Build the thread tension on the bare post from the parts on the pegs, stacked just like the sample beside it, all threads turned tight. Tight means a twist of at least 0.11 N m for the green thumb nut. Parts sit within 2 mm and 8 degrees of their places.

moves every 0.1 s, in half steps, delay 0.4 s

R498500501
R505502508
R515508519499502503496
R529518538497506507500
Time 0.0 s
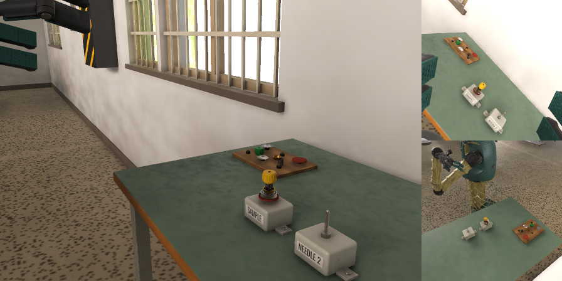C517 R454500363564528571576463446112e391592276

R546526556496508512497
R557530570497510514500
R560536578496510512496
R561536580494510513500
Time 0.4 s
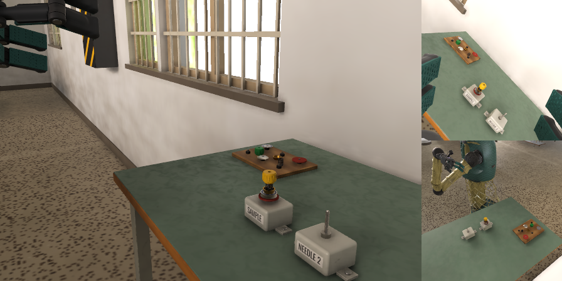C517 R458502368565531570576465445108e392589275

R561536580495512515500
R563536579497512514500
R563538579496512512494
R563536579494512513500
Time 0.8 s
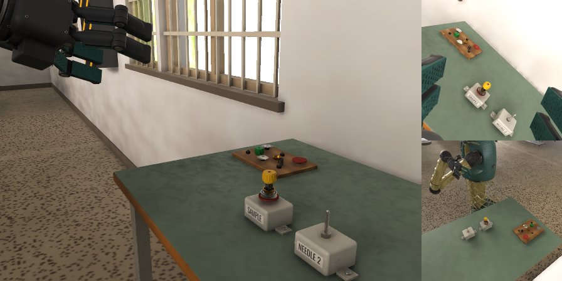C517 R471509384566540564575471441101e402576273

R562536581495510515497
R561536580497510514500
R563536579497512514497
R563536579495512515500
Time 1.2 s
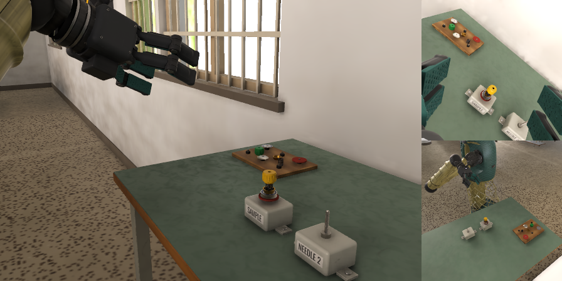C517 R485518401566549557573477435095e418560275

R562536581494510513496
R562534581496510512500
R563534579497510514500
R563534579497512514497
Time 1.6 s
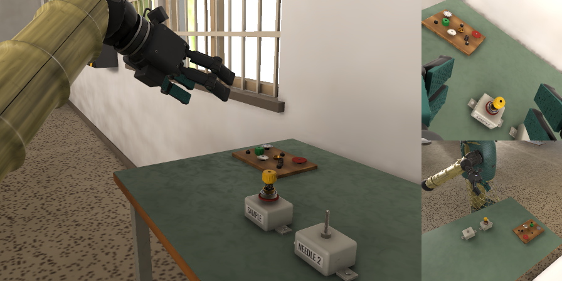C517 R499526418564558550570483430088e435543283

R561534580496512512494
R561536580494510513500
R563534579495510515497
R563534579497510514500
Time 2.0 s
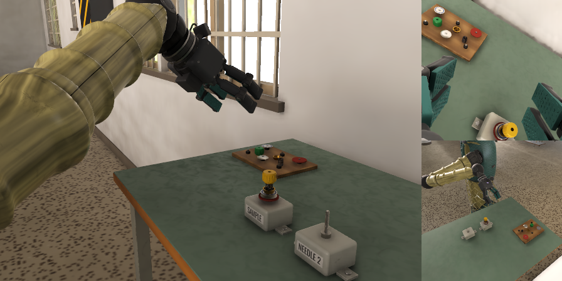C517 R515535437561567543565489425079e450526297

R561534580496510512497
R562534581496512512500e544454602
R562534581497512514496e540460607
R563536579497510514500e535464610
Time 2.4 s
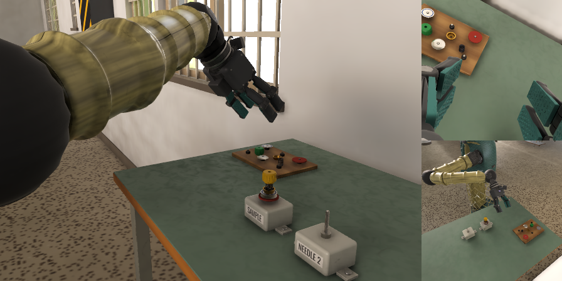C517 R527542452556574537561493421075e462511315

R563532579497510514497e530468614
R560532578497510514500e527478616
R556530576496510512500
R549528566497508509500
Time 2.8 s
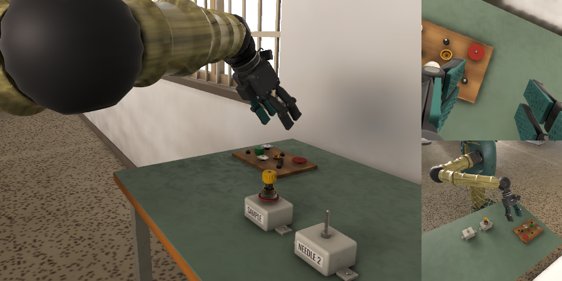C517 R542551471550582529554497416065e471501339

R542522554498508508500
R530514540499506506500
R518506529499504503497
R510502515
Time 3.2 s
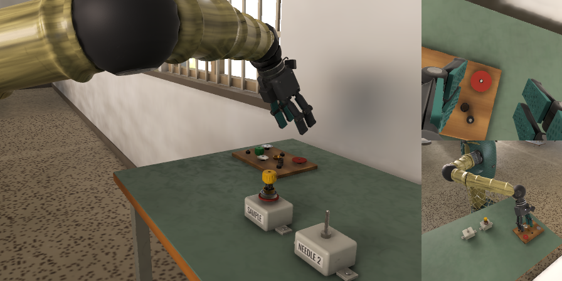C517 R553558485544587524549499413064e476497363

hold
R498498501
hold
hold
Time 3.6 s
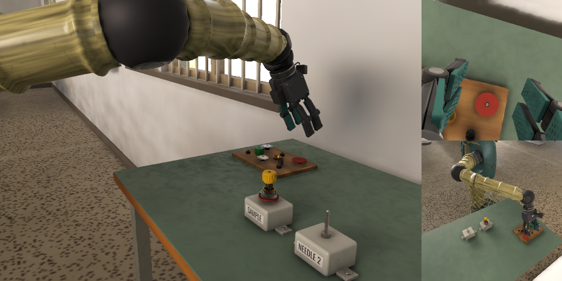C517 R558560491541588522546500411061e477498374

hold
hold
hold
hold
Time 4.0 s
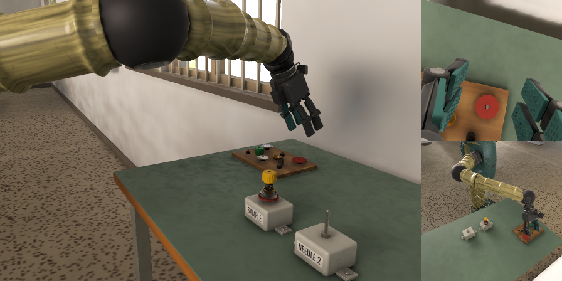C517 R558560492542588522546500411061e477498374

R498496501
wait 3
R497506499
R498516497500500500495
R497532492
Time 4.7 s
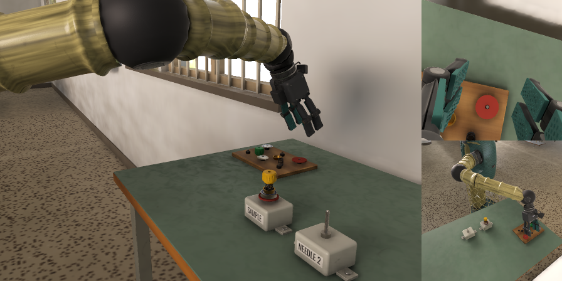C517 R558560492542588522546500411061e477498374

R498546489500500500490
R500552488
R499552491
R497544495
R496534498
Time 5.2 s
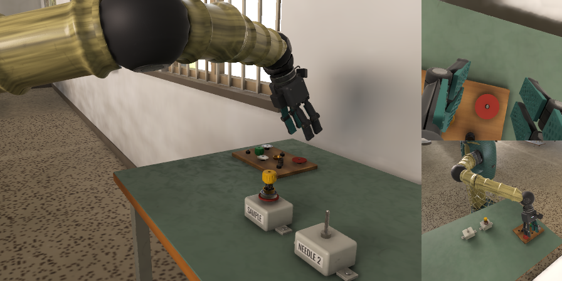C517 R558567490542588522546500411051e477500373

R497522499
R498512501
R498504501
hold
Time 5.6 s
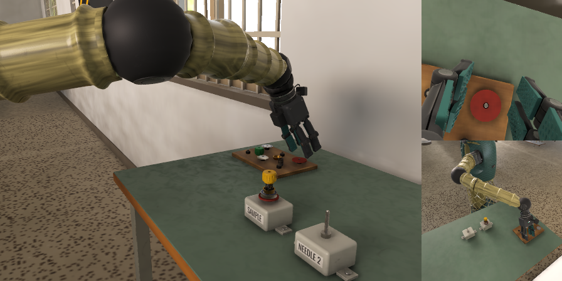C517 R558577489542588522546500411051e478503372

R497498499500500500485
hold
hold
hold
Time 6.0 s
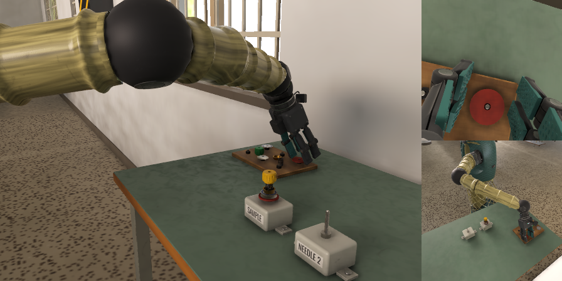C517 R558579489542588522546500411051e478504372

hold
R498498501500500500497
hold
hold
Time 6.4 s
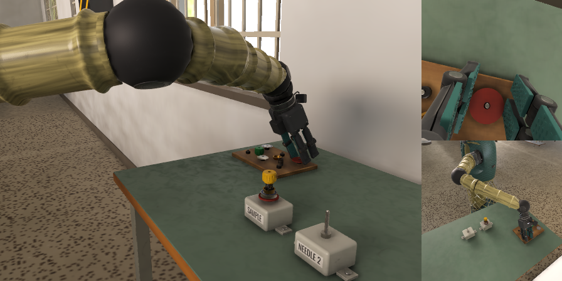C517 R558579489542588522546500411038e478504372

R498484501
R500466500
R498438501500502500500
R497418499500506500500e497480495
R496404493500508500500
R495408477500510500500
R487432447500512500500
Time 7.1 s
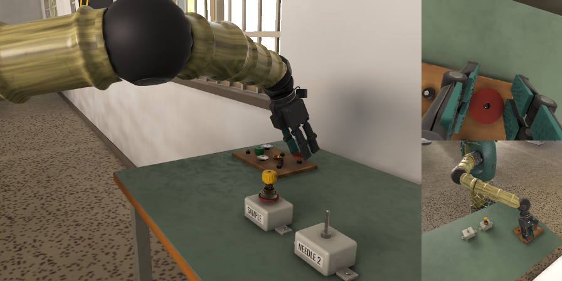C517 R558569489542588522545500411038e478501372

R480462418498512501500
R478484403498512501500
R476496399500512500500
R474502398500512500500
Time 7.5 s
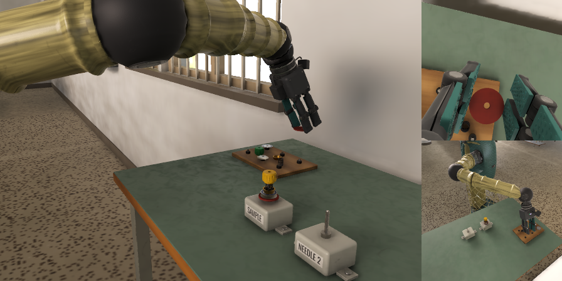C517 R557553483543588519539500408038e476496365

R474502398498512501500
R474500398498514501500
R476502399498514501500
R476502399498512501500
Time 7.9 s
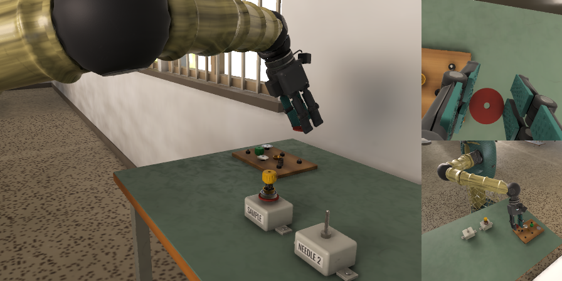C517 R552551461545588515531501405038e472498344

R474502398499512503500
R473500396498512501500
R474500398498512501500
R476502399498512501500
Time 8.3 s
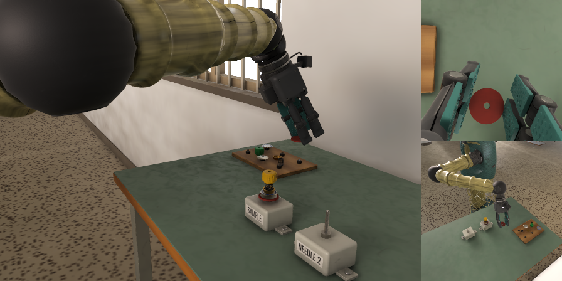C517 R546551436546588510521500402038e467505325

R474502400498512501500
R473500399498512501500
R473500399498512501500
R474500405498512501500
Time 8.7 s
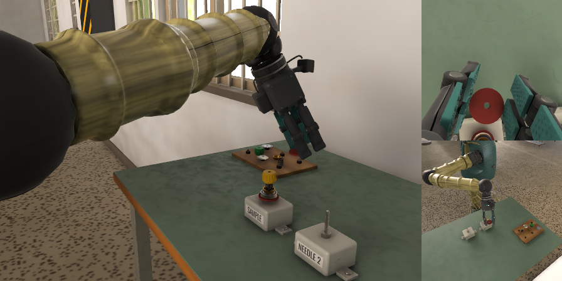C517 R541552417547588507513501401038e458516308

R477502413498510501500
R480508432498506501500e460542459
R482514450
R485516474
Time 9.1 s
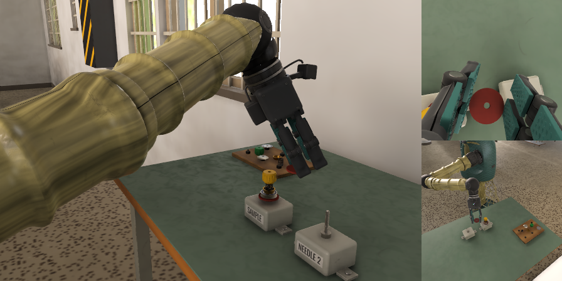C517 R536552395547588503505501400038e448530294

R491516494
hold
R493502504
hold
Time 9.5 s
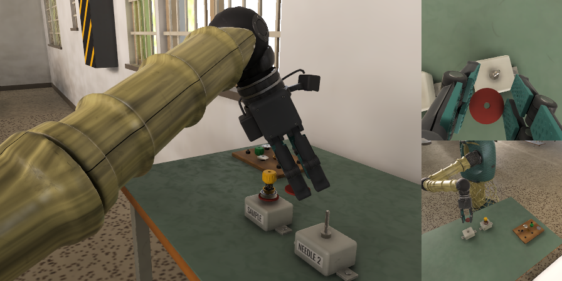C517 R534555382547589502502501400038e441537288

hold
hold
hold
R498500504
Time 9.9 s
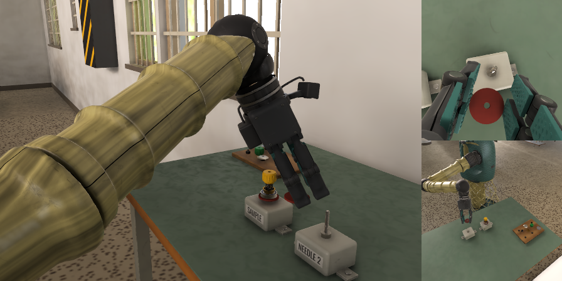C517 R533556382546589501502500400038e441537287

R499500506
R498502504
hold
hold
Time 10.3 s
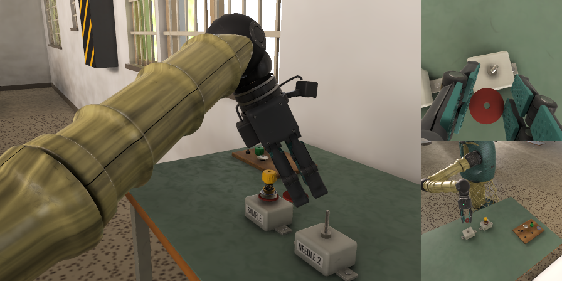C517 R533556383547588501502500400038e441537288

hold
R507504500
R516506499
R527510497
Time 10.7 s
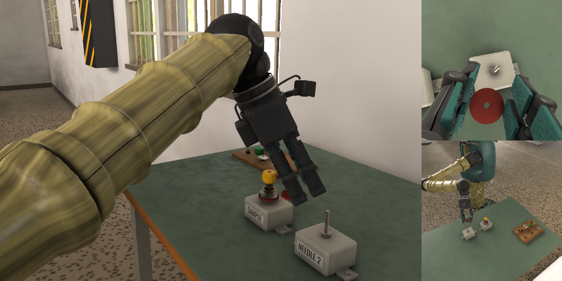C517 R533556383547588501502500400038e441537288

R536512496
R539512498
R539510498
R532512498
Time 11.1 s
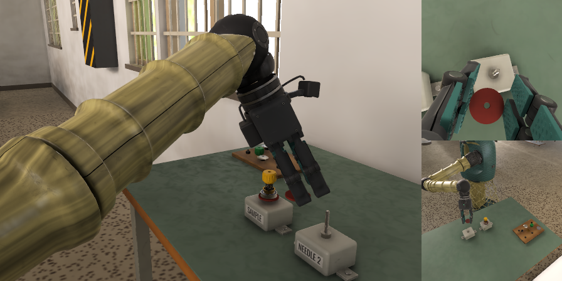C517 R537557383546589501502500400038e442537288

R521512499
R510510501
R501506502
R497502502
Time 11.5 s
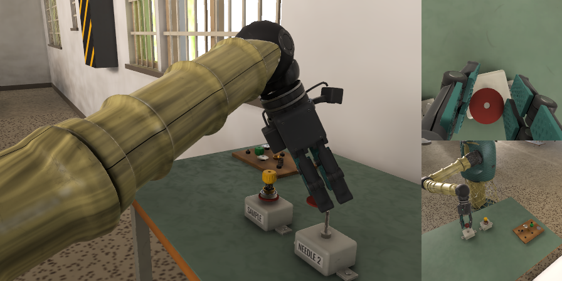C517 R544559383546589501502500400038e444534290

hold
hold
hold
hold
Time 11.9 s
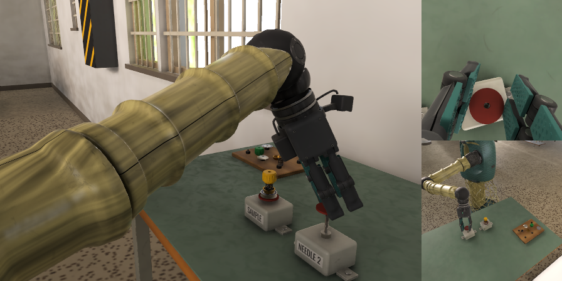C517 R546562382546589501502500400038e445534291

hold
R493496507
R493496507
hold
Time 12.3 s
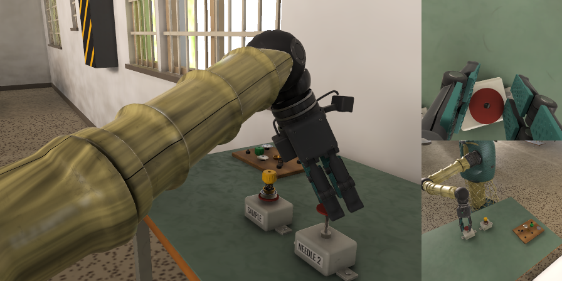C517 R546561382546589501502500400038e445533291

hold
hold
hold
R499502498
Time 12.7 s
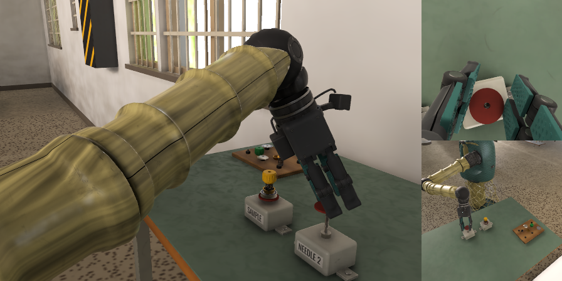C517 R546561383547588501502500400038e445533291

R501502497
R501506497
R500508500
R500510500
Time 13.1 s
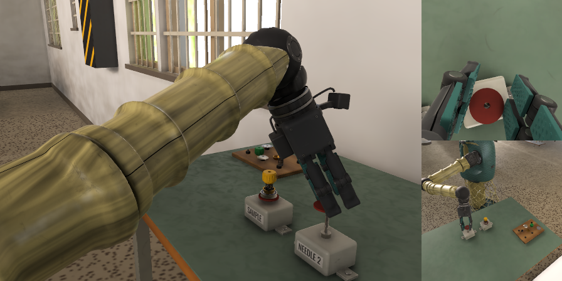C517 R545561383547588501502500400038e445533291

R498510501
R498512501
R498514501
R498512501
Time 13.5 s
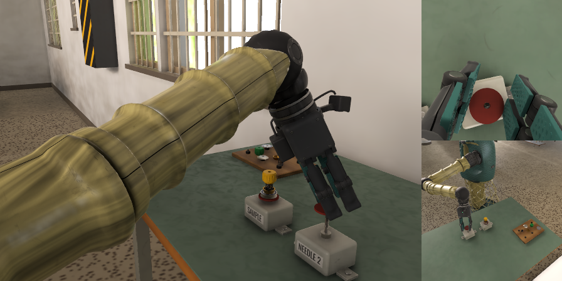C517 R546562382547588501502500400038e444534291

R498510501
R497510502
R497510502
R497510502
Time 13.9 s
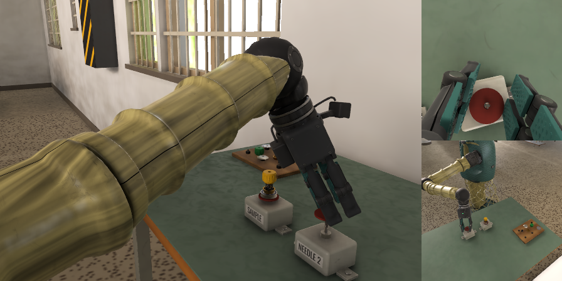C517 R546565382547589501502500400038e444534290

R497510502
R497510502
R498510501
R498510501
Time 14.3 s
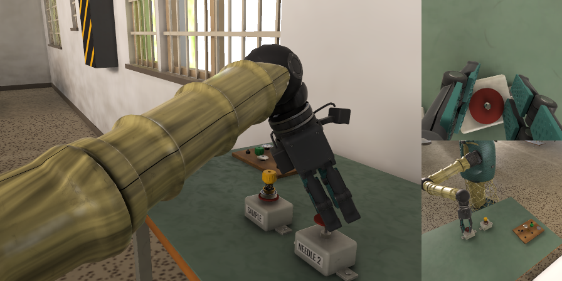C517 R546567382547589501502500400038e444534290

R497510502
R497510502
R497512502
hold
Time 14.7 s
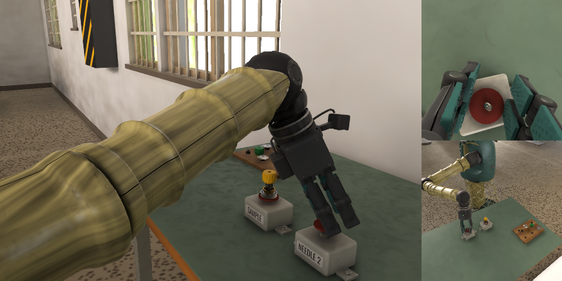C517 R546569382547589501502500400038e444535290

hold
hold
hold
hold
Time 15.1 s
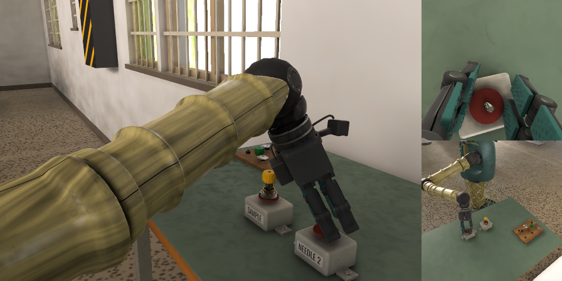C517 R546571382547588501502500400038e443535290

R500502500
R502504499
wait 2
R499502498500500500509
hold
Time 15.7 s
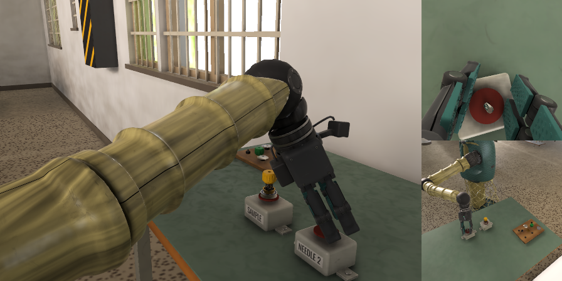C517 R546571382547589501502500400038e443535290

hold
hold
hold
hold
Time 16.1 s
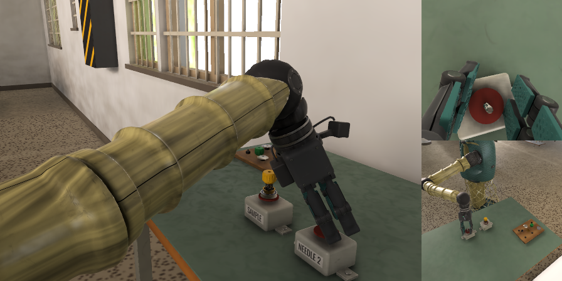C517 R546571382547588501502500400047e443535289

R498498501
R498486501
R498468504
R498442504
R497422509
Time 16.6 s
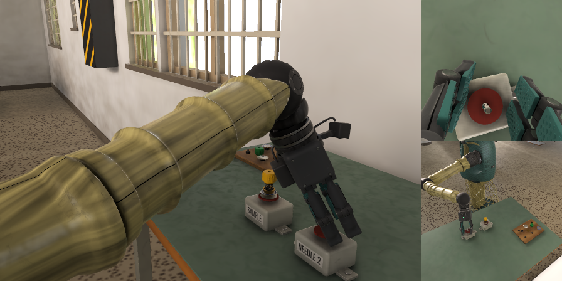C517 R546571382546589501502500400047e443535289

R493420530499506498500
R490432559499510498500
R489458586498512501500
R487484601498514501500
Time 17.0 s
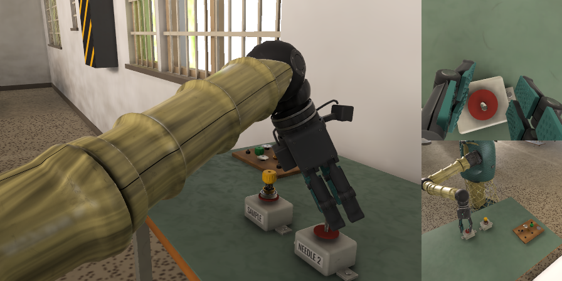C517 R546558382547588501502501400047e445534291

R487498606499516498500
R487500606500516500500
R487500606500516500500
R489502605500516500500
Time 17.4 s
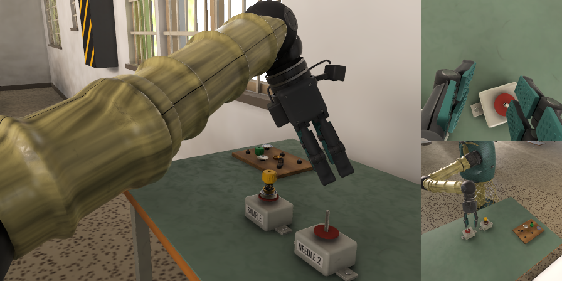C517 R545551401546588496492500400047e454522302

R488502603502516499500
R491502601502516499497e532466579
R491504601500514500500
R493506597500514500500
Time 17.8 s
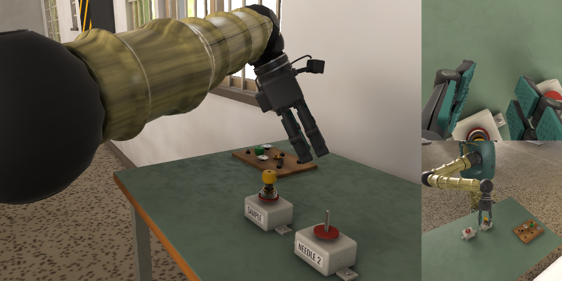C517 R543551421546588490481499402047e464507319

R495506596502516499500
R497506595503516501500
R497506595501516502500
R499508594500516500500
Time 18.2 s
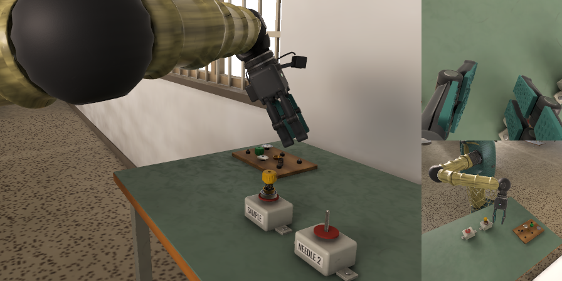C517 R540551446545588484468499405044e471498340

R493504600502514499500
R484498605502514499500
R483500603501514497500e501496609
R487510599501514497500e498504608
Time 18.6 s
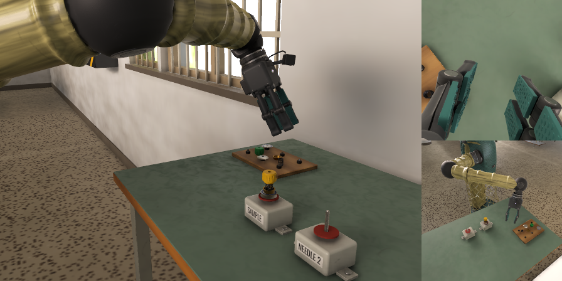C517 R539553467542588479456499410044e475492363

R492540569500514500500e498516582
R494566539500514500500
R495568515
R494554506502502499500
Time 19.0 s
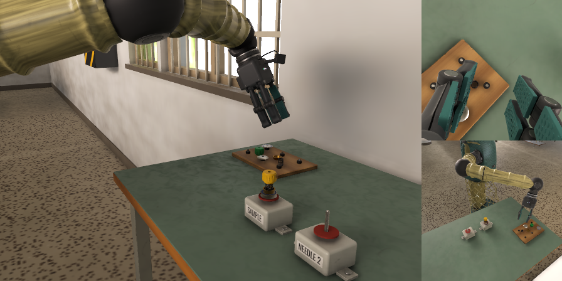C517 R536554489540588475446500416044e475490388

R496538500
R497524499
R499512498
hold
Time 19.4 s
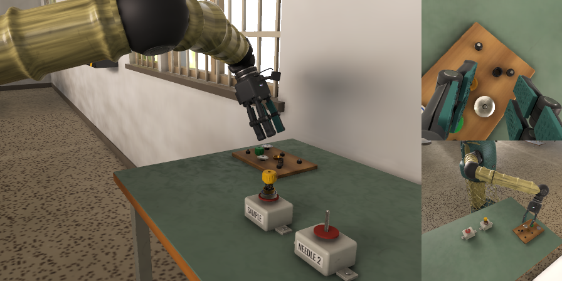C517 R536567493538588472442500419044e476495396

hold
hold
hold
R498500501
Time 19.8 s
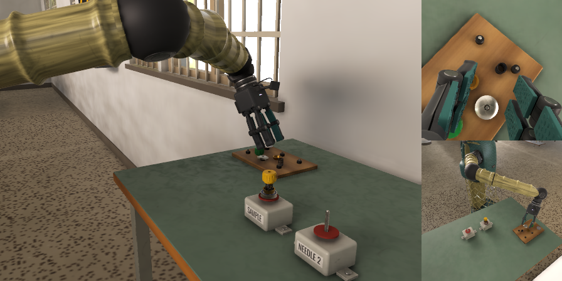C517 R536571492538588473442500419044e476497396

hold
hold
R500498500
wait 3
R496504500
R493510500
R492520498
R494528499
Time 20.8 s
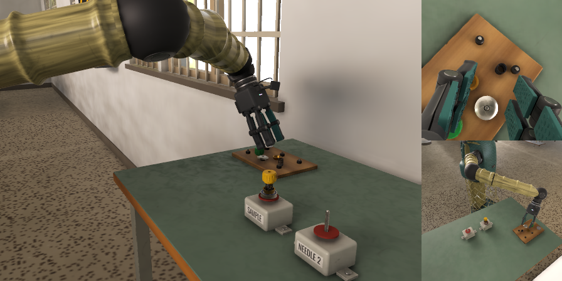C517 R536571492538588473442500419044e476497396

R496528500
R497522499
R497514499
R498508501
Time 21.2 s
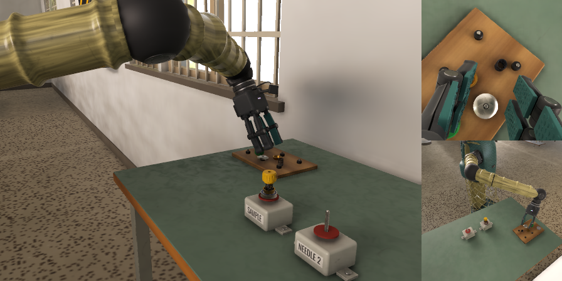C517 R535575492538588473442500419044e476498396

R498504501
hold
R500500500500500500485
R500498500
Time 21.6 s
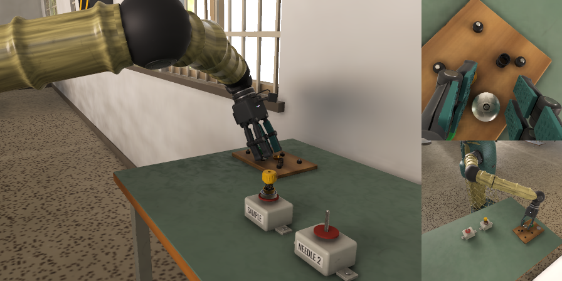C517 R534579492538588473442500419044e476500396

hold
R498498501500500500497
hold
hold
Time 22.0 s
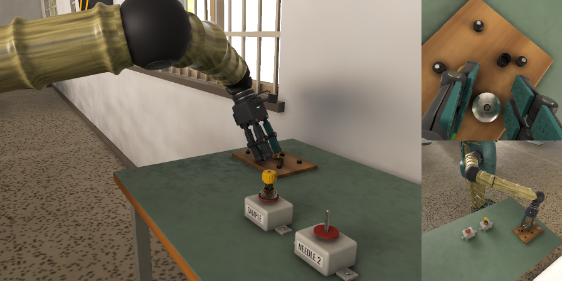C517 R535579492538588473442500419031e476500396

R497482499
R497464499
R498436501500498500500
R499412498500494500500
R500400488500488500500e496464467
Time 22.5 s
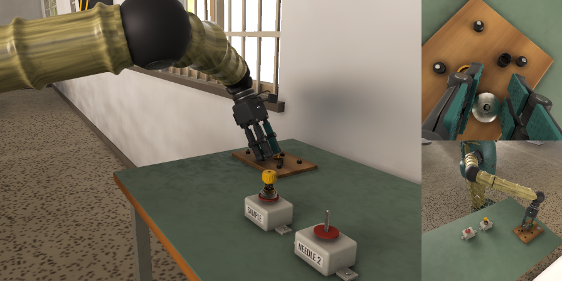C517 R534579492538588473442500419031e476499396

R502406470500484500500e498470449
R507438436500484500500
R511472410500484500500
R513492394500484500500
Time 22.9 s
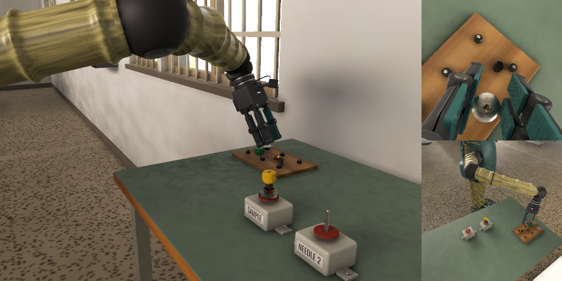C517 R534564492539589474445500417031e475493392

R512498393498484501500
R510498394498484501500
R508498395500486500500
R510500394500486500500
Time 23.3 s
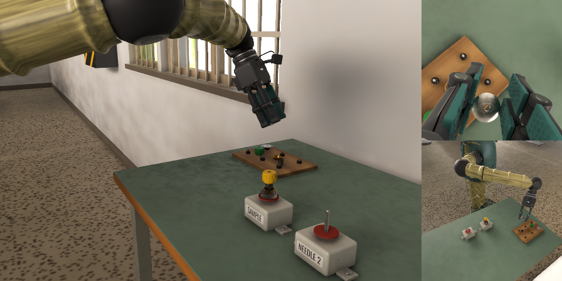C517 R537552473543588481457501410031e475491370

R510500394498484501500
R511500395498484501500
R511500395500484500500
R510500394500484500500
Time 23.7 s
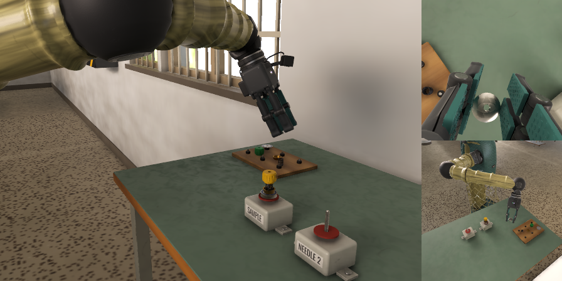C517 R539552453545588485467501406031e472496345

R510500394498484501500
R508500395498484501500
R511498395500484500500
R509498396500484500500
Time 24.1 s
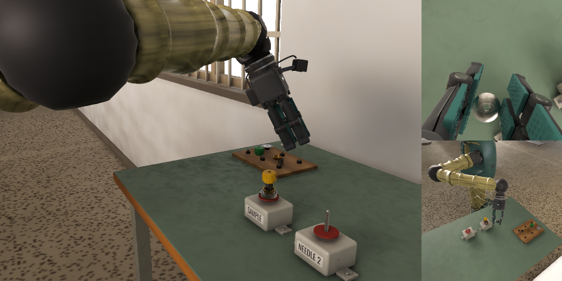C517 R541552430546588491479501402031e465506322

R509498396500486500500
R507504400499486498500
R505510411497488499500
R503524438498492501500
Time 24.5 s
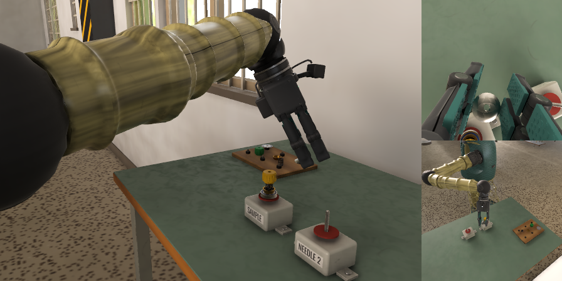C517 R544553403547588497493501400031e455520303

R500534467
R495532489
R492520503
R491506508
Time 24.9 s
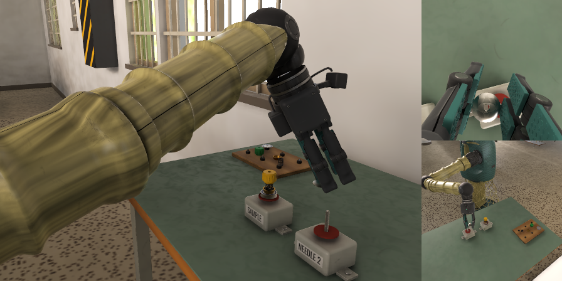C517 R547555385547588501501501400031e446532292

hold
R489494509499500498500
hold
hold
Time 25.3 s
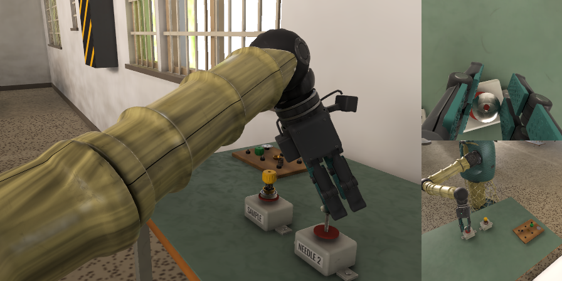C517 R547562381546589502502501400031e445534291

R493496507
R494496509
R495498508
hold
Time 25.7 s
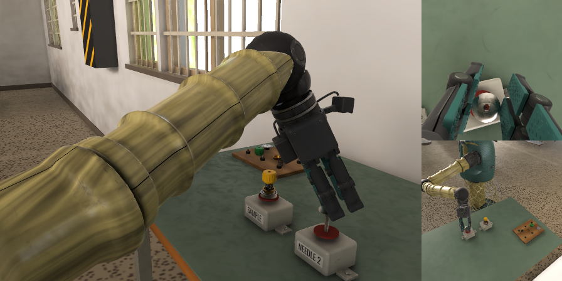C517 R547562382547588501502500400031e445534291

hold
hold
hold
hold
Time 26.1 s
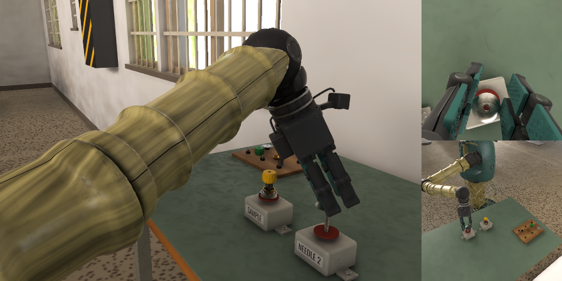C517 R545561383547588501502500400031e445534291

R502506499
R503506498
R502504499
hold
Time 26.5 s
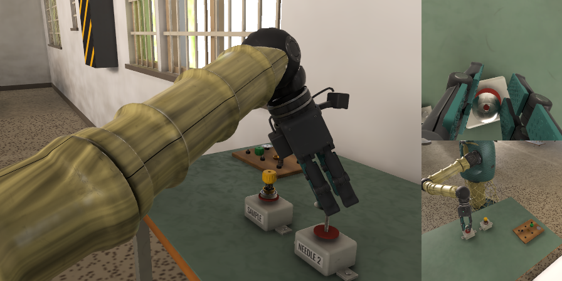C517 R545561383547588501502500400031e445534291

hold
R502504496
R506506494
hold
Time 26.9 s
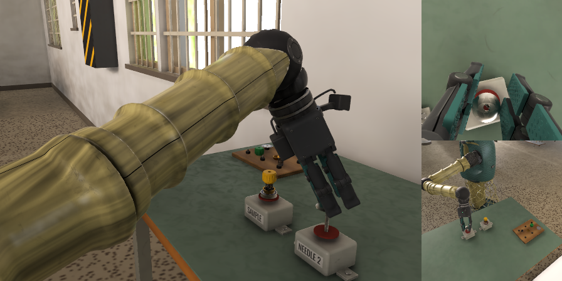C517 R546561383547588501502500400031e445534291

hold
hold
hold
hold
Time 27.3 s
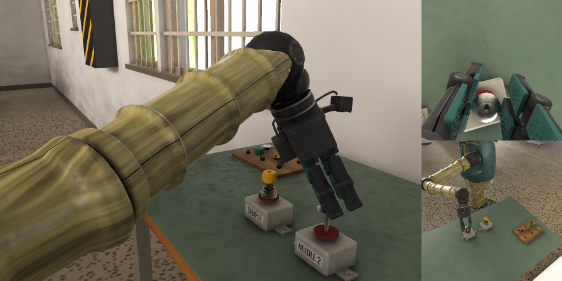C517 R547562382547588501502500400031e445534291

R495496503
R493494504
hold
hold
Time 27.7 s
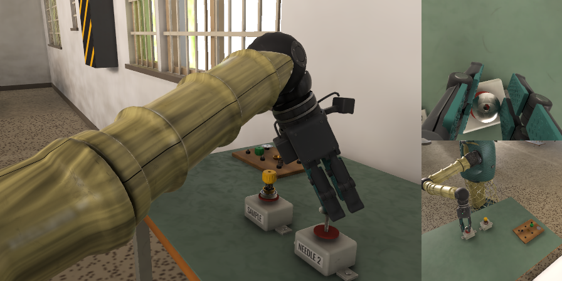C517 R547562382547588501502500400031e445534291

hold
R495500503
R495502503
R495504503
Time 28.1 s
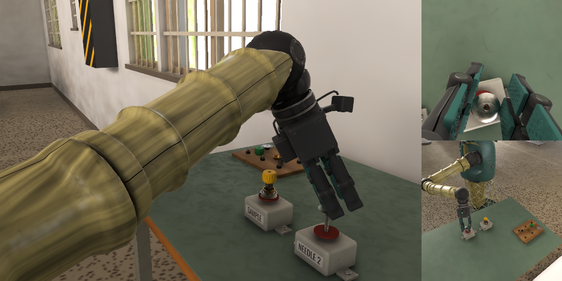C517 R547561382547588501502500400031e445534291

R497506502
R498510501
R498512501
R497514502e493500493
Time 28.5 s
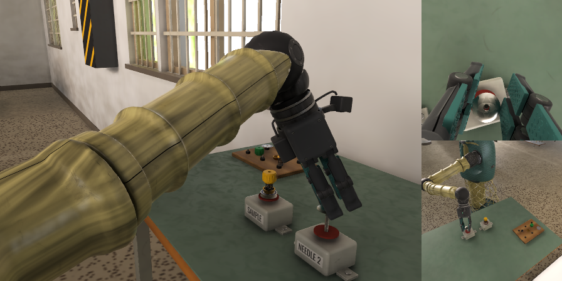C517 R546562382547588501502500400031e444535291

R497514502
R498512501
R498512501
R499512503
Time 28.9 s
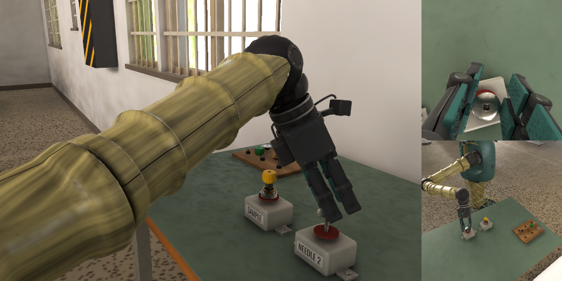C517 R546564382547588501502500400031e444534290

R497512502
R497512502
R498512501
R498510501
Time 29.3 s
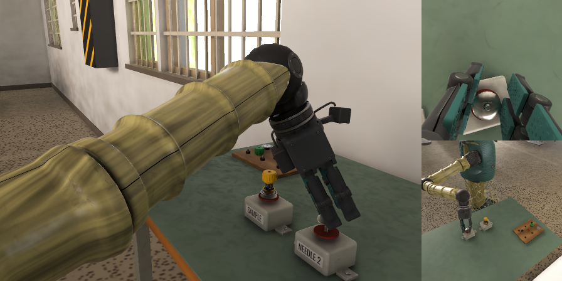C517 R546566382547588501502500400030e444534290

R497510502
R497508502
hold
hold
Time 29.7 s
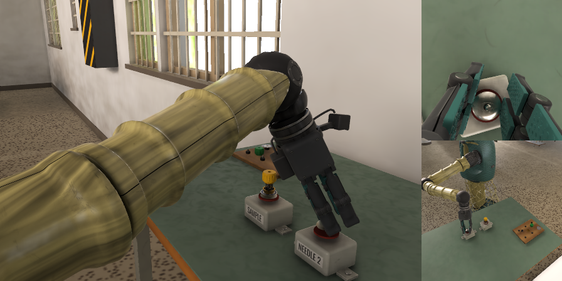C517 R546569382547588501502500400030e444535290

R498500501
hold
hold
hold
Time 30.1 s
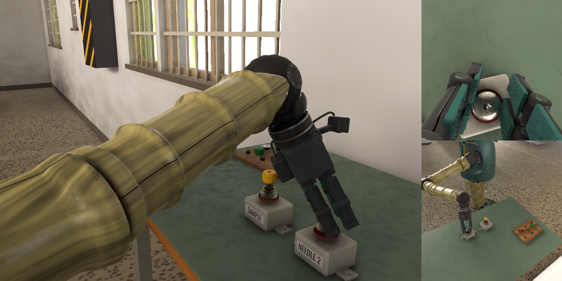C517 R546569382547588501502500400030e443535290

R498500501500500500510
hold
hold
hold
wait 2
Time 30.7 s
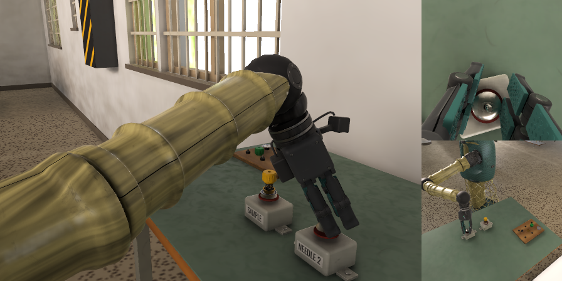C517 R546569382547588501502500400040e443535290

R497488502
R498470504
R499442506
R498424511
R494426539500498500500
R493444571500496500500
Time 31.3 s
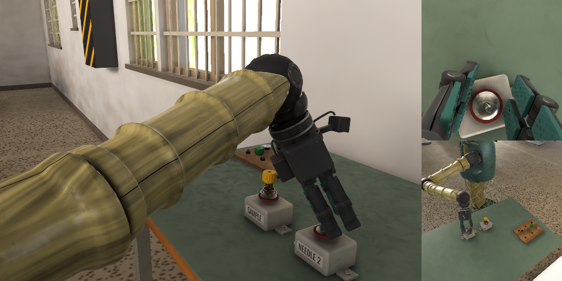C517 R546568382547588501502500400041e444534290

R494470594500492500500
R493490604499488498500
R493498607499486498500
R493500607500486500500
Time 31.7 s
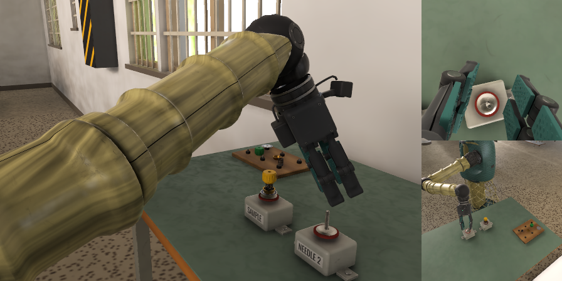C517 R546553387547588502503501400041e449528295

R493502607501486502500
R494504606500486500503
R496504605502486499500
R498504604503486501500
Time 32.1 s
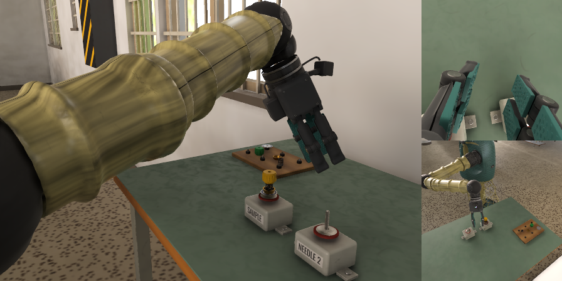C517 R545551412547588506513500401041e458515307

R498504601501486502500
R498504601502488499500
R501506602502488499500e524478570
R502508599503486501500
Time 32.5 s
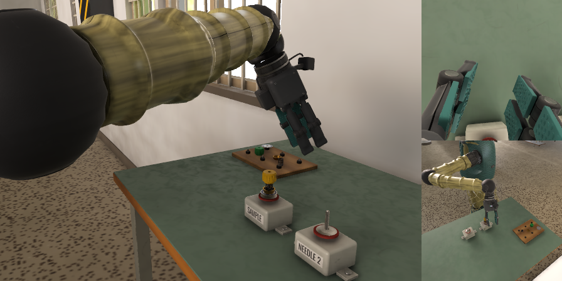C517 R544551436546588511523500403044e465504322

R503508598503486501500
R505506597503486501500
R502506599500486500500
R496502605502486499500
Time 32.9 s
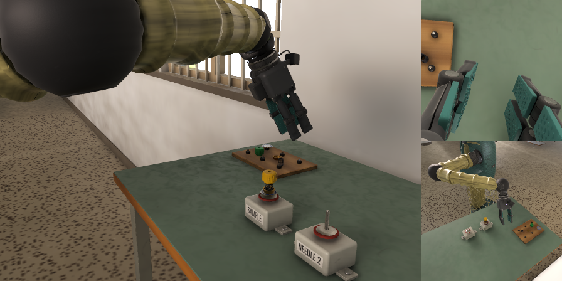C517 R542551459545588515532499405044e471497339

R493500607502486499500
R493498604502486499500
R494500606502486499500
R498502604502486499500
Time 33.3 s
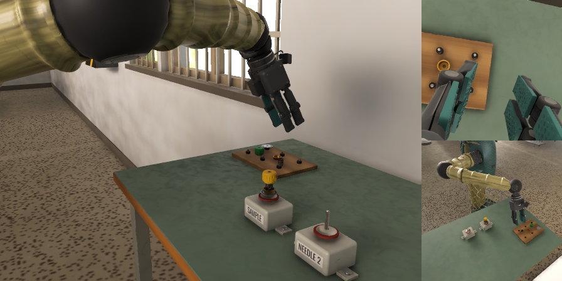C517 R543552481542589519541500409044e474492358

R498506601502486499500e503504593
R496510598502488499500e500512585
R494536575501488497500e502524565
R497562547501488497500
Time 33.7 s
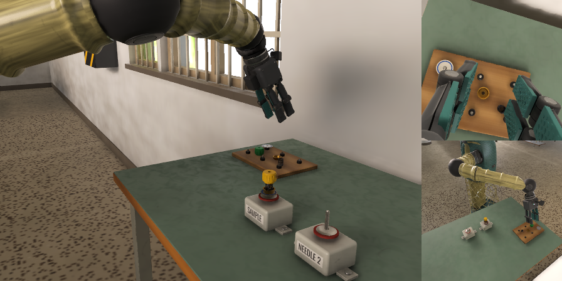C517 R542552504540589524551500414044e475489379

R502568518502492499500
R503560501
R500542496
R496526498
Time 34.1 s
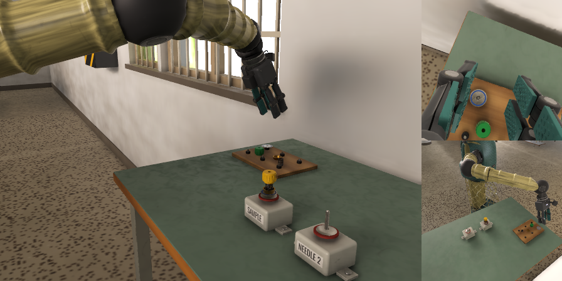C517 R540558520538588526557500418044e476494394

R499512498
hold
hold
hold
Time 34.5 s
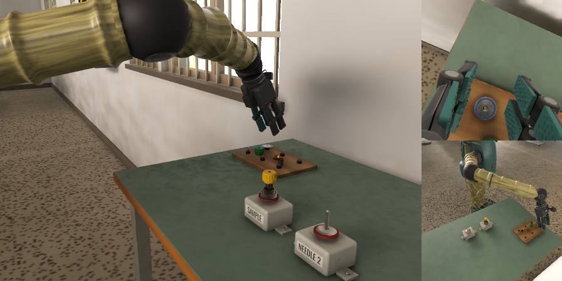C517 R541569521538588528559500419044e476497394

hold
hold
hold
R499498498
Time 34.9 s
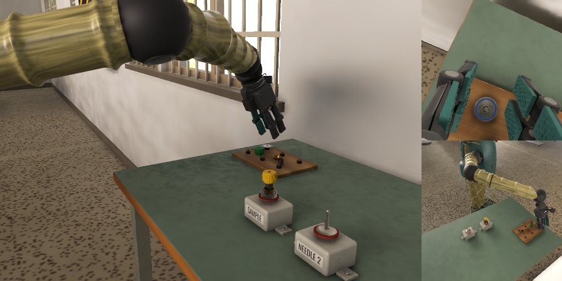C517 R541570521538588528559500419044e476498394

hold
R500498500
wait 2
R496504498
R496510493
R496520493
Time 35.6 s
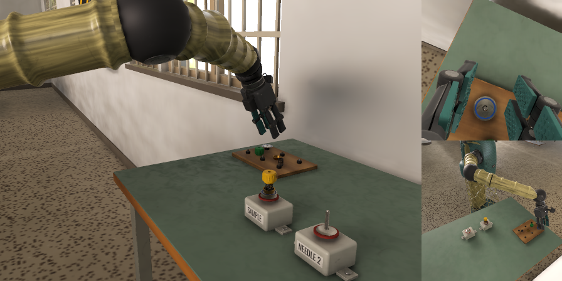C517 R541570521538588528559500419044e476498394

R496528493
R496530498
R497524499
R498516501
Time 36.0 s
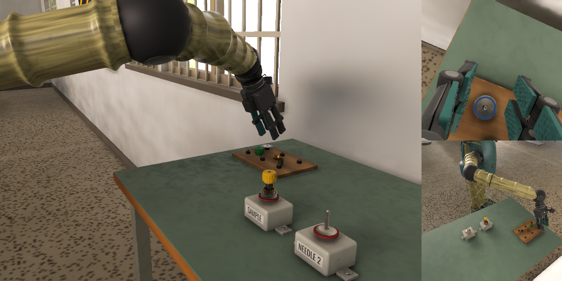C517 R541572520538588528559500419044e477498393

R500508500
R500502500
hold
R497498499500500500485
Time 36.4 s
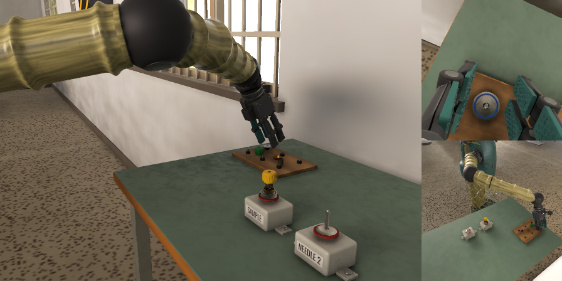C517 R540578519538588528559500419044e477500393

hold
R498498501
hold
hold
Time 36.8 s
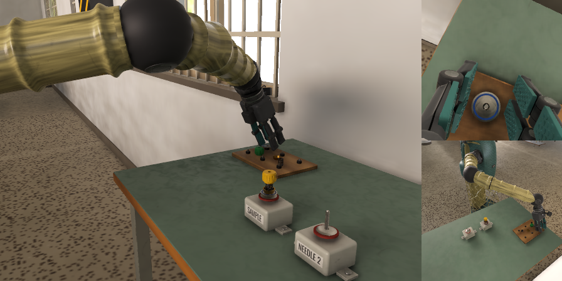C517 R540579519538588528559500419040e477501393

hold
R498484501
R498466501
R498438501500502500500
R498416497500504500500
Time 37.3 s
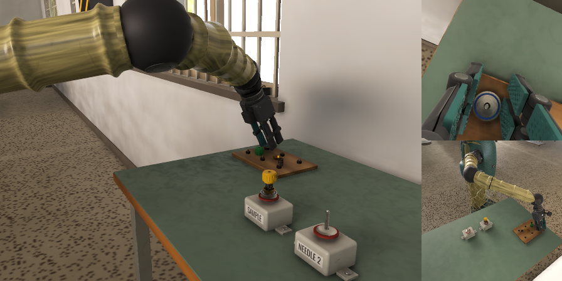C517 R540579519538588528559500419031e477501393

R498400489500508500500
R500402474498512501500
R501430442498514501500
R502464411500514500500
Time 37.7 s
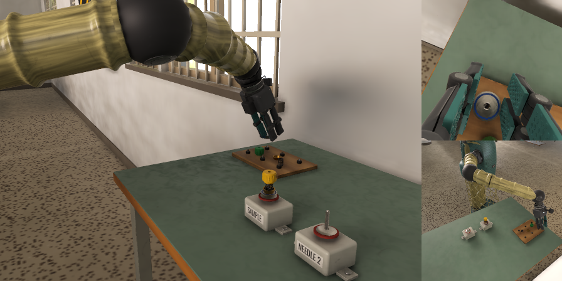C517 R540564519539588528557500418031e476496392

R506488391500516500500
R507496389500516500500e499510403
R503502391498514501500
R501502390498514501500
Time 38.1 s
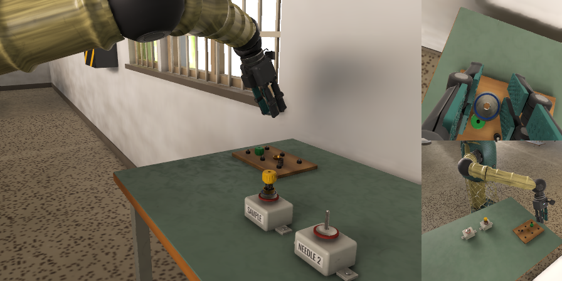C517 R541551507541588524550500413031e475489381

R502500389498514501500
R504500388498514501500
R504502388498514501500
R504502388498514501500
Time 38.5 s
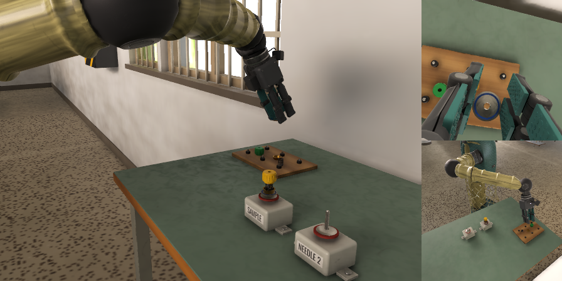C517 R542551480544588519539501408031e474491360

R502502389498514501500
R502502389498514501500
R502502389498514501500
R504500388500516500500
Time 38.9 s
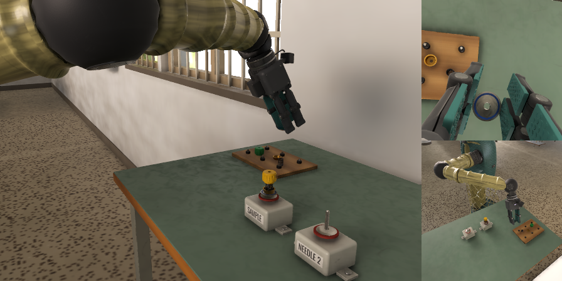C517 R543551459545588515531501405031e471496339

R503500391500516500500
R503502394497514499500
R502502399497512499500
R502500404498512501500
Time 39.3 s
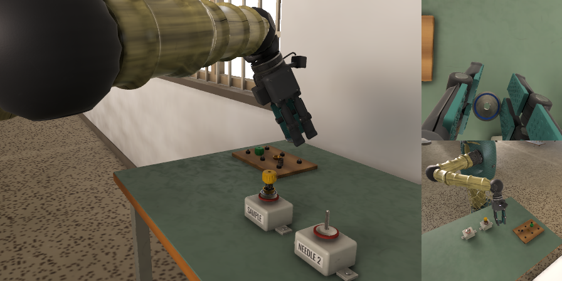C517 R544551432546588510519501402031e464505321

R500500412498512501500
R501498421498512501500
R501500431497510499500
R498498437497508499500
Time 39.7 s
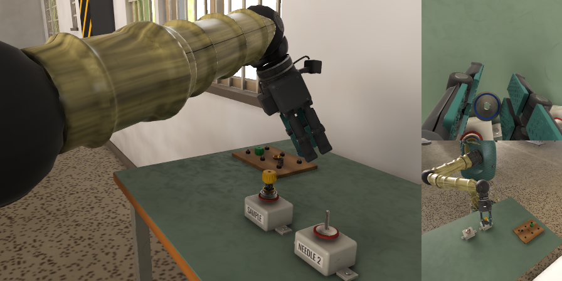C517 R545551412547588506511501401031e457517306

R496498446500506500500
R496498453500504500500
R496502460
R496506467
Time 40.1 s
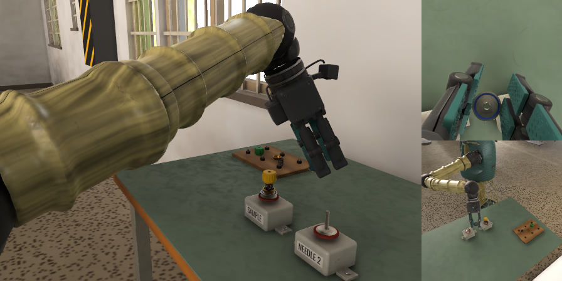C517 R546552396547588502504501400031e451525298

R495510477e485514484
R494514483
R494520490
R495524496
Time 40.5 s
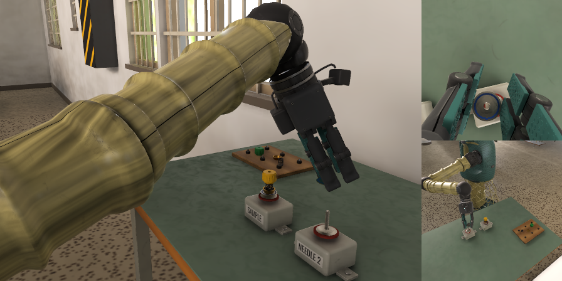C517 R546553385547588502502501400031e447531294

R496526500
R497522502
R497512502
hold
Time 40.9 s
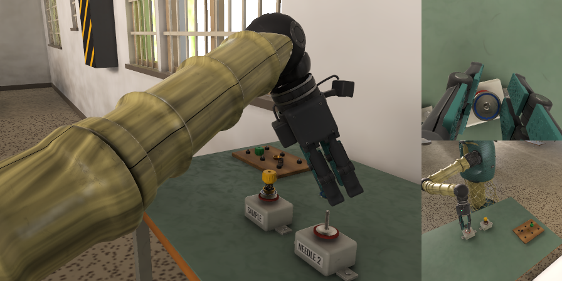C517 R546558382547588502502501400031e445533291

hold
hold
hold
R499502503
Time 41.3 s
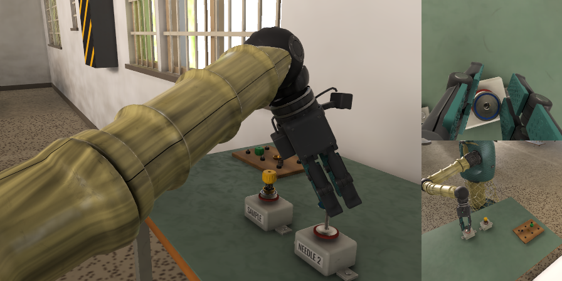C517 R546560382547588501502501400031e445534291

hold
hold
R498502501
hold
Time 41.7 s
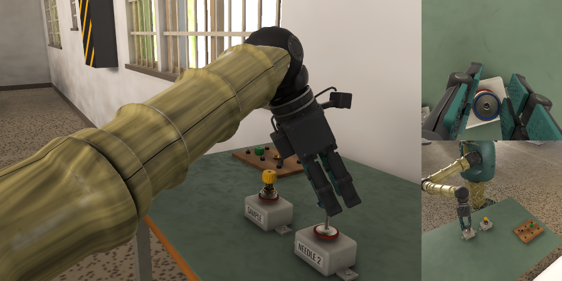C517 R546560382547588501502501400031e445534291

hold
hold
R498502501
R498504501
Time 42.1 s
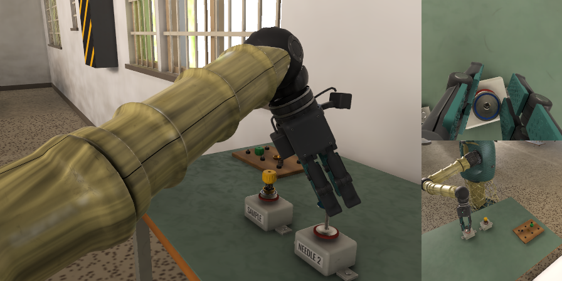C517 R546560382547588501502501400031e445534291

R500508500
R500510500
R498510501
R497510502
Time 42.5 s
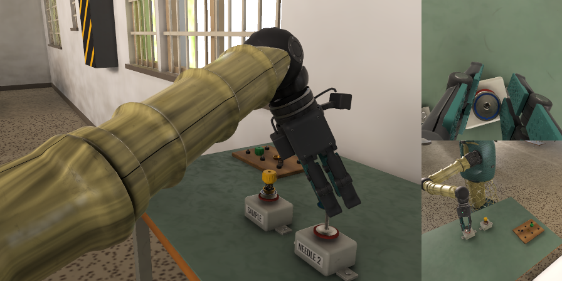C517 R546561382547588501502501400031e444534291

R497510502
R498510501
R498510501
R497510502
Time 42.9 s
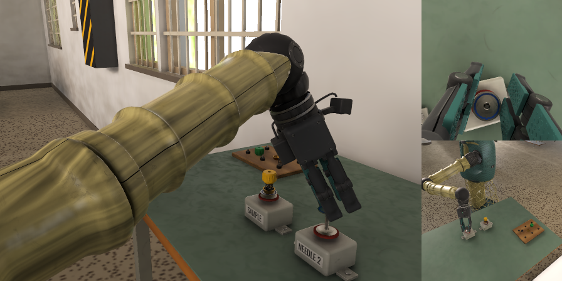C517 R546563382547588501502501400031e444534291

R497510502
R497510502
R497510502
R497510502
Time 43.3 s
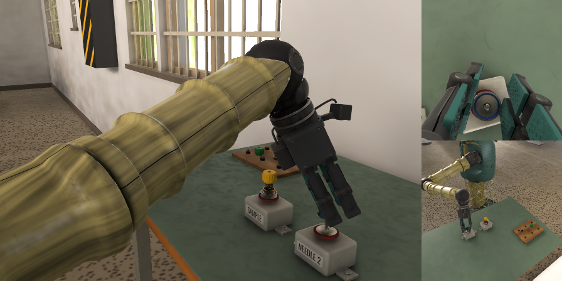C517 R546565382547588501502501400031e444535290

R498510501
R498510501
R497510502
R497508502
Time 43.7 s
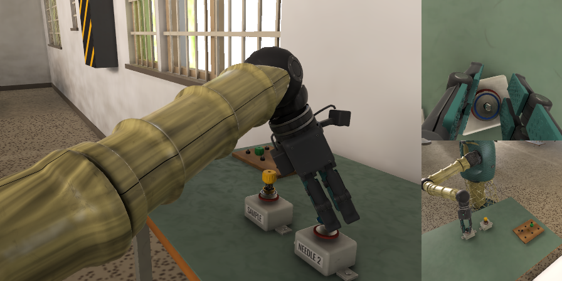C517 R546568382547588501502501400031e444535290

hold
hold
R499502503500500500510
hold
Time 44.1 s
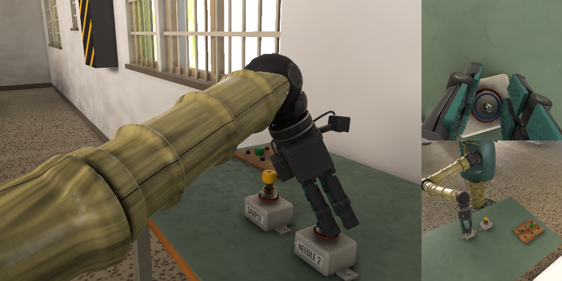C517 R546569382547588501502501400031e443535290

R498502501
hold
hold
hold
R498484501
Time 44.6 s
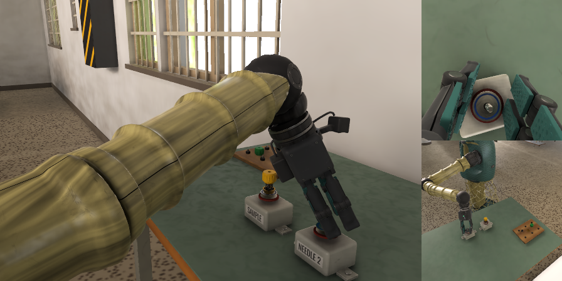C517 R546570382547588501502501400041e443535290

R498466501
R498440504
R497422514
R497428543499496498500
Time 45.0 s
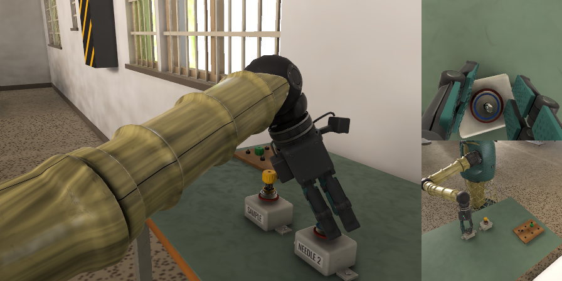C517 R546568382547588501502501400041e443535290

R495446574499492498500
R495474596498490501500
R496492608498488501497
R496500608500488500500
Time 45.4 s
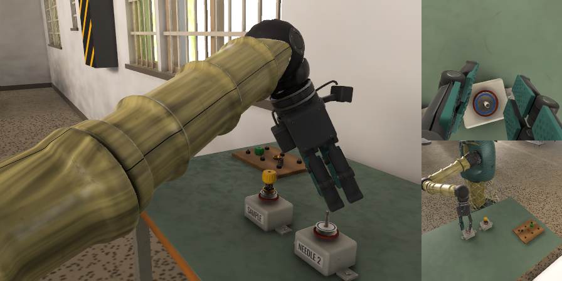C517 R546553388547588503504501400041e447531293

R496500608502486499500
R496500608502486499500
R497504609500486500500
R500504607502486499500
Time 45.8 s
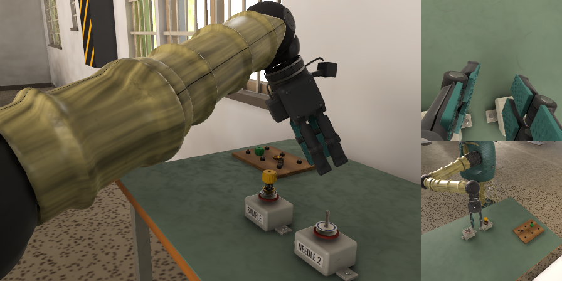C517 R546551410546588506512500401038e456518305

R499504605502486499500
R498504601503488501500
R501504602503486501500
R506506601500486500500
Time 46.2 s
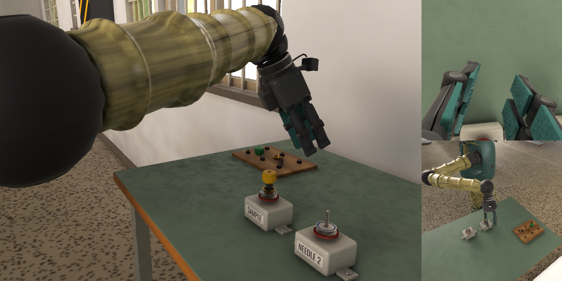C517 R545551431546588510521500402038e464506319

R506506601502486499500
R505508599503486501500
R507508596503488501500
R506506598503488501500
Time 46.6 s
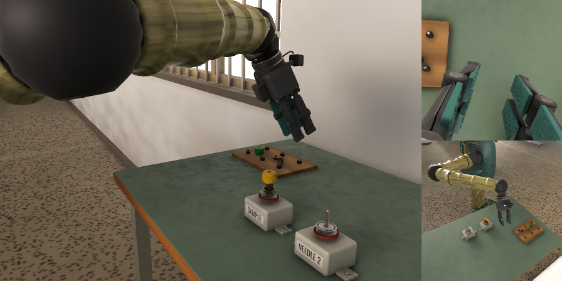C517 R544551454545588514531499405038e470497337

R499502605502486499500e515492586
R496502608502486499500
R496514600502486499500
R498542570502486499500
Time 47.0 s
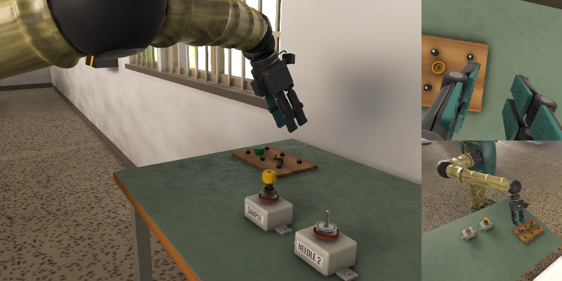C517 R545552479542589519541500409038e474491356

R501568538502488499500
R502572511
R501560502502496499500
R497540499
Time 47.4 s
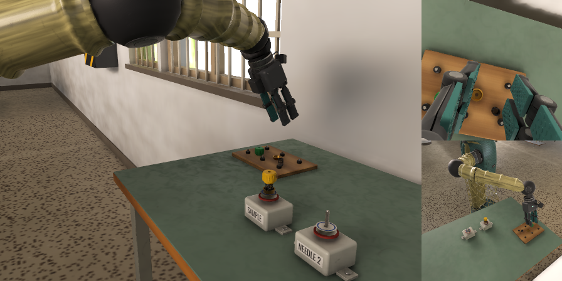C517 R544559498540589523550500413038e476491373

R496524498
R498514497
R501506497
hold
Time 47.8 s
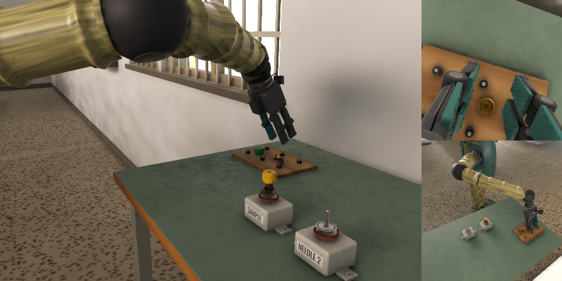C517 R544570499540588525552500415038e477496375

hold
hold
hold
hold
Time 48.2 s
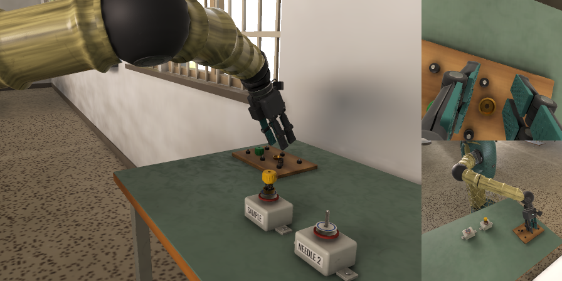C517 R545572499540588525552501415038e477497375

R499496498
hold
hold
hold
R499504498
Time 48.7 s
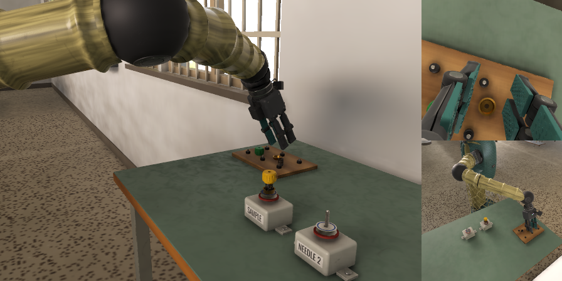C517 R545571498540588525552501415038e477496375

R497510495
R498518494
R498526497
R500526500
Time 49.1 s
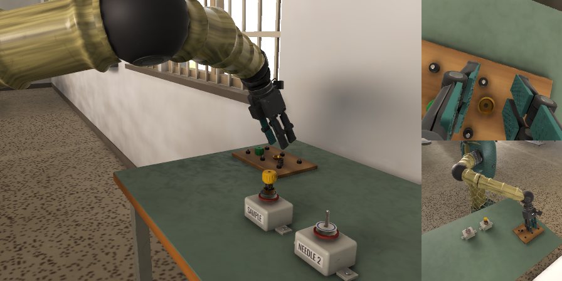C517 R545572498540588525552501415038e477497374

R498520501
R498514501
R497510499
hold
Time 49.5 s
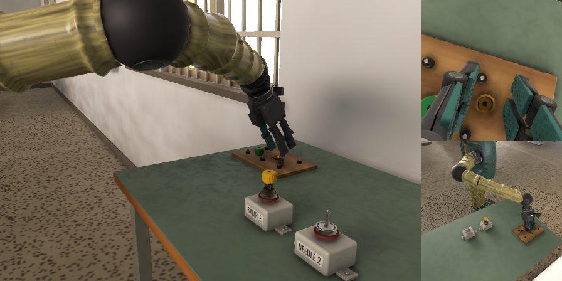C517 R545577497540588525552501415038e477498374

hold
R498498501500500500483
hold
R498498501
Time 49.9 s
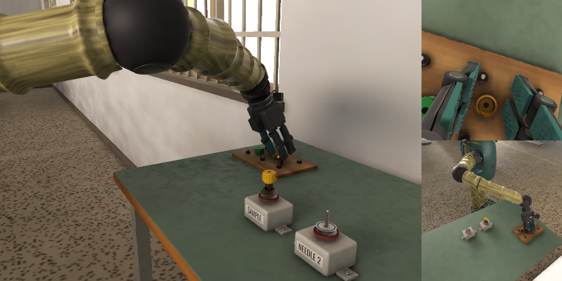C517 R544579497540588525552501415038e478499375

hold
hold
R498498501499500498497
hold
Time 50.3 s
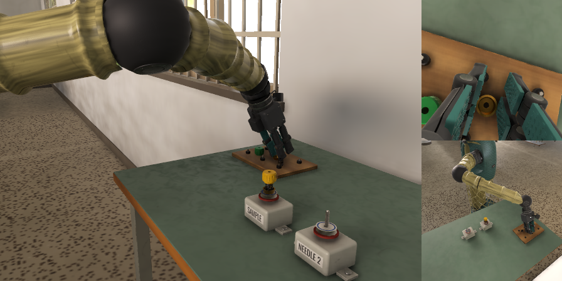C517 R544579497540588525552501415023e478499375

R498498501500500500500
hold
R499496498
R498484501
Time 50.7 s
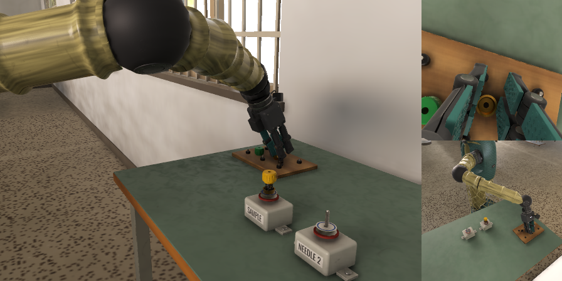C517 R544579497540588524552500415023e478499375

R498466501
R498438501500502500500
R499412498500506500500
R497396492500510500500e492468488
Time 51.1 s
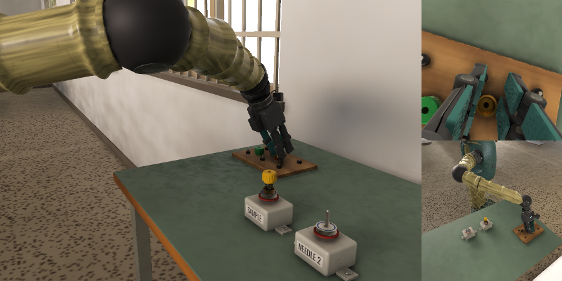C517 R545578497540588525552500415023e477499375

R499398479500514500500e491470479
R500426445500514500500
R502458411500514500500
R501484390498514501500
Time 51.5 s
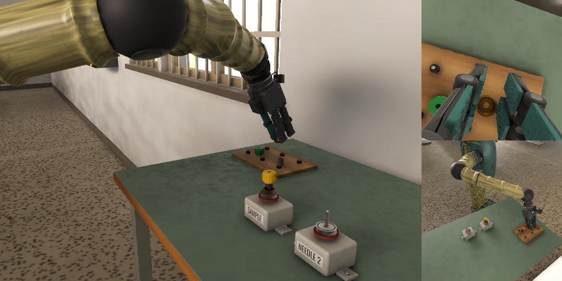C517 R544561497541588523549501413023e476493372

R503496386498514501500
R501502387498514501500
R498502387498514501500
R500502386498514501500
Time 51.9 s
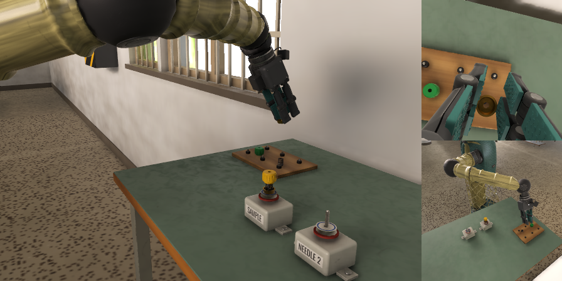C517 R545550480543588519539501408023e474491358

R500502386498516501500
R501502387500516500500
R500502386500514500500
R498502387498514501500
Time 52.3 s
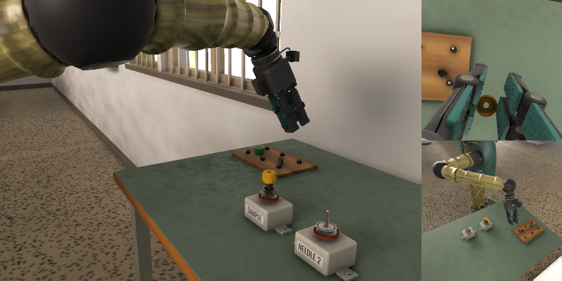C517 R545550452545588514528501404023e470496337

R501502390498514501500
R501502395497514499500
R498502401497512499500
R498502408498512501500
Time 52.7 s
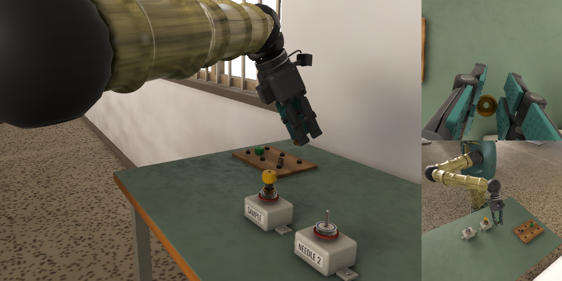C517 R545550431546588510519501402023e463506318

R499502417498512501500
R497500426498510501500
R496498434497508499500
R495498444497508499500
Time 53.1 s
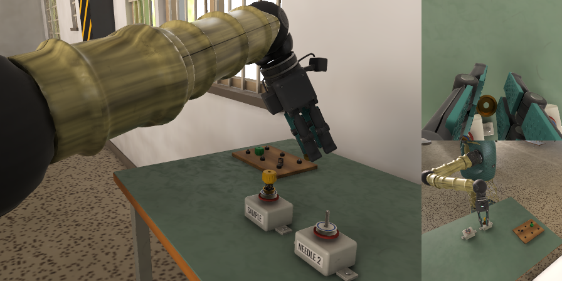C517 R546550409547588506510501400023e456518305

R495498451499506498500
R493502459
R493506467
R494510475498502501500
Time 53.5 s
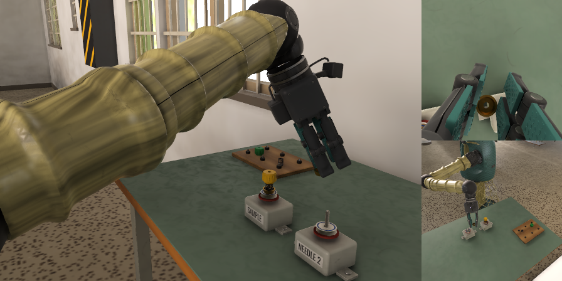C517 R547551391547588502503501400023e451526297

R495516482
R495520489
R494524494
R494526499
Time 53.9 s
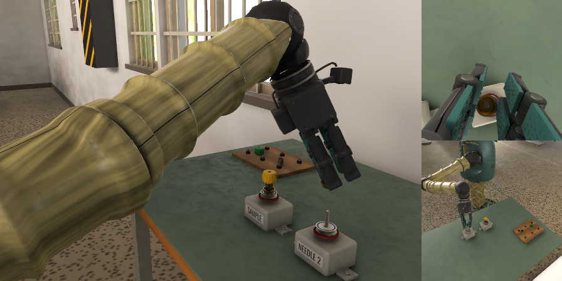C517 R547553384547588501501501400023e447532293

R497522502
R497512502
R497504502
hold
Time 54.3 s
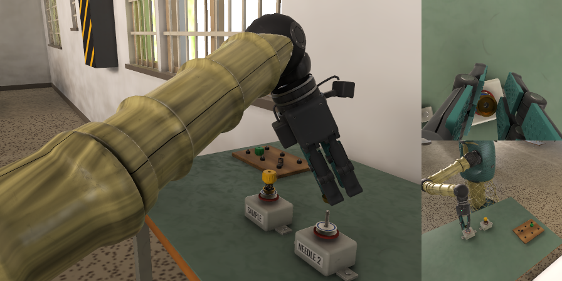C517 R546558382547588501501500400023e445535292

hold
hold
hold
R499502503
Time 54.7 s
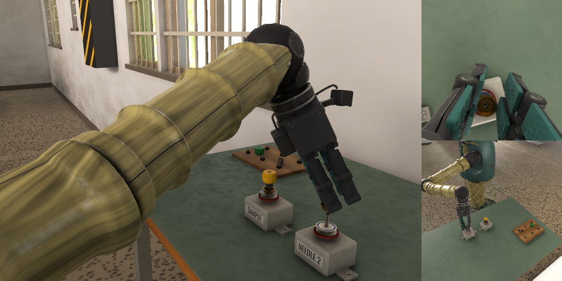C517 R546559382547588501501500400023e445535291

hold
R499502503
hold
hold
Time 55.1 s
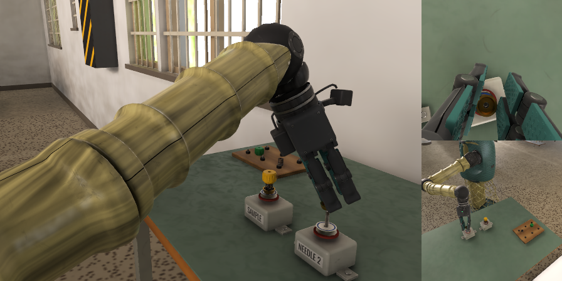C517 R546559382547588501501500400023e445535291

hold
R497502499
R497504499
R498506501
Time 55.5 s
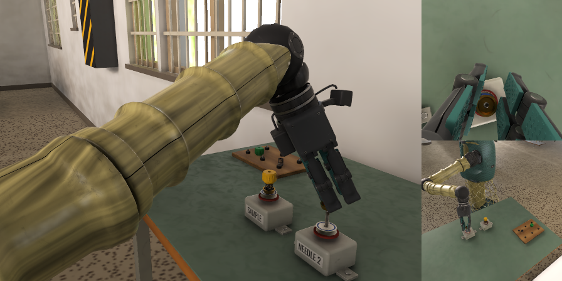C517 R546559382547588501501500400023e445535292

R498508501
R498508501
R498510501
R498510501
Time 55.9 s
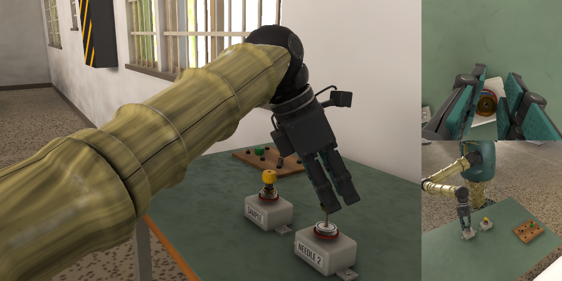C517 R546560382547588501501500400023e445535291

R498510501
R497510502
R497510502
R497510502
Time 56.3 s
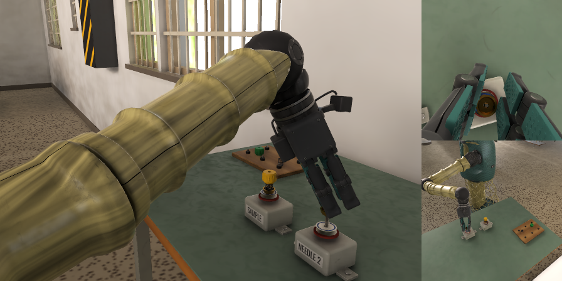C517 R546562382547588501501500400023e444536291

R497510502
R498510501e493500493
R498510501
R497510502
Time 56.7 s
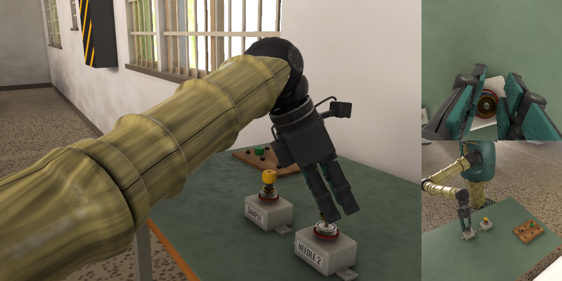C517 R546564382547588501501500400023e444536291

R497510502
R498506501
hold
hold
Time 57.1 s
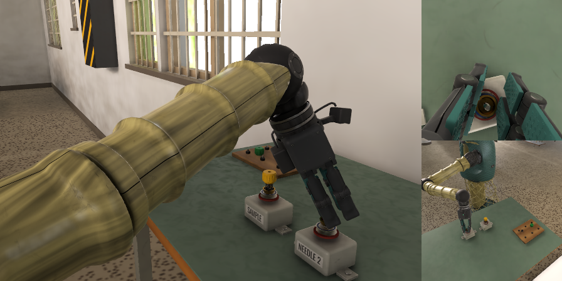C517 R546567382547588501501500400023e444535290

R498502501500500500510
hold
hold
hold
hold
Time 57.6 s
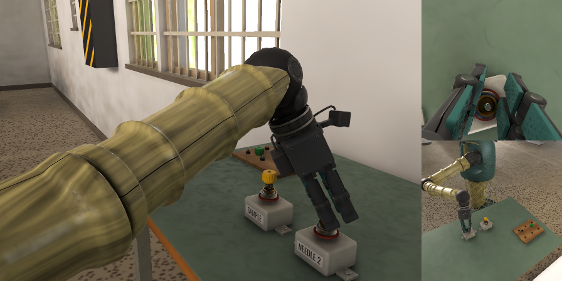C517 R546567382547588501501500400023e444536290

hold
R497486502
R498468504
R498442508
R496428517
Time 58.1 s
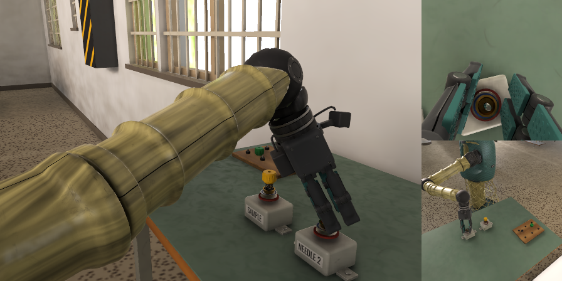C517 R546567382547588501501500400033e444536290

R497436547499494498500
R496458579499490498500
R496480600500490500500
R494494606500488500500
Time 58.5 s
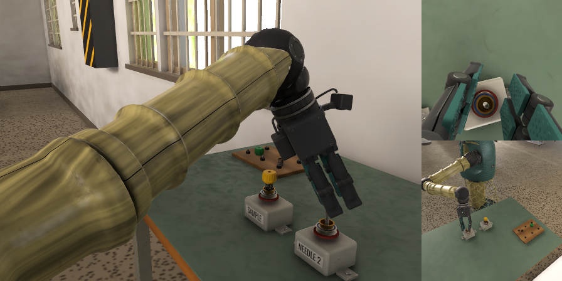C517 R546555384547588502502501400033e446533292

R494498606500486500500
R496500605500488500503
R499502605500488500500e532460553
R499504605500486500500e531462559
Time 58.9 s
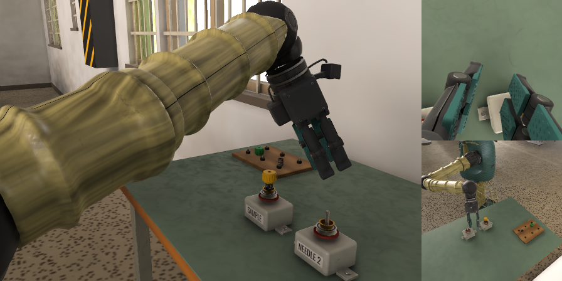C517 R546551403547588505509500400033e454520302

R499504603502486499500e528464558
R499500603503486501500
R500506600503486501500
R503506600502486499500
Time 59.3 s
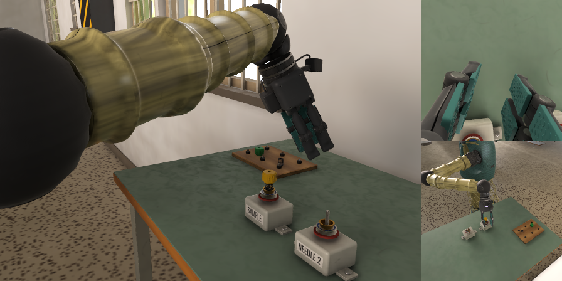C517 R546551425546588508519499402036e462508316

R503506598502486499500
R505506597503486501500
R507508596503488501500
R508508594503488501500
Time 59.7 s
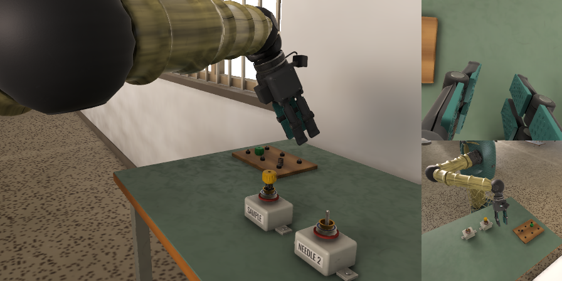C517 R545551451545588513530499405036e468498332

R505508597502486499500
R499510598502486499500
R497532576500488500500
R497558547500488500500e510522538
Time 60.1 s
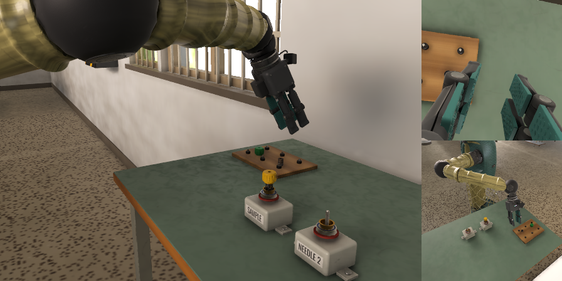C517 R546553473543588518539500408036e473492350

R500566519502492499500e508530512
R502560499
R500542496502498499500
R497524499
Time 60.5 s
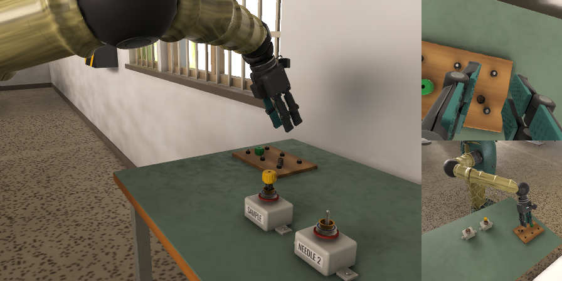C517 R545559487541589521546500411036e475492364

R496510500
hold
hold
hold
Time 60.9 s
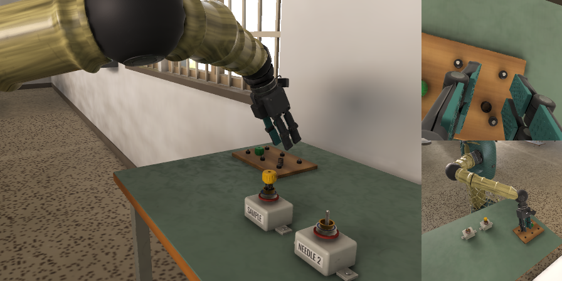C517 R545569487541588523548500412036e476496365

hold
hold
R498494501
R497494499
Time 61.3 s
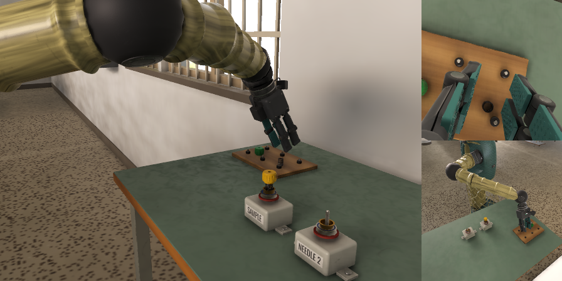C517 R545570487541588523548500412036e476496365

hold
hold
hold
R499504498500500500496
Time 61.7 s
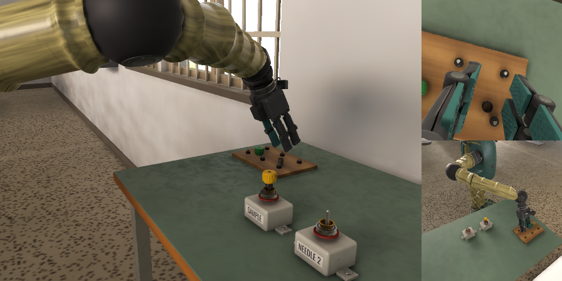C517 R545569487541588523548500412036e476496364

R498512497500500500491
R497522495
R498528494
R500528496
R499524498
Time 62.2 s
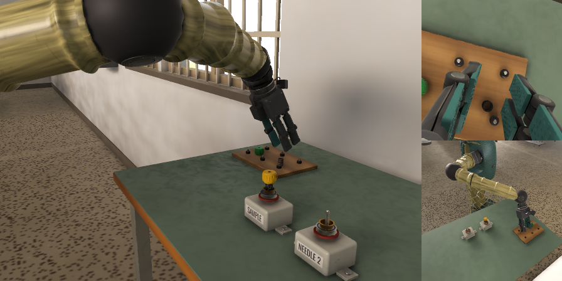C517 R545570487541588523548500412028e476496364

R497516499
R498510501
hold
hold
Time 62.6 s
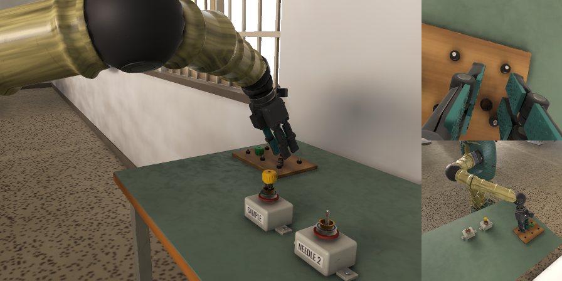C517 R545576486541588523548500412027e476498364

R497498499500500500485
hold
R498498501
hold
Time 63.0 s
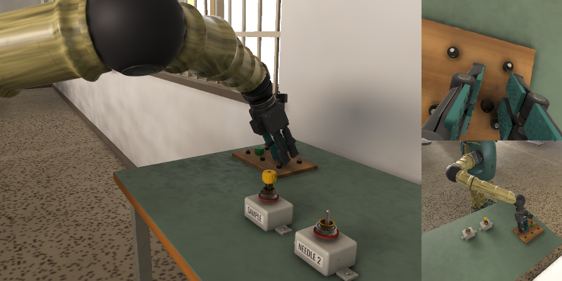C517 R545578486541588523548500412027e477498364

hold
R498498501500500500497
hold
hold
R497484499
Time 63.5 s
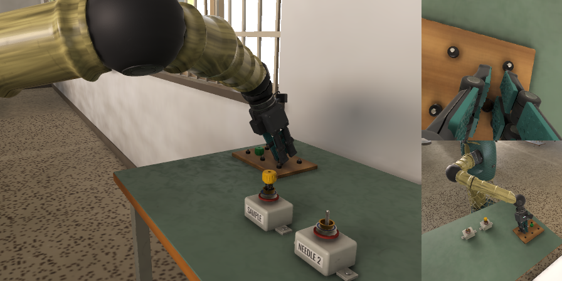C517 R545578486541588523548500412014e477498364

R497464499
R498434501500504500500
R499412498500506500500
R498396494499510498500
R499398479500514500500
R500424448500514500500e490486454
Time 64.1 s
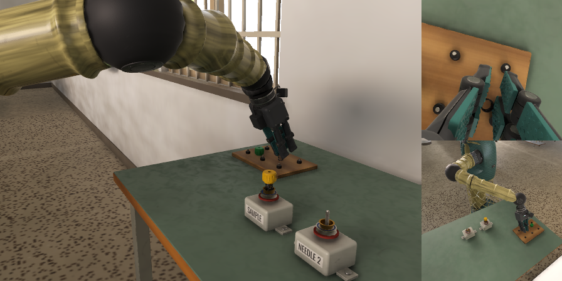C517 R545571485541588522547501412014e476496363

R500456412498514501500e489510424
R502484392498514501500e485518410
R501496387500514500500e482526405
R500502388500514500500
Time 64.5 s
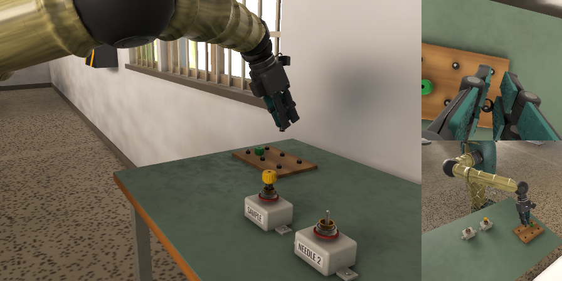C517 R545550480543588519539501408014e474490358

R500500388498514501500
R500500388498514501500
R498502387497514499500
R498504387497514499500
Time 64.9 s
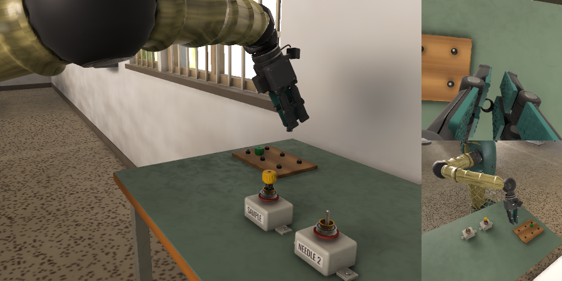C517 R545548456545588515530501404014e470496337

R500502388498514501500
R500500393498514501500
R498500401498514501500
R499500410498512501500
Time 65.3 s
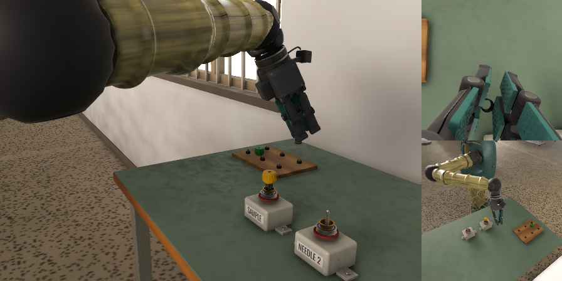C517 R545548431546588510520501402014e464505319

R499500417497510499500
R497500426499510498500
R496498434500510500500
R494498442498508501500
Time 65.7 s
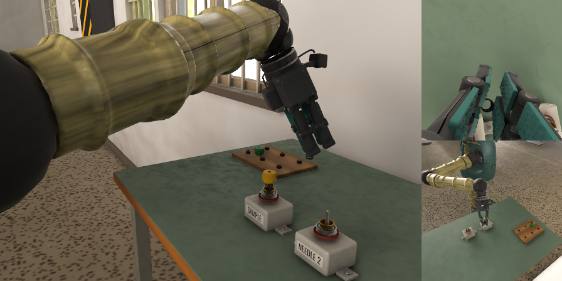C517 R546548409546588506510501401014e456517305

R495498451497506499500
R495500458
R493504467
R493510474497502499500
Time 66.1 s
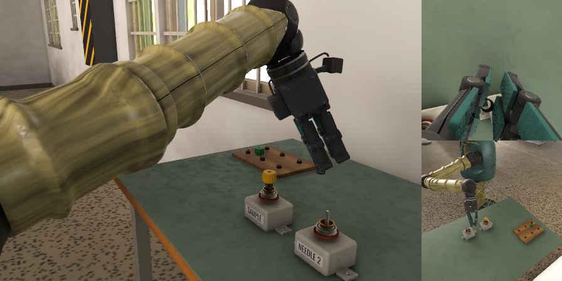C517 R546549392546589503503501400014e451526297

R495516482
R494522490
R494526494500500500500
R494524499
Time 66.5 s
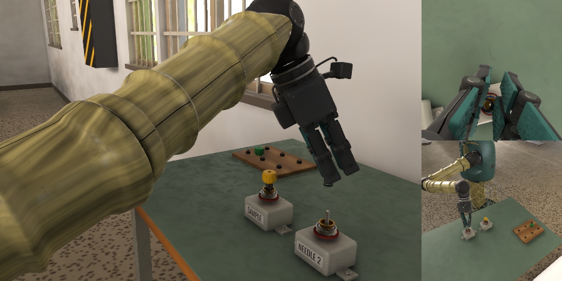C517 R546551384547588501502500400014e447532294

R497522502
R498514504
hold
hold
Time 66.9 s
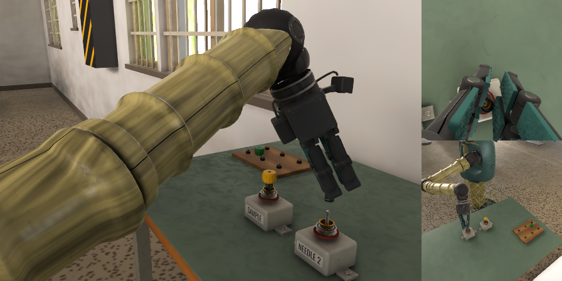C517 R546556382547588501502500400014e445535292

hold
R498500501
R498502501
R500504500
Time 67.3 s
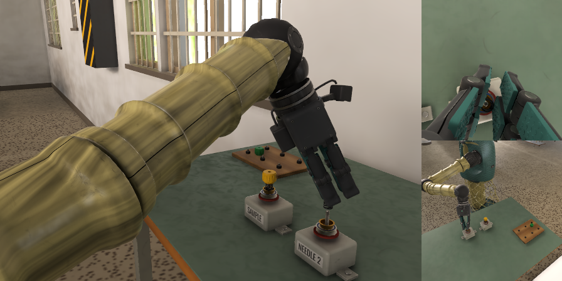C517 R546557382547588501502500400014e445535292

hold
hold
hold
hold
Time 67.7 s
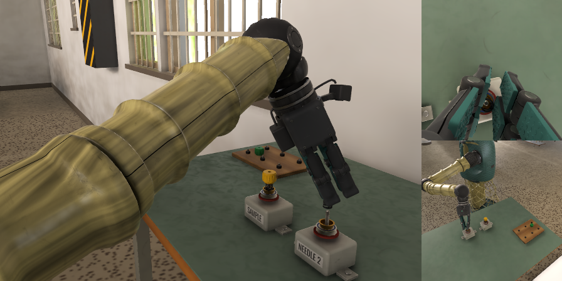C517 R546558382547588501502500400014e445535292

hold
R498504501
R498508501
R498508501
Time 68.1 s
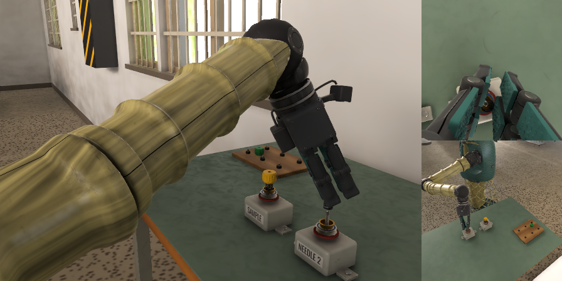C517 R546558382547588501502500400014e445535292

R498508501
R498510501
R498512501
R498510501
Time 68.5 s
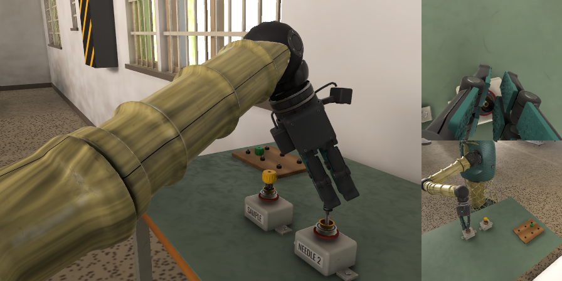C517 R546559382547588501502500400014e445535291

R498510501
R497510502
R497510502
R497510502
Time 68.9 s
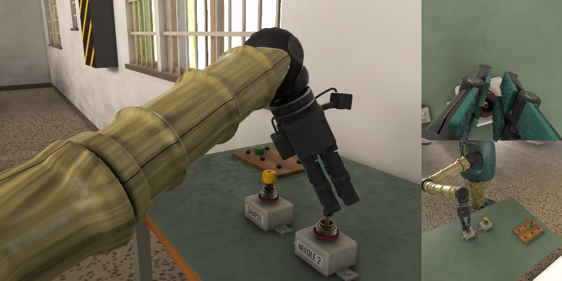C517 R546561382547588501502500400014e445536291

R497510502
R497508502
R498508501
R498506501
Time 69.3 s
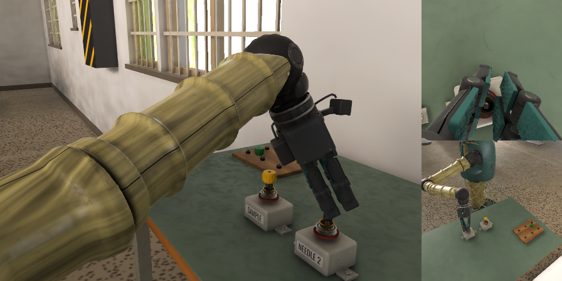C517 R546563382547588501502500400014e444536291

hold
hold
R497500502500500500510
hold
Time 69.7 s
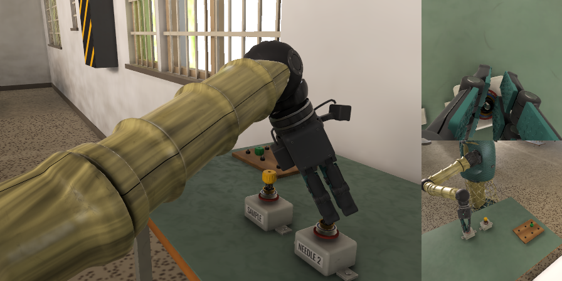C517 R546565382547588501502500400014e444536291

hold
hold
hold
hold
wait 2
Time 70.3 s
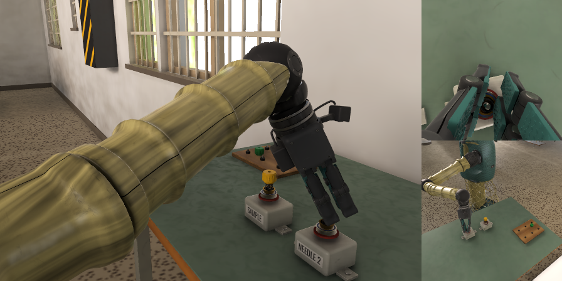C517 R546565382547588501502500400024e444537291

R498484501
R499466503
R498442516
R496430534
R493446566
R490474595500500500503
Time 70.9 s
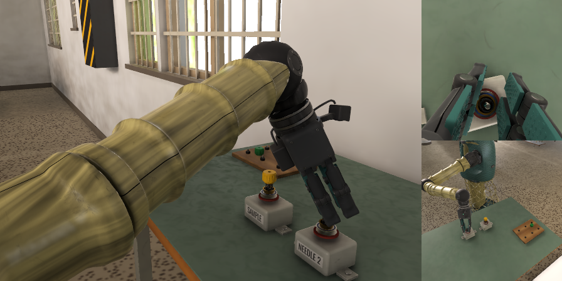C517 R546563382547588501502500400024e444536291

R489494609
R489500612499500498503
R489502609
R489502609501500502500
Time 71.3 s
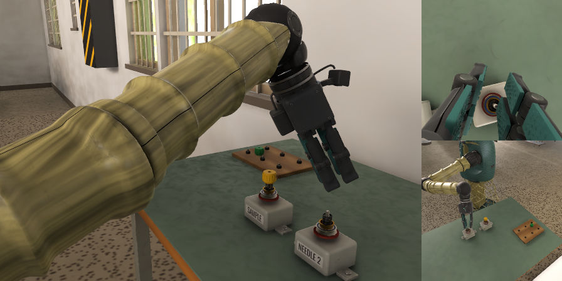C517 R546551395547588501502501400027e452525298

R492502610502500506500e536450570
R492504610501498509504e536450582
R493508607500498514500e533456584
R493504604501498516503e530456590
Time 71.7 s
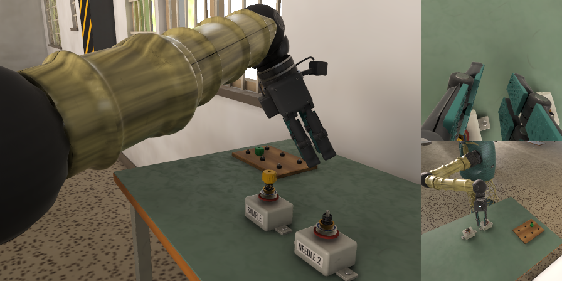C517 R544551415547588500501500400030e461509313

R495506603501498516500e526462593
R497508602501498516500
R498508601502498518500
R500508600502498518500
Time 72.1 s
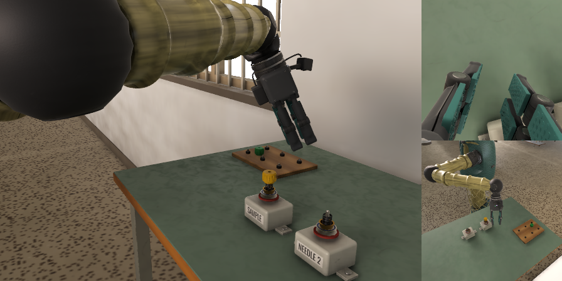C517 R542552440540592500502499400036e469496334

R500508600502500518500
R495506603501500516500
R488500607500498514500
R486498611500498514500
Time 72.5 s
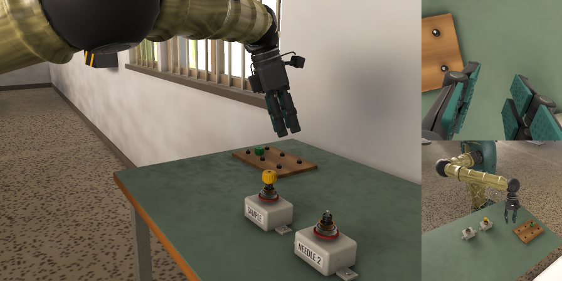C517 R540553466526597500503499400037e473489357

R487500609500498514500
R490512602501498516500
R492538576503500515500
R489564550501500513500
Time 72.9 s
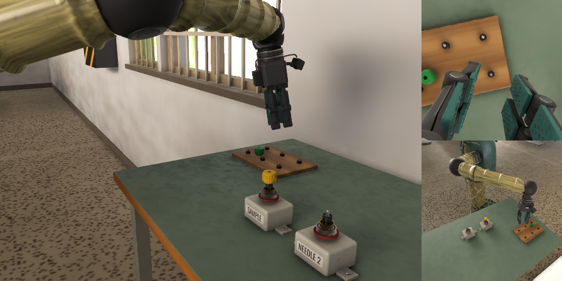C517 R539554489513599500504499400037e475487383

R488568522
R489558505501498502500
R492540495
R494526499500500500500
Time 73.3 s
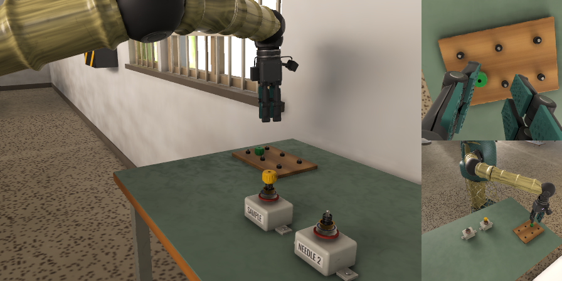C517 R537562506501600500505500400037e474493403

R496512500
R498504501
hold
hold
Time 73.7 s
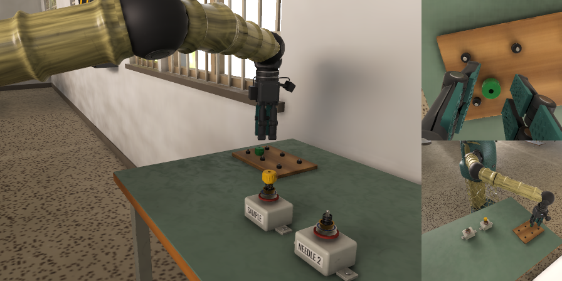C517 R535571507500600500505500400037e475497404

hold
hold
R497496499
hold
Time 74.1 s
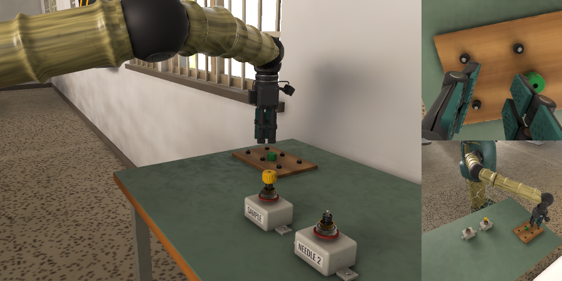C517 R535572507500600500505500400037e475498404

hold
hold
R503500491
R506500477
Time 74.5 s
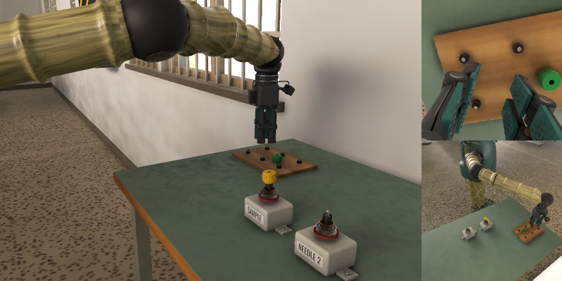C517 R535572507500600500505500400037e475497404

R513500458
R518502443
R521504437e509508444
R520508439
R513522461
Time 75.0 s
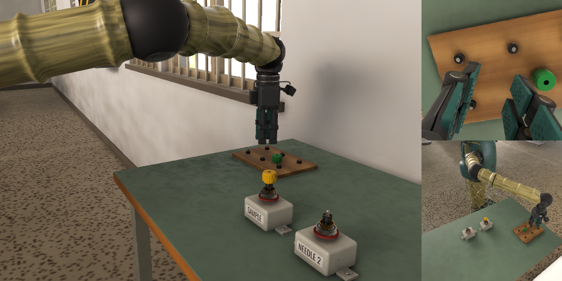C517 R536572504500600500505500400037e476497399

R505530482
R500528496
R499518498
hold
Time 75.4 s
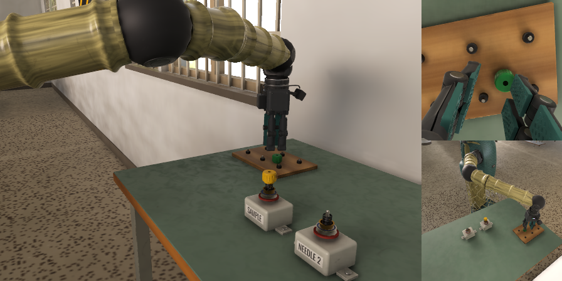C517 R541574491500600500505500400037e477499389

hold
R497498502500500500484
hold
hold
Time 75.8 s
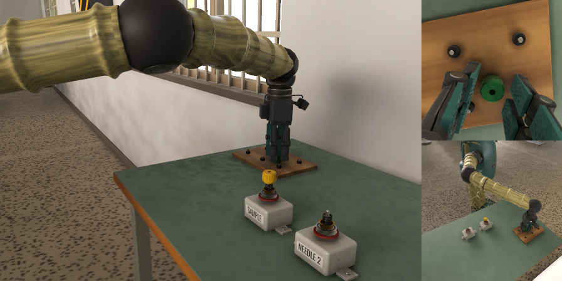C517 R541579489500600500505500400037e478501389

hold
hold
R500500500500500500497
hold
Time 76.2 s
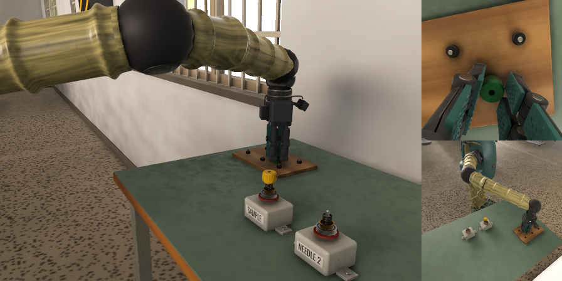C517 R541579489500600500505500400023e478501389

hold
R498484501
R498464501500498500500
R497438499500490500500
R497418499500478500500
R499408498500460500500
R498412494500444500500
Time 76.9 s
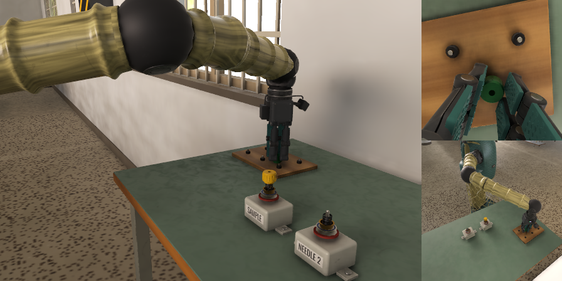C517 R541577489500600500505500400023e477500389

R500426471500436500500
R504442443500436500500
R504468421500436500500
R504488414500436500500
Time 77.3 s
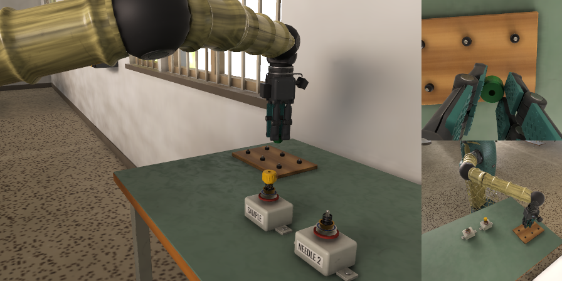C517 R541558489500600500534500406023e476493387

R505500411498436501500
R504498410498434501500
R504500410498434501500
R504498410501436502500
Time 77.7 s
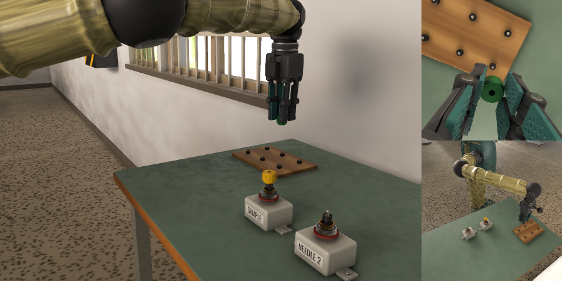C517 R542550475501600501570500428023e476492372

R504498410501436502500e491526423
R504500410498436501500e488528427
R504500410498438501500
R503498412500436500500
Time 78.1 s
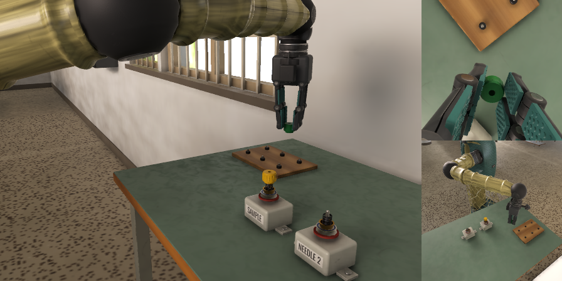C517 R543550453500600501597500476023e474495354

R502498411500436500500
R502498411498436501500
R504500410498436501500
R505498411500436500500
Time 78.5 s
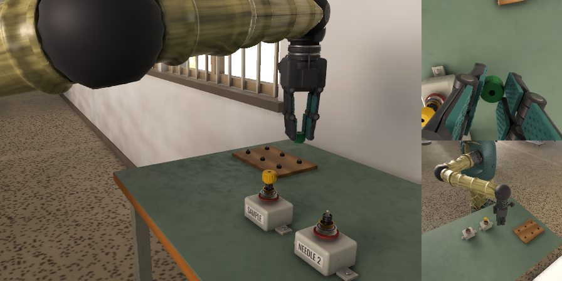C517 R544550436500600501598500518023e471501337

R502498415500438500500
R502498418498440501500
R500498426498444501500
R499496436499450498500
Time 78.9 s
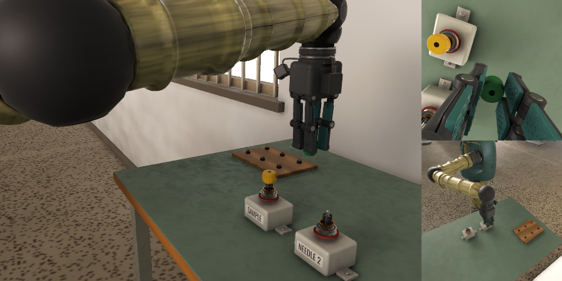C517 R546550416500600501578499562023e466507323

R496496443499456498500
R495496451497462499500
R494498461498474501500
R494502468498484501500
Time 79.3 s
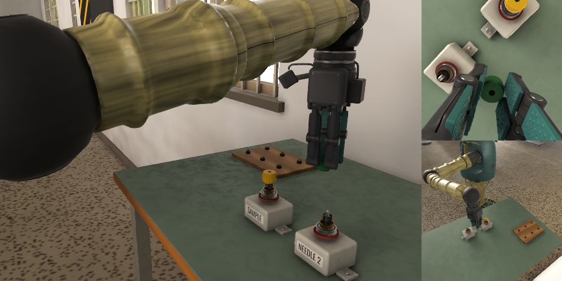C517 R547551396500600501540499592023e461512313

R493506474
R491508482499498498500
R492514491
R495520496
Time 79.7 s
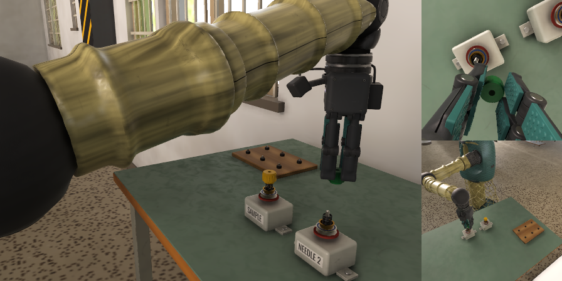C517 R548552385499600501520499598023e458515307

R494520502
R495520503
R495512503
hold
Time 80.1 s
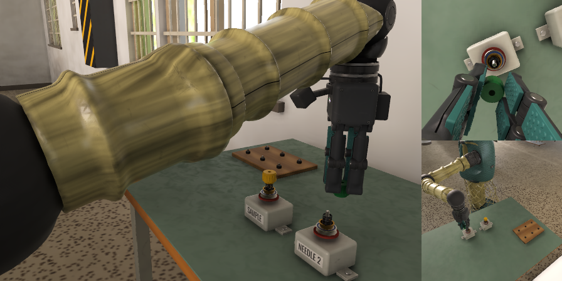C517 R548555381500600501519499598023e456518305

hold
hold
hold
hold
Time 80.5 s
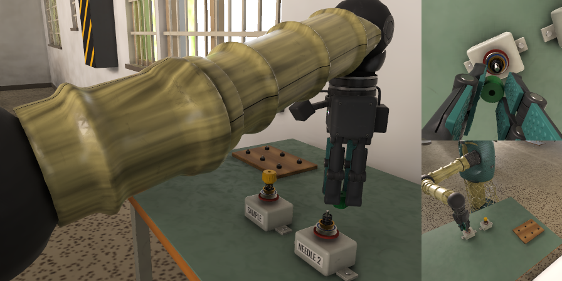C517 R548558381500600500519500598023e456519304

R498504504
R497504507
hold
hold
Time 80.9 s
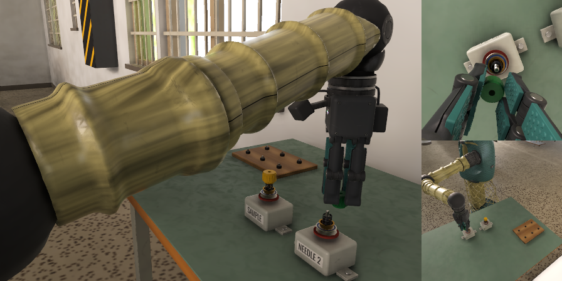C517 R547558381500600500519500598023e456519304

hold
R497502502
R492504503
R489504505
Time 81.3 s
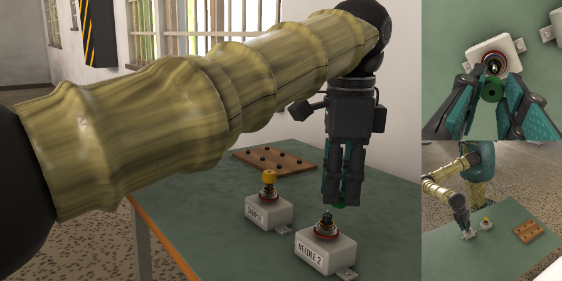C517 R547558382500600500519500598023e456518304

R489504505
R491504504
R489504502
R488504503
R489504505
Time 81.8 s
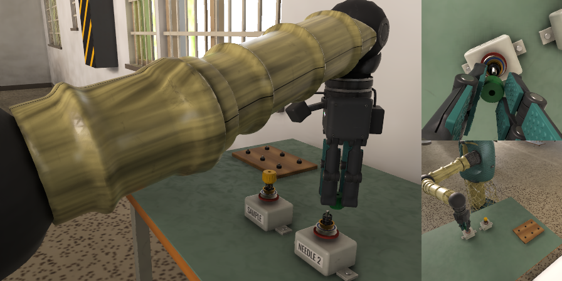C517 R546559382500600500519500598023e455519304

R492504505
R495506503
R497508502
R497510502
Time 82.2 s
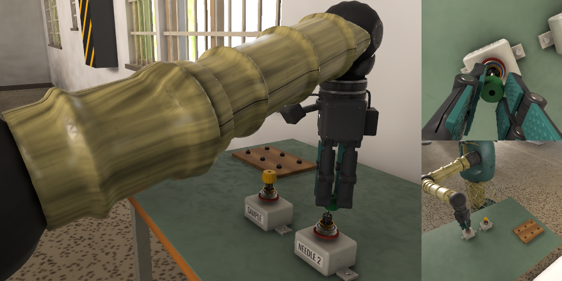C517 R544559382500600500519500598023e455520303

hold
hold
R498502504500544500500
R498504504500586500500
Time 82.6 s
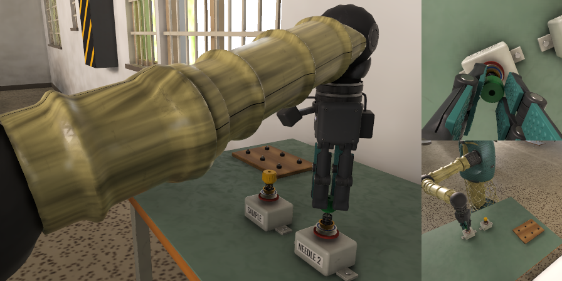C517 R544561382500600500519500598023e455520302

R498504504500602500500
R498502504500604500500
R498502504500604500500
R498504504500606500500
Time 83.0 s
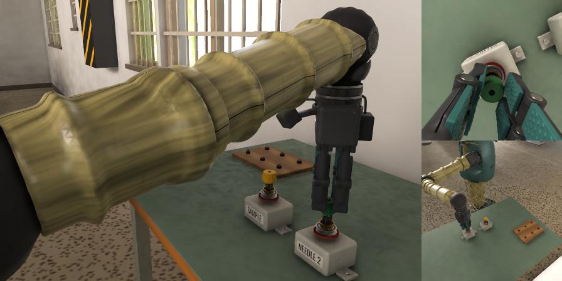C517 R544561382500600500540500592023e455520302

R498504504500606500500
R498504504500604500500
R498504504500604500500
R499502506500604500500
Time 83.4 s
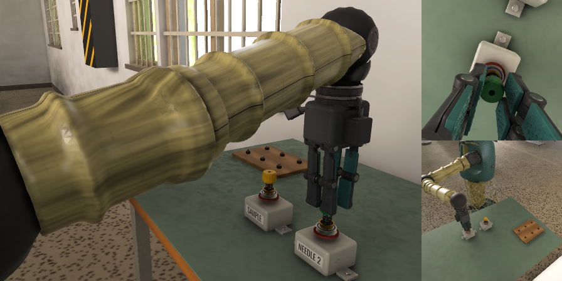C517 R544561382500600500596500528023e455520302

R499502506500606500500
R499504506500606500500
R499504503500604500500
R499504503500604500500
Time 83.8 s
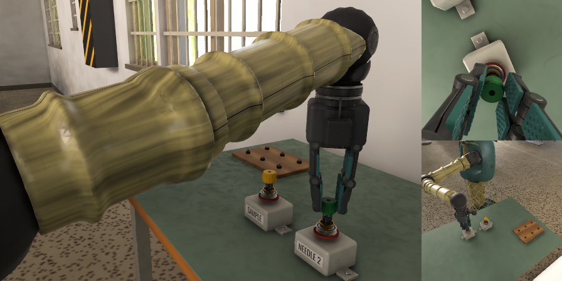C517 R543561382500600500592500461023e455520302

R499504503500606500500
R500502504500604500500
R500502504498604501500
R499502503498604501500
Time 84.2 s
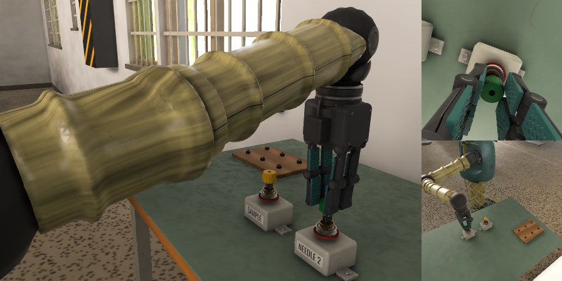C517 R543561382500600500537500407023e455520302

R499502503499604498500
R499502503499606498500
R499502503500606500500
R499502503500604500500
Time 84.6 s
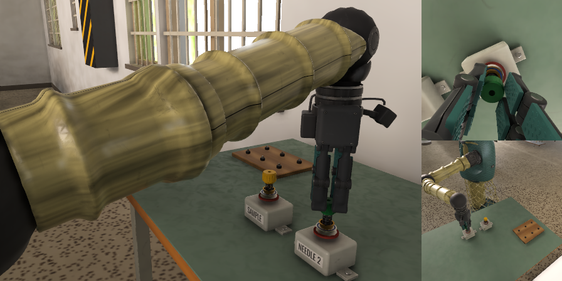C517 R543561382499600500452500412023e455520302

R499502503500604500500
R499502503500602500500
R498502504498600501500
R498502504498568501500
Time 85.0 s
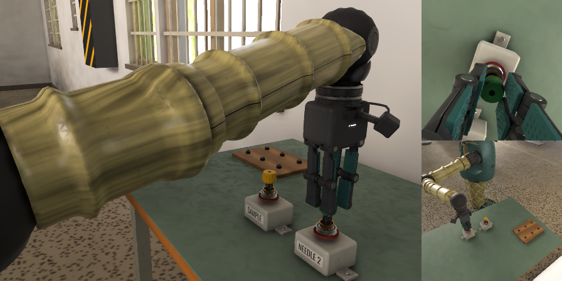C517 R544561382500600501407500464023e455520302

R498502504500528500500
hold
hold
R498502504500498500511
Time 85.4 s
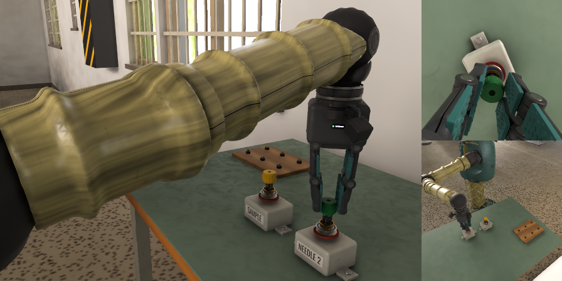C517 R544561382500600500407500536023e455520303

hold
hold
hold
R496500500500496500500
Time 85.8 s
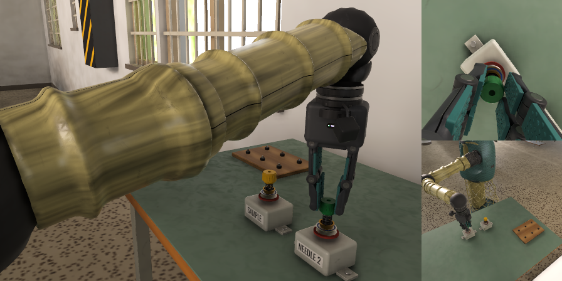C517 R544561382500600500409500542024e455520302

R497500502500464500500
R497500502500424500500
R497498502500404500500
R495498503502398499500
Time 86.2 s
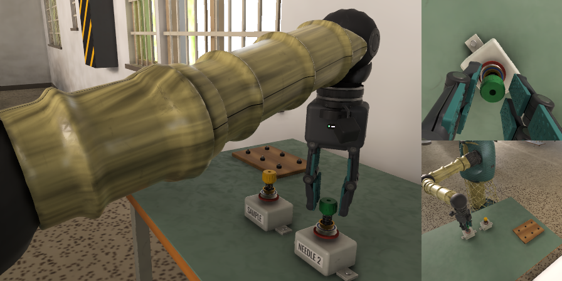C517 R544562382500600501409499541034e455520302

R496498505502398499500
R497500502500398500500
R497500502500398500500
R498500504500398500500
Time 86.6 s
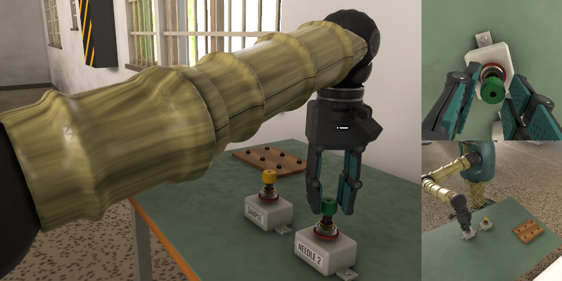C517 R544562382500600500401500486034e455520302

R497500502500398500500
R497500502500398500500
R497502502500396500500
R498500504501396502500
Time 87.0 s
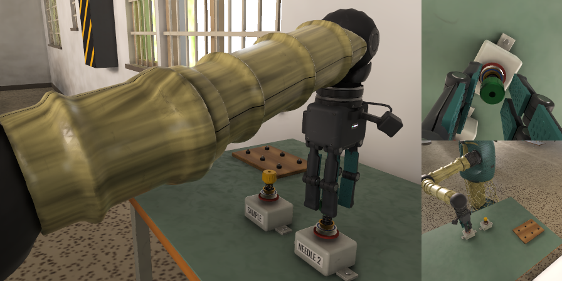C517 R544562382500600500439500421034e455520302

R498500504501398502500
R497500502502398499500
R497500502502398499500
R497500502500398500500
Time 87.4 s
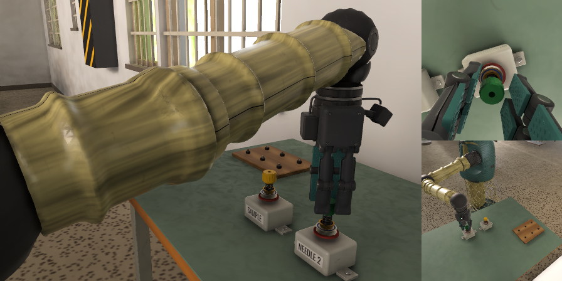C517 R544562382500600500512500401034e455520302

R498500504500398500500
R497502502500398500500
R497500502500398500500
R497500502501398502500
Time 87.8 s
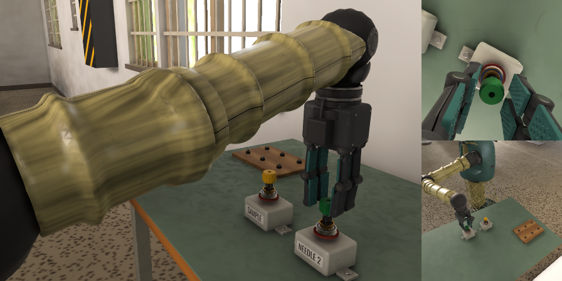C517 R544561382500600500584500446034e455520302

R498500504501396502500
R497502502500398500500
R497502502500398500500
R498500501500398500500
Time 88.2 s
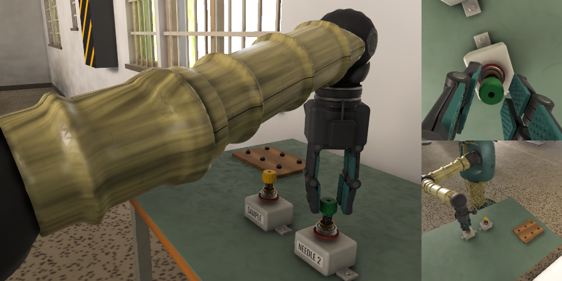C517 R544561382500600501598500520034e455520302

R499500503500396500500
R497500502500398500500
R497500502500398500500
R497500502500398500500
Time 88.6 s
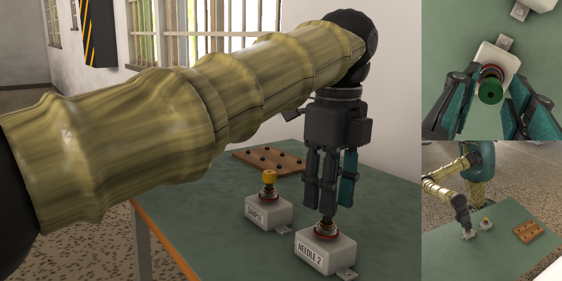C517 R544562382500600500564500577034e455520302

R498500504500398500500
R498500504500418500500
R497500502500458500500
hold
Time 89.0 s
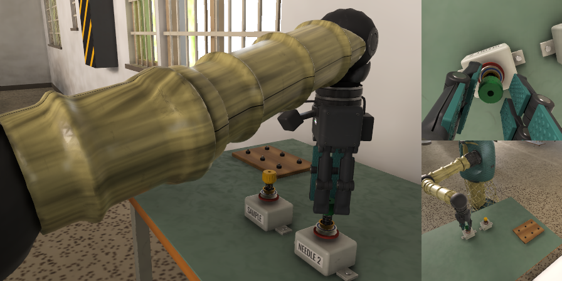C517 R544561382500600500482500598034e455520302

hold
R497500502500500500487
hold
hold
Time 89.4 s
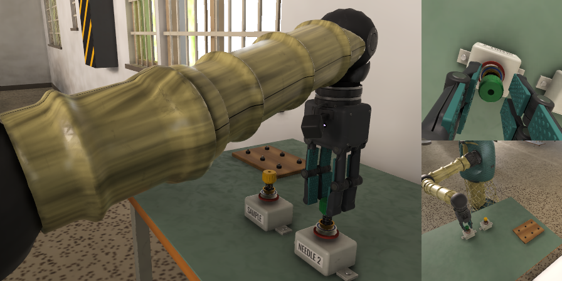C517 R544561383500600500447500585034e455520302

hold
hold
R498500504501500502497
hold
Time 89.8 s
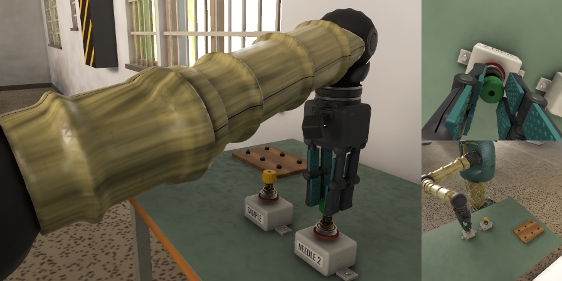C517 R544561382500600500447500585023e455520302

hold
R496500505500544500500
R496500505500586500500
R496500505500602500500
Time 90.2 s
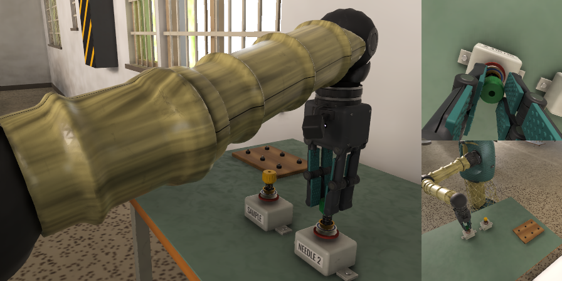C517 R544561382500600500447500585023e455520302

R496500505499604498500
R496500505499604498500
R496500505500604500500
R496500505500604500500
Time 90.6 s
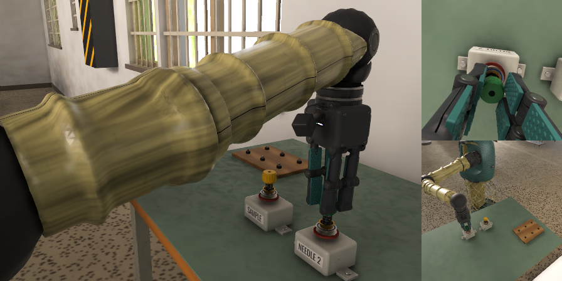C517 R544561382500600500484500599023e455520302

R497500507500604500500
R497500507500602500500
R497500507500604500500
R497500507500604500500
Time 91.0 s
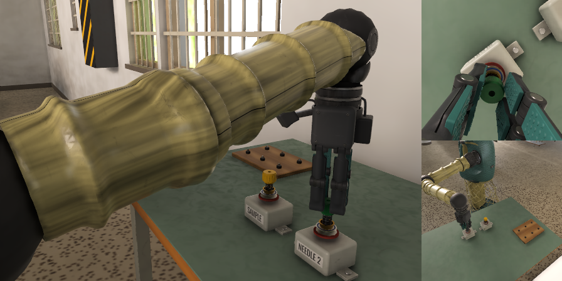C517 R544562382500600500558500581023e454520302

R497500507500602500500
R499500506500602500500
R499500506500604500500
R499500506500604500500
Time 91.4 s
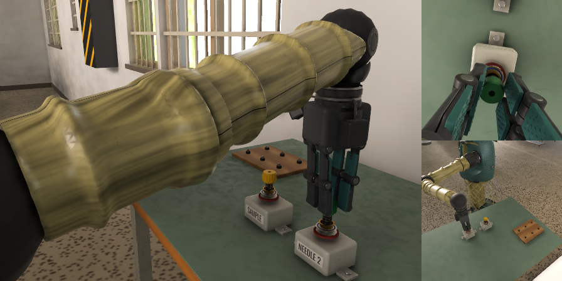C517 R544562382500600500599500517023e455520302

R499500506500604500500
R499500506500604500500
R499500506499604498500
R499500506499602498500
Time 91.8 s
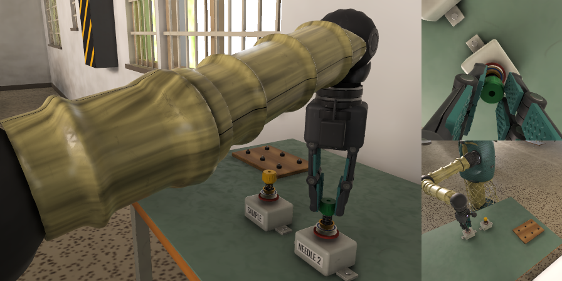C517 R543562382500600500582500443023e455520302

R499500506500602500500
R499500506500604500500
R499500506499604498500
R498500504499604498500
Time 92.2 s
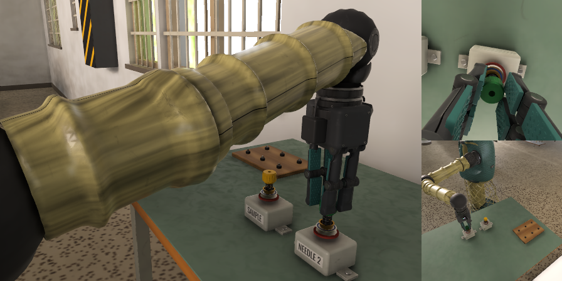C517 R543562382500600500510500400023e455520302

R498500504500604500500
R498500504500604500500
R499500506500604500500
R499500506500602500500
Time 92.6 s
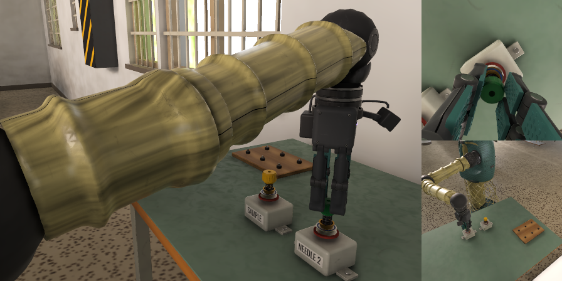C517 R544562382500600500437500422023e455520302

R498500504500602500500
R498500504500604500500
R498500504500576500500
R496500505500534500500
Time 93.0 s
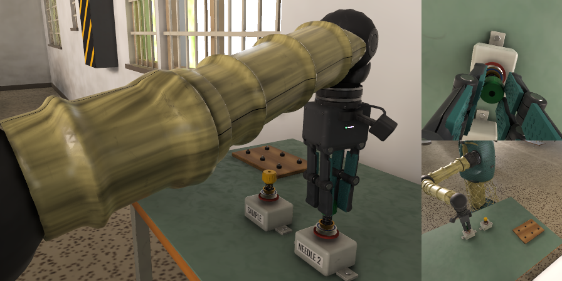C517 R544562382500600500402500479023e455520302

hold
hold
R496500505500498500511
hold
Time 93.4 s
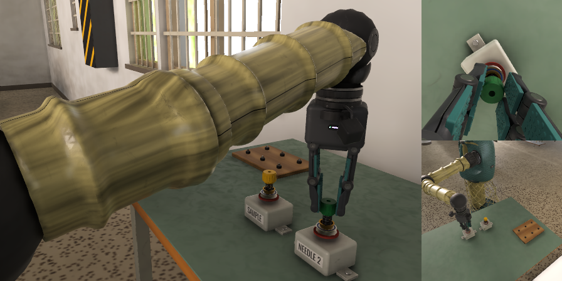C517 R544562382500600501409500540023e454520302

hold
R498500504
R497500502500490500500
R497502502500454500500
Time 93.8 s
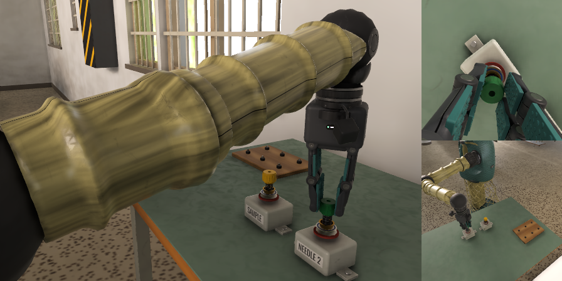C517 R544562382500600501409500541026e454520302

R498502501500416500500
R499502503500400500500
R498502504500398500500
R497502502500398500500
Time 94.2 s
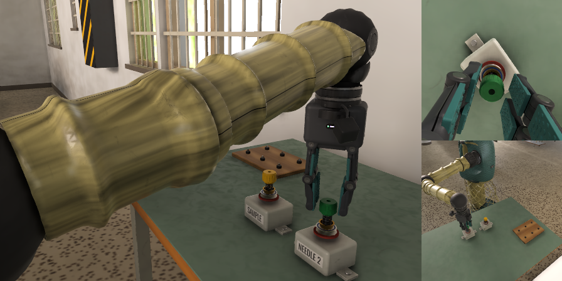C517 R543562383501600501404500527034e454520302

R498500501501398502500
R498500501501396502500
R498502501500398500500
R498502501500398500500
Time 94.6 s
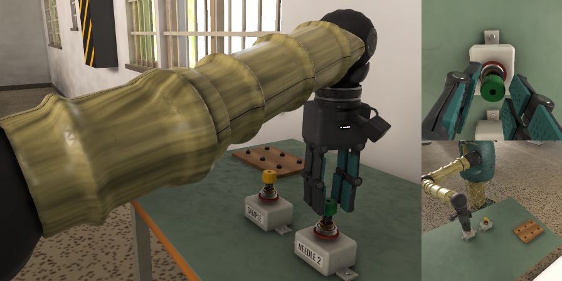C517 R543562383501600500412501453034e454520302

R498502501500398500500
R497502502500398500500
R497502502500396500500
R498500501500398500500
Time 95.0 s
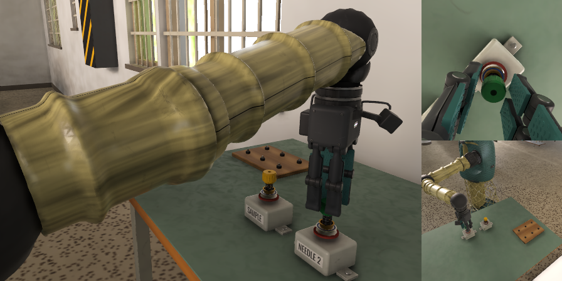C517 R544562383500600500470500405034e455520302

R498500501501398502500
R497500502501398502500
R497500502500398500500
R497500502500396500500
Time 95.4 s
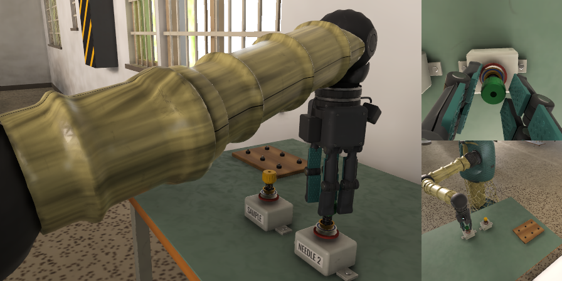C517 R544562383500600500537500407034e455520302

R498500504501398502500
R498500504501398502500
R498500501502396499500
R498500501502396499500
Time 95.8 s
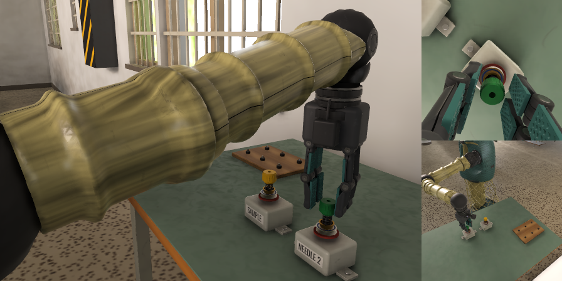C517 R543562382500600500591500459034e455520302

R497500502500398500500
R497500502500398500500
R497502502500398500500
R497500502500398500500
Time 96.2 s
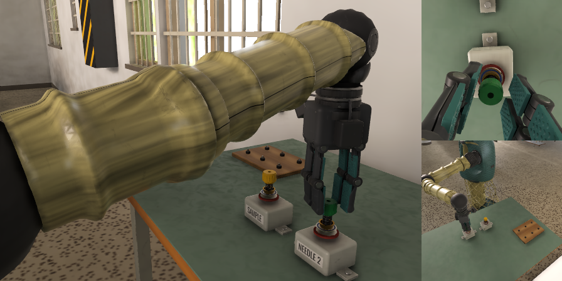C517 R544562382500600501594499535034e455520302

R497500502500398500500
R498500504500396500500
R497502502500398500500
R497500502500400500500
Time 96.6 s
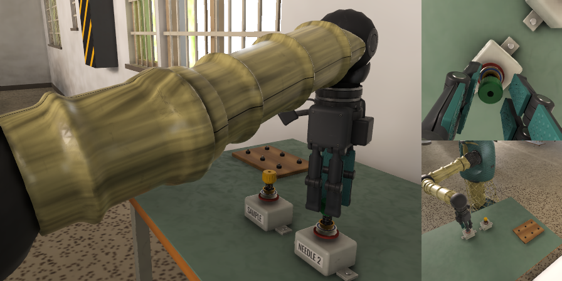C517 R544562382500600500543499590034e455520302

R497500502500428500500
R497500502500468500500
hold
R497502502498500501487
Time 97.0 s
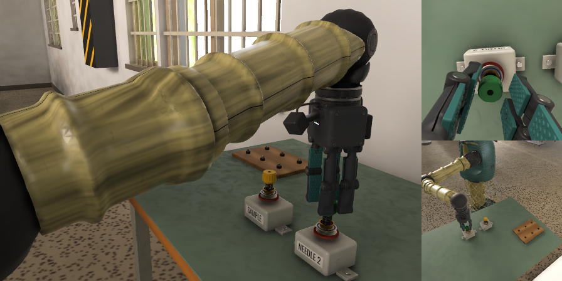C517 R544562382501600500468500595034e454520302

hold
hold
R498500504
hold
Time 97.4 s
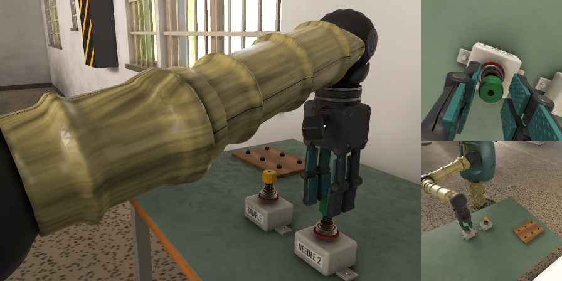C517 R543562382500600500446500584029e455520302

R498500504502502499497
hold
R498500504500500500500
hold
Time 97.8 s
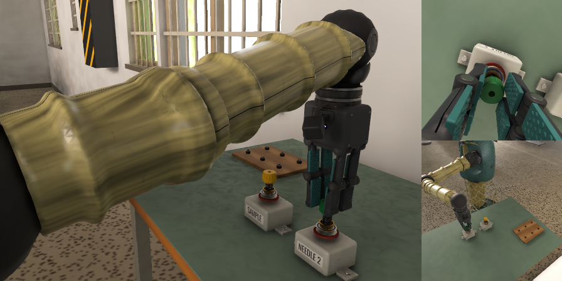C517 R544562382500600500446500584023e455520302

hold
R498500504500530500500
R498500504500572500500
R498500504500598500500
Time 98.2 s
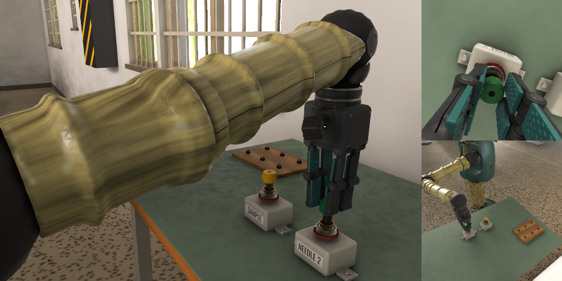C517 R544562382500600500447500585023e455520302

R496500505500604500500
R496500505500604500500
R496500505500604500500
R496500505500604500500
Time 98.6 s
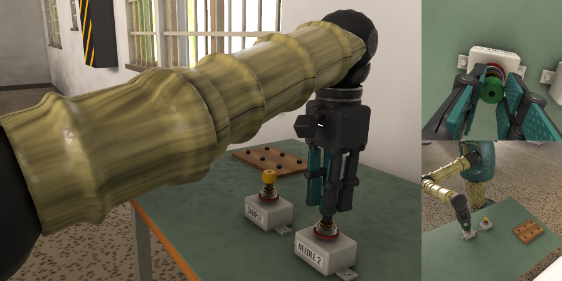C517 R544562382500600500488500599023e455520302

R496500505500604500500
R497500507500604500500
R497500507500602500500
R497500507500604500500
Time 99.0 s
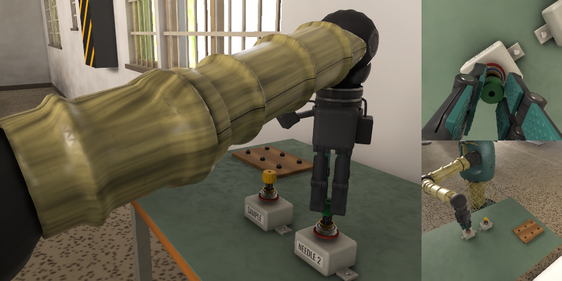C517 R544562382500600500561500579023e454520302

R498500504498604501500
R498500504500604500500
R496500505500602500500
R498500504500604500500
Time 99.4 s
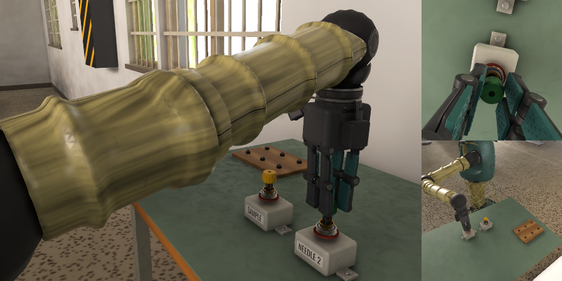C517 R544562382500600501599500513023e454520302

R497500507500604500500
R497500507499602498500
R498500504499602498500
R498500504500604500500
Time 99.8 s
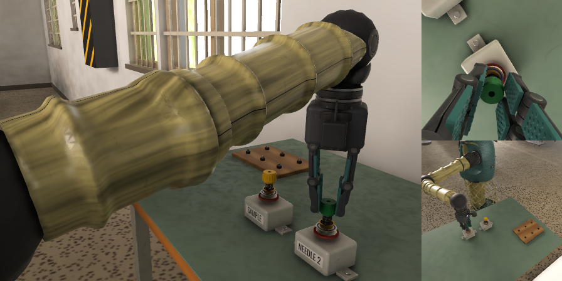C517 R544562382500600500586500448023e455520302

R498500504500604500500
R497500507500602500500
R497500507500602500500
R496500505500604500500
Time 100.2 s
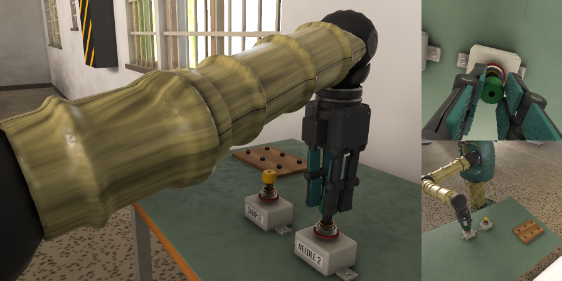C517 R544562382500600500525500403023e454520302

R498500504500604500500
R498500504500602500500
R497500507500586500500
R497500507498560501500
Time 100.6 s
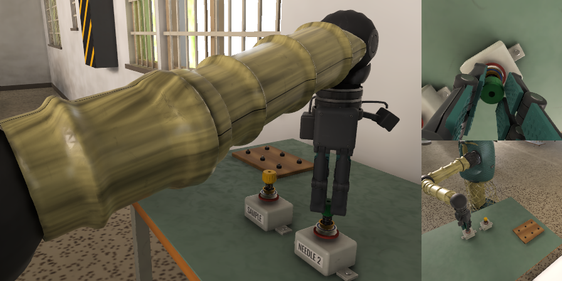C517 R544562382500600500450500413023e454520302

R497500507500540500500
R498500504500532500500
R498500504500532500500
R498500504500534500500
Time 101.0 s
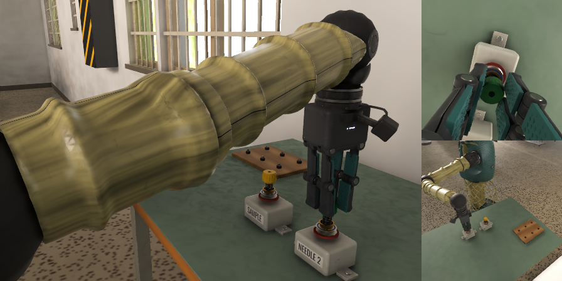C517 R544562382500600500406500465023e455520302

R497500507500540500500
R497500507500564500500
R498500504500582500500
R498500504500558500500
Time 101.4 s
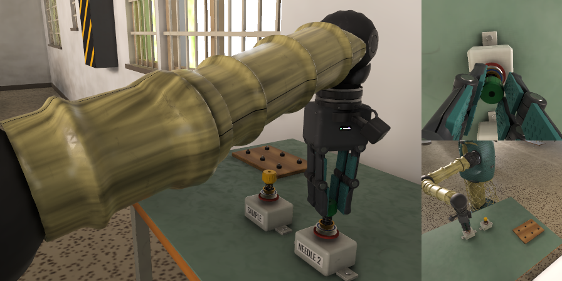C517 R544562382500600500400500491023e455520302

hold
hold
hold
R497500507500498500511
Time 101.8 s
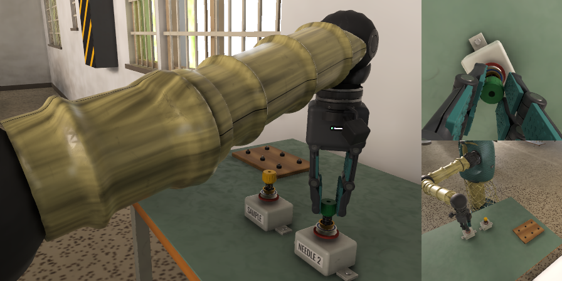C517 R544562382500600500409500540023e455520302

hold
R498500504
R497502502500500500500
R497502502500478500500
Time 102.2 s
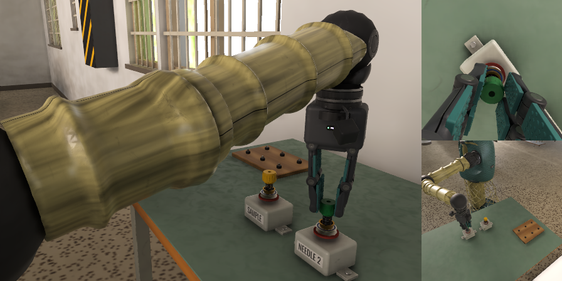C517 R544562382500600500409500542026e455520302

R498502501500436500500
R498502501500406500500
R498500501501398502500
R497500502501398502500
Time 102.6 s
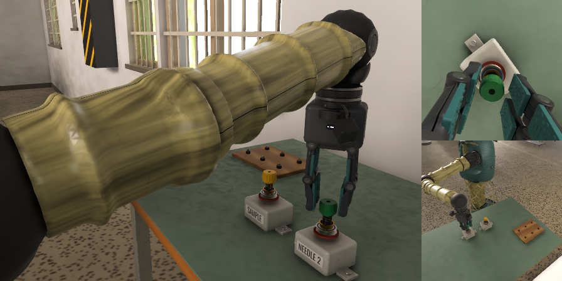C517 R544562383500600500408500540034e455520302

R497502502502398499500
R498502501502396499500
R498500501500398500500
R498500501500398500500
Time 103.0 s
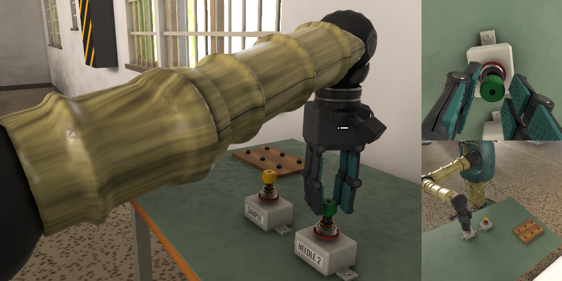C517 R544562383500600500404500473034e455520302

R498502501500398500500
R497502502501396502500
R498500504501396502500
R499500503500398500500
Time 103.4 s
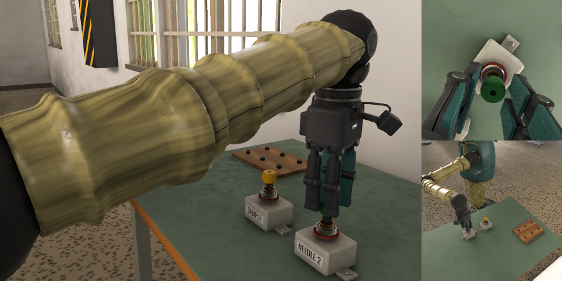C517 R544562383500600500459500409034e454520302

R498500501500398500500
R496500500500398500500
R497500502500398500500
R497500502500398500500
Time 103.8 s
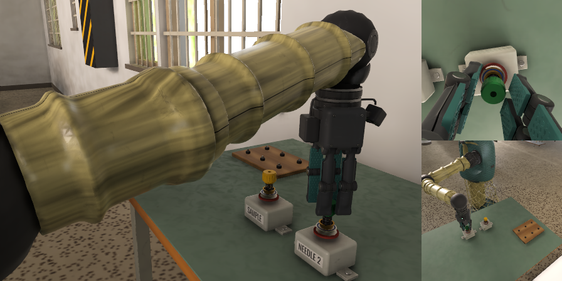C517 R544562383500600500535500406034e455520302

R498500504501398502500
R497502502501396502500
R497500502500396500500
R497500502502398499500
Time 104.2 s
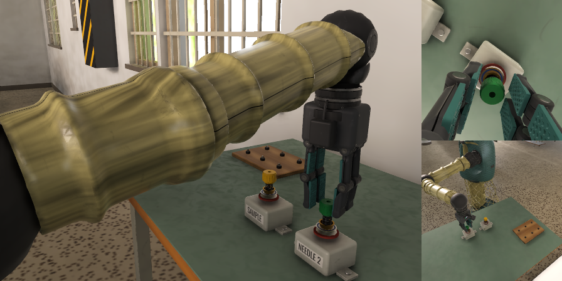C517 R544562382500600500586500449034e455520302

R497500502501398502500
R498502501500398500500
R499500503500398500500
R497500502500398500500
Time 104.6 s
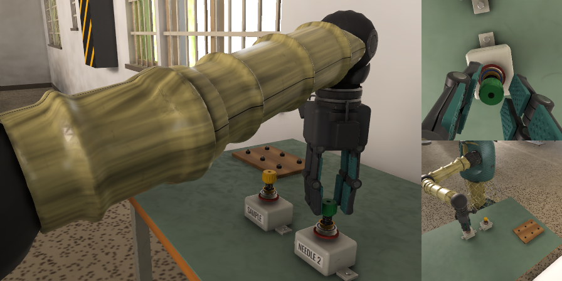C517 R544562383500600500597500524034e455520302

R497500502500396500500
R497502502500396500500
R497500502500398500500
R497500502501398502500
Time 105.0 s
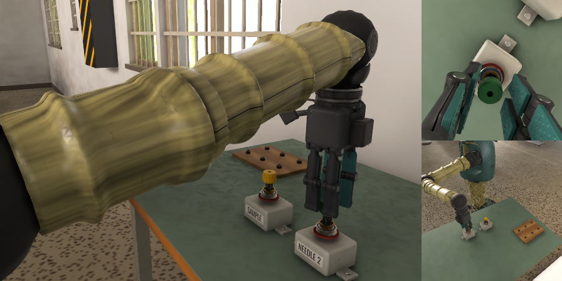C517 R544562383500600500553500585034e455520302

R497500502501408502500
R497502502500446500500
R497502502500482500500
hold
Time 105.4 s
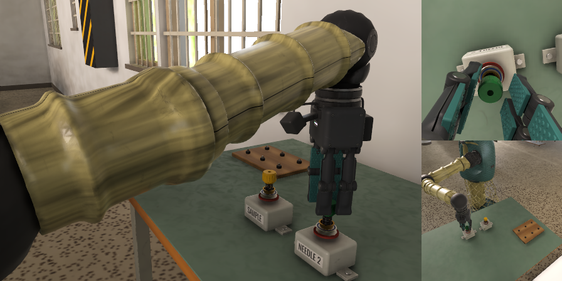C517 R544562382500600500478500598034e455520302

R497500502500500500487
hold
hold
hold
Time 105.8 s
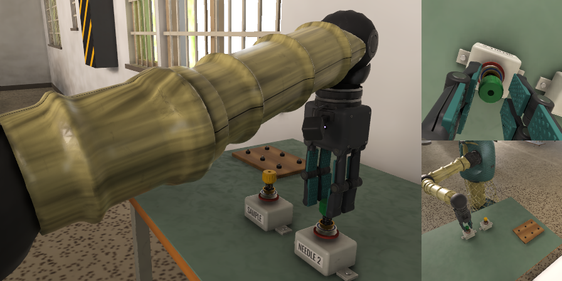C517 R544562382500600501447499585034e455520302

hold
hold
R498500504500542500500
R496500505500586500500
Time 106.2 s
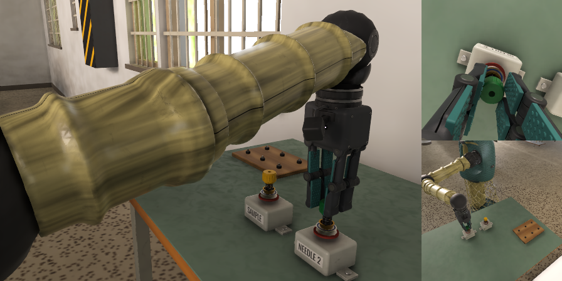C517 R544562382500600500447500585023e454520302

R496500505500602500500
R496500505498604501500
R496500505498604501500
R496500505499602498500
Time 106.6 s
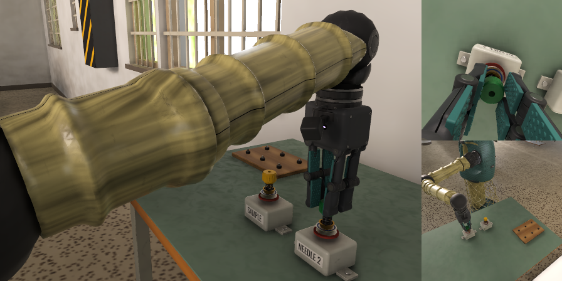C517 R544562382500600501475499597023e454520302

R496500505499604498500
R496500505500604500500
R497500507500602500500
R497500507500602500500
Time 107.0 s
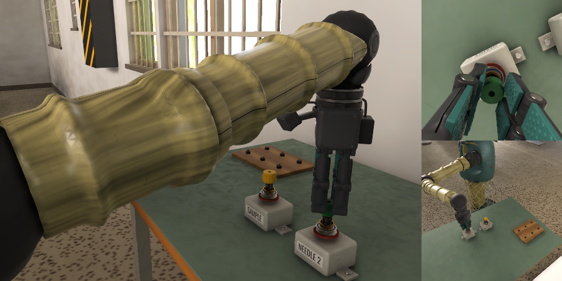C517 R544562382500600500550500587023e454520302

R498500504500602500500
R498500504500602500500
R498500504500602500500
R497500507500602500500
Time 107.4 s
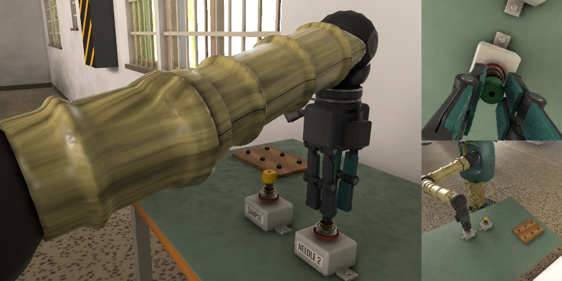C517 R544562382500600500594500535023e455520302

R497500507500604500500
R498500504500604500500
R498500504500602500500
R498500504499602498500
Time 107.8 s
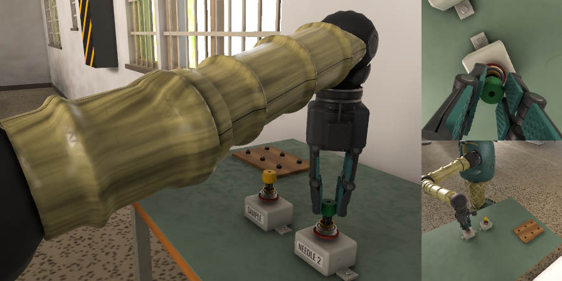C517 R544562382500600500592500460023e455520302

R497500507499602498500
R497500507500602500500
R498500504500602500500
R498500504500602500500
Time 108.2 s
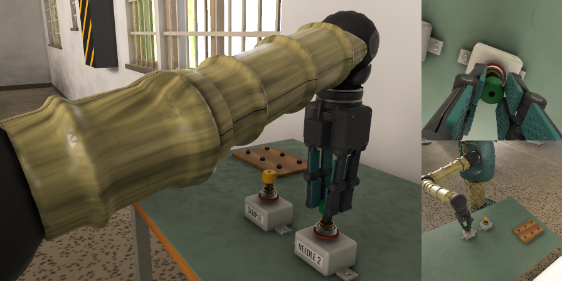C517 R544562382500600500528500404023e455520302

R498500504500602500500
R497500507500602500500
R497500507500602500500
R497500507500602500500
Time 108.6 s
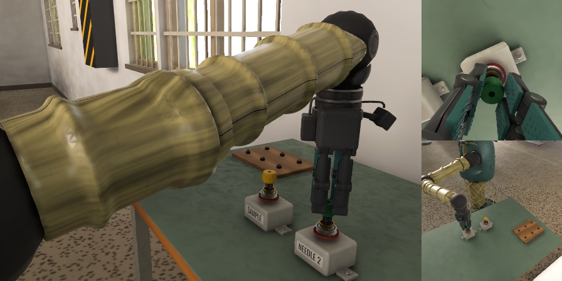C517 R544562382500600500453500412023e454520302

R498500504500602500500
R498500504500602500500
R496500505498602501500
R497500507498576501500
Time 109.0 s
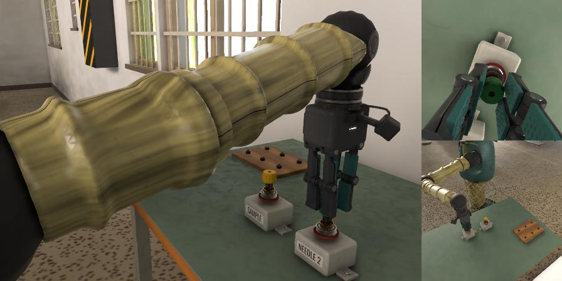C517 R544562382500600501408500461023e454520302

R497500507500534500500
hold
R498500504500500500500
hold
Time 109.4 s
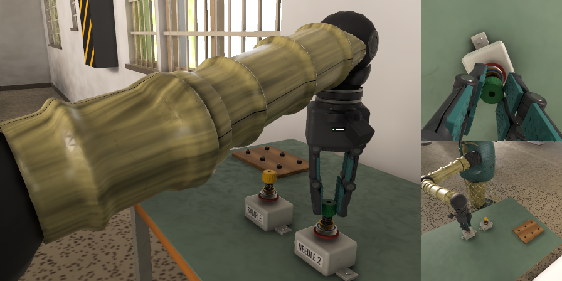C517 R544562382500600500408500538023e455520302

R498500504500498500511
hold
hold
R498500504
hold
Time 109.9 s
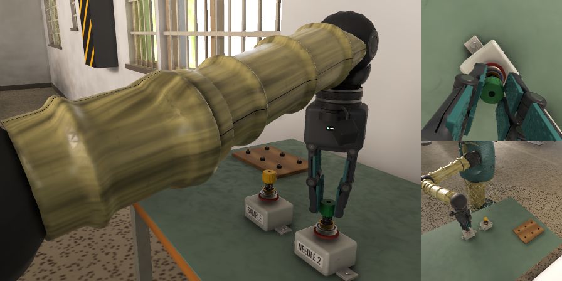C517 R544562382500600500409500542023e455520302

R497502502500474500500
R497502502502432499500
R498502501503406501500
R498500501501398502500
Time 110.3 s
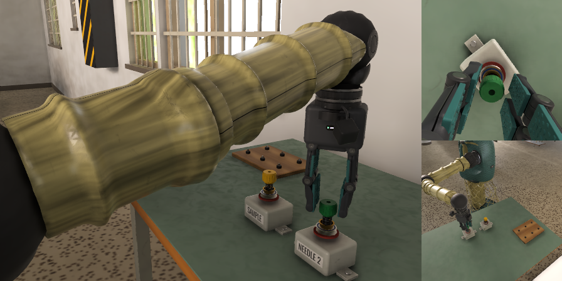C517 R544562383500600500409500541034e455520303

R498500501500396500500
R498502501500398500500
R497502502500398500500
R498502504500398500500
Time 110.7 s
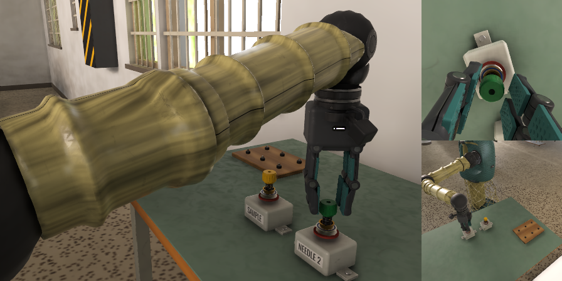C517 R544562382500600501401500490034e455520302

R498502501500398500500
R498500501500398500500
R497500502501396502500
R497500502501398502500
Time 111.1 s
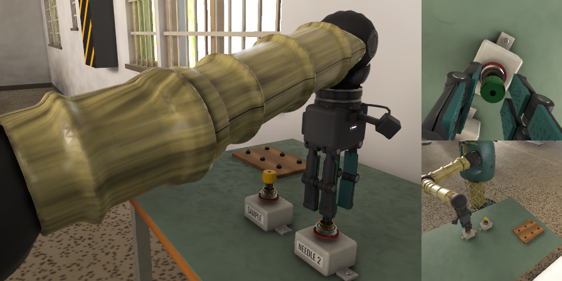C517 R544562383500600500444500417034e455520302

R497502502500398500500
R497502502502398499500
R497500502501398502500
R498500501500398500500
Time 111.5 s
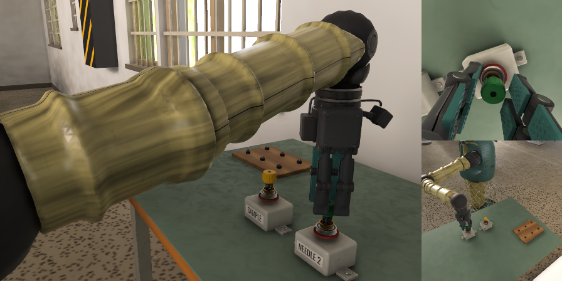C517 R544562383500600500508500400034e455520302

R499500503500398500500
R497502502500396500500
R497500502500396500500
R497502502501398502500
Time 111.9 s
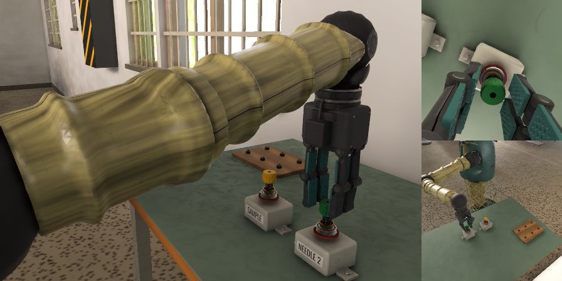C517 R544562383500600500581500442034e455520302

R497500502501398502500
R497500502500398500500
R497500502500398500500
R497500502500396500500
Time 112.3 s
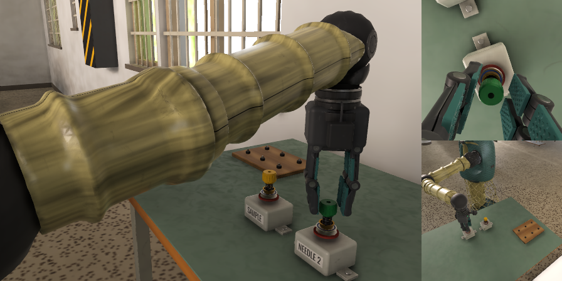C517 R544562383500600500599500516034e455520302

R497500502500396500500
R497502502500398500500
R497502502501398502500
R497500502501398502500
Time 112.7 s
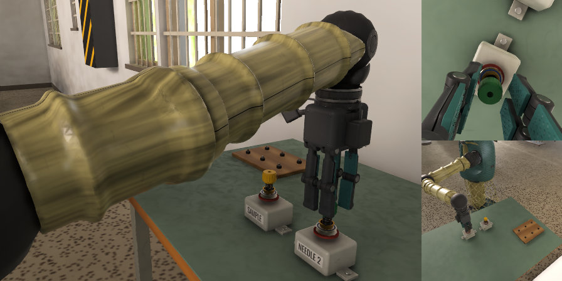C517 R544562383500600500559500581034e455520302

R497500502500398500500
R497500502500410500500
R497500502500448500500
hold
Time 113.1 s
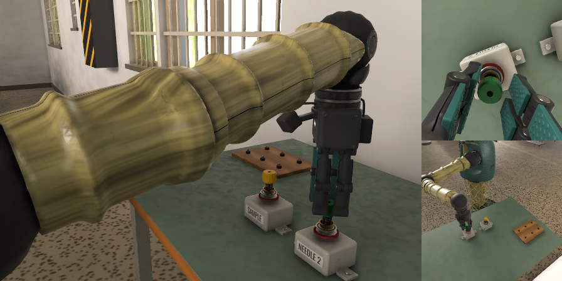C517 R544562383500600500496500600034e455520302

hold
R499500503500500500487
hold
hold
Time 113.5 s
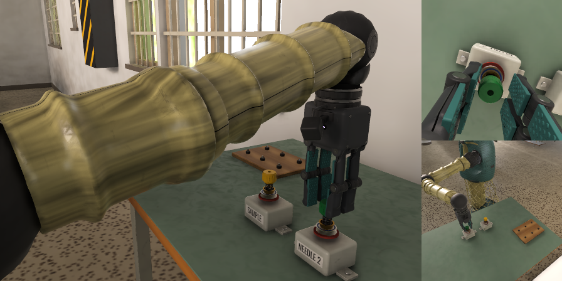C517 R543562383500600500447500585034e455520302

hold
hold
R495500503500500500496
hold
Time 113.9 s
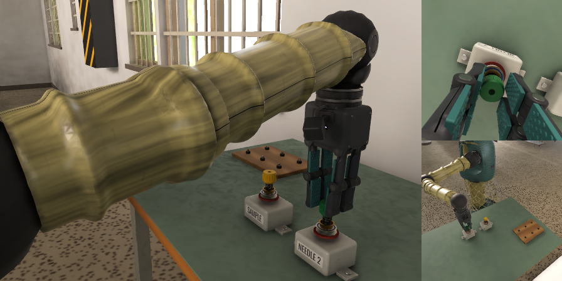C517 R544562382500600500447500585024e455520302

hold
R496502505500544500500
R496502505500586500500
R496502505500602500500
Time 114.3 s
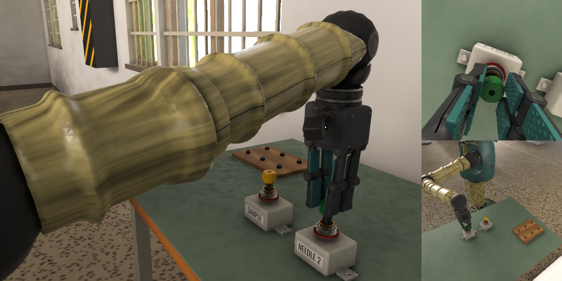C517 R544562382500600500447500585023e455520302

R496500505500604500500
R496500505500604500500
R496502505500604500500
R496502505500604500500
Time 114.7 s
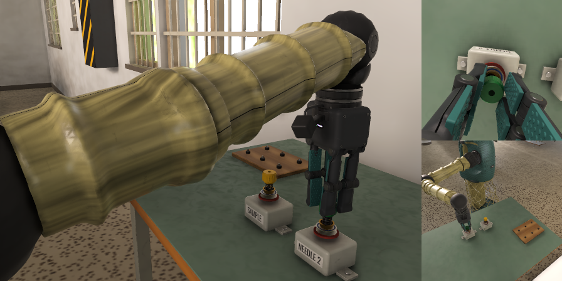C517 R544562382500600500494500600023e455520302

R496502505500602500500
R497502507500602500500
R497502507498604501500
R497502507500604500500
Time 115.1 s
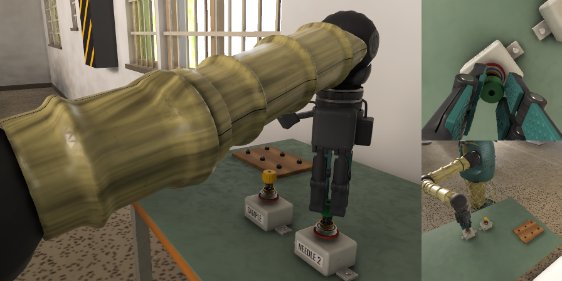C517 R544562382500600500559500581023e454520302

R497500507500604500500
R497500507500602500500
R497502507500602500500
R497502507500604500500
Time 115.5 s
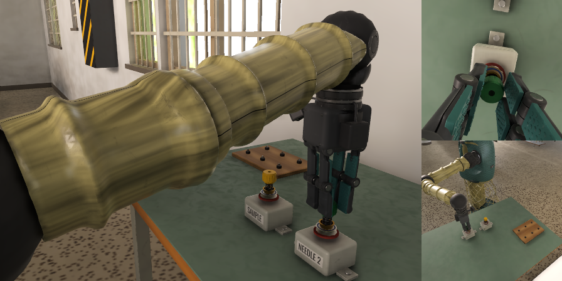C517 R544562382500600500599500517023e455520302

R497500507500604500500
R497500507499604498500
R497500507499602498500
R497500507502602499500
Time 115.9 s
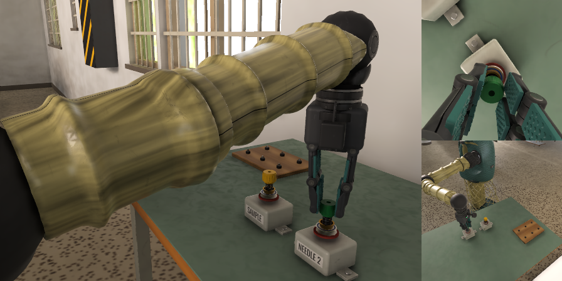C517 R544562382500600500582500443023e455520302

R499500506502604499500
R499500506500604500500
R499500506500602500500
R499500506499604498500
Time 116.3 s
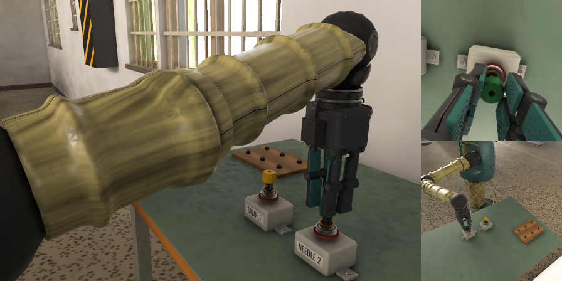C517 R543562382500600500519500402023e455520302

R499500506499604498500
R499500506500604500500
R499500506500604500500
R499500506500604500500
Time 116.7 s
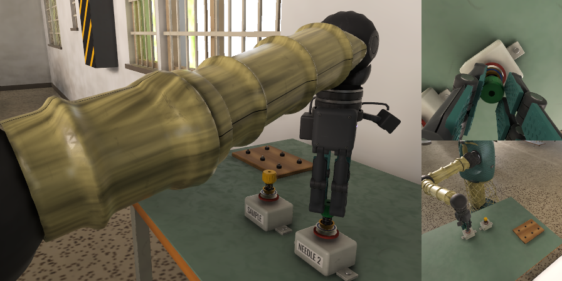C517 R543562382500600500445500416023e454520302

R499500506500602500500
R499500506500602500500
R498500504500576500500
R498500504500536500500
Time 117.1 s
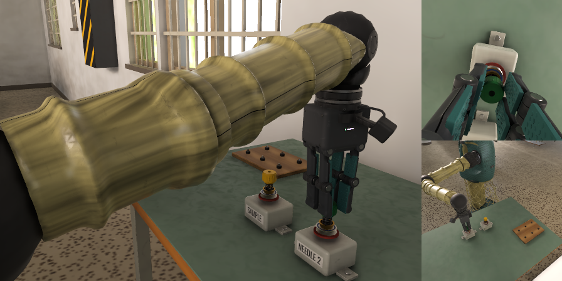C517 R544562382500600500401500489023e454520302

hold
hold
R499500506500500500511
hold
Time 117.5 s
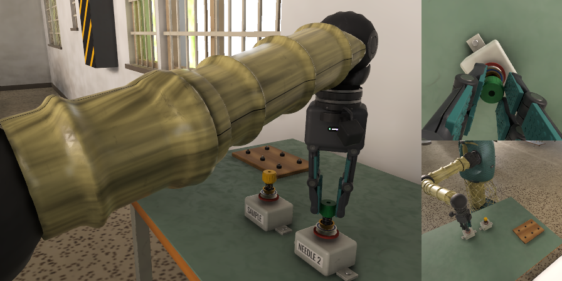C517 R544562382500600500408500540023e454520302

hold
hold
R496502500500490500500
R497502502500452500500
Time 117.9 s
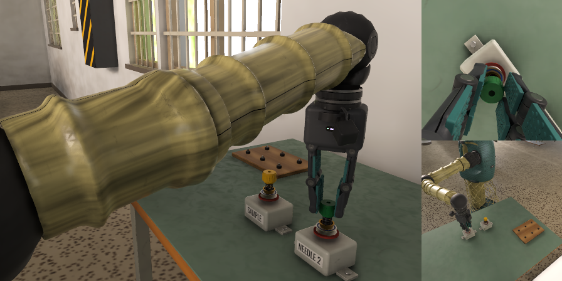C517 R544562383500600500409500542034e455520302

R497502502501416502500
R497500502501400502500
R498500501500398500500
R498500501502398499500
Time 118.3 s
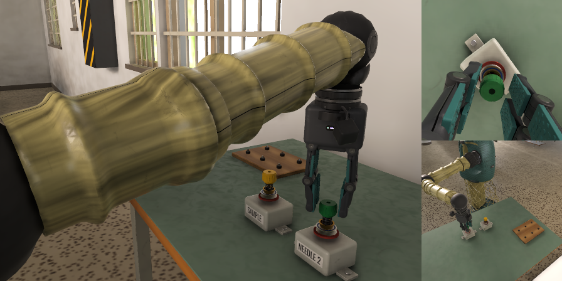C517 R544562383500600500404500527034e455520302

R498502501500396500500
R497502502500398500500
R497500502500398500500
R497500502501398502500
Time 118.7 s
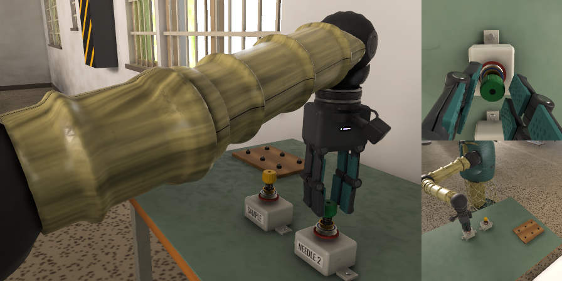C517 R544562383500600500412500453034e455520302

R497500502501398502500
R498502501500398500500
R498502501500398500500
R497500502500396500500
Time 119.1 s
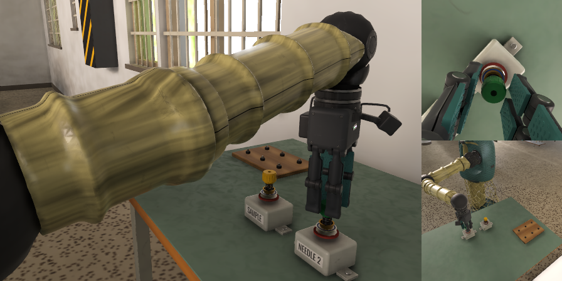C517 R543562383500600500470500405034e455520302

R497500502503398501500
R497500502501398502500
R497500502500398500500
R498500504500396500500
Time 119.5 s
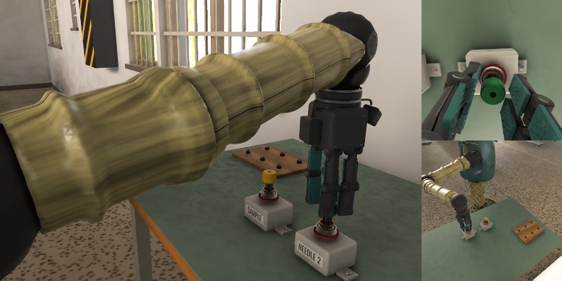C517 R544562383500600500537500407034e455520302

R497502502500398500500
R497500502500398500500
R497500502501398502500
R497500502501398502500
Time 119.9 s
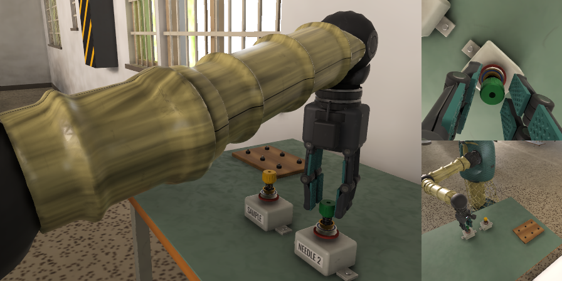C517 R544562383500600500595500468034e455520302

R498502501500398500500
R498502501500398500500
R497500502500396500500
R497500502500396500500
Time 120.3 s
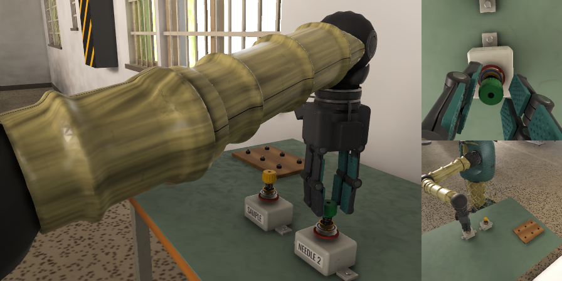C517 R544562383500600500594500535034e455520302

R497500502501398502500
R497500502501398502500
R497500502500398500500
R497502502500400500500
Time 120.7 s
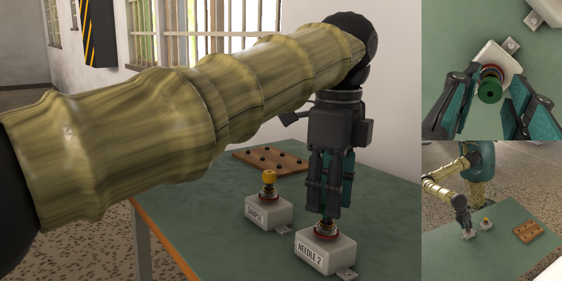C517 R544562383500600500542500591034e455520302

R497502502500428500500
R498500504500468500500
hold
R497500502500500500487
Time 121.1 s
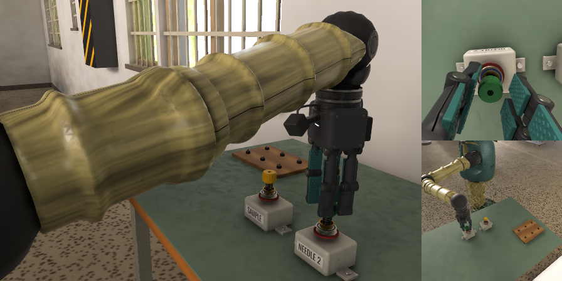C517 R544562383500600500467500595034e455520302

hold
hold
hold
hold
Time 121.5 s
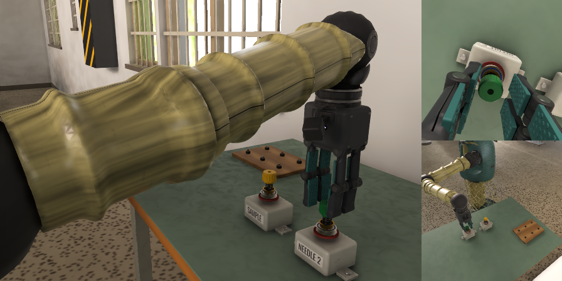C517 R544562383500600500446500584033e455520302

R496500505500500500497
hold
hold
R496500505500544500500
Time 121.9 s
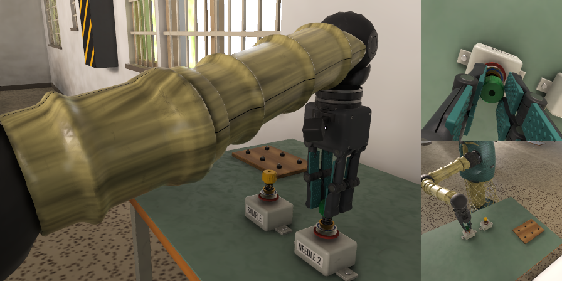C517 R544562382500600500446500584023e455520302

R496500505500586500500
R496500505500600500500
R496500505500602500500
R496500505500602500500
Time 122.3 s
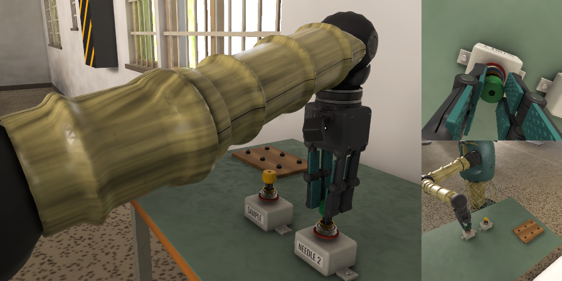C517 R544562382500600500450500587023e455520302

R494500506500602500500
R494500506500602500500
R495500508500602500500
R495500508500602500500
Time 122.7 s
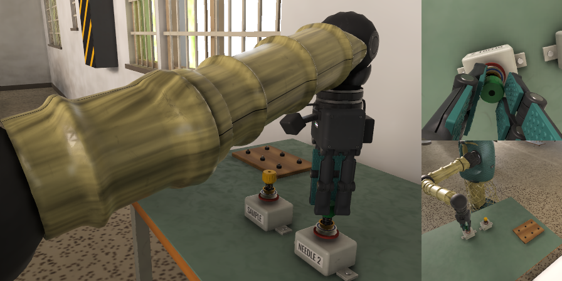C517 R544562382500600500522500598023e455520302

R495500508500602500500
R495500508500602500500
R497500507500602500500
R497500507500602500500
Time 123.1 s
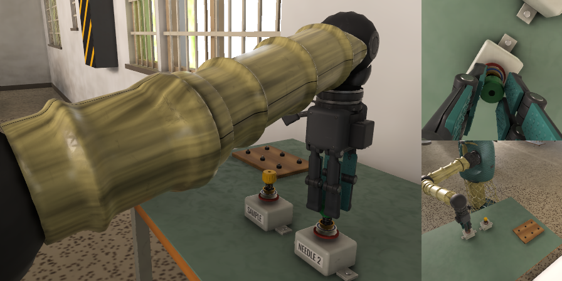C517 R544562382500600500588500547023e454520302

R497500507500602500500
R497500507500602500500
R497500507500602500500
R498500508500600500500
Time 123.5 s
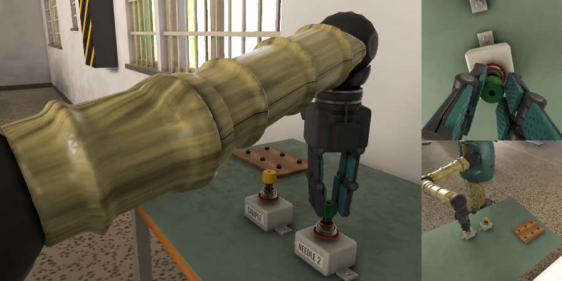C517 R544562382500600500596500473023e454520302

R498500508500594500500
R497500507500584500500
R499500506500570500500
R499500506501558497500
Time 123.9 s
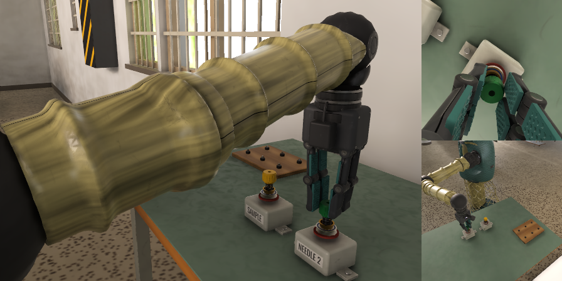C517 R543563382500600500552500414023e455520302

R499500506501552497500
R499500506500552500500
R499500506500552500500
R497500499500498500500
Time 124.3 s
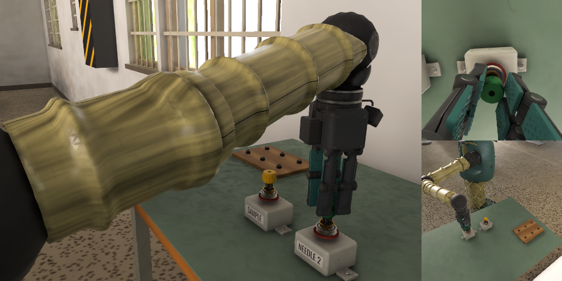C517 R543563382499600500505500400023e454520302

hold
hold
hold
hold
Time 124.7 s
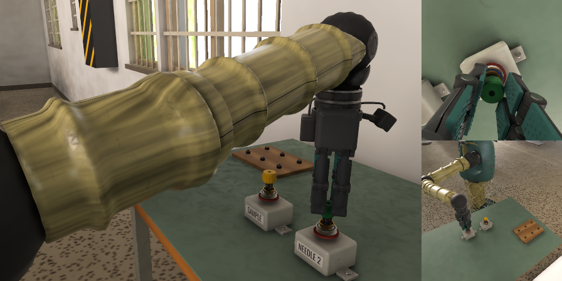C517 R543563382500600500472500404023e454521302

R497500499500522500500
R497500499500544500500
R497500499500548500500
R497500499500544500500
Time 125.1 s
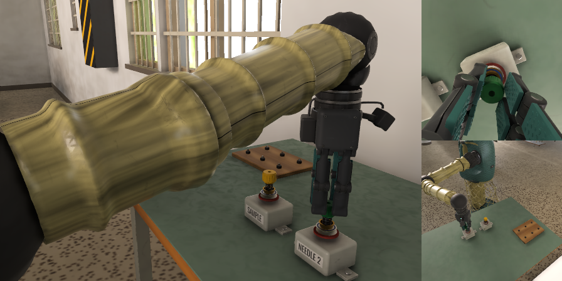C517 R543563382500600500482500402023e454521302

R497500499498536501500
R497500499498528501500
hold
R496500498500506500500
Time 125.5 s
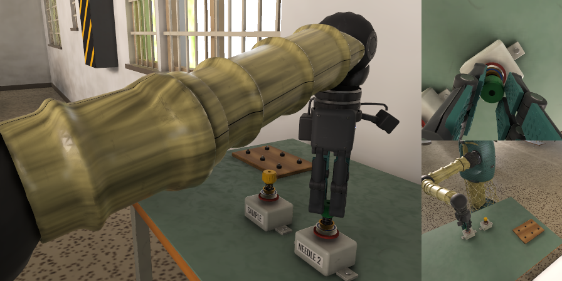C517 R543563382500600501455501411023e454521302

hold
hold
R497500499498516501500
R497500499498530501500
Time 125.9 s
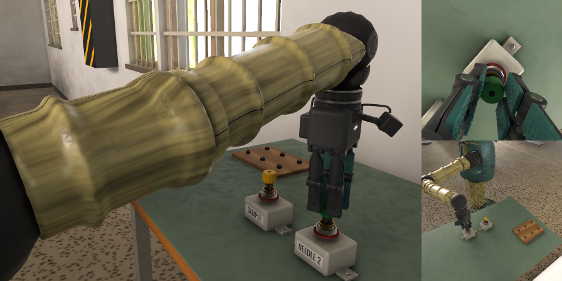C517 R544562382500600500442500419023e454521302

R497502499498532501500
R496502498500530500500
R496502498500526500500
R496502498498520501500
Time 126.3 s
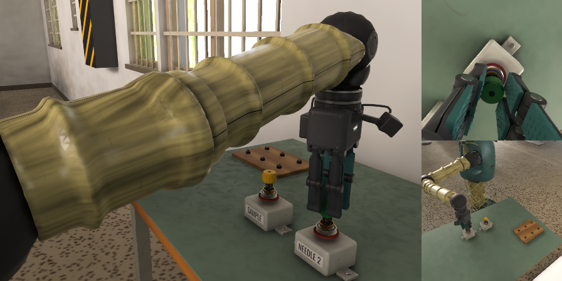C517 R544562382500600500433500426023e454521302

hold
hold
R497500499500500500500
hold
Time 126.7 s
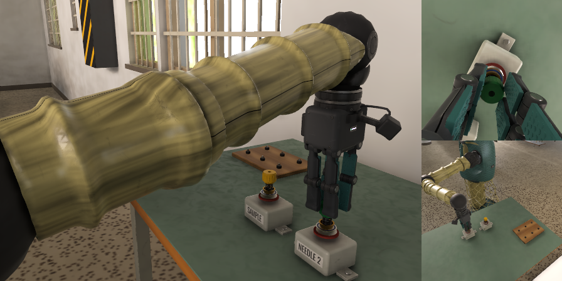C517 R544562382501600501422501438023e454521302

hold
hold
R496500498500500500517
hold
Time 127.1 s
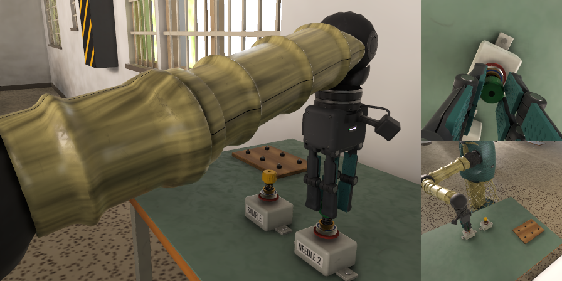C517 R544562382501600501421501439023e454521302

hold
hold
hold
R498492504498502501500
R497480502498502501507
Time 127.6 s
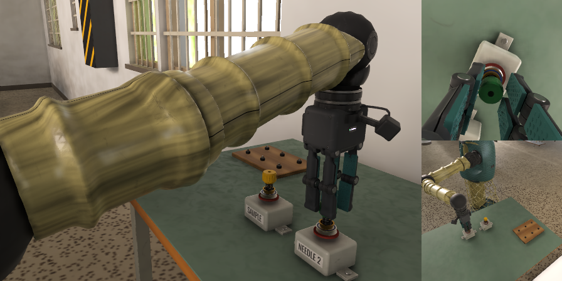C517 R543562381501600501421501439040e454522301

R495462503498502494500
R493448504500502486511
R484440505500500478500
R476444504499500472504
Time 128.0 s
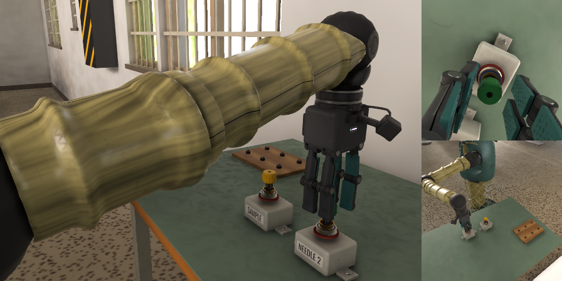C517 R544561381500600500420500440040e454520302

R467448504498500468500e477550472
R463454505500498467503
R462460503500500471500
R466464503501500476500
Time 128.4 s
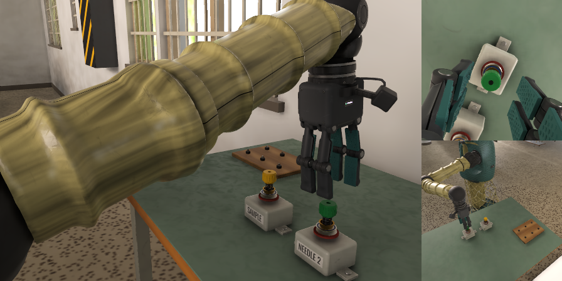C517 R541549381516599500421513441056e452526299

R476476504498500482500
R485486503498500489500
R494494502500500496500
hold
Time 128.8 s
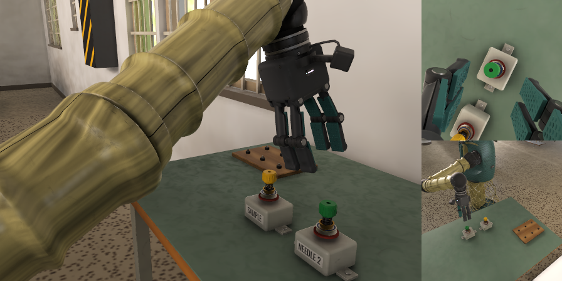C517 R534540382536593501425529441059e448535294

hold
hold
hold
R502504496
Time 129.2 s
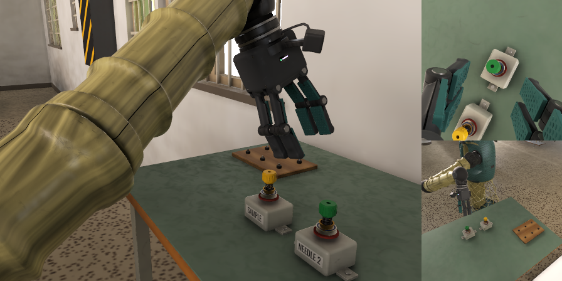C517 R531537382543590500427534440059e447536294

R504506495
R507506493
hold
hold
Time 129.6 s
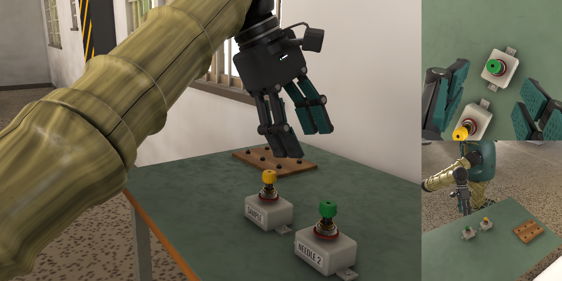C517 R531537382542591500427534440059e446537293

hold
hold
R498500501
hold
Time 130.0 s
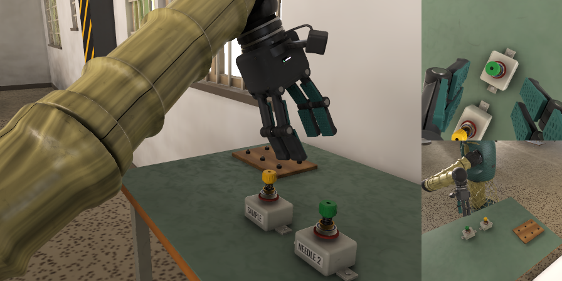C517 R532538381542591500427534440059e446538293

hold
hold
hold
hold
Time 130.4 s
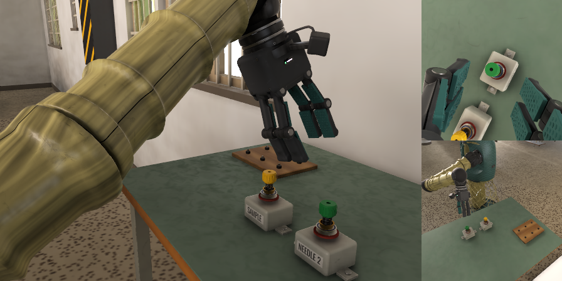C517 R533538381542591500427534440059e446538293

hold
hold
hold
hold
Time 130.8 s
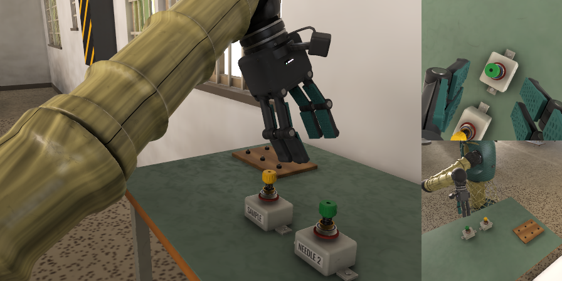C517 R533538381542591500427534440059e446538293

hold
hold
hold
hold
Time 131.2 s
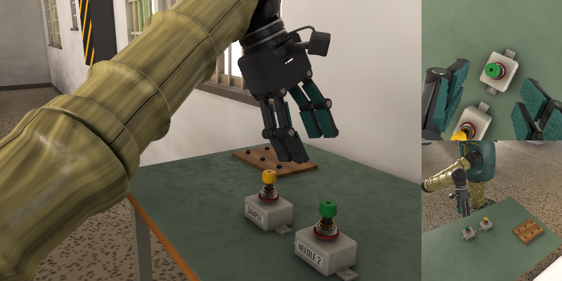C517 R533538381542591500427534440059e446537293

hold
hold
hold
hold
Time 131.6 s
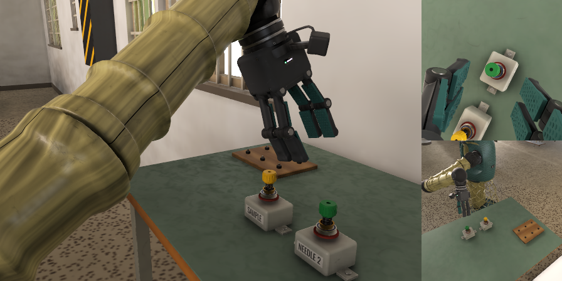C517 R532538381542591500427534440059e446537293

done
